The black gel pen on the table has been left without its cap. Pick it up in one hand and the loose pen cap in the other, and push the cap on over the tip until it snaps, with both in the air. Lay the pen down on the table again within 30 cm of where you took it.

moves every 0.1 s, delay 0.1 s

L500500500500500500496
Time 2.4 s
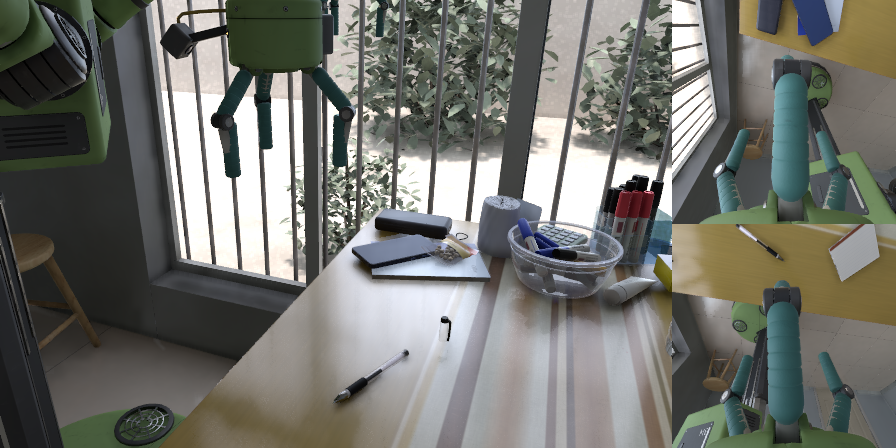C522 R486534374500600500534500406102e422470347 L504510495500600500534500406102e439471513

R502504501500499500500 L500504497499501498500
R505509503500498500491 L500509491497503495488
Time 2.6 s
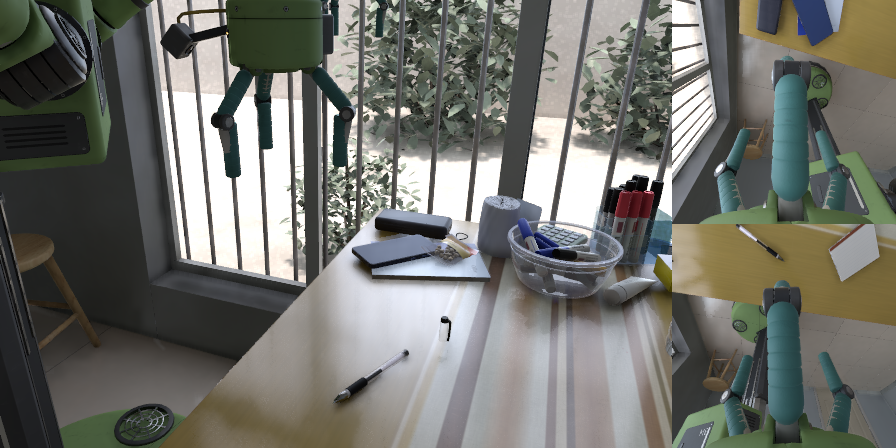C522 R486534374500600500534500406102e422470347 L504510495500600500534500406098e439471513

R510518505500496500500 L500517483493507490500
R515526508500494500500 L499525475490510486500
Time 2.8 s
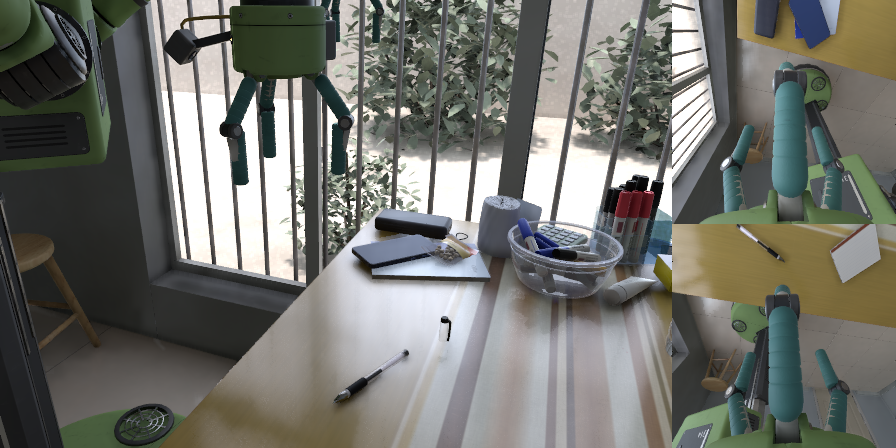C522 R487535375500600500536500407093e423471347 L504513493504600498532497405088e438470516

R519533509500493500493 L498531469487513482489
R523540511500492500500 L498537462484515479500
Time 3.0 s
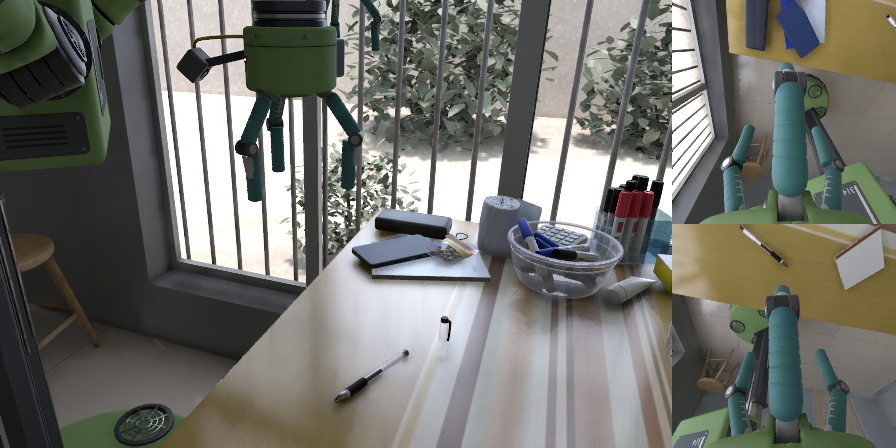C522 R490540376500600500539500408090e426473347 L504517488513599491524488404086e435467522

R526545512500490500493 L498542456482517475487e488503539
R528548513500489499500e538526502 L497545453481518474500e494510533
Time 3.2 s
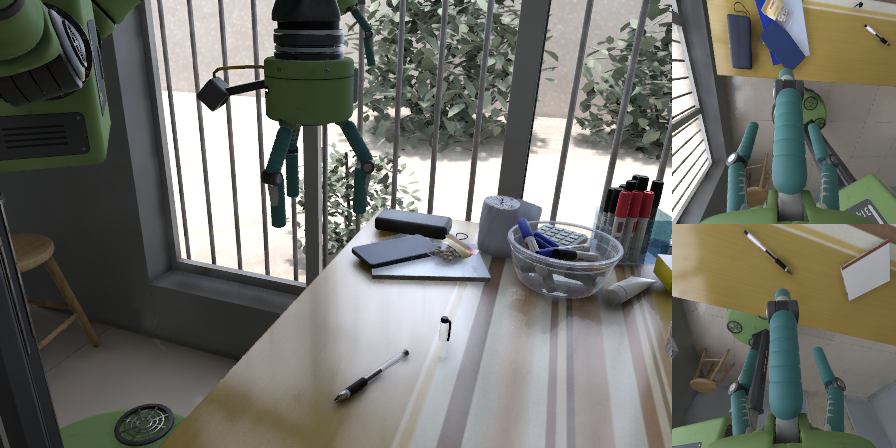C522 R494548378499600500544500410083e432476346 L504524481524595480513476404075e433466530

R528548514500489499493e538525506 L497545452480519473487e500514523
R527546513500490499500e535521509 L497541455481518475500e506516512
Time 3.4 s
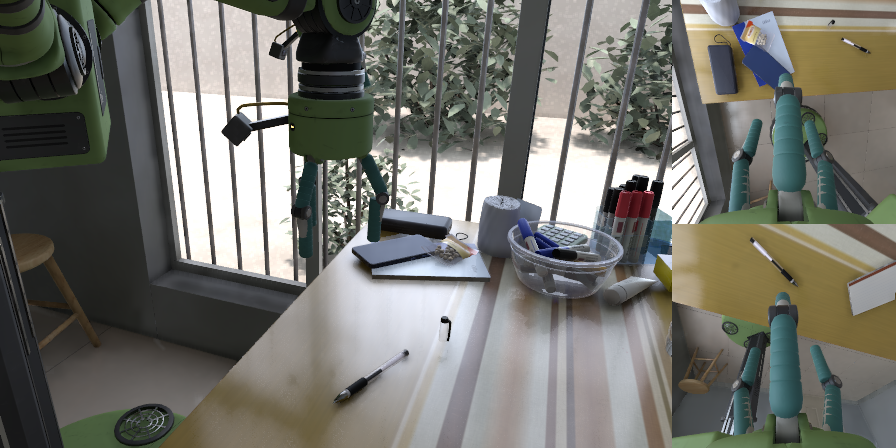C522 R500559381499600500552500414071e443483347 L503535471539584462493462408056e431469538

R525542512500491499500e533516513 L497539458483516476500e510513497
R522537510500492499493e529510515 L495534461485515480490
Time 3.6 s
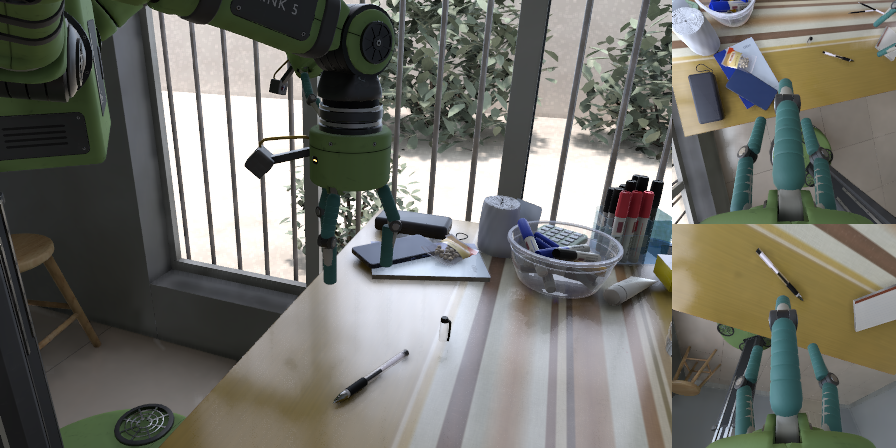C522 R504565383499600500556500417071e446485348 L503540465545575451480455413055e432470539

R518531509501493499500e524506515 L493530467487514484500e510486448
R515526508501494499500e521504514 L494524473489512486500e511489445
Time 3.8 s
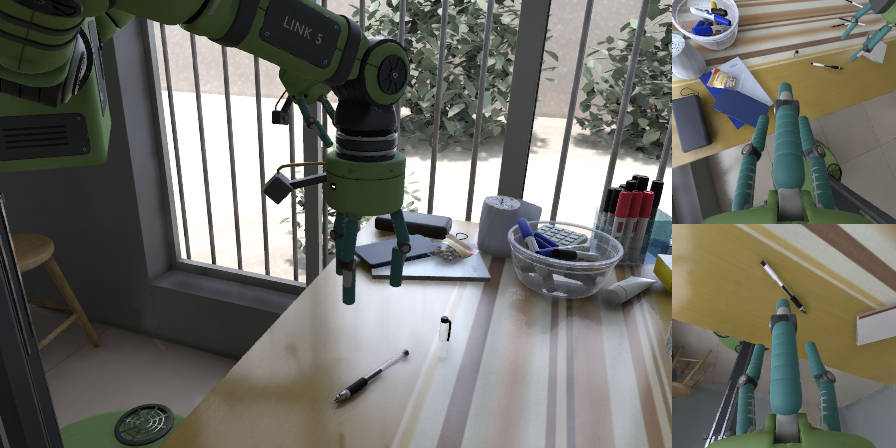C522 R508572385499600499560500420064e452487350 L502546458548564441467451420045e434471536

R514523507501495499500 L498520478490509486500e515506463
R517526508500494499494 L499523475489509484489e522530487
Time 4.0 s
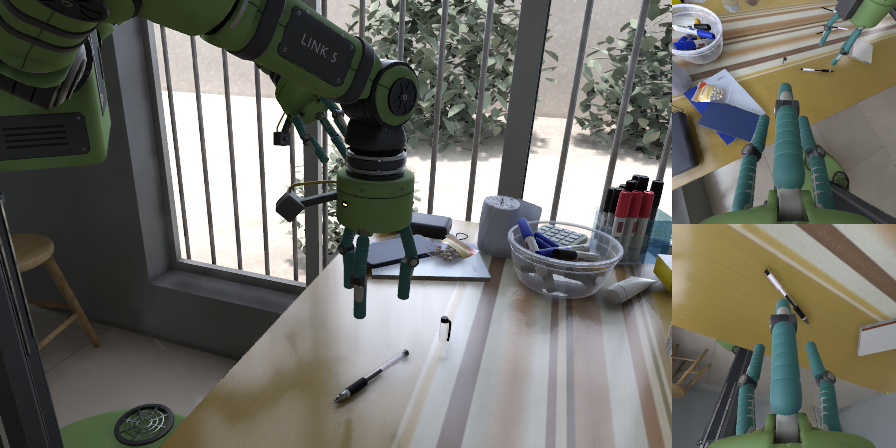C522 R511578386500600500563500422064e458489354 L501551452549554432455448427045e437469522

R521533511500492499500 L498530469486512481500e530557506
R522536511500492500500 L497533467486513480496e530573516
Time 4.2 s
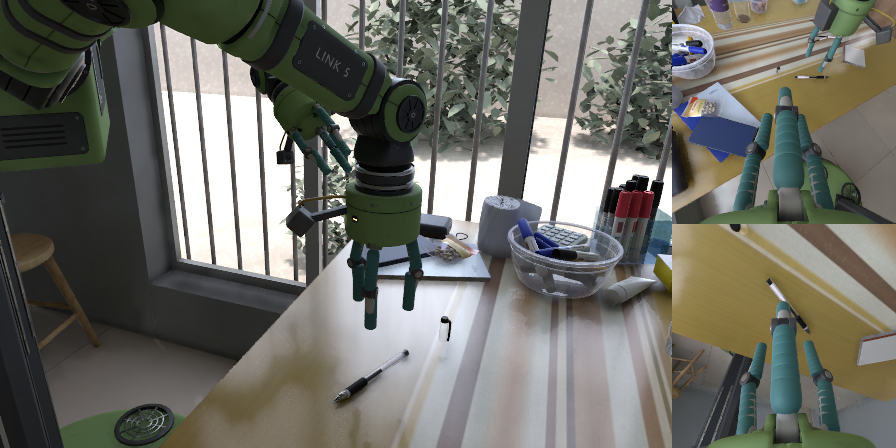C522 R514583388500600500566500425058e463490358 L500556447549543424445448435034e442478522

R518530509500494500500 L497527473488511484500e522568518
R511518505500496500500 L498516483493507489500e511548514
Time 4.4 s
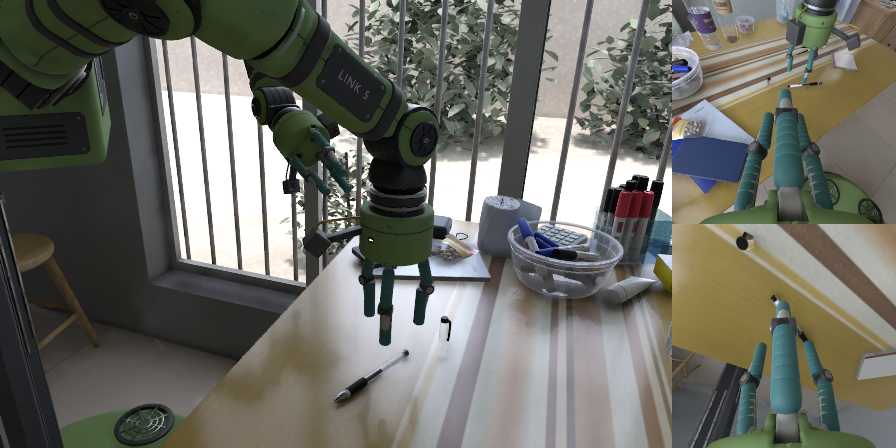C522 R517588389499600500569500428058e465491361 L500561442548533419436450442031e445485523

R504507502 L498507491
R500502501501499499497 L498502496499501497500
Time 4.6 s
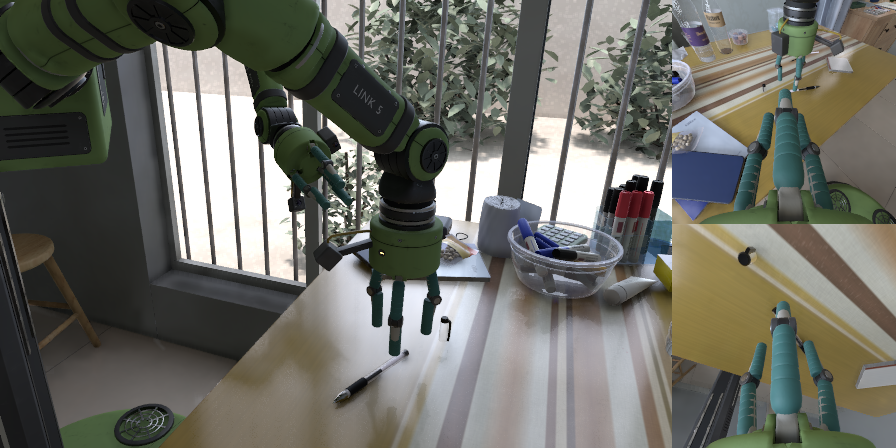C522 R519591390499600500571500429058e469493364 L500564439546527415431451447031e448495526

R500500500
hold
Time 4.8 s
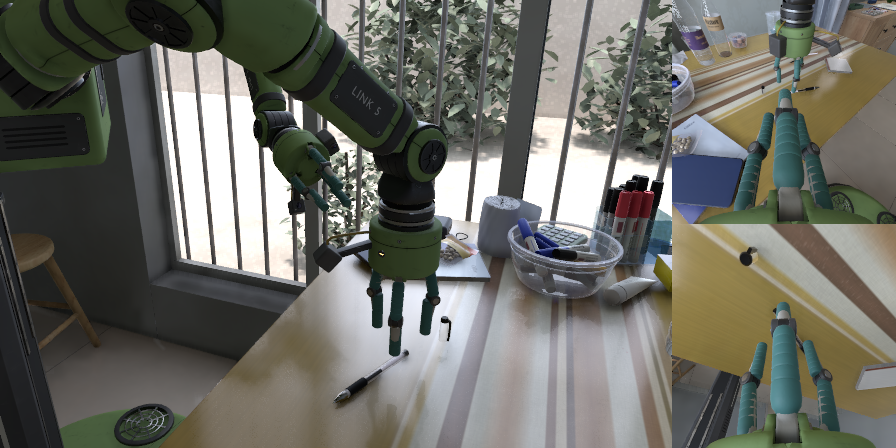C522 R519591390500600500571500430055e469494364 L499564439546526415430452447031e448497527

hold
R500500500 L500500501
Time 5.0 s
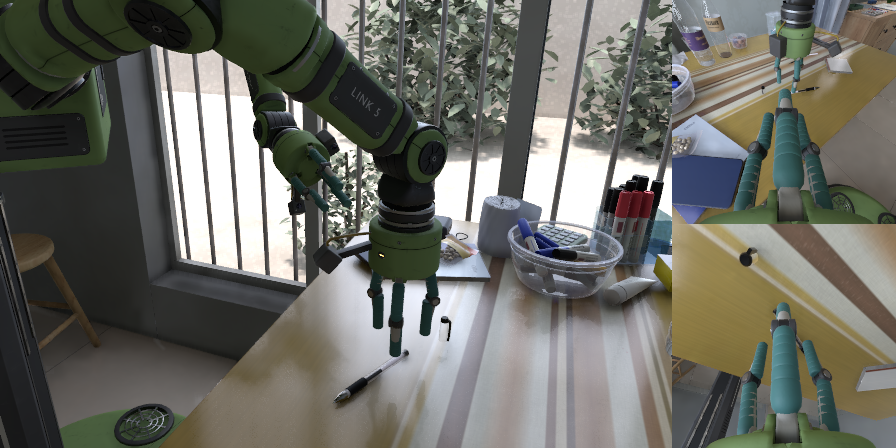C522 R519592390500600500571500430055e469494363 L499564439546526415430452447031e448497527

hold
hold
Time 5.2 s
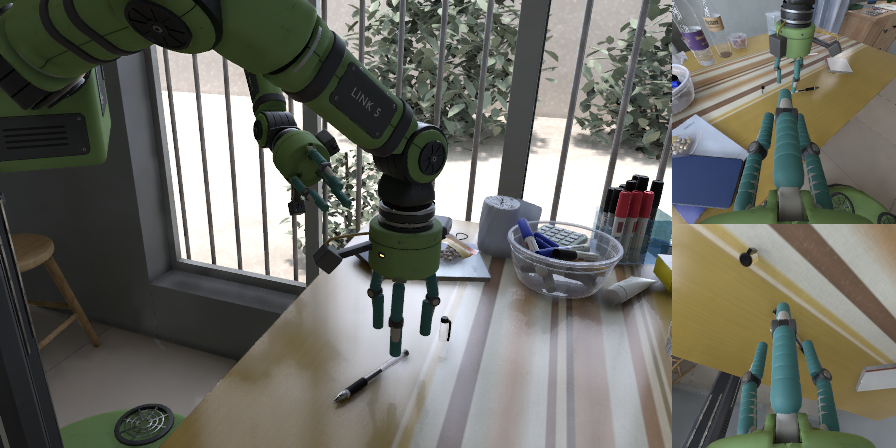C522 R519592390500600500571500430055e469494363 L499564439546526415430452447031e448497527

hold
R501508500499500500494
R502516499499501500488
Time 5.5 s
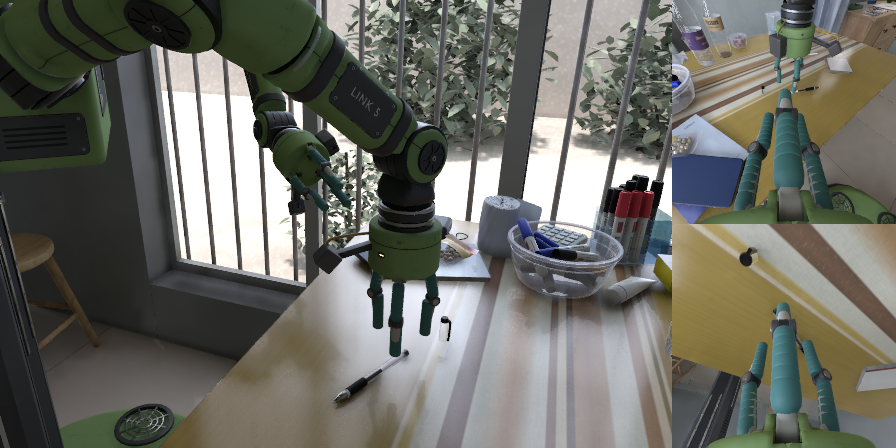C522 R519592390500600500571500430055e469494363 L499564439546526415430452447031e448497527

R501521499
R501520500500500500485
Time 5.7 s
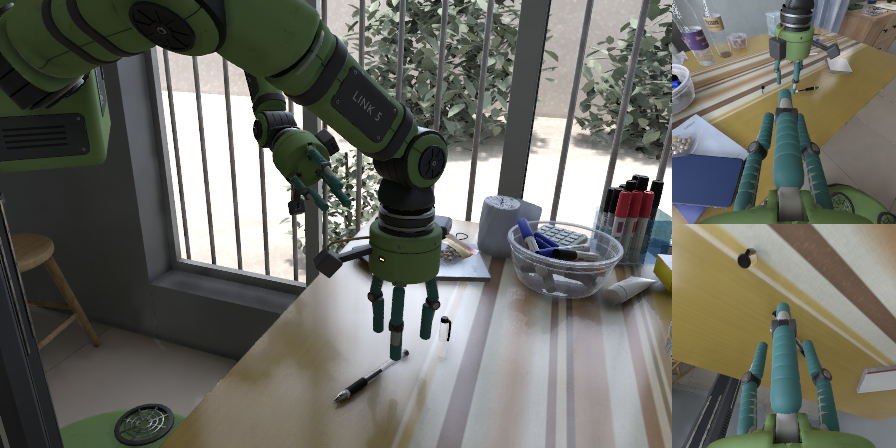C522 R520594390500600500571500430055e470495365 L499564439546526415430452447031e448497527

R500516500
R500511500
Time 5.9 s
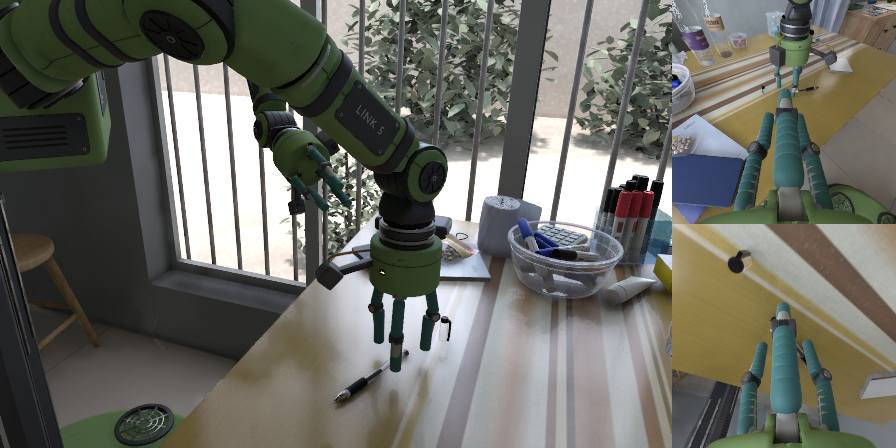C522 R520599390500600499571500429055e472497366 L499564439546526415430452447031e448497527

R500506500
hold
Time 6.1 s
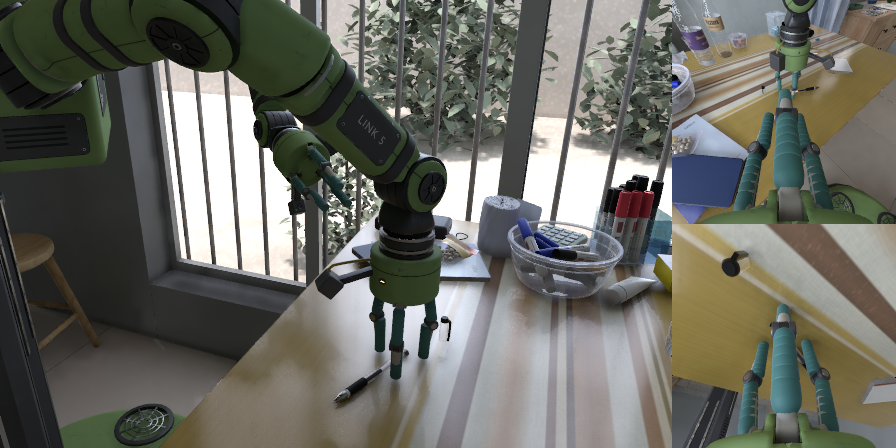C522 R520600390500600499571500430043e472498366 L499564439546526415430452447031e448497527

hold
R500501500500500500460
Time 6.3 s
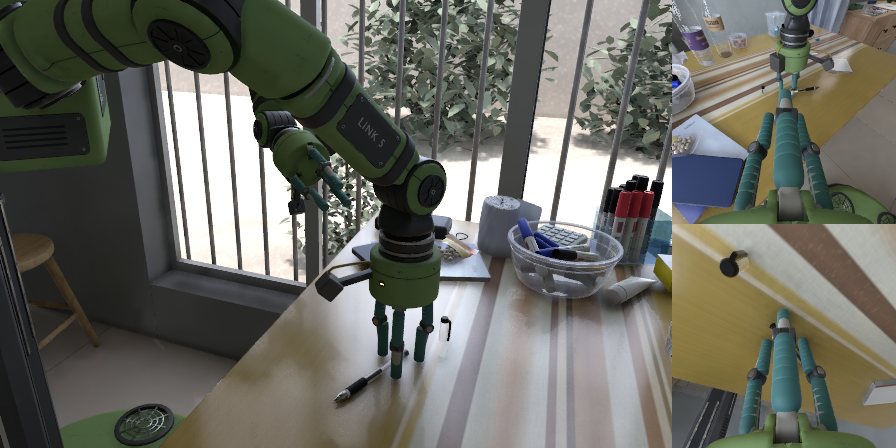C522 R520601390500600499571500430040e472498366 L499564439546526415430452447031e448497527

hold
hold
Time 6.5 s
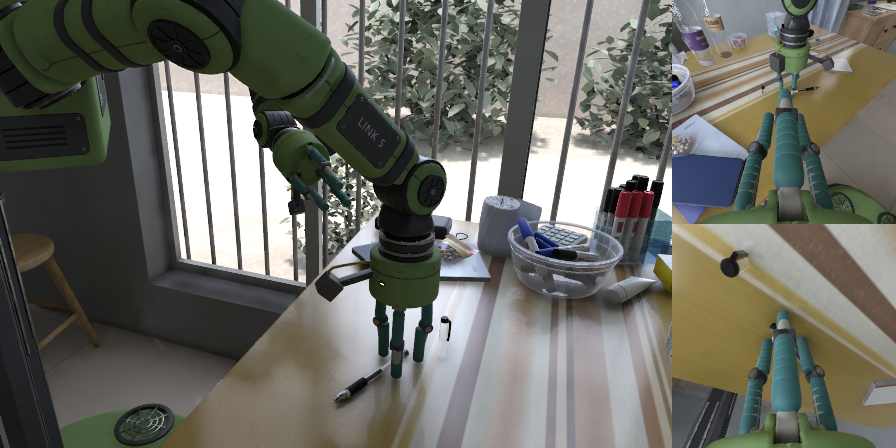C522 R520601390500600500571500430020e472498366 L499564439546526415430452447031e448497527

hold
R500499500
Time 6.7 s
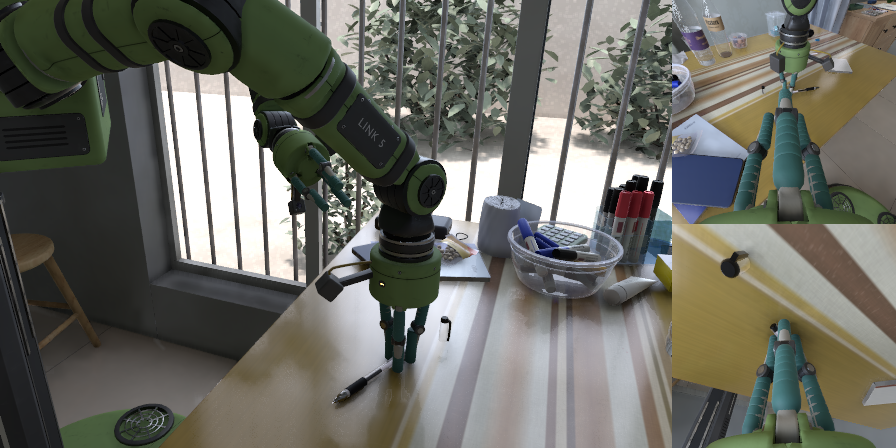C522 R520601390500600500571500430016e472498366 L499564439546526415430452447031e448497527

R500493500
R500485501
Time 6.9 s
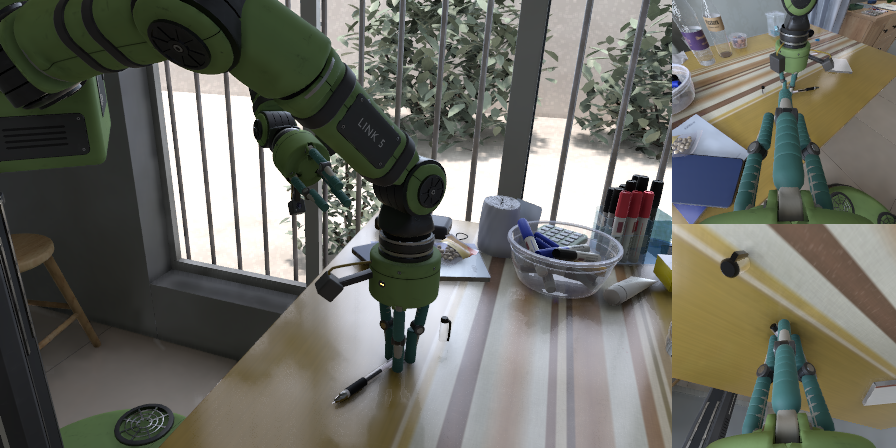C522 R520601390500600500571500430015e472498366 L499564439546526415430452447031e448497527

R499472505501501501500
R499463512502503501500
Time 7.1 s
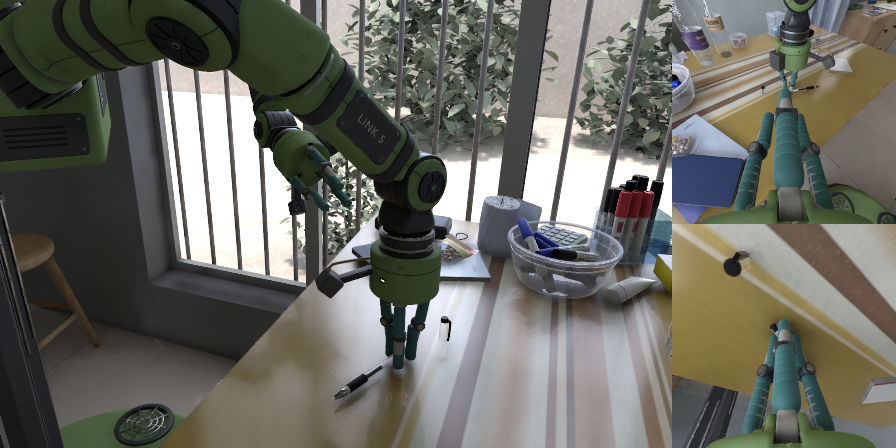C522 R520599390500600500571500430015e472497366 L499564439546526415430452447031e448497527

R497459527504506503500
R495462541506509505500 L500500500
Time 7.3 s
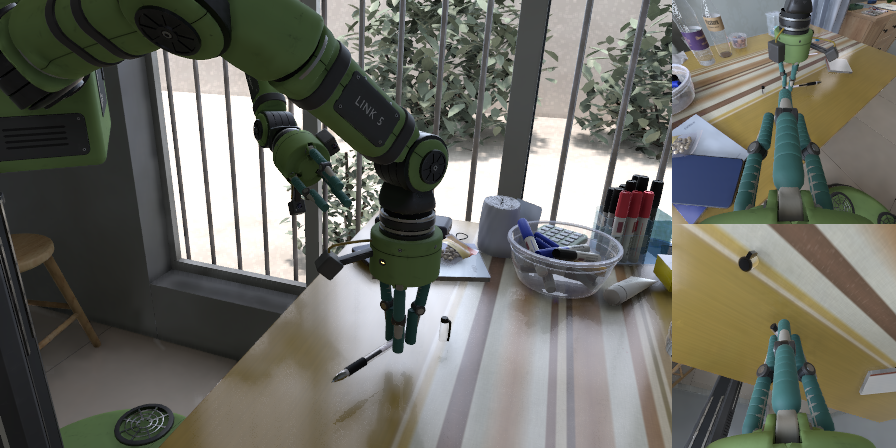C522 R520592392500600501570501429015e470494365 L499564439546526415430452447031e448497527

R494465552507510506500
R494466557508511506500
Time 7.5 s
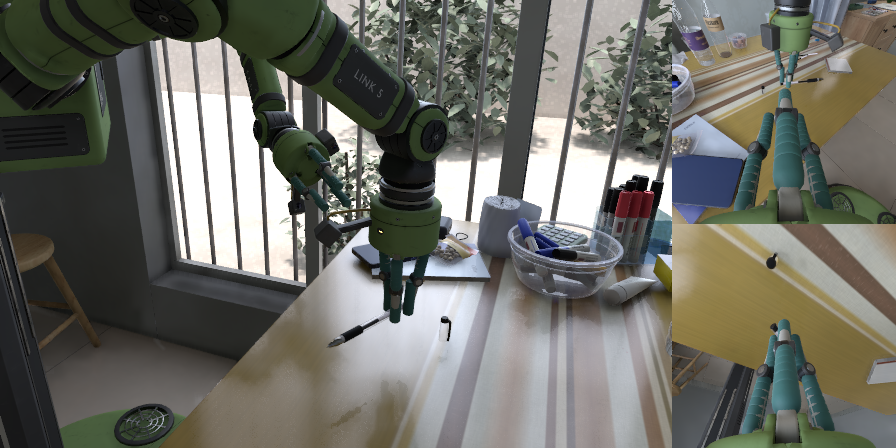C522 R519585398497600504566505425015e470491366 L499564439546526415430452447031e448497527

R494466558509512506500
R494466557509512506500
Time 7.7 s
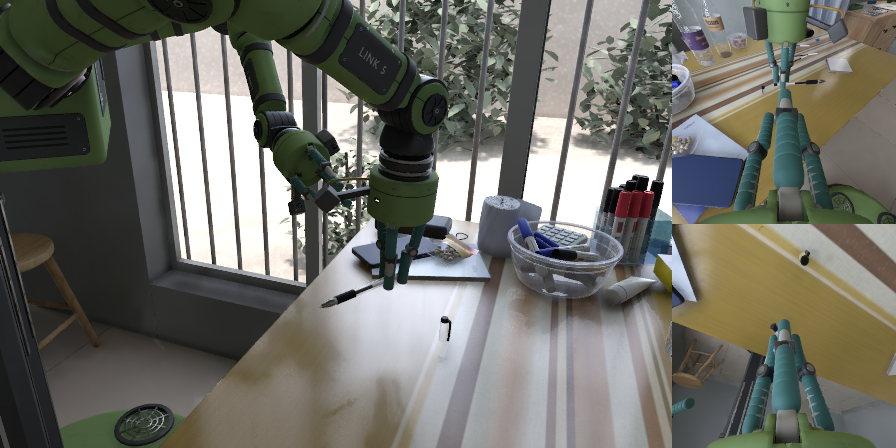C522 R518579409494599509561511421015e471488369 L499564439546526415430452447031e448497527

R493468554508511506500
R492472549507509505500
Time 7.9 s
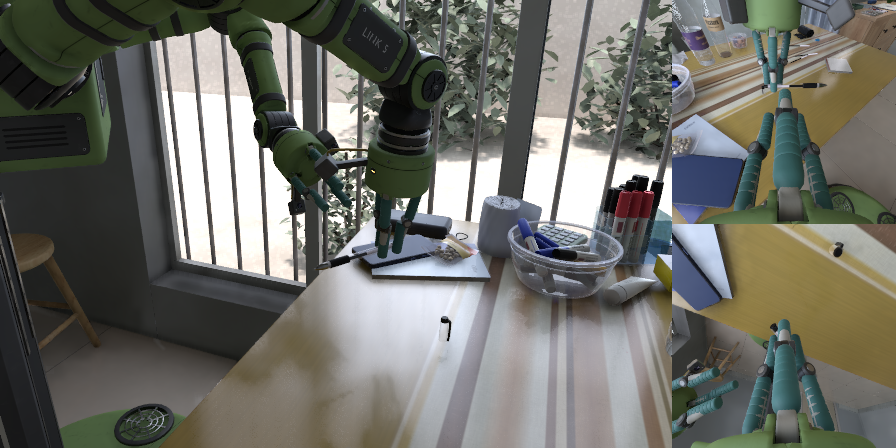C522 R517573419492598515554517417015e472486372 L499564439546526415430452447031e448497527

R492481537505505504500
R493489524503502502500
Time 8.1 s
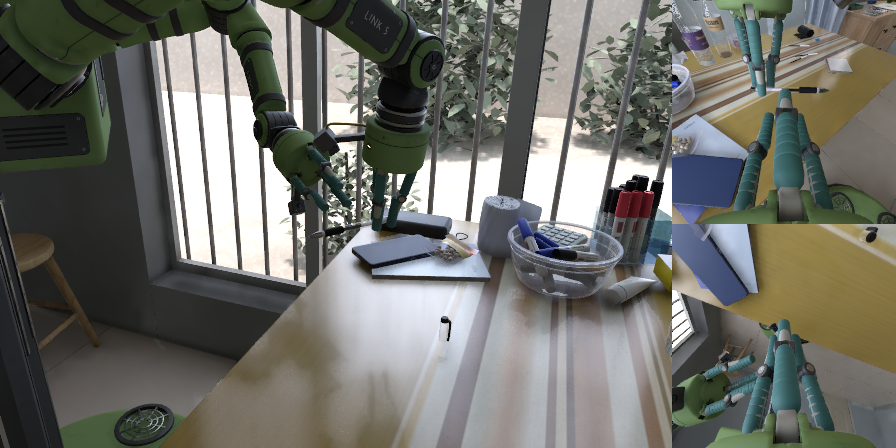C522 R515566430489597521547524415015e473483377 L499564439546526415430452447031e448497527

R496496511
R498499504
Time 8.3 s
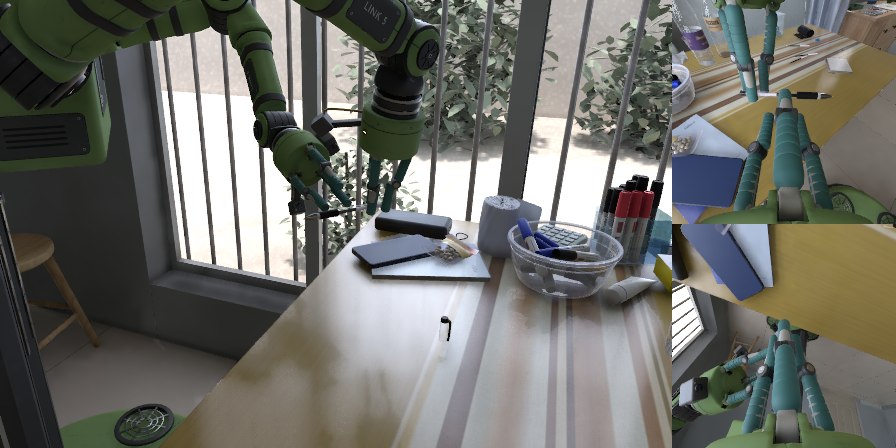C522 R514564434488597522546525415015e474482378 L499564439546526415430452447031e448497527

hold
hold
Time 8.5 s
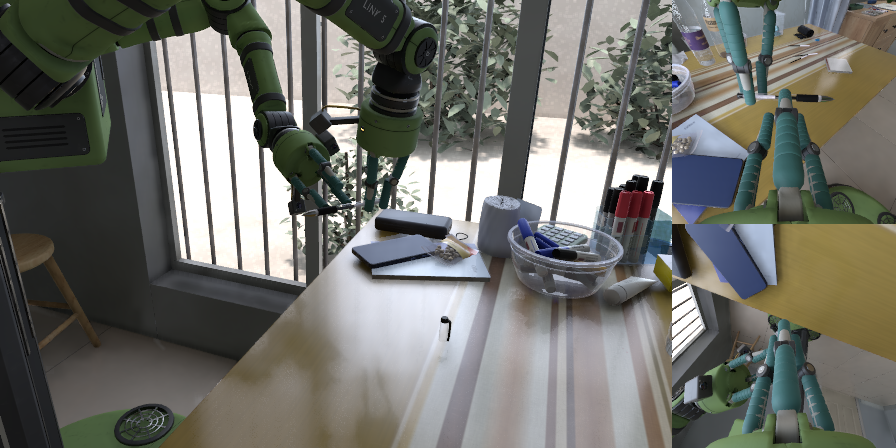C522 R514564435488597523546526415015e474482378 L499564439546526415430452447031e448497527

R500500500
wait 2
L504503493500501501497
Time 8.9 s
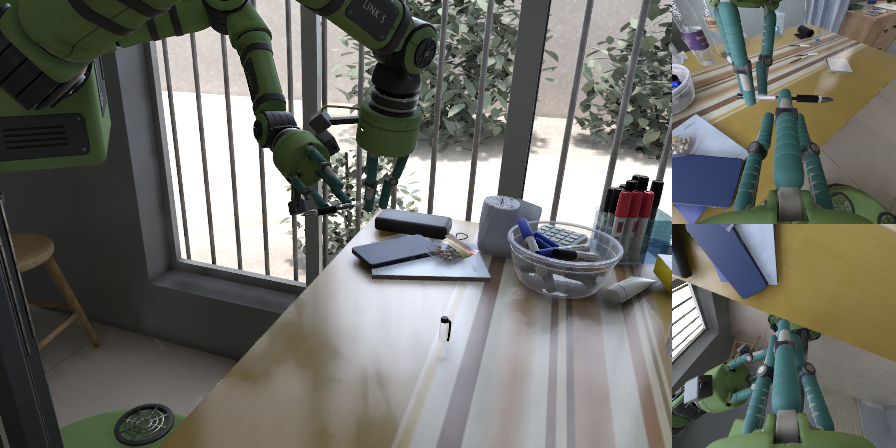C522 R514564435488597523546526415015e474482378 L499564439546526415430452447031e448497527

L508505486e504513494
L510506483e504517495
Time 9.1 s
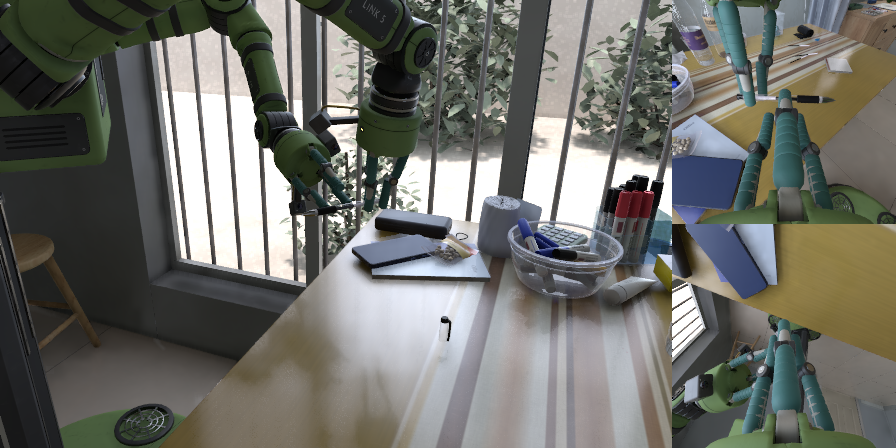C522 R514564435488597523546526415015e474482378 L500565438546526415430452448028e448498526

L508505487e503515497
L505504492
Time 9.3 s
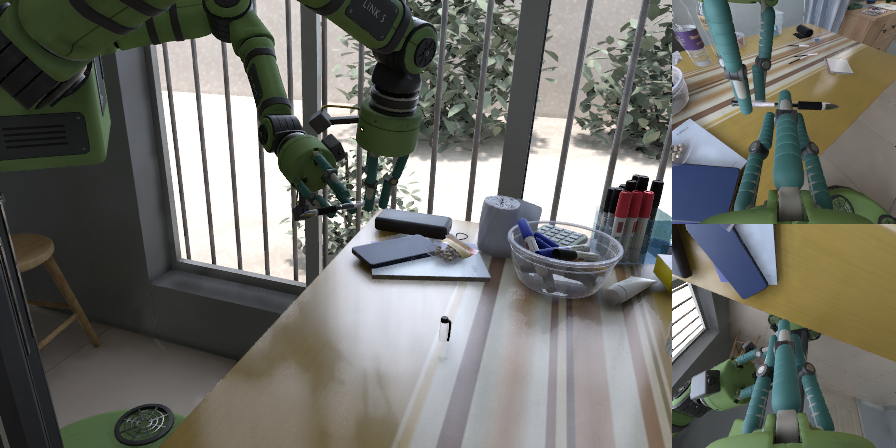C522 R514564435488597523546526415015e474482378 L502566434545526415430451448028e449501525

L503502496499500500472
L501501498
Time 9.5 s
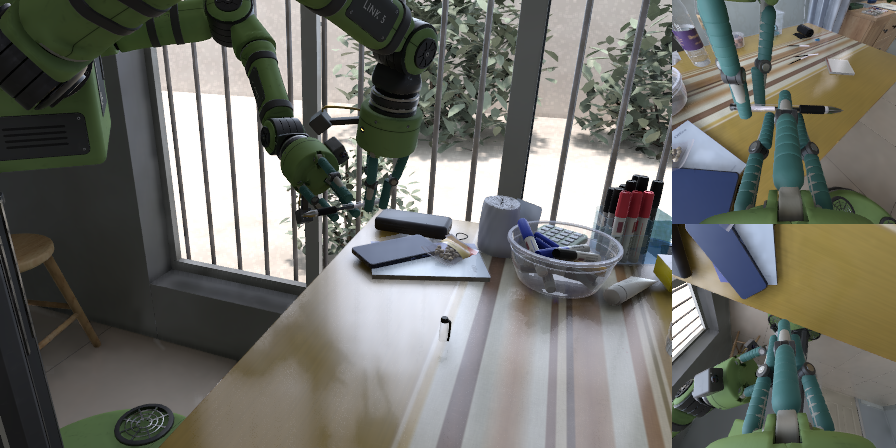C522 R514564435488597523546526415015e474482378 L503566433545526415430451448025e449503524

hold
hold
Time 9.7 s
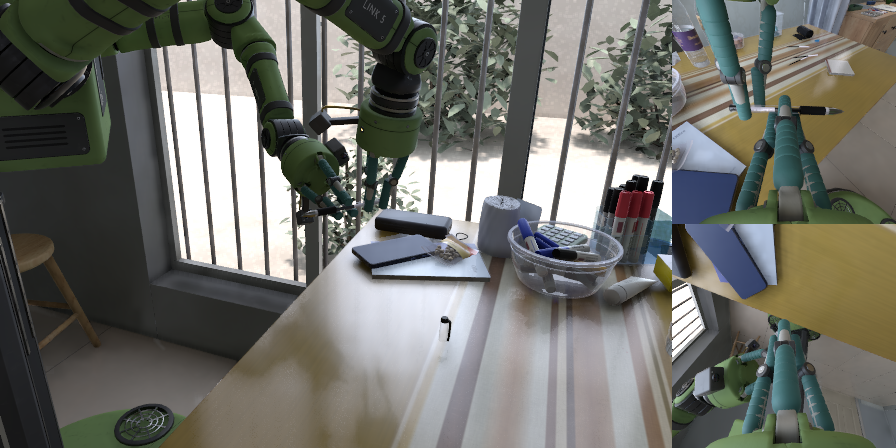C522 R514564435488597523546525415015e474482378 L503566433545525415430451448015e450504524

R500499500500501500512
hold
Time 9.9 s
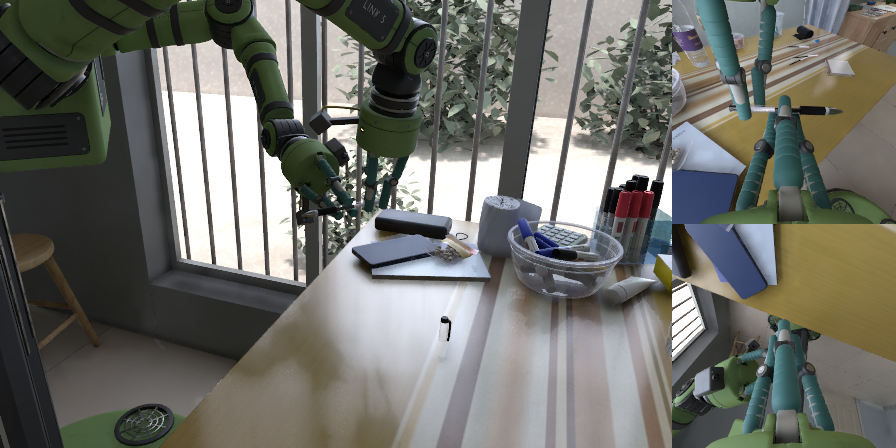C522 R514564435488597522546525415018e474482378 L503566433545525415430451448015e450504524

hold
R500500500500500500500
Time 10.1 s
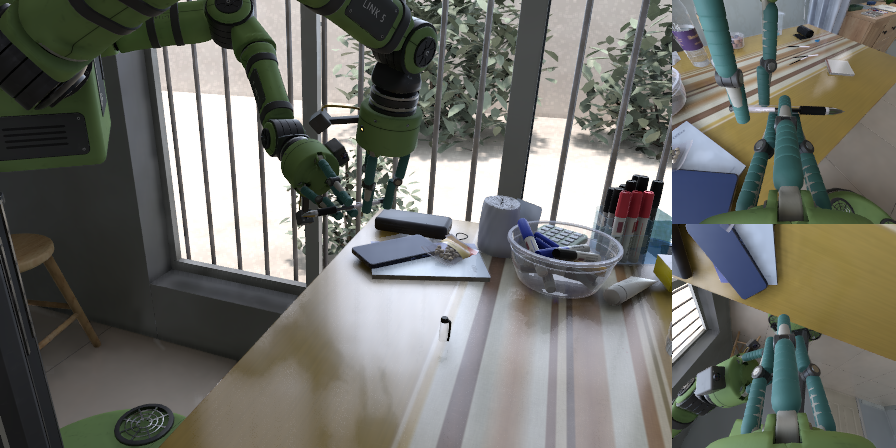C522 R514564435488597523545525415027e473482378 L503566433545526415430451448015e450504524

hold
R502495498500499500500
R504489493500498499510
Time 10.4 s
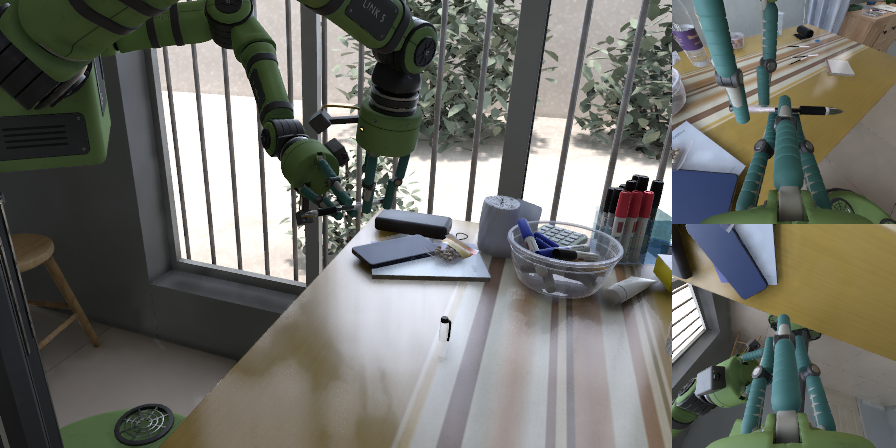C522 R514564435488597523545525415027e473482378 L503567433545526415430451448015e450504524

R512485481499494498500 L500500500498499504500
R520489468497488496514 L500500500496497508500
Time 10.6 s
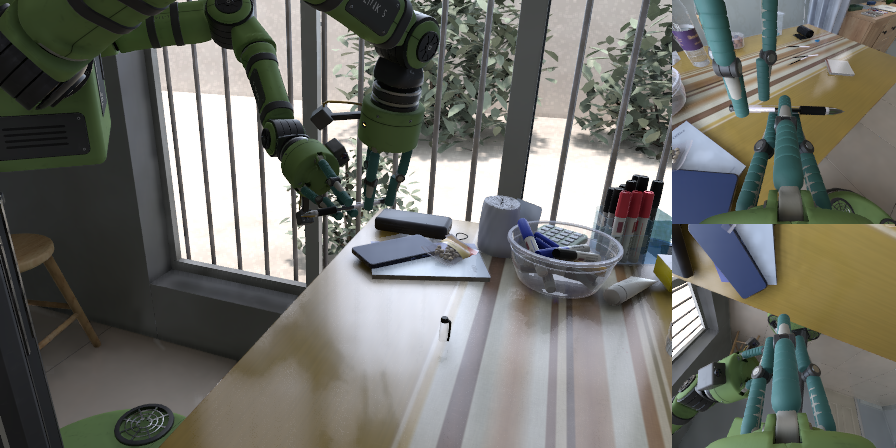C522 R515562433489597522547525415034e473482377 L503567433545526415430451448015e450504524

R526503459495480493500 L500499500491494517500
R528520457493474491500 L500499499487493524500
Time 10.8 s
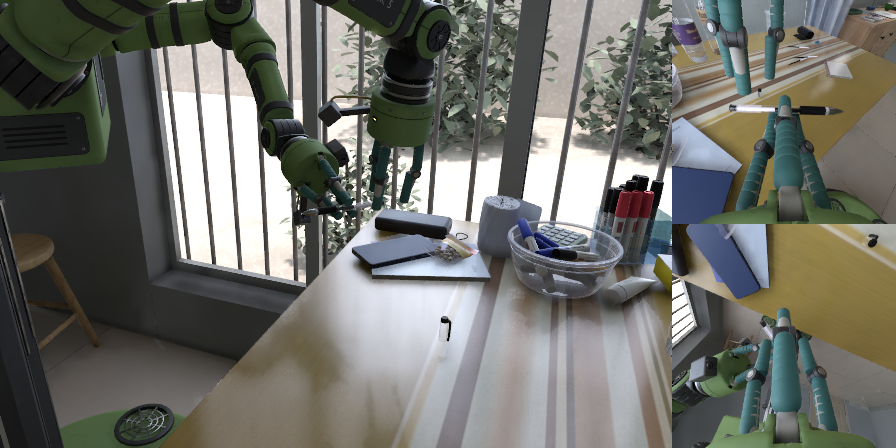C522 R519560427490598520555522419042e472482376 L503566433546526415434445448015e449504525

R527537459492469489500 L500499499484491529500e497521518
R526546463491467488500 L500499500483491531500
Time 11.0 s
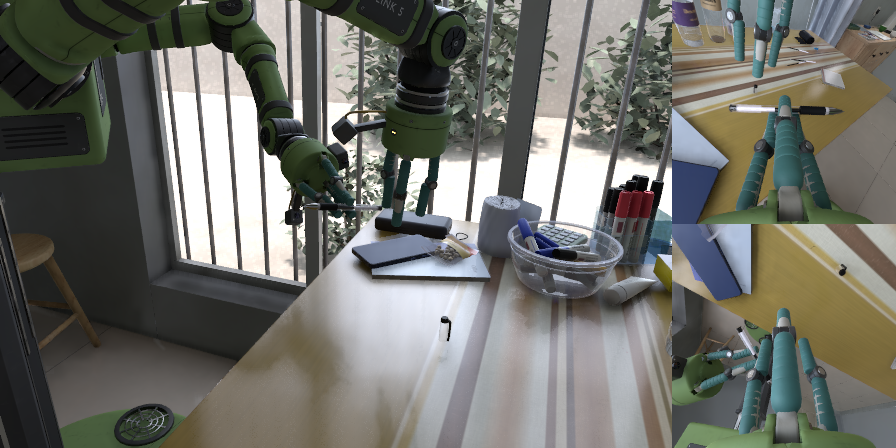C522 R524564419492599514569515429042e473484374 L503566432545526415447431451015e449506526

R524550465491466487500 L499499500482490532500
R523549467491467488500 L499499500482490532500
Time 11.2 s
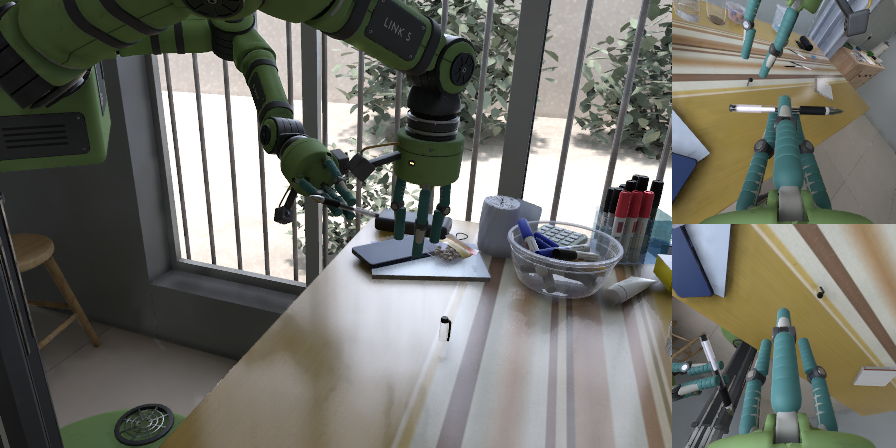C522 R529575411499600506586504449042e475490374 L503566433546526415471414458015e448512531

R518540473493473490500 L499499499482490532500
R513528481495481493500 L499499499482491532500
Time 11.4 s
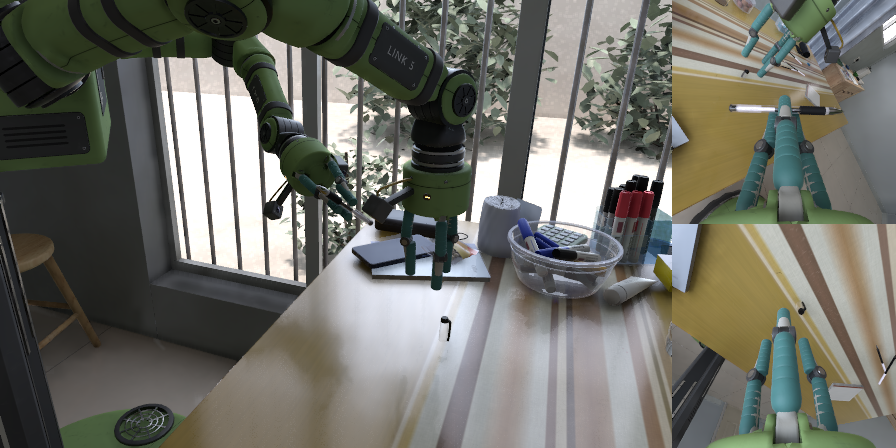C522 R533583405505600501594496466042e476494374 L503566432546526415492406467015e448515533

R507514491498490495500 L499499500482491532500
R503505496499496498500 L499499500482490532500
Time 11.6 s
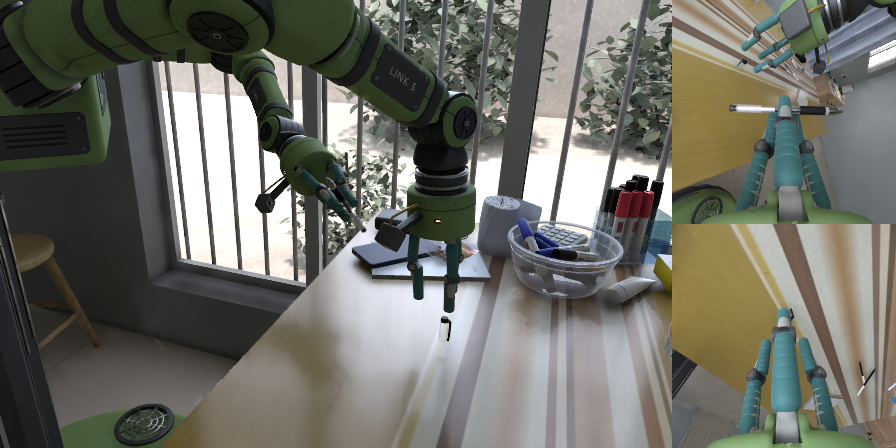C522 R534586403507600500596493473042e476495374 L502566432545526415508404475015e447517534

L499499500483490531500
R500500500 L499499499484491529500
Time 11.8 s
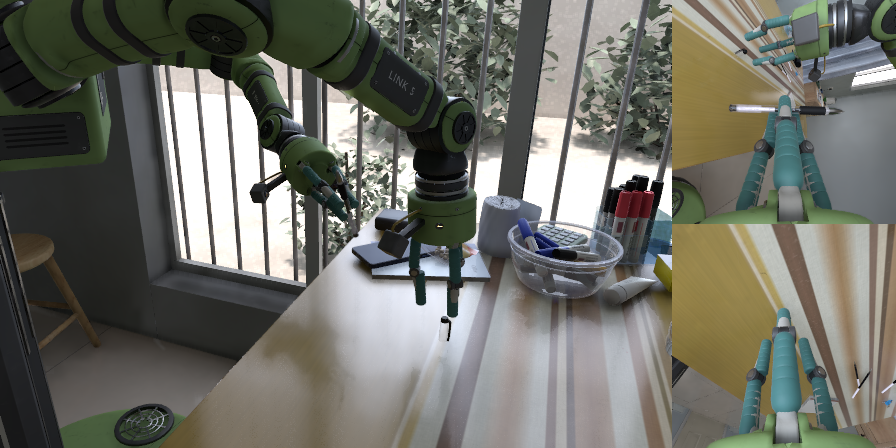C522 R535587402508600500597492475042e476496373 L502566432546526415534406490015e446522537

L500500499488494522500
L500500500491496515500
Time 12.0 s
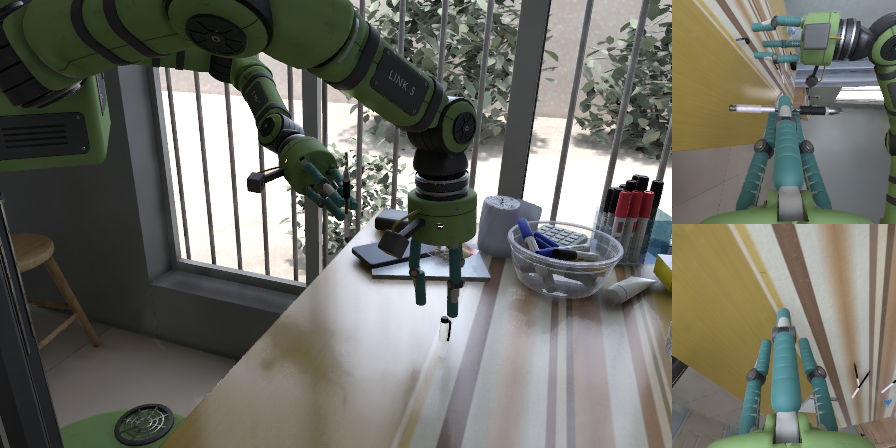C522 R535587402508600500597492475042e476496374 L502566432546526415546411498015e446523537

L500500500495498508500
hold
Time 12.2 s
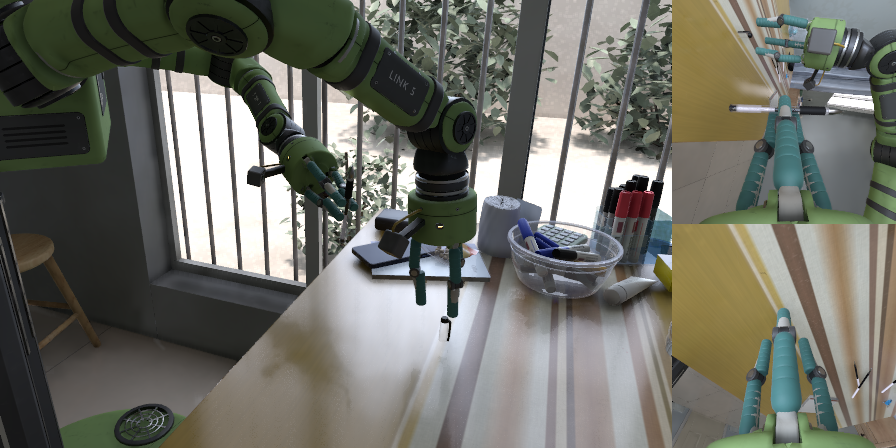C522 R535587403508600500596492475042e476496374 L502566432545526415554416503015e445525537

hold
hold
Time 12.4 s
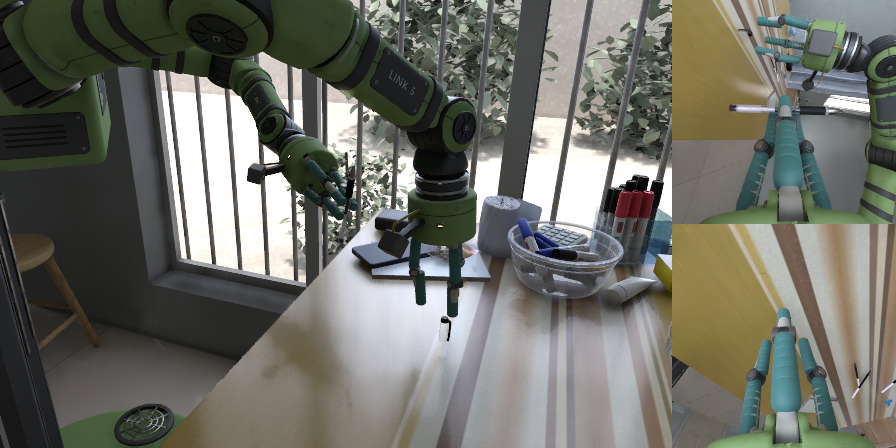C522 R535587403508600500596492475042e476496374 L502565432545525415555417504015e445526538

R502510501500499499495e504502506
R503519502500498499490e507503512
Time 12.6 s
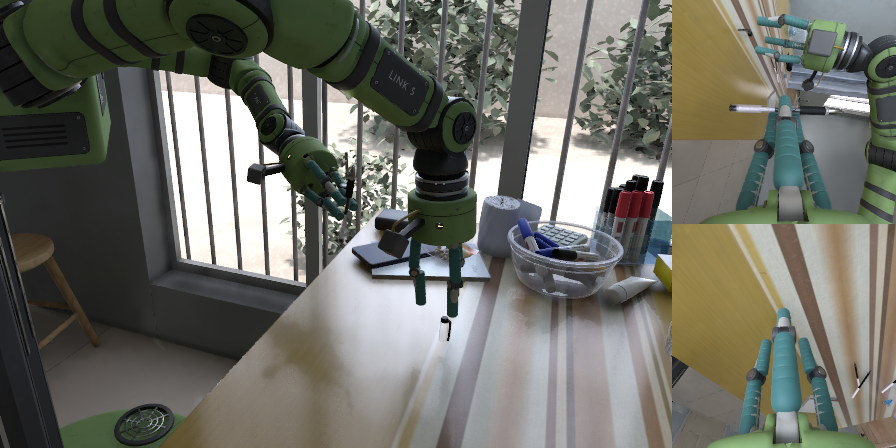C522 R535587403509600500597491475038e477496374 L502565432545525415555416504015e445526538

R503525501e511501521
R503523501e512498526
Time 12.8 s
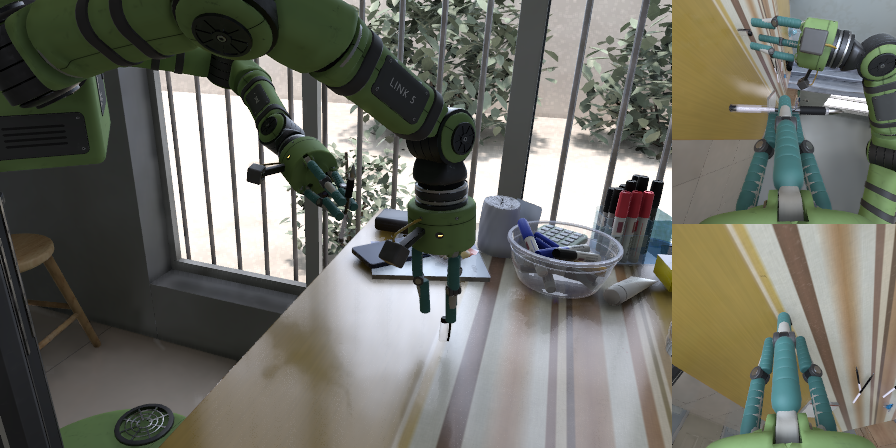C522 R535592403509600500597491477032e478496377 L502565432545525415555416504015e445526538

R502518500e510495526
R501512500e507495521
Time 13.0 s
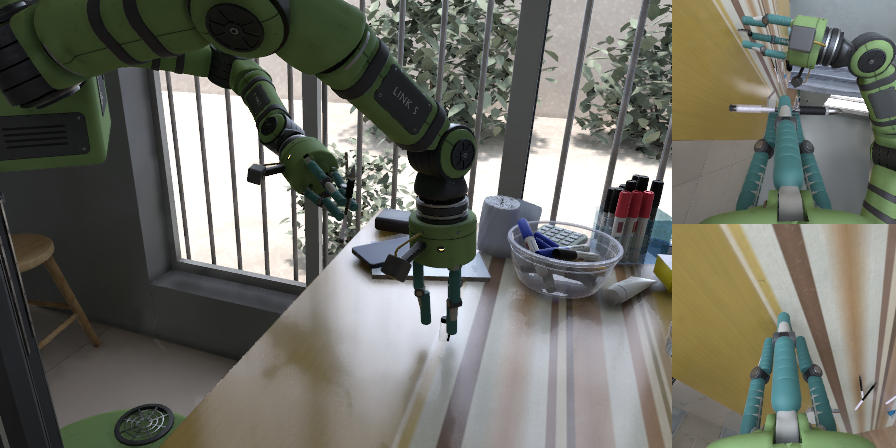C522 R536595403509600500597491477032e480496380 L502566432545526415555416504015e445526538

R501506499e504496514
R501503499500500500497e501498506
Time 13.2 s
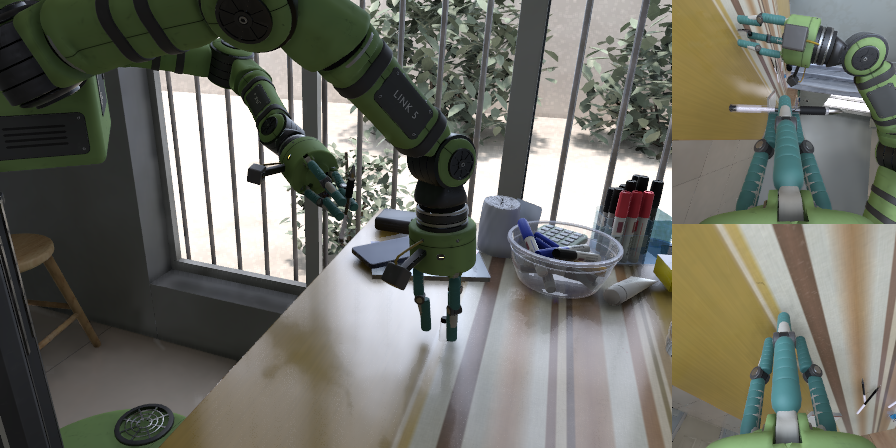C522 R536597403509600500597491477032e481495384 L502565432545525414555416504015e445526538

hold
R500500500500500500469
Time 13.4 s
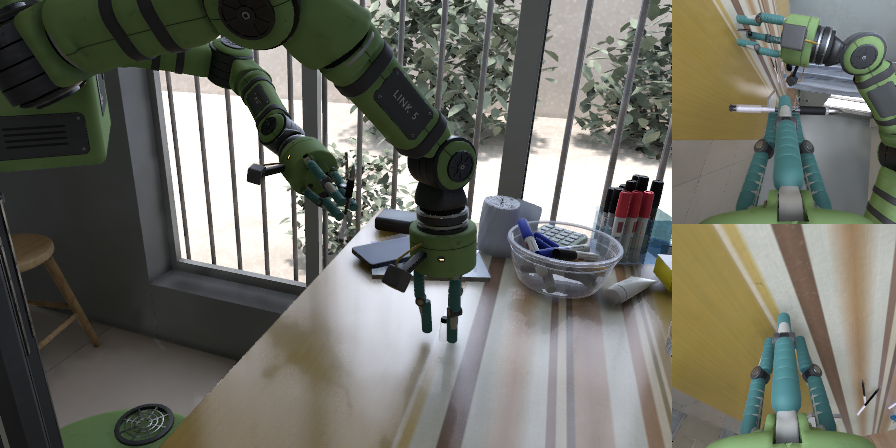C522 R536598403509600500597491477029e481494386 L502565432545525414555416504015e445526538

hold
hold
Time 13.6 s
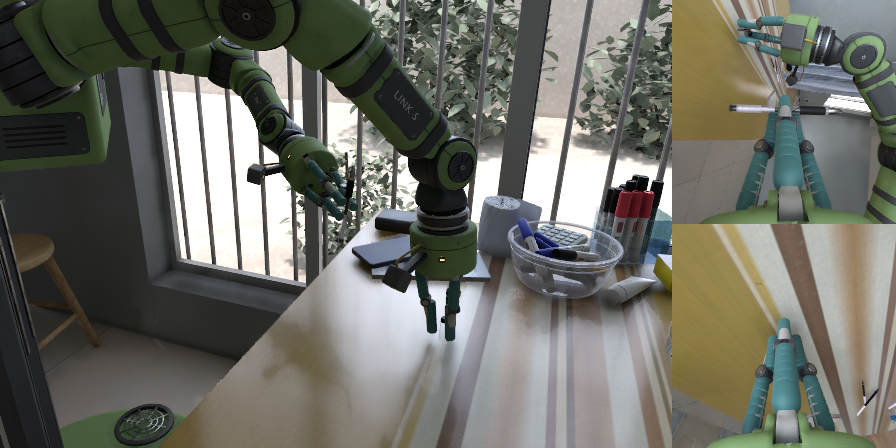C522 R536598403509600500597491477011e482495386 L502565432545525414555416504015e445526538

hold
R500499500
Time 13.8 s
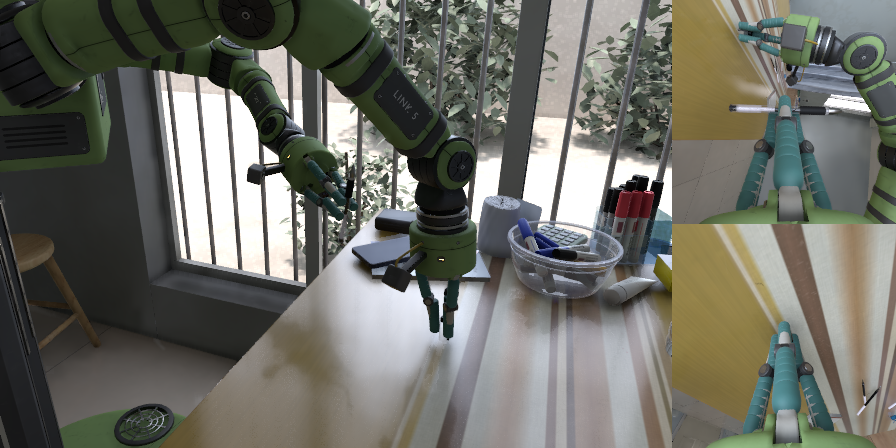C522 R536598403509600500597491477010e481494386 L502565432545525414555416504015e445526538

R499493500e497497494
R498484501e495493490
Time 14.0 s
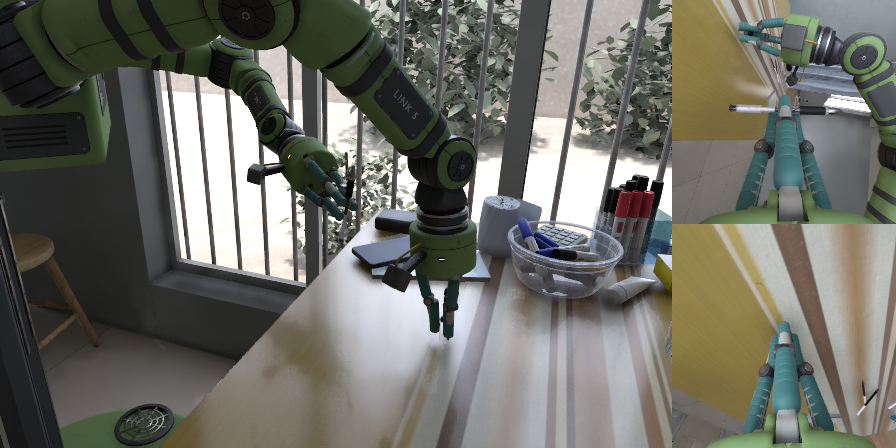C522 R536597403509600500597491477010e481494385 L502565432545525414555416504015e445526538

R494469504501500501500
R489456507503500502500
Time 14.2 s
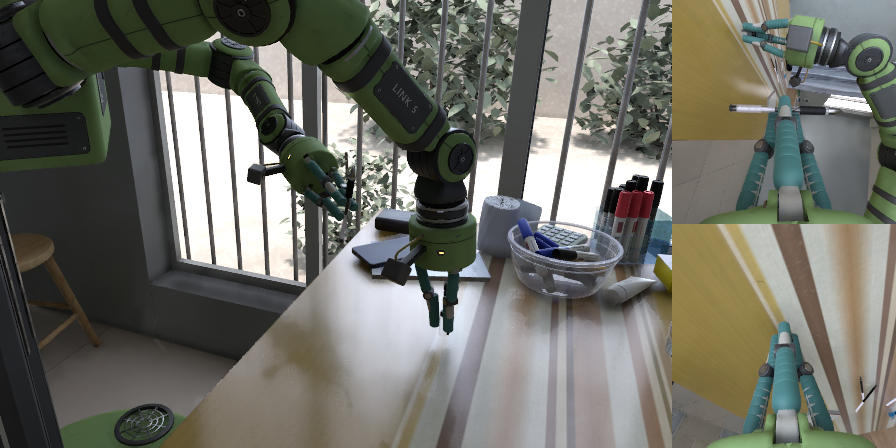C522 R536594403509600500597491477010e481493384 L502565432545525414555416504015e445526538

R482447511505500504500
R477443515506500505500
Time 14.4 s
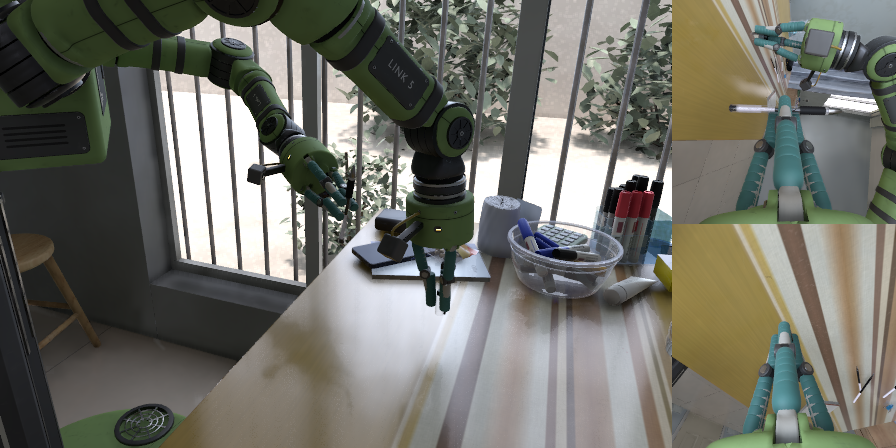C522 R534586405508600502597492476010e478489381 L502566432545525414555416504015e445526538

R475442517507500506500
R474441518508500506500e477473485
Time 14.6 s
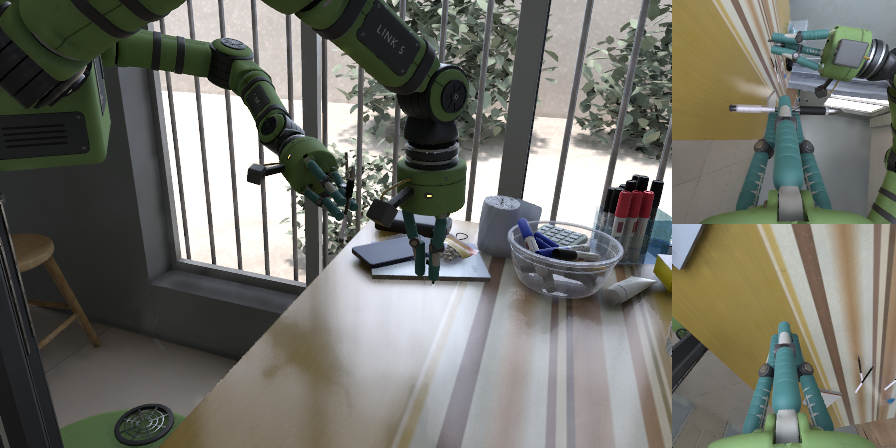C522 R528572408505600507597497476010e472481376 L502565432545525414555416504015e445526538

R474442518508500507500
R474442518508500506500
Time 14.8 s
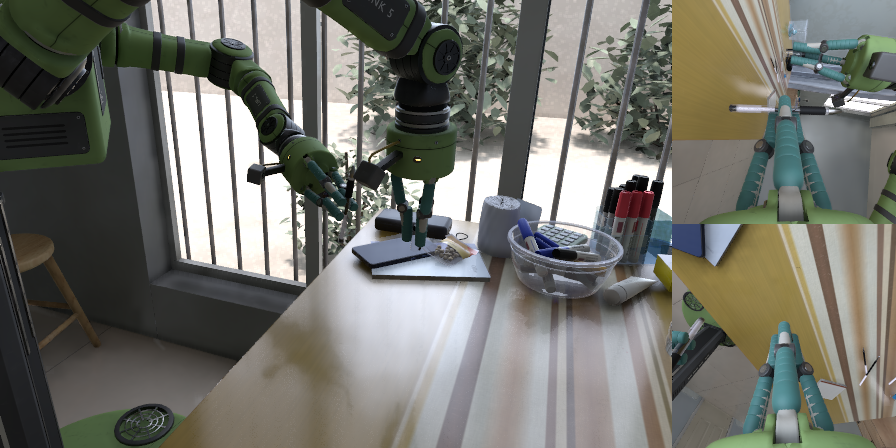C522 R524562412501599512597502476010e468476373 L502565432545525414555416504015e445526538

R474443519507499506500
R473447520507499506500
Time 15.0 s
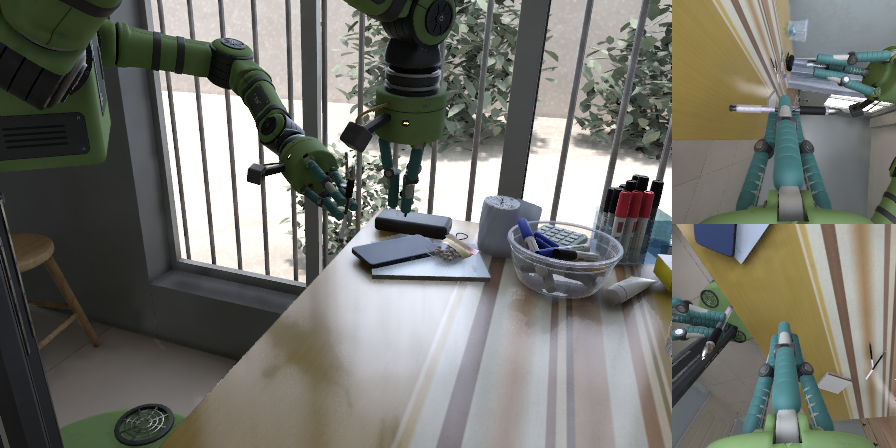C522 R520554414499599516597505476010e466474372 L502565432545525414555416504015e445526538

R471460523e486492490
R470475525503500503500
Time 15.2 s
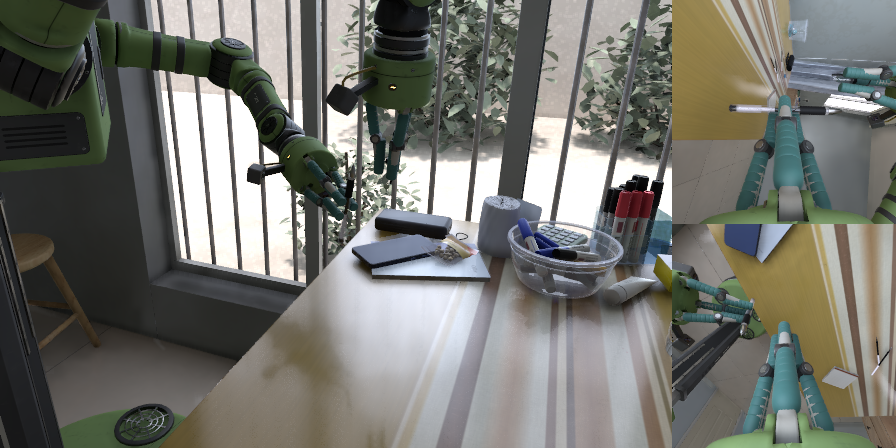C522 R515544418496598520597509477010e462471370 L502565432545525414555416504015e445526538

R476489522
R484497515
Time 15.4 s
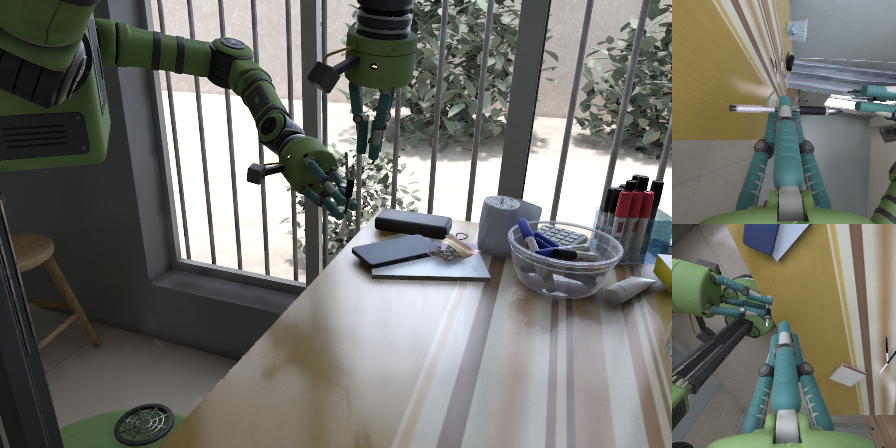C522 R510540422495598521597510477010e460470368 L502565432545525414555416504015e445526538

R492501508
hold
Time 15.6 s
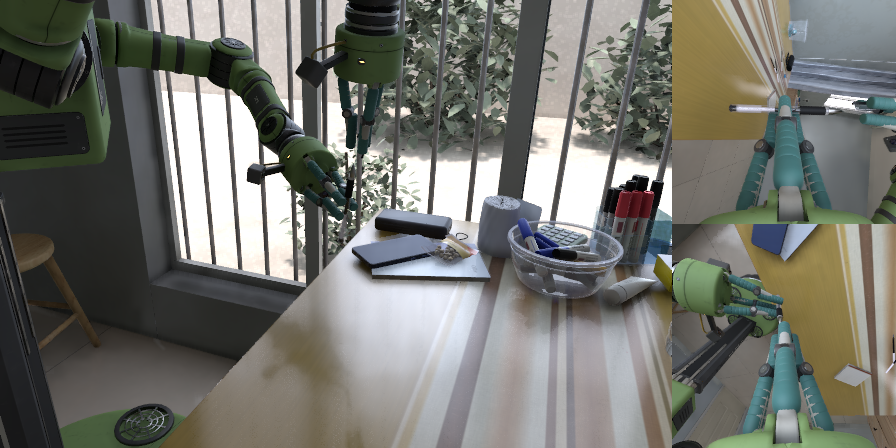C522 R507540425494598521597511477010e459469368 L502565432545525414555416504015e445526538

hold
R500500500
hold
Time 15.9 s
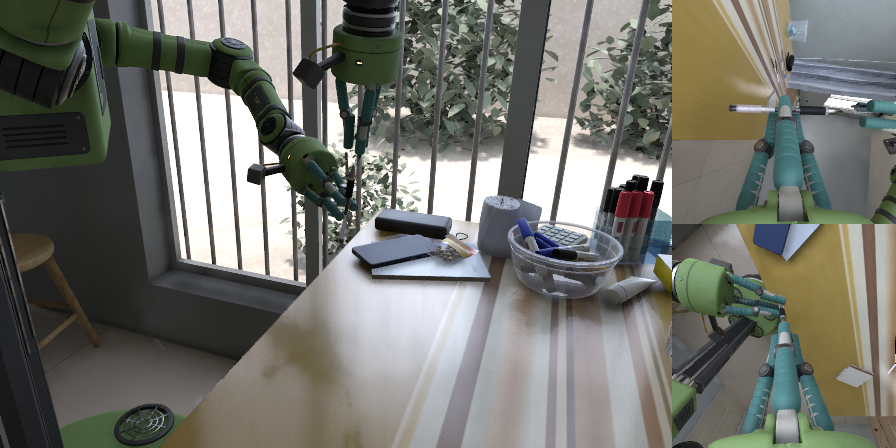C522 R507540425494598521597511477010e459469368 L502565432545525414555416504015e445526538

hold
R500506501501503501500
R499512501501506501500
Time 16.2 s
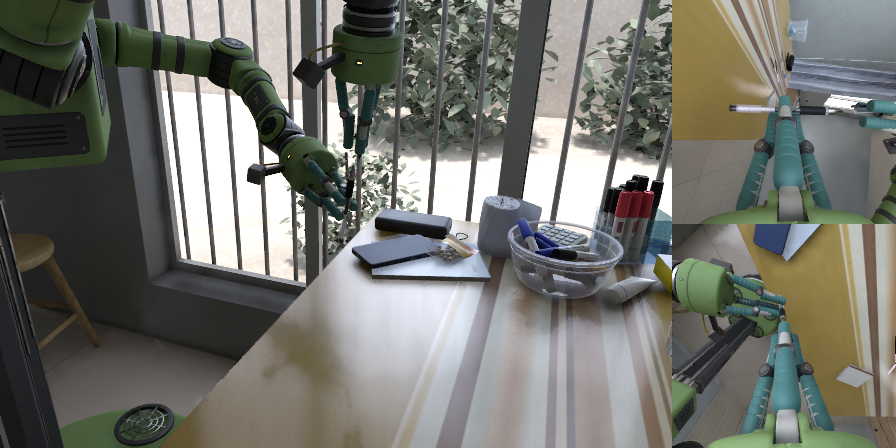C522 R507541426494597522597511477010e459469368 L502565432545525414555416504015e445526538

R499515502500511502500
R499513502499515503500
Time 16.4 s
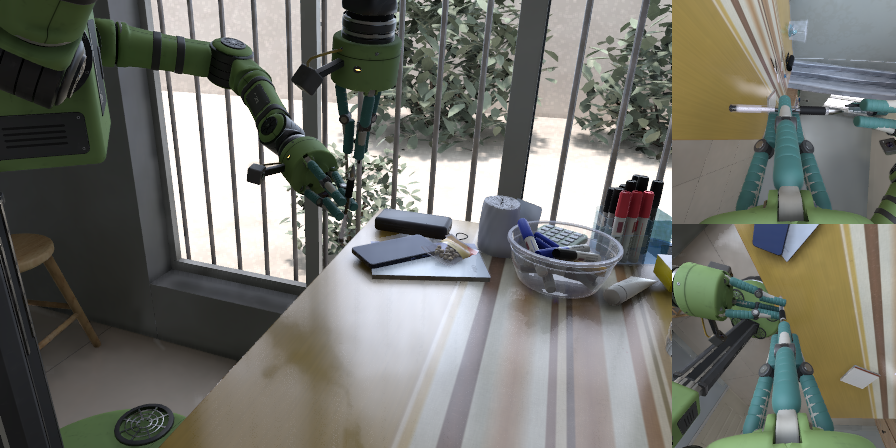C522 R507543426494597523595512471010e459470368 L502565432545526415555416504015e445526538

R499508502498519504500e502499504
R499505501498521505500e502501502
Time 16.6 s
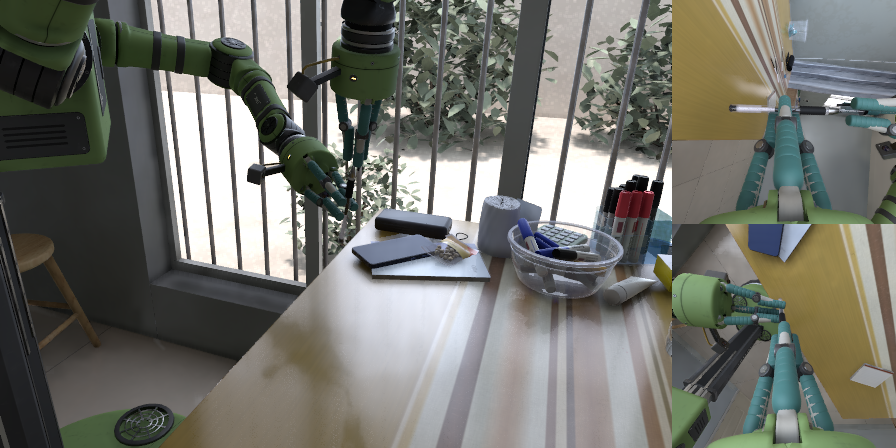C522 R506545426494597522592514463010e459470369 L502565432545526415555416504015e445526538

R500503501497521505500e502501502
R500502500497521505500 L500500500
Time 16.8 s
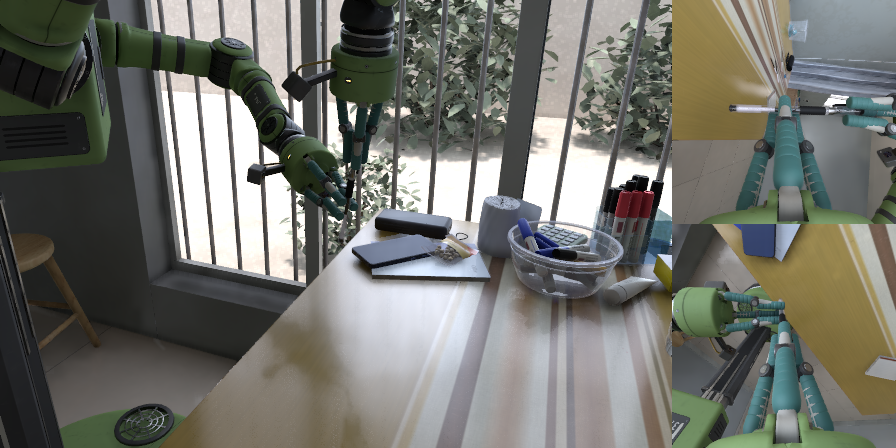C522 R506546426494597522586516451010e460470369 L502565432545525414555416504015e445526538

R500501500497521505500e503502501
R500501501498521505500
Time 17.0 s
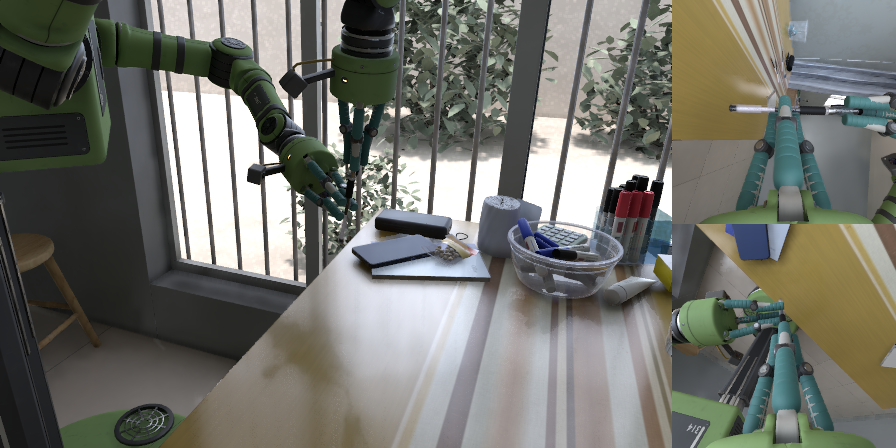C522 R506546426494598520578518440010e460470370 L502566432545526415555416504015e445526538

R500502501498521505500e503503500
R500503500497521505500e503503501
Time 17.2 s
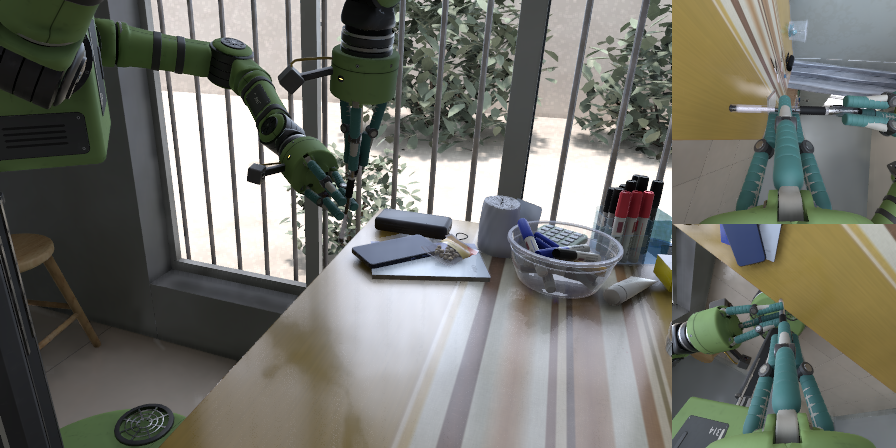C522 R506546426493598520569519430010e461470370 L502565432545525415555416504015e445526538

R500503500497521505500
R500503500497521504500 L500499500
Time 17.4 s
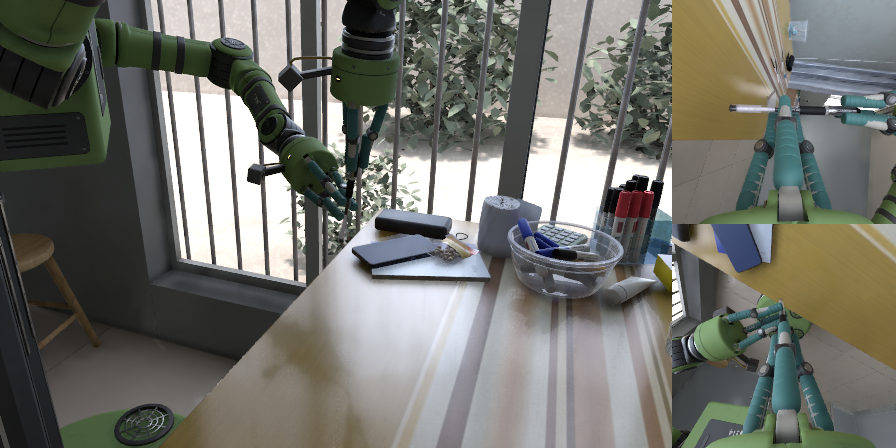C522 R506547427493598519558520421010e461470370 L502566432545526415555416504015e445526538

R499505501498518504500e503501502 L501496499499499499500
R497507501498514504500e504506499 L502492498499499498500
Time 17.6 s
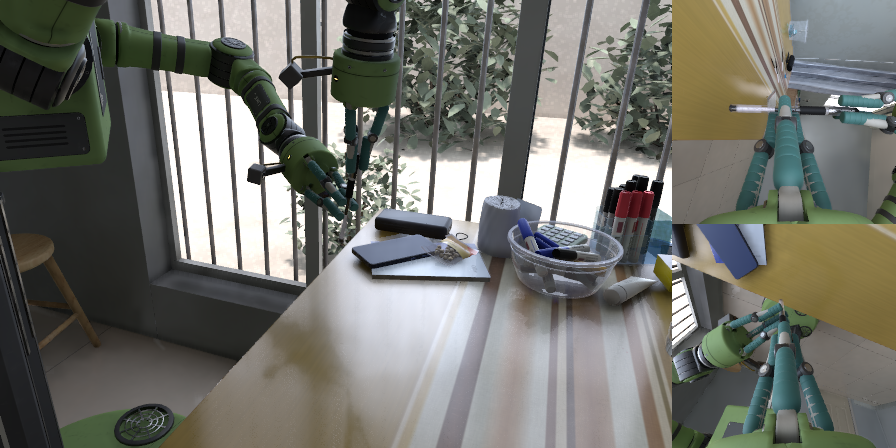C522 R506547427492598518546520414010e462470371 L502565432545526415555417504015e445526538

R496509500498510504500e505507499 L502489498498500498500
R496511500499507503500 L504485497498500497500
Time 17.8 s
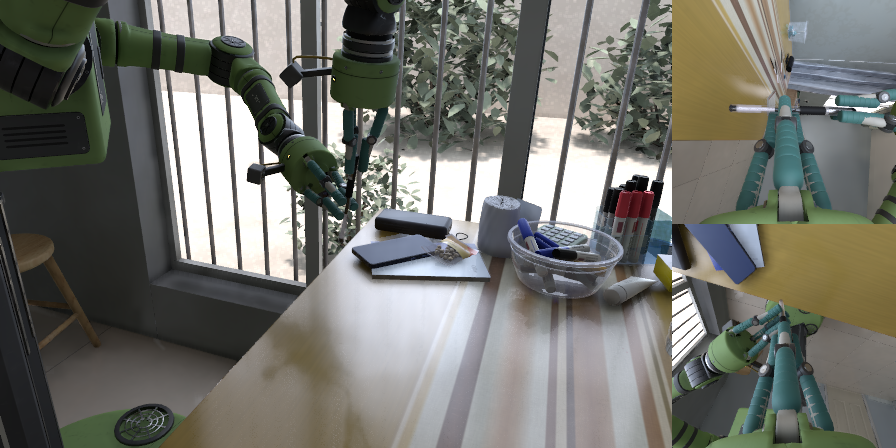C522 R506548427492598518538520410010e462471371 L502565432546525415555416504015e445525537

hold
L504484497497499496500
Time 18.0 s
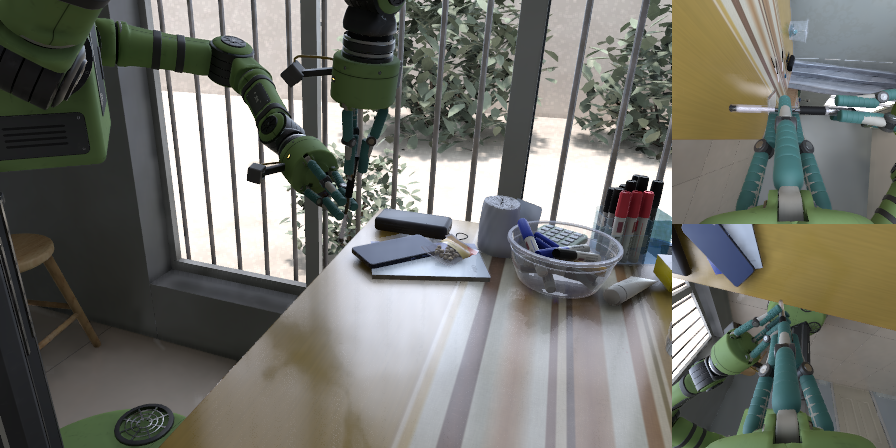C522 R506548427492598518534520408010e462471370 L502565432545526415555417503015e445525538

R496510500
hold
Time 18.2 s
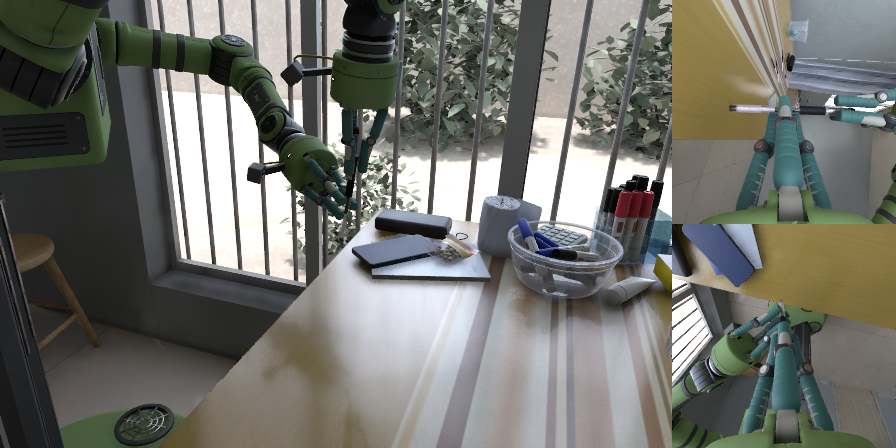C522 R506548427492598518534520408010e462471370 L502565432545526415555416504015e445524537

hold
R498506500 L502494498498500499500
R500501500500500500500 L500500500499500500500
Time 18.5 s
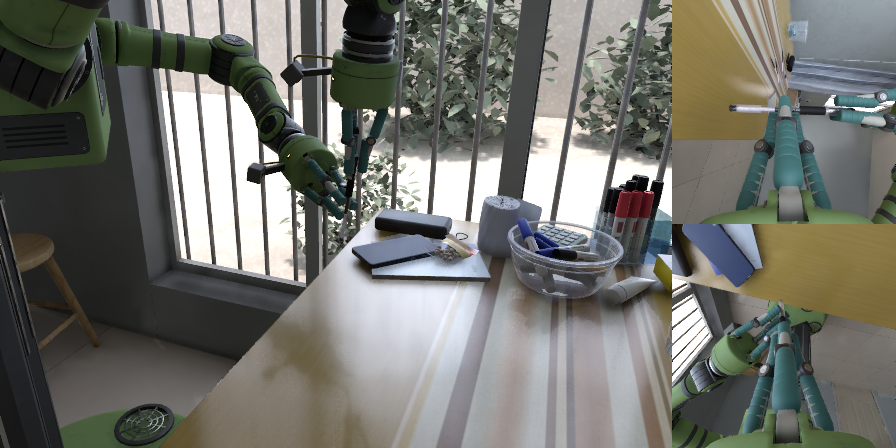C522 R506548427492598518534520408010e462471370 L502565432545526415555416504015e445524537

R500501501 L500502501
L500502501500499500500
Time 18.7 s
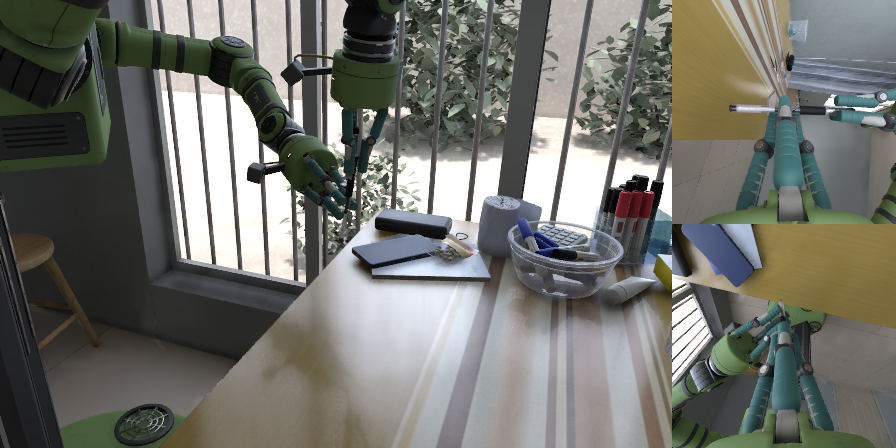C522 R506548427492598518534520408010e462471370 L502565432545526415555416504015e445525538

hold
hold
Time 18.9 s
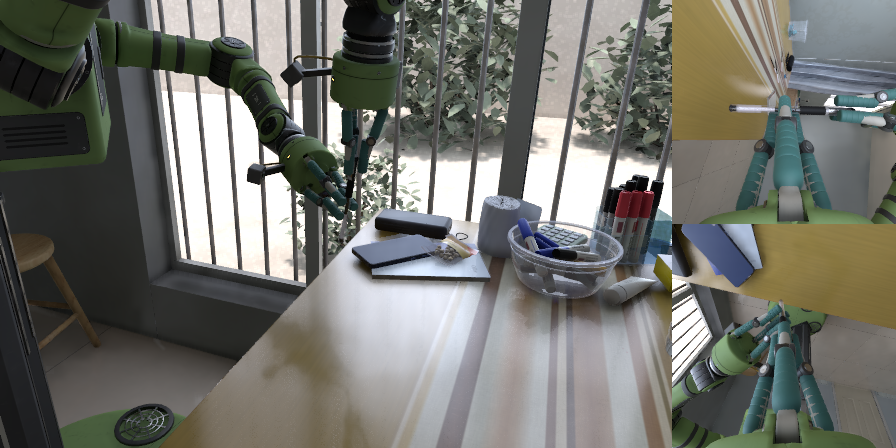C522 R506548427492598518534519408010e462471371 L502565432546526415555416504015e445525538

R500499500 L500501500
hold
R500499500500501500500
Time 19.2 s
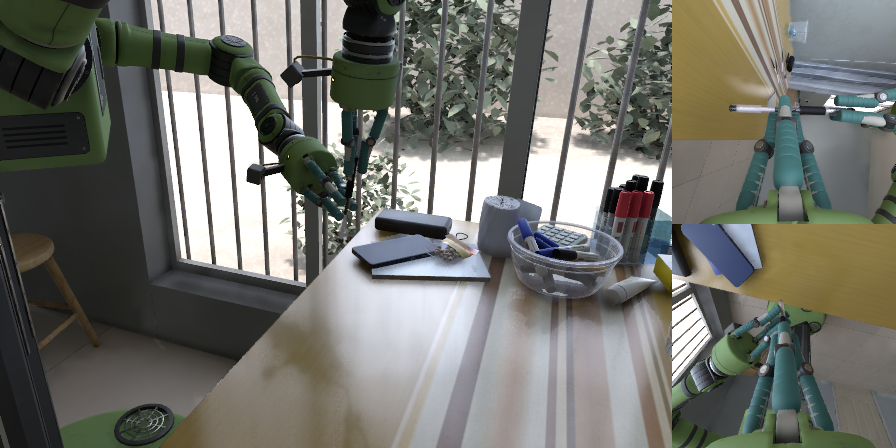C522 R506548427492598518534520408010e462471371 L502565432546526415555416504015e445525537

hold
L500502501
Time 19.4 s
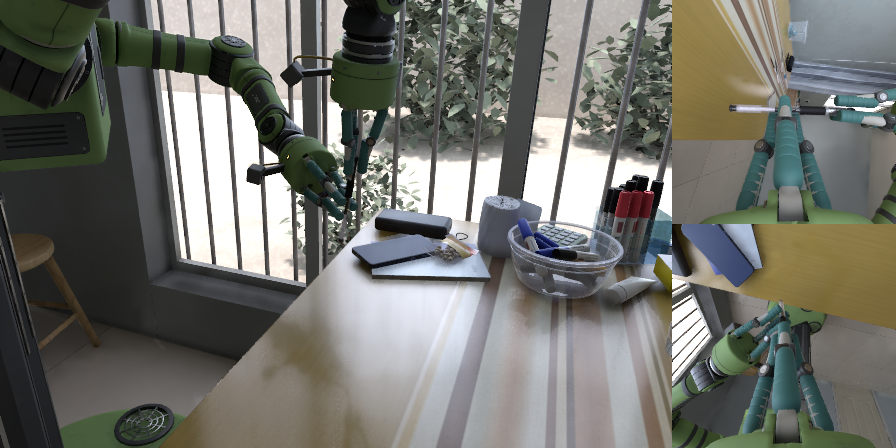C522 R506548427492598518534519408010e462471371 L502565432546526415555416504015e445525537

hold
hold
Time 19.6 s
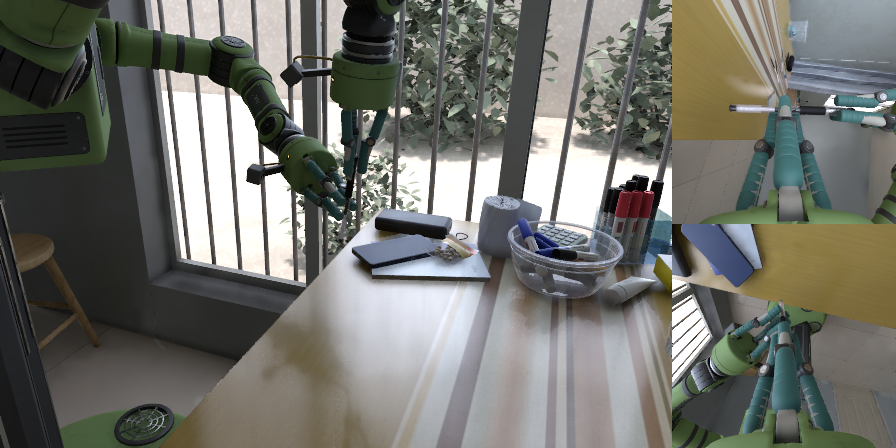C522 R506548427492598518534519408010e462471371 L502565432546526415555416504015e445525538

R501499500500500500531
hold
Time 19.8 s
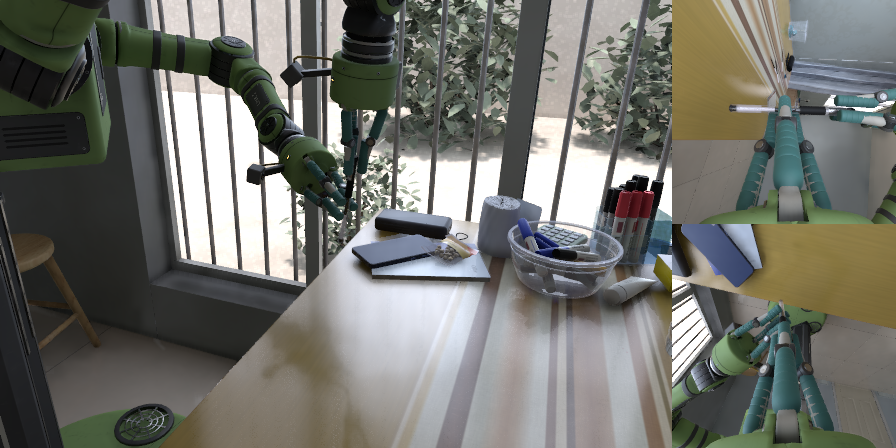C522 R506548427492598518534519408013e462471371 L502566432546525415555416504015e445525538

hold
hold
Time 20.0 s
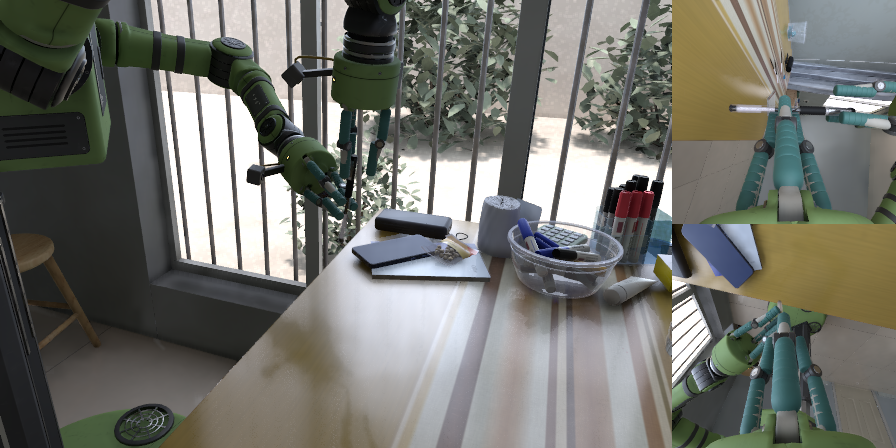C522 R506548427492598518534519408041e462471371 L502566432546525415555416505015e445526538

R499499500
R500496499
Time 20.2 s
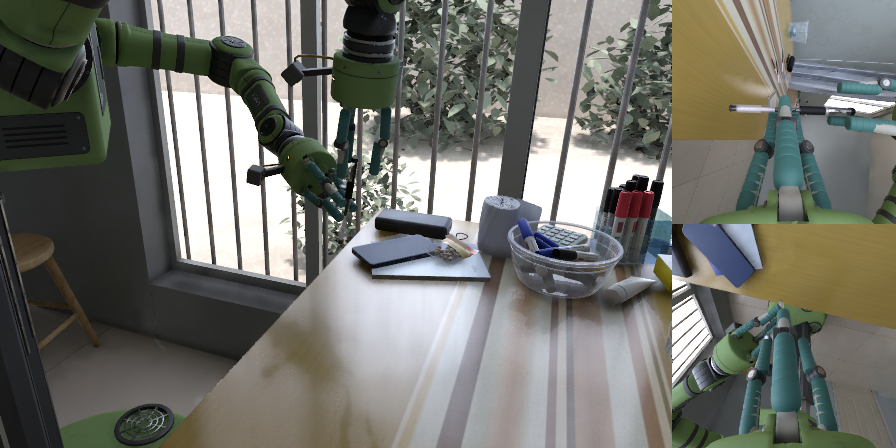C522 R506548427492598518534519408041e462471371 L502566432546526415555417504015e445525538

R501490498
R505484498 L500500500503502496500
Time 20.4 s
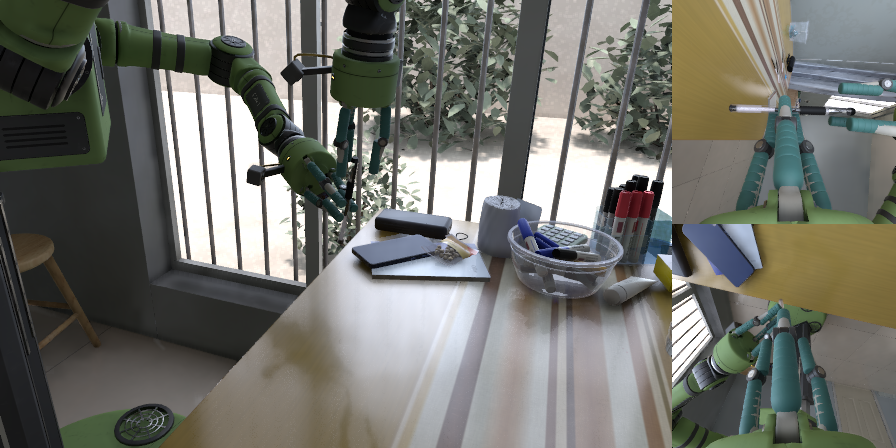C522 R506547427492598518534519408041e462471371 L502566432546526415555417504015e445525538

R509481498501499500500 L501500500506503490500
R515485501501497500500 L501500500511506480500
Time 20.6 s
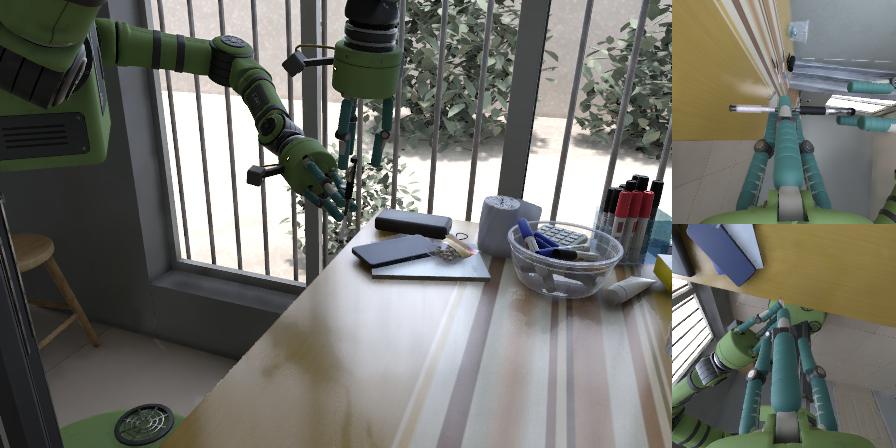C522 R507543426492598518534520408041e462470371 L502566432545526415551414500015e445524537

R520492505502496500500e511506509 L501501501515508472500
R521500508502495501500e516512511 L501501501519511466500
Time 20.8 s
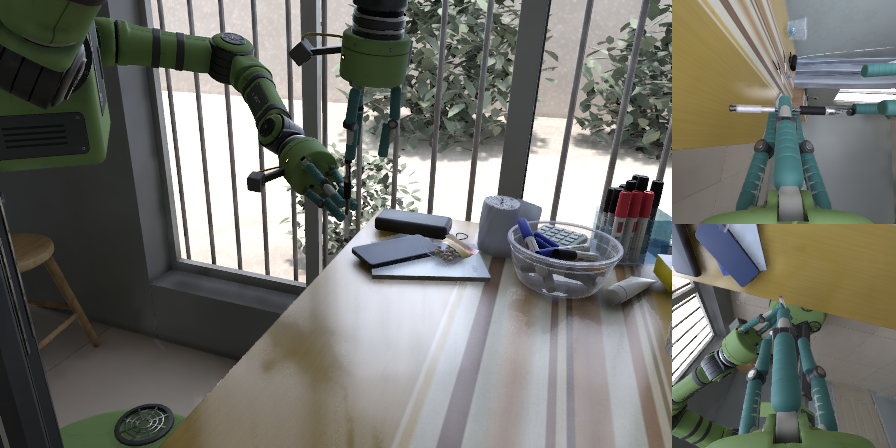C522 R510541426491598519535520409041e462470371 L502566432546526415541409494015e445523537

R520506509502496501500e517514511 L501501501521512463500
R514514509502496500500 L501501500521512462500
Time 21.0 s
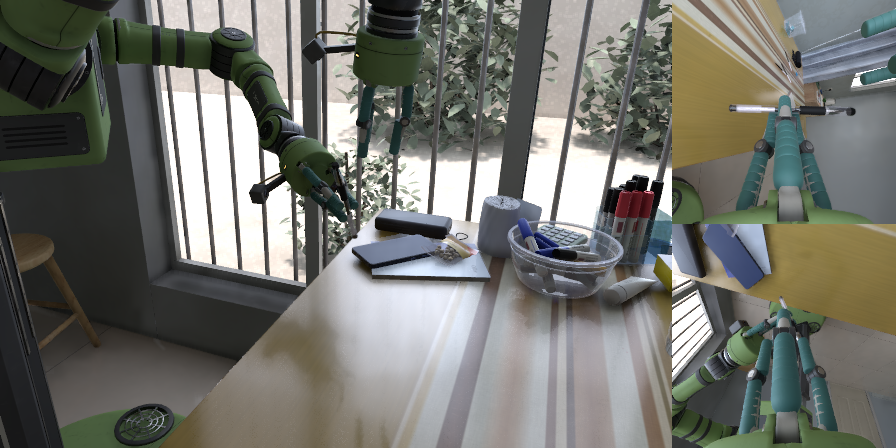C522 R515542428490597520539522410041e466474374 L502566432545526415512403477015e447519535

R507521509502496500495 L501501501521511462500
R501528508502496500500 L500501501521511463500
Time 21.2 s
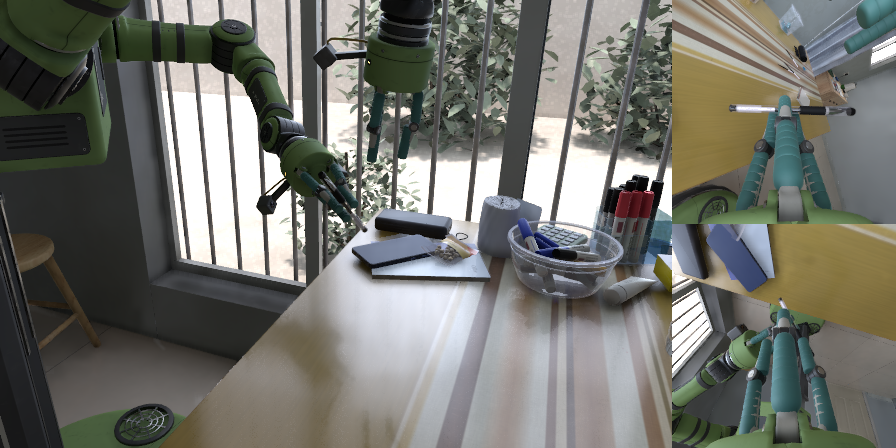C522 R516544430489597521540523411041e468475375 L503566432545526415493406467015e447517534

R498531508502497500493 L501501501521511463500
R496533508502497500500 L501501500520511464500
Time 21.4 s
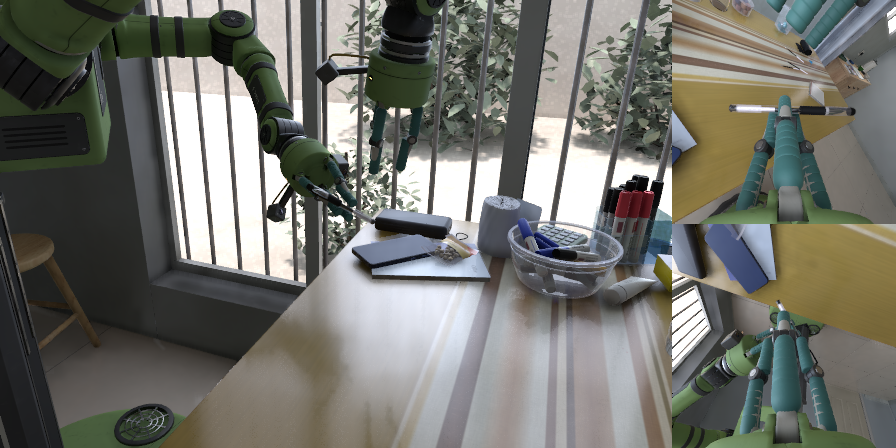C522 R516551431489597522543524413032e470478376 L503567433546526415463419455015e448511531

R495532508501497500500 L501501501519511465500
R495528507501498500500 L500500501515508473500e502484488
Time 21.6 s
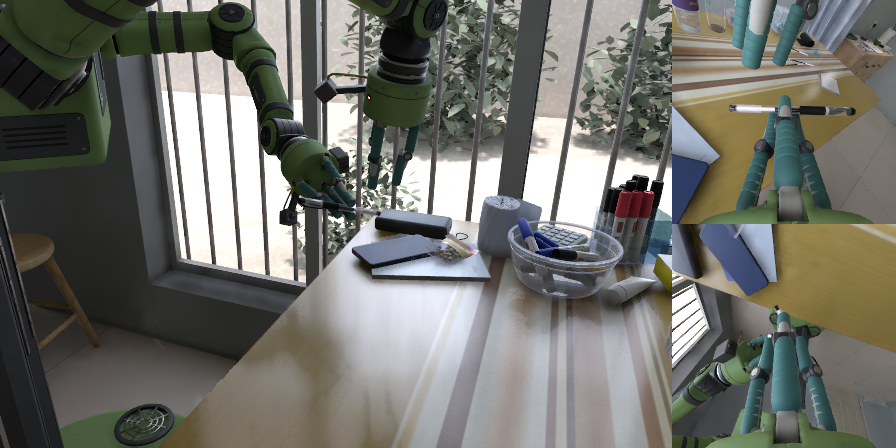C522 R515557433488597522544525414032e472480377 L503567433546526415443435449015e449508528

R497523506 L500500501511506481500
R498516504501499500500 L500500500505503490500
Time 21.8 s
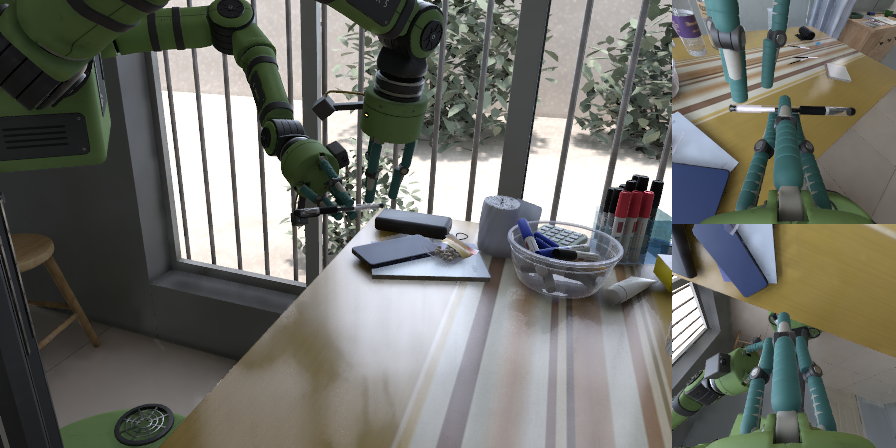C522 R515560434488597522545526414032e473481377 L503567433546526415434446448015e449507527

R499510502500499500468
R499504501
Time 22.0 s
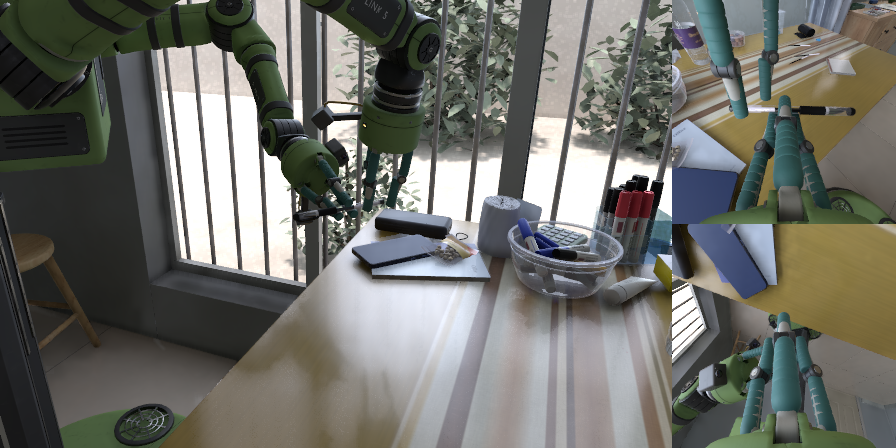C522 R514563434488597523545526415032e474482378 L503567433546526415430451448015e449505526

hold
R500501499
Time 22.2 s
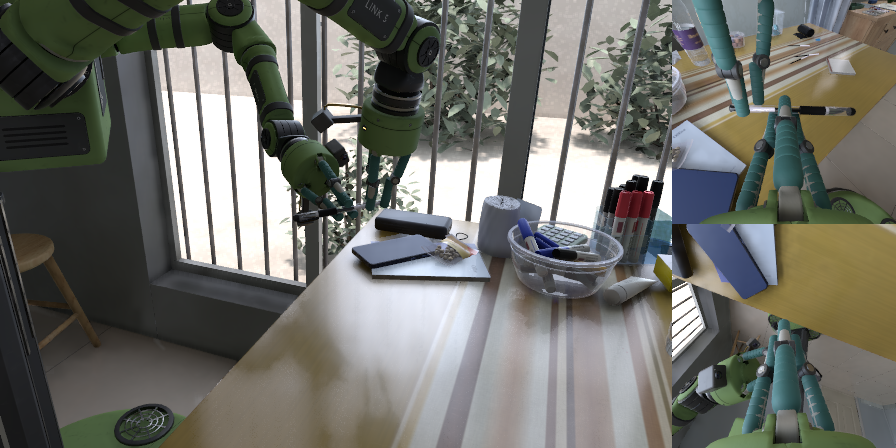C522 R514564435488597523546526415015e474482378 L503567433545526415430451448015e449506526

hold
hold
R501501499500500500513 L501499501
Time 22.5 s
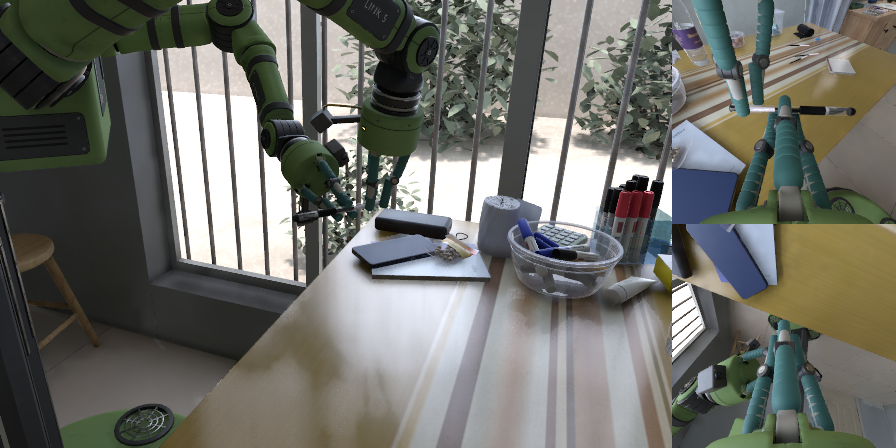C522 R514564435488597523546526415014e474482378 L503567433545526415430451448015e449506526

R500502500
hold
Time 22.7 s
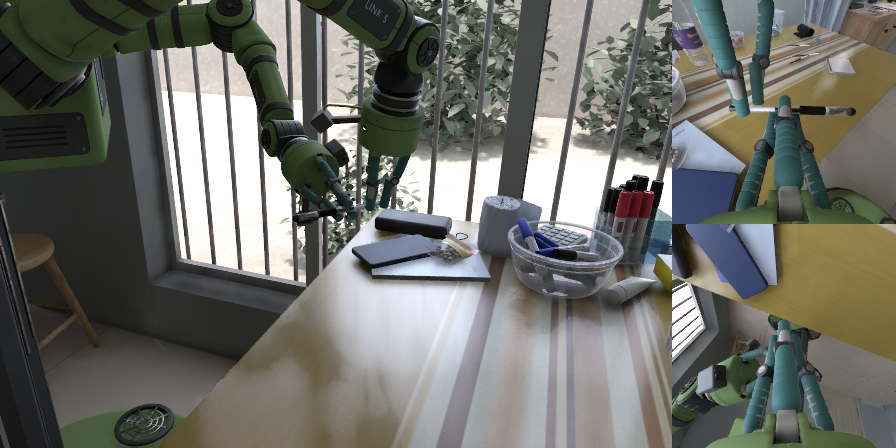C522 R514564435488597523546526415018e474482378 L503567433545526415430451448015e449506526

hold
hold
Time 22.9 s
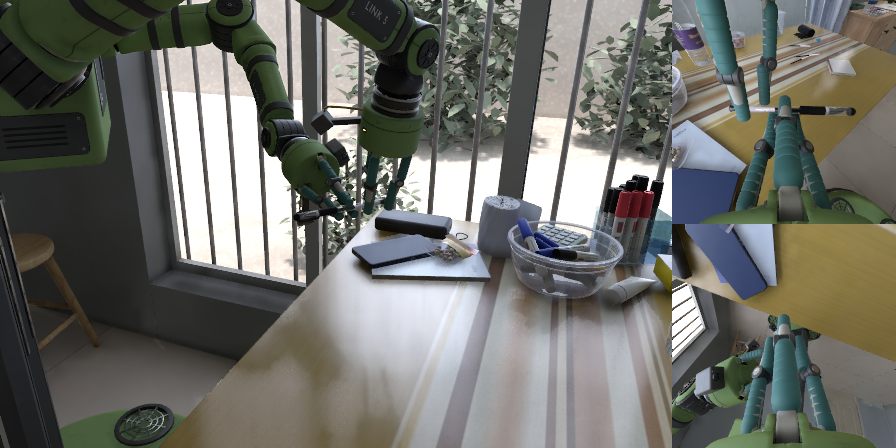C522 R514564435488597523546526415027e474483378 L503567433546526415430451448015e449506526

R500500500500500500472
hold
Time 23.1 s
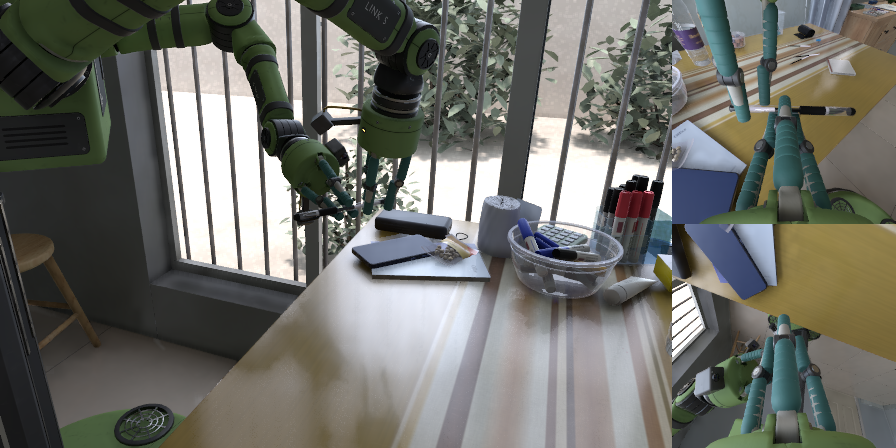C522 R514564435488597523546526415027e474483378 L503567433546526415430451448015e449506526

hold
hold
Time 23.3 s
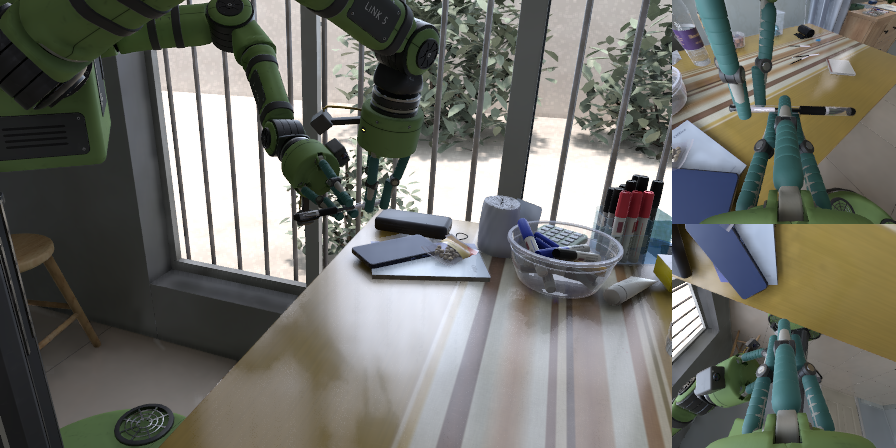C522 R514564435487597523546526415016e474483378 L503567433546526415430451448015e449506526

hold
hold
L500500501500499500512
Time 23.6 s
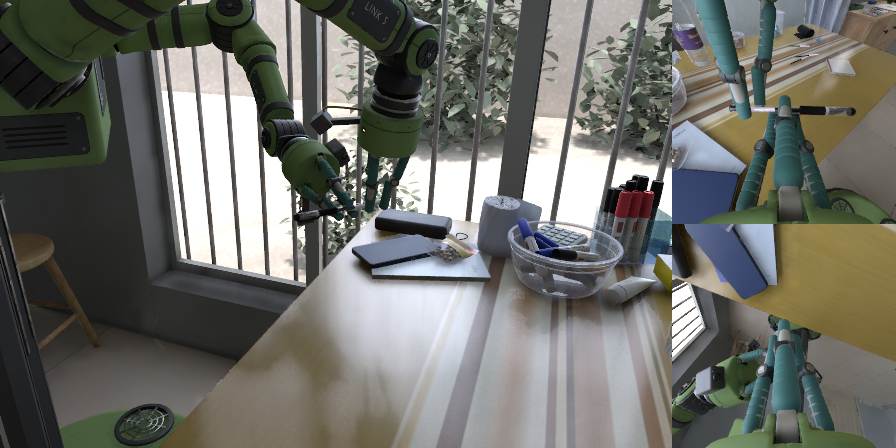C522 R514564435487597523546526415015e474483378 L503567433545526415430451448015e449506526

hold
hold
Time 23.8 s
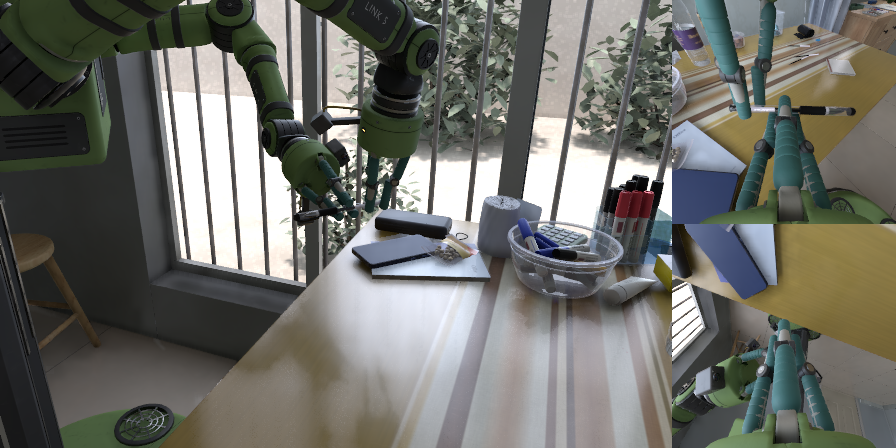C522 R514564435488597523546526415015e474483378 L503567433546526415430451448019e449506526

hold
R501502498 L498499503
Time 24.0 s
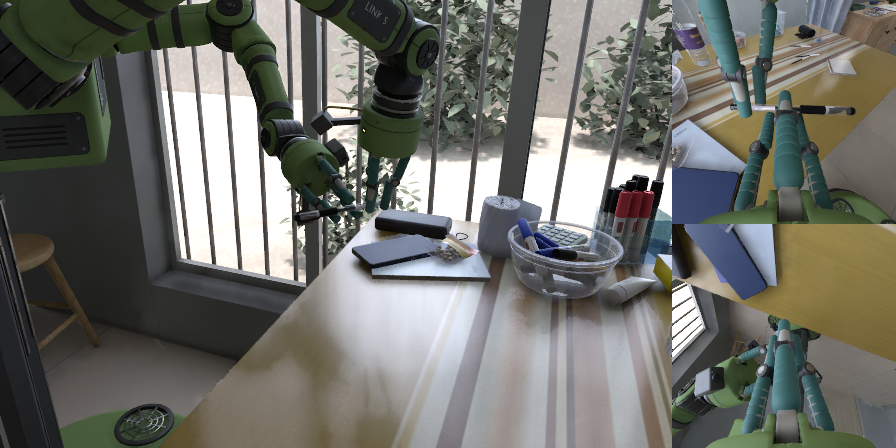C522 R514565435488597523546526415015e474483378 L503567433546526415431451447027e449506526

R502505493499500499500 L494497509
R504515483497500498500 L488492520501500500519
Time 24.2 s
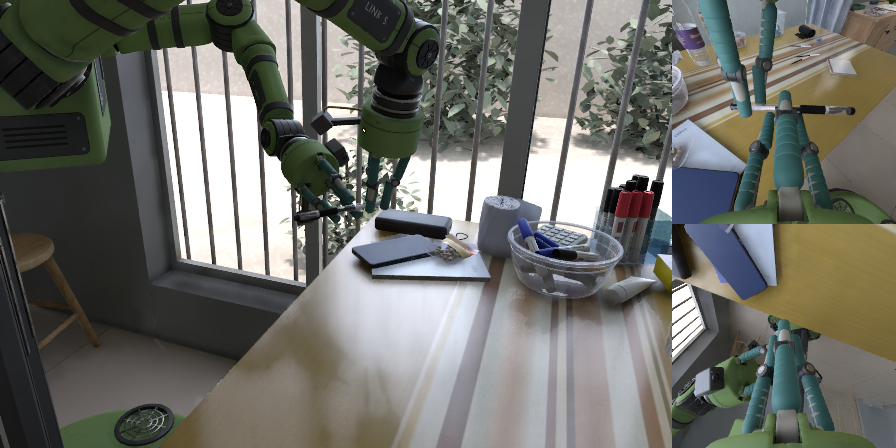C522 R514565435488597523546526415015e474483378 L503567433546526415431451447027e449505526

R505528472494500496500 L482485532
R506540463491500495500 L481480535500501500529
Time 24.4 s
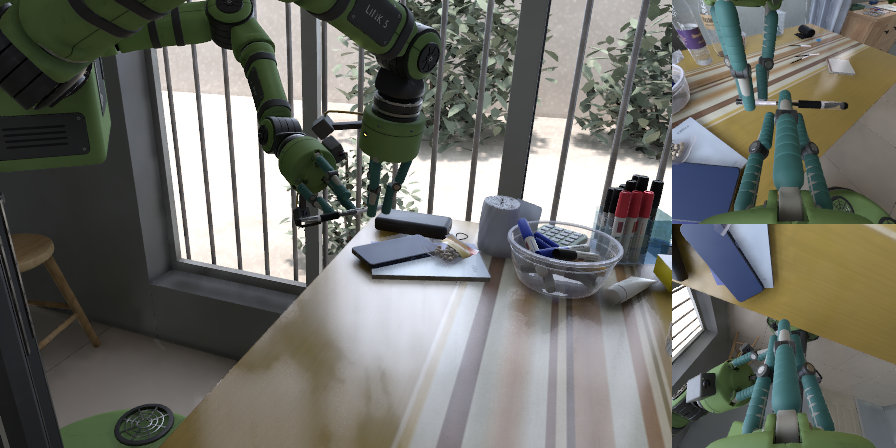C522 R515568431489597520546523414015e474484377 L500565438546526415431451447042e447501532

R506546458490500494500 L484480530
R506549457489500494500 L489486518
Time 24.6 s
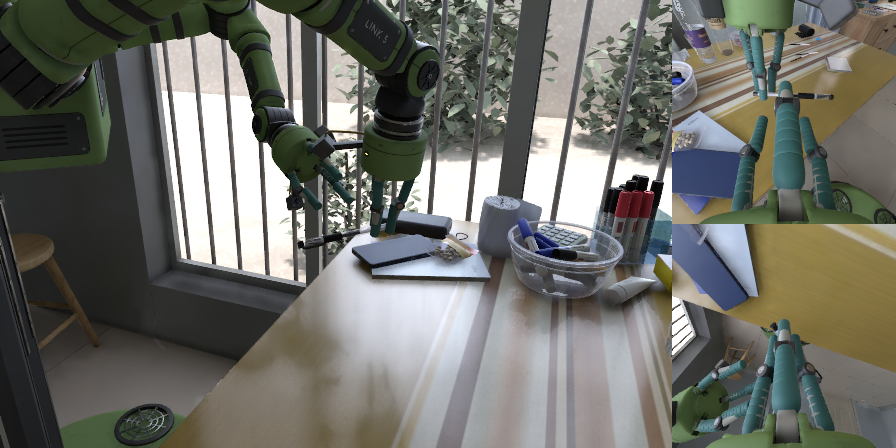C522 R516573426491598516547519414015e474485376 L498562443546527415431451447057e446499535

R506550457489500494500 L495493508500500500500
R505547464491500495500
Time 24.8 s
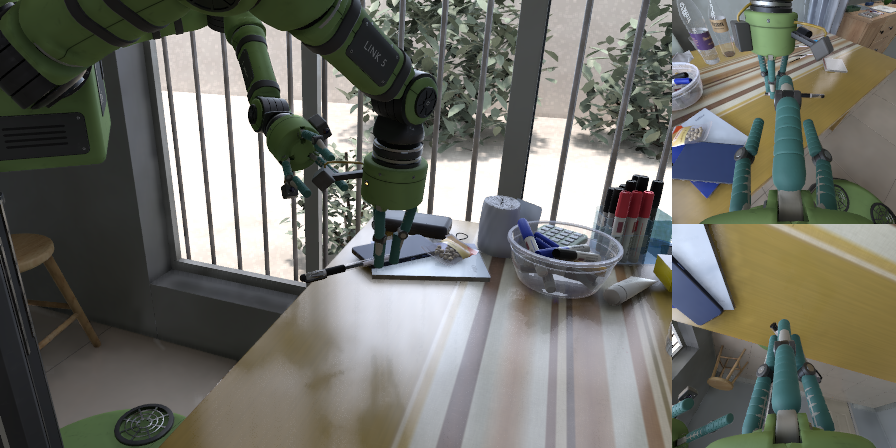C522 R517582418495599510547511413015e475488375 L495559447546526415430451447061e443496540

R504541475493500496500
R502531487
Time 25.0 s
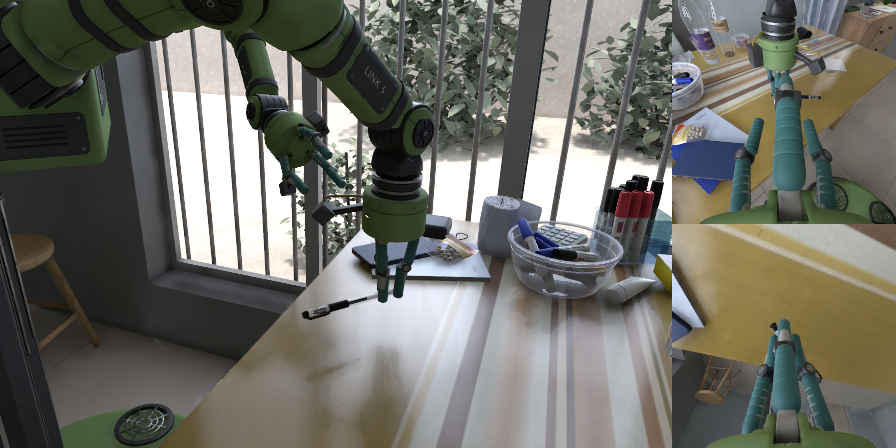C522 R518593410499600503547503412015e476492376 L495559448546526415430451447061e443496540

R501520496
R500510499500500499527
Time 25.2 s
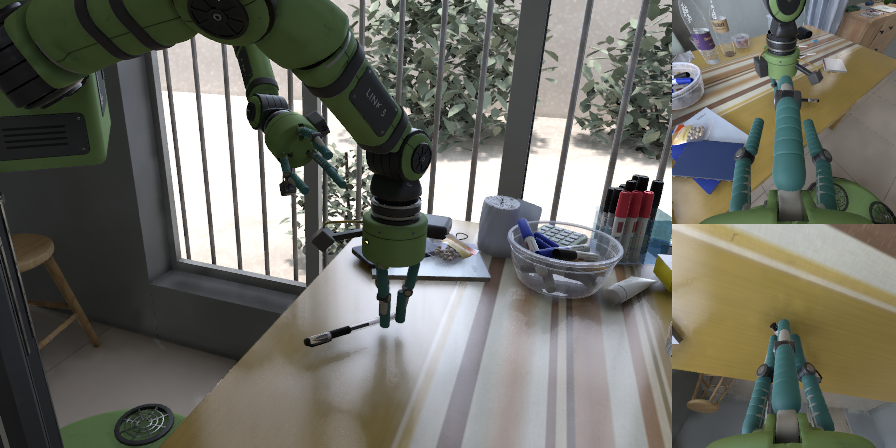C522 R518598408499600500548501412015e477493377 L495559448546526415430451447061e443496540

hold
hold
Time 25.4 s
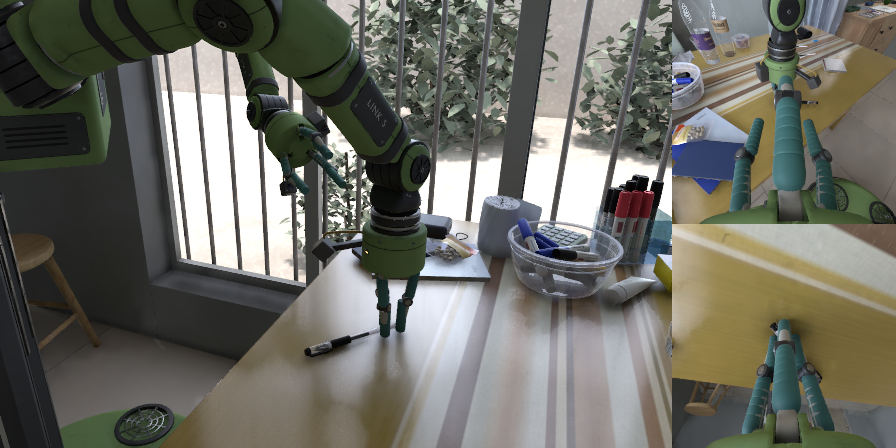C522 R518600407500600500548500412019e478495377 L495559448546526415430451447061e443496540

hold
R500497501
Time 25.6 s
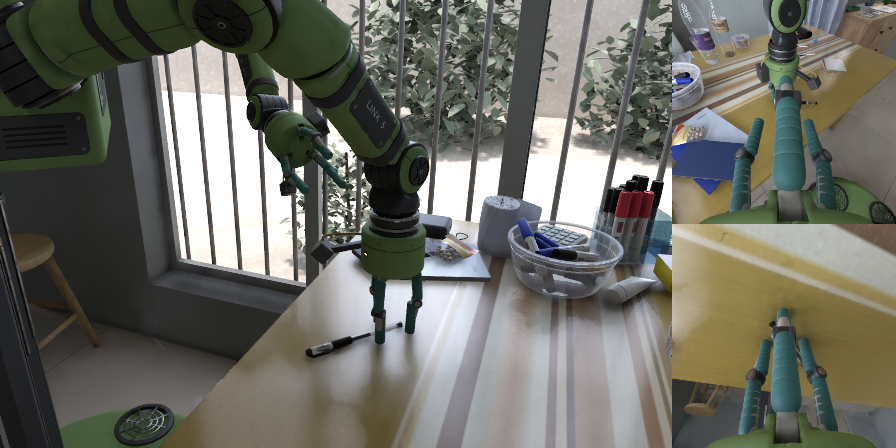C522 R518600407500600500548500412042e478495377 L495559448546526415430451447061e443496540

R500494500
R500485500500500500507
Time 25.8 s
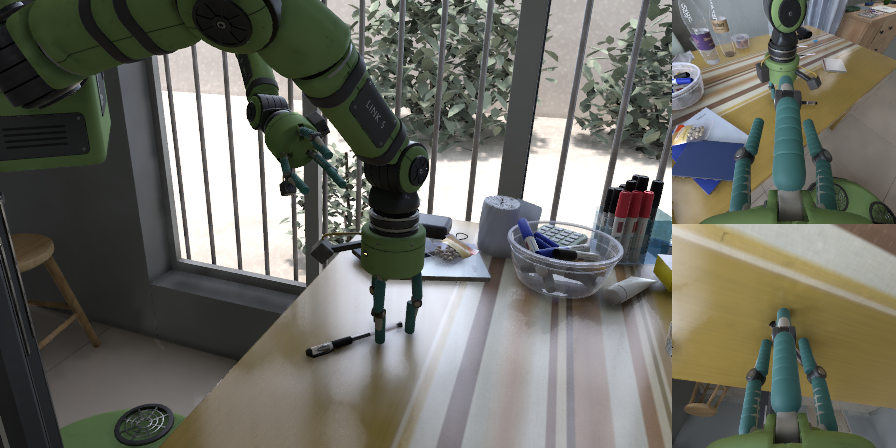C522 R518600407500600500548500412042e478495377 L495559448546526415430451447061e443496540

R500474500
R500463500500500500514
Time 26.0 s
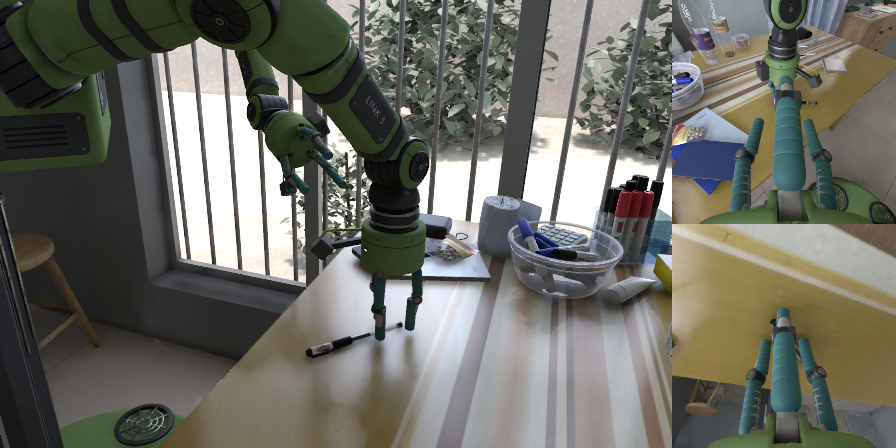C522 R518598407500600500548500412043e477493376 L495559448546526415430451447061e443496540

R500457500e487476492
R500460500500500500503
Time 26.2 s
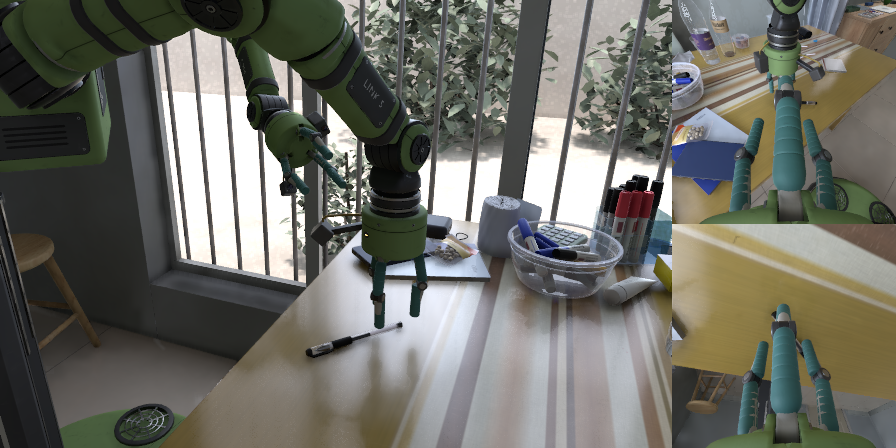C522 R518592407501600500548500412058e475490375 L495559448546526415430451447061e443496540

R500469500
R500481500
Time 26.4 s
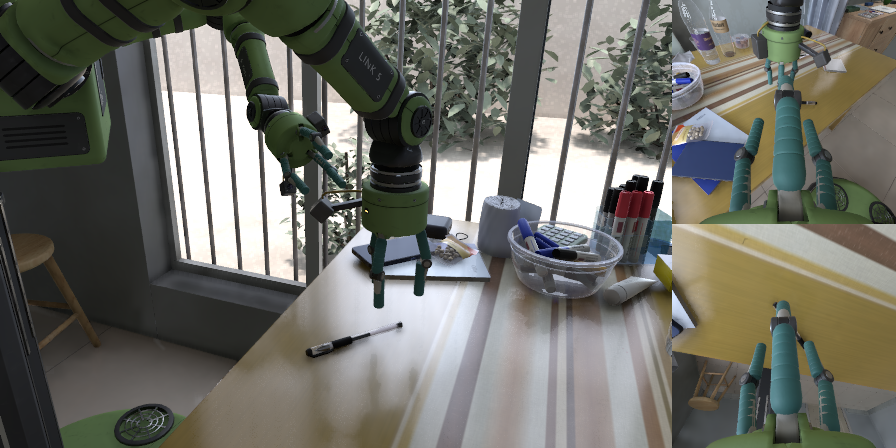C522 R518583407501600500548500412061e472484373 L495559448546526415430451447061e443496540

hold
R500498500 L500500500
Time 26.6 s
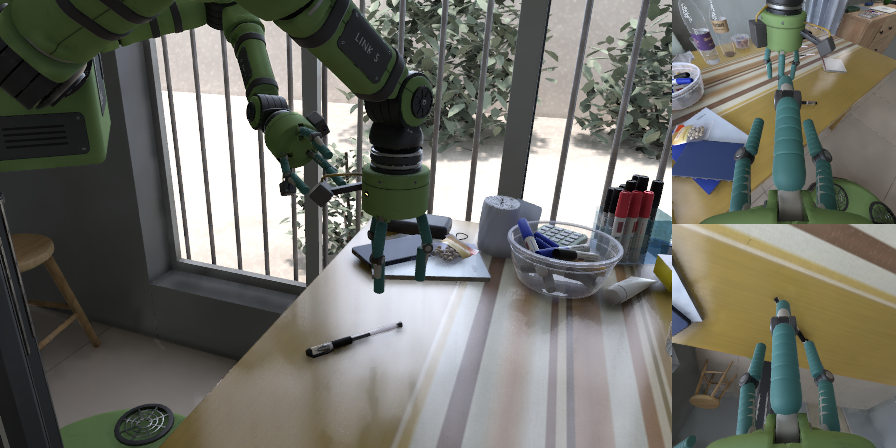C522 R518579407501600500548500412061e471484372 L495559448546526415430451447061e443496540

hold
hold
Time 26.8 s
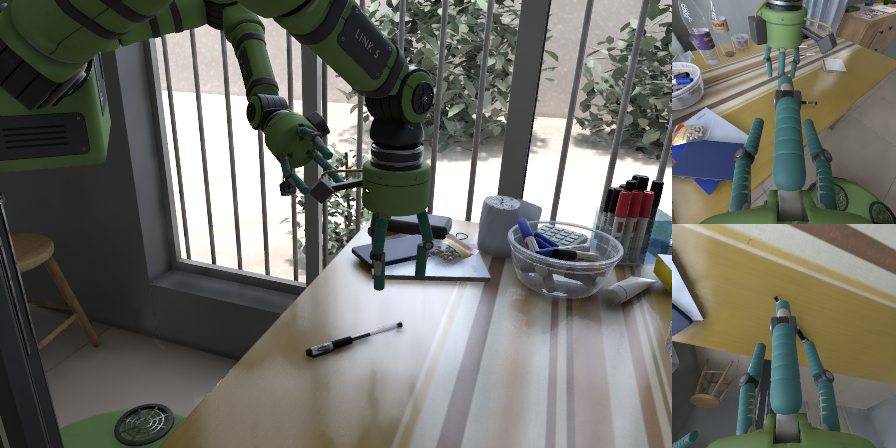C522 R518579407501600500548500412061e471484372 L495559448546526415430451447061e443496540

hold
hold
R500500500 L500499500
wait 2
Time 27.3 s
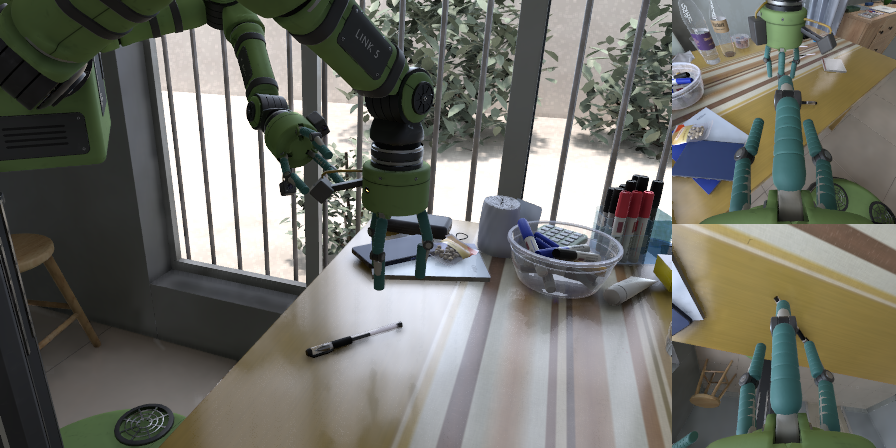C522 R518579407501600500548500412061e471484372 L495558448546526415430451447061e443496540

hold
hold
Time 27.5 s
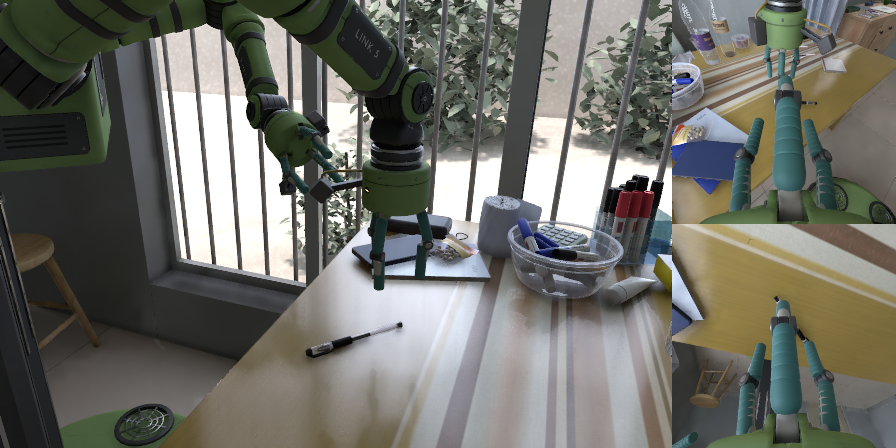C522 R518579407501600500548500412061e471484372 L495558448546526415430451447061e443496540

hold
hold
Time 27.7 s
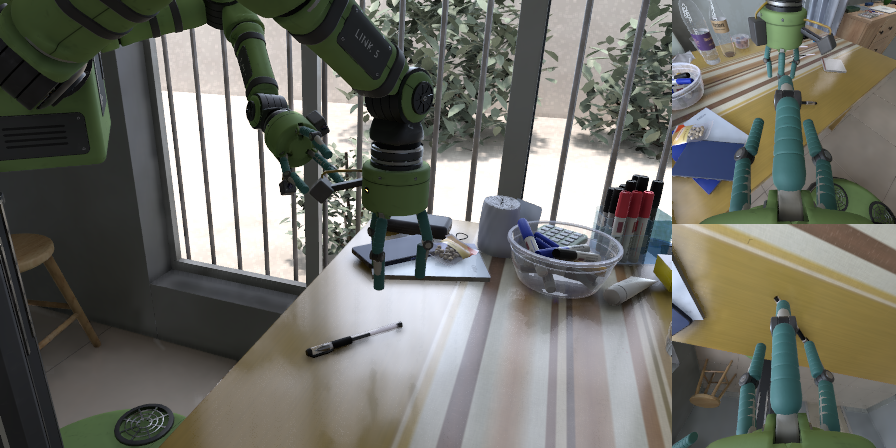C522 R518579407501600500548500412061e471484372 L495558448546526415430451447061e443496540

hold
hold
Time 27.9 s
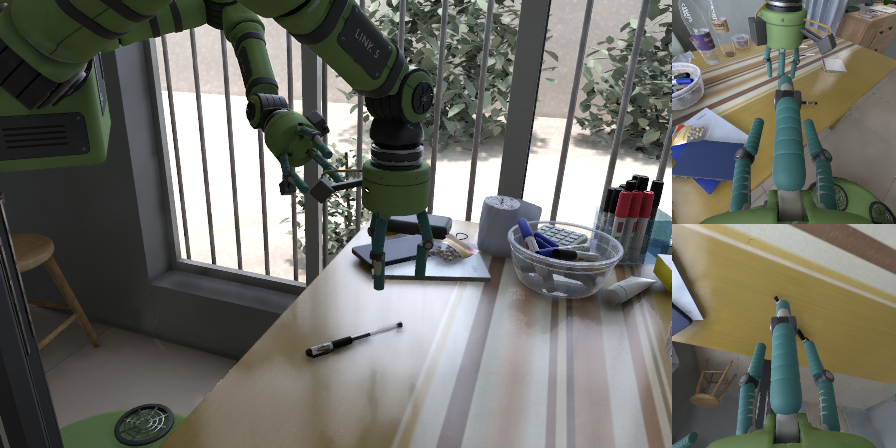C522 R518579407501600500548500412061e471484372 L495558448546526415430451447061e443496540

hold
hold
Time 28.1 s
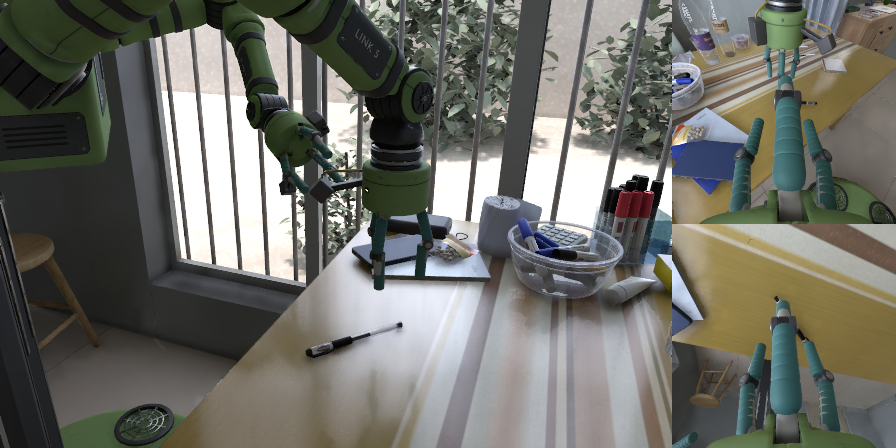C522 R518579407501600500548500412061e471484372 L495558448546526415430451447061e443496540

done
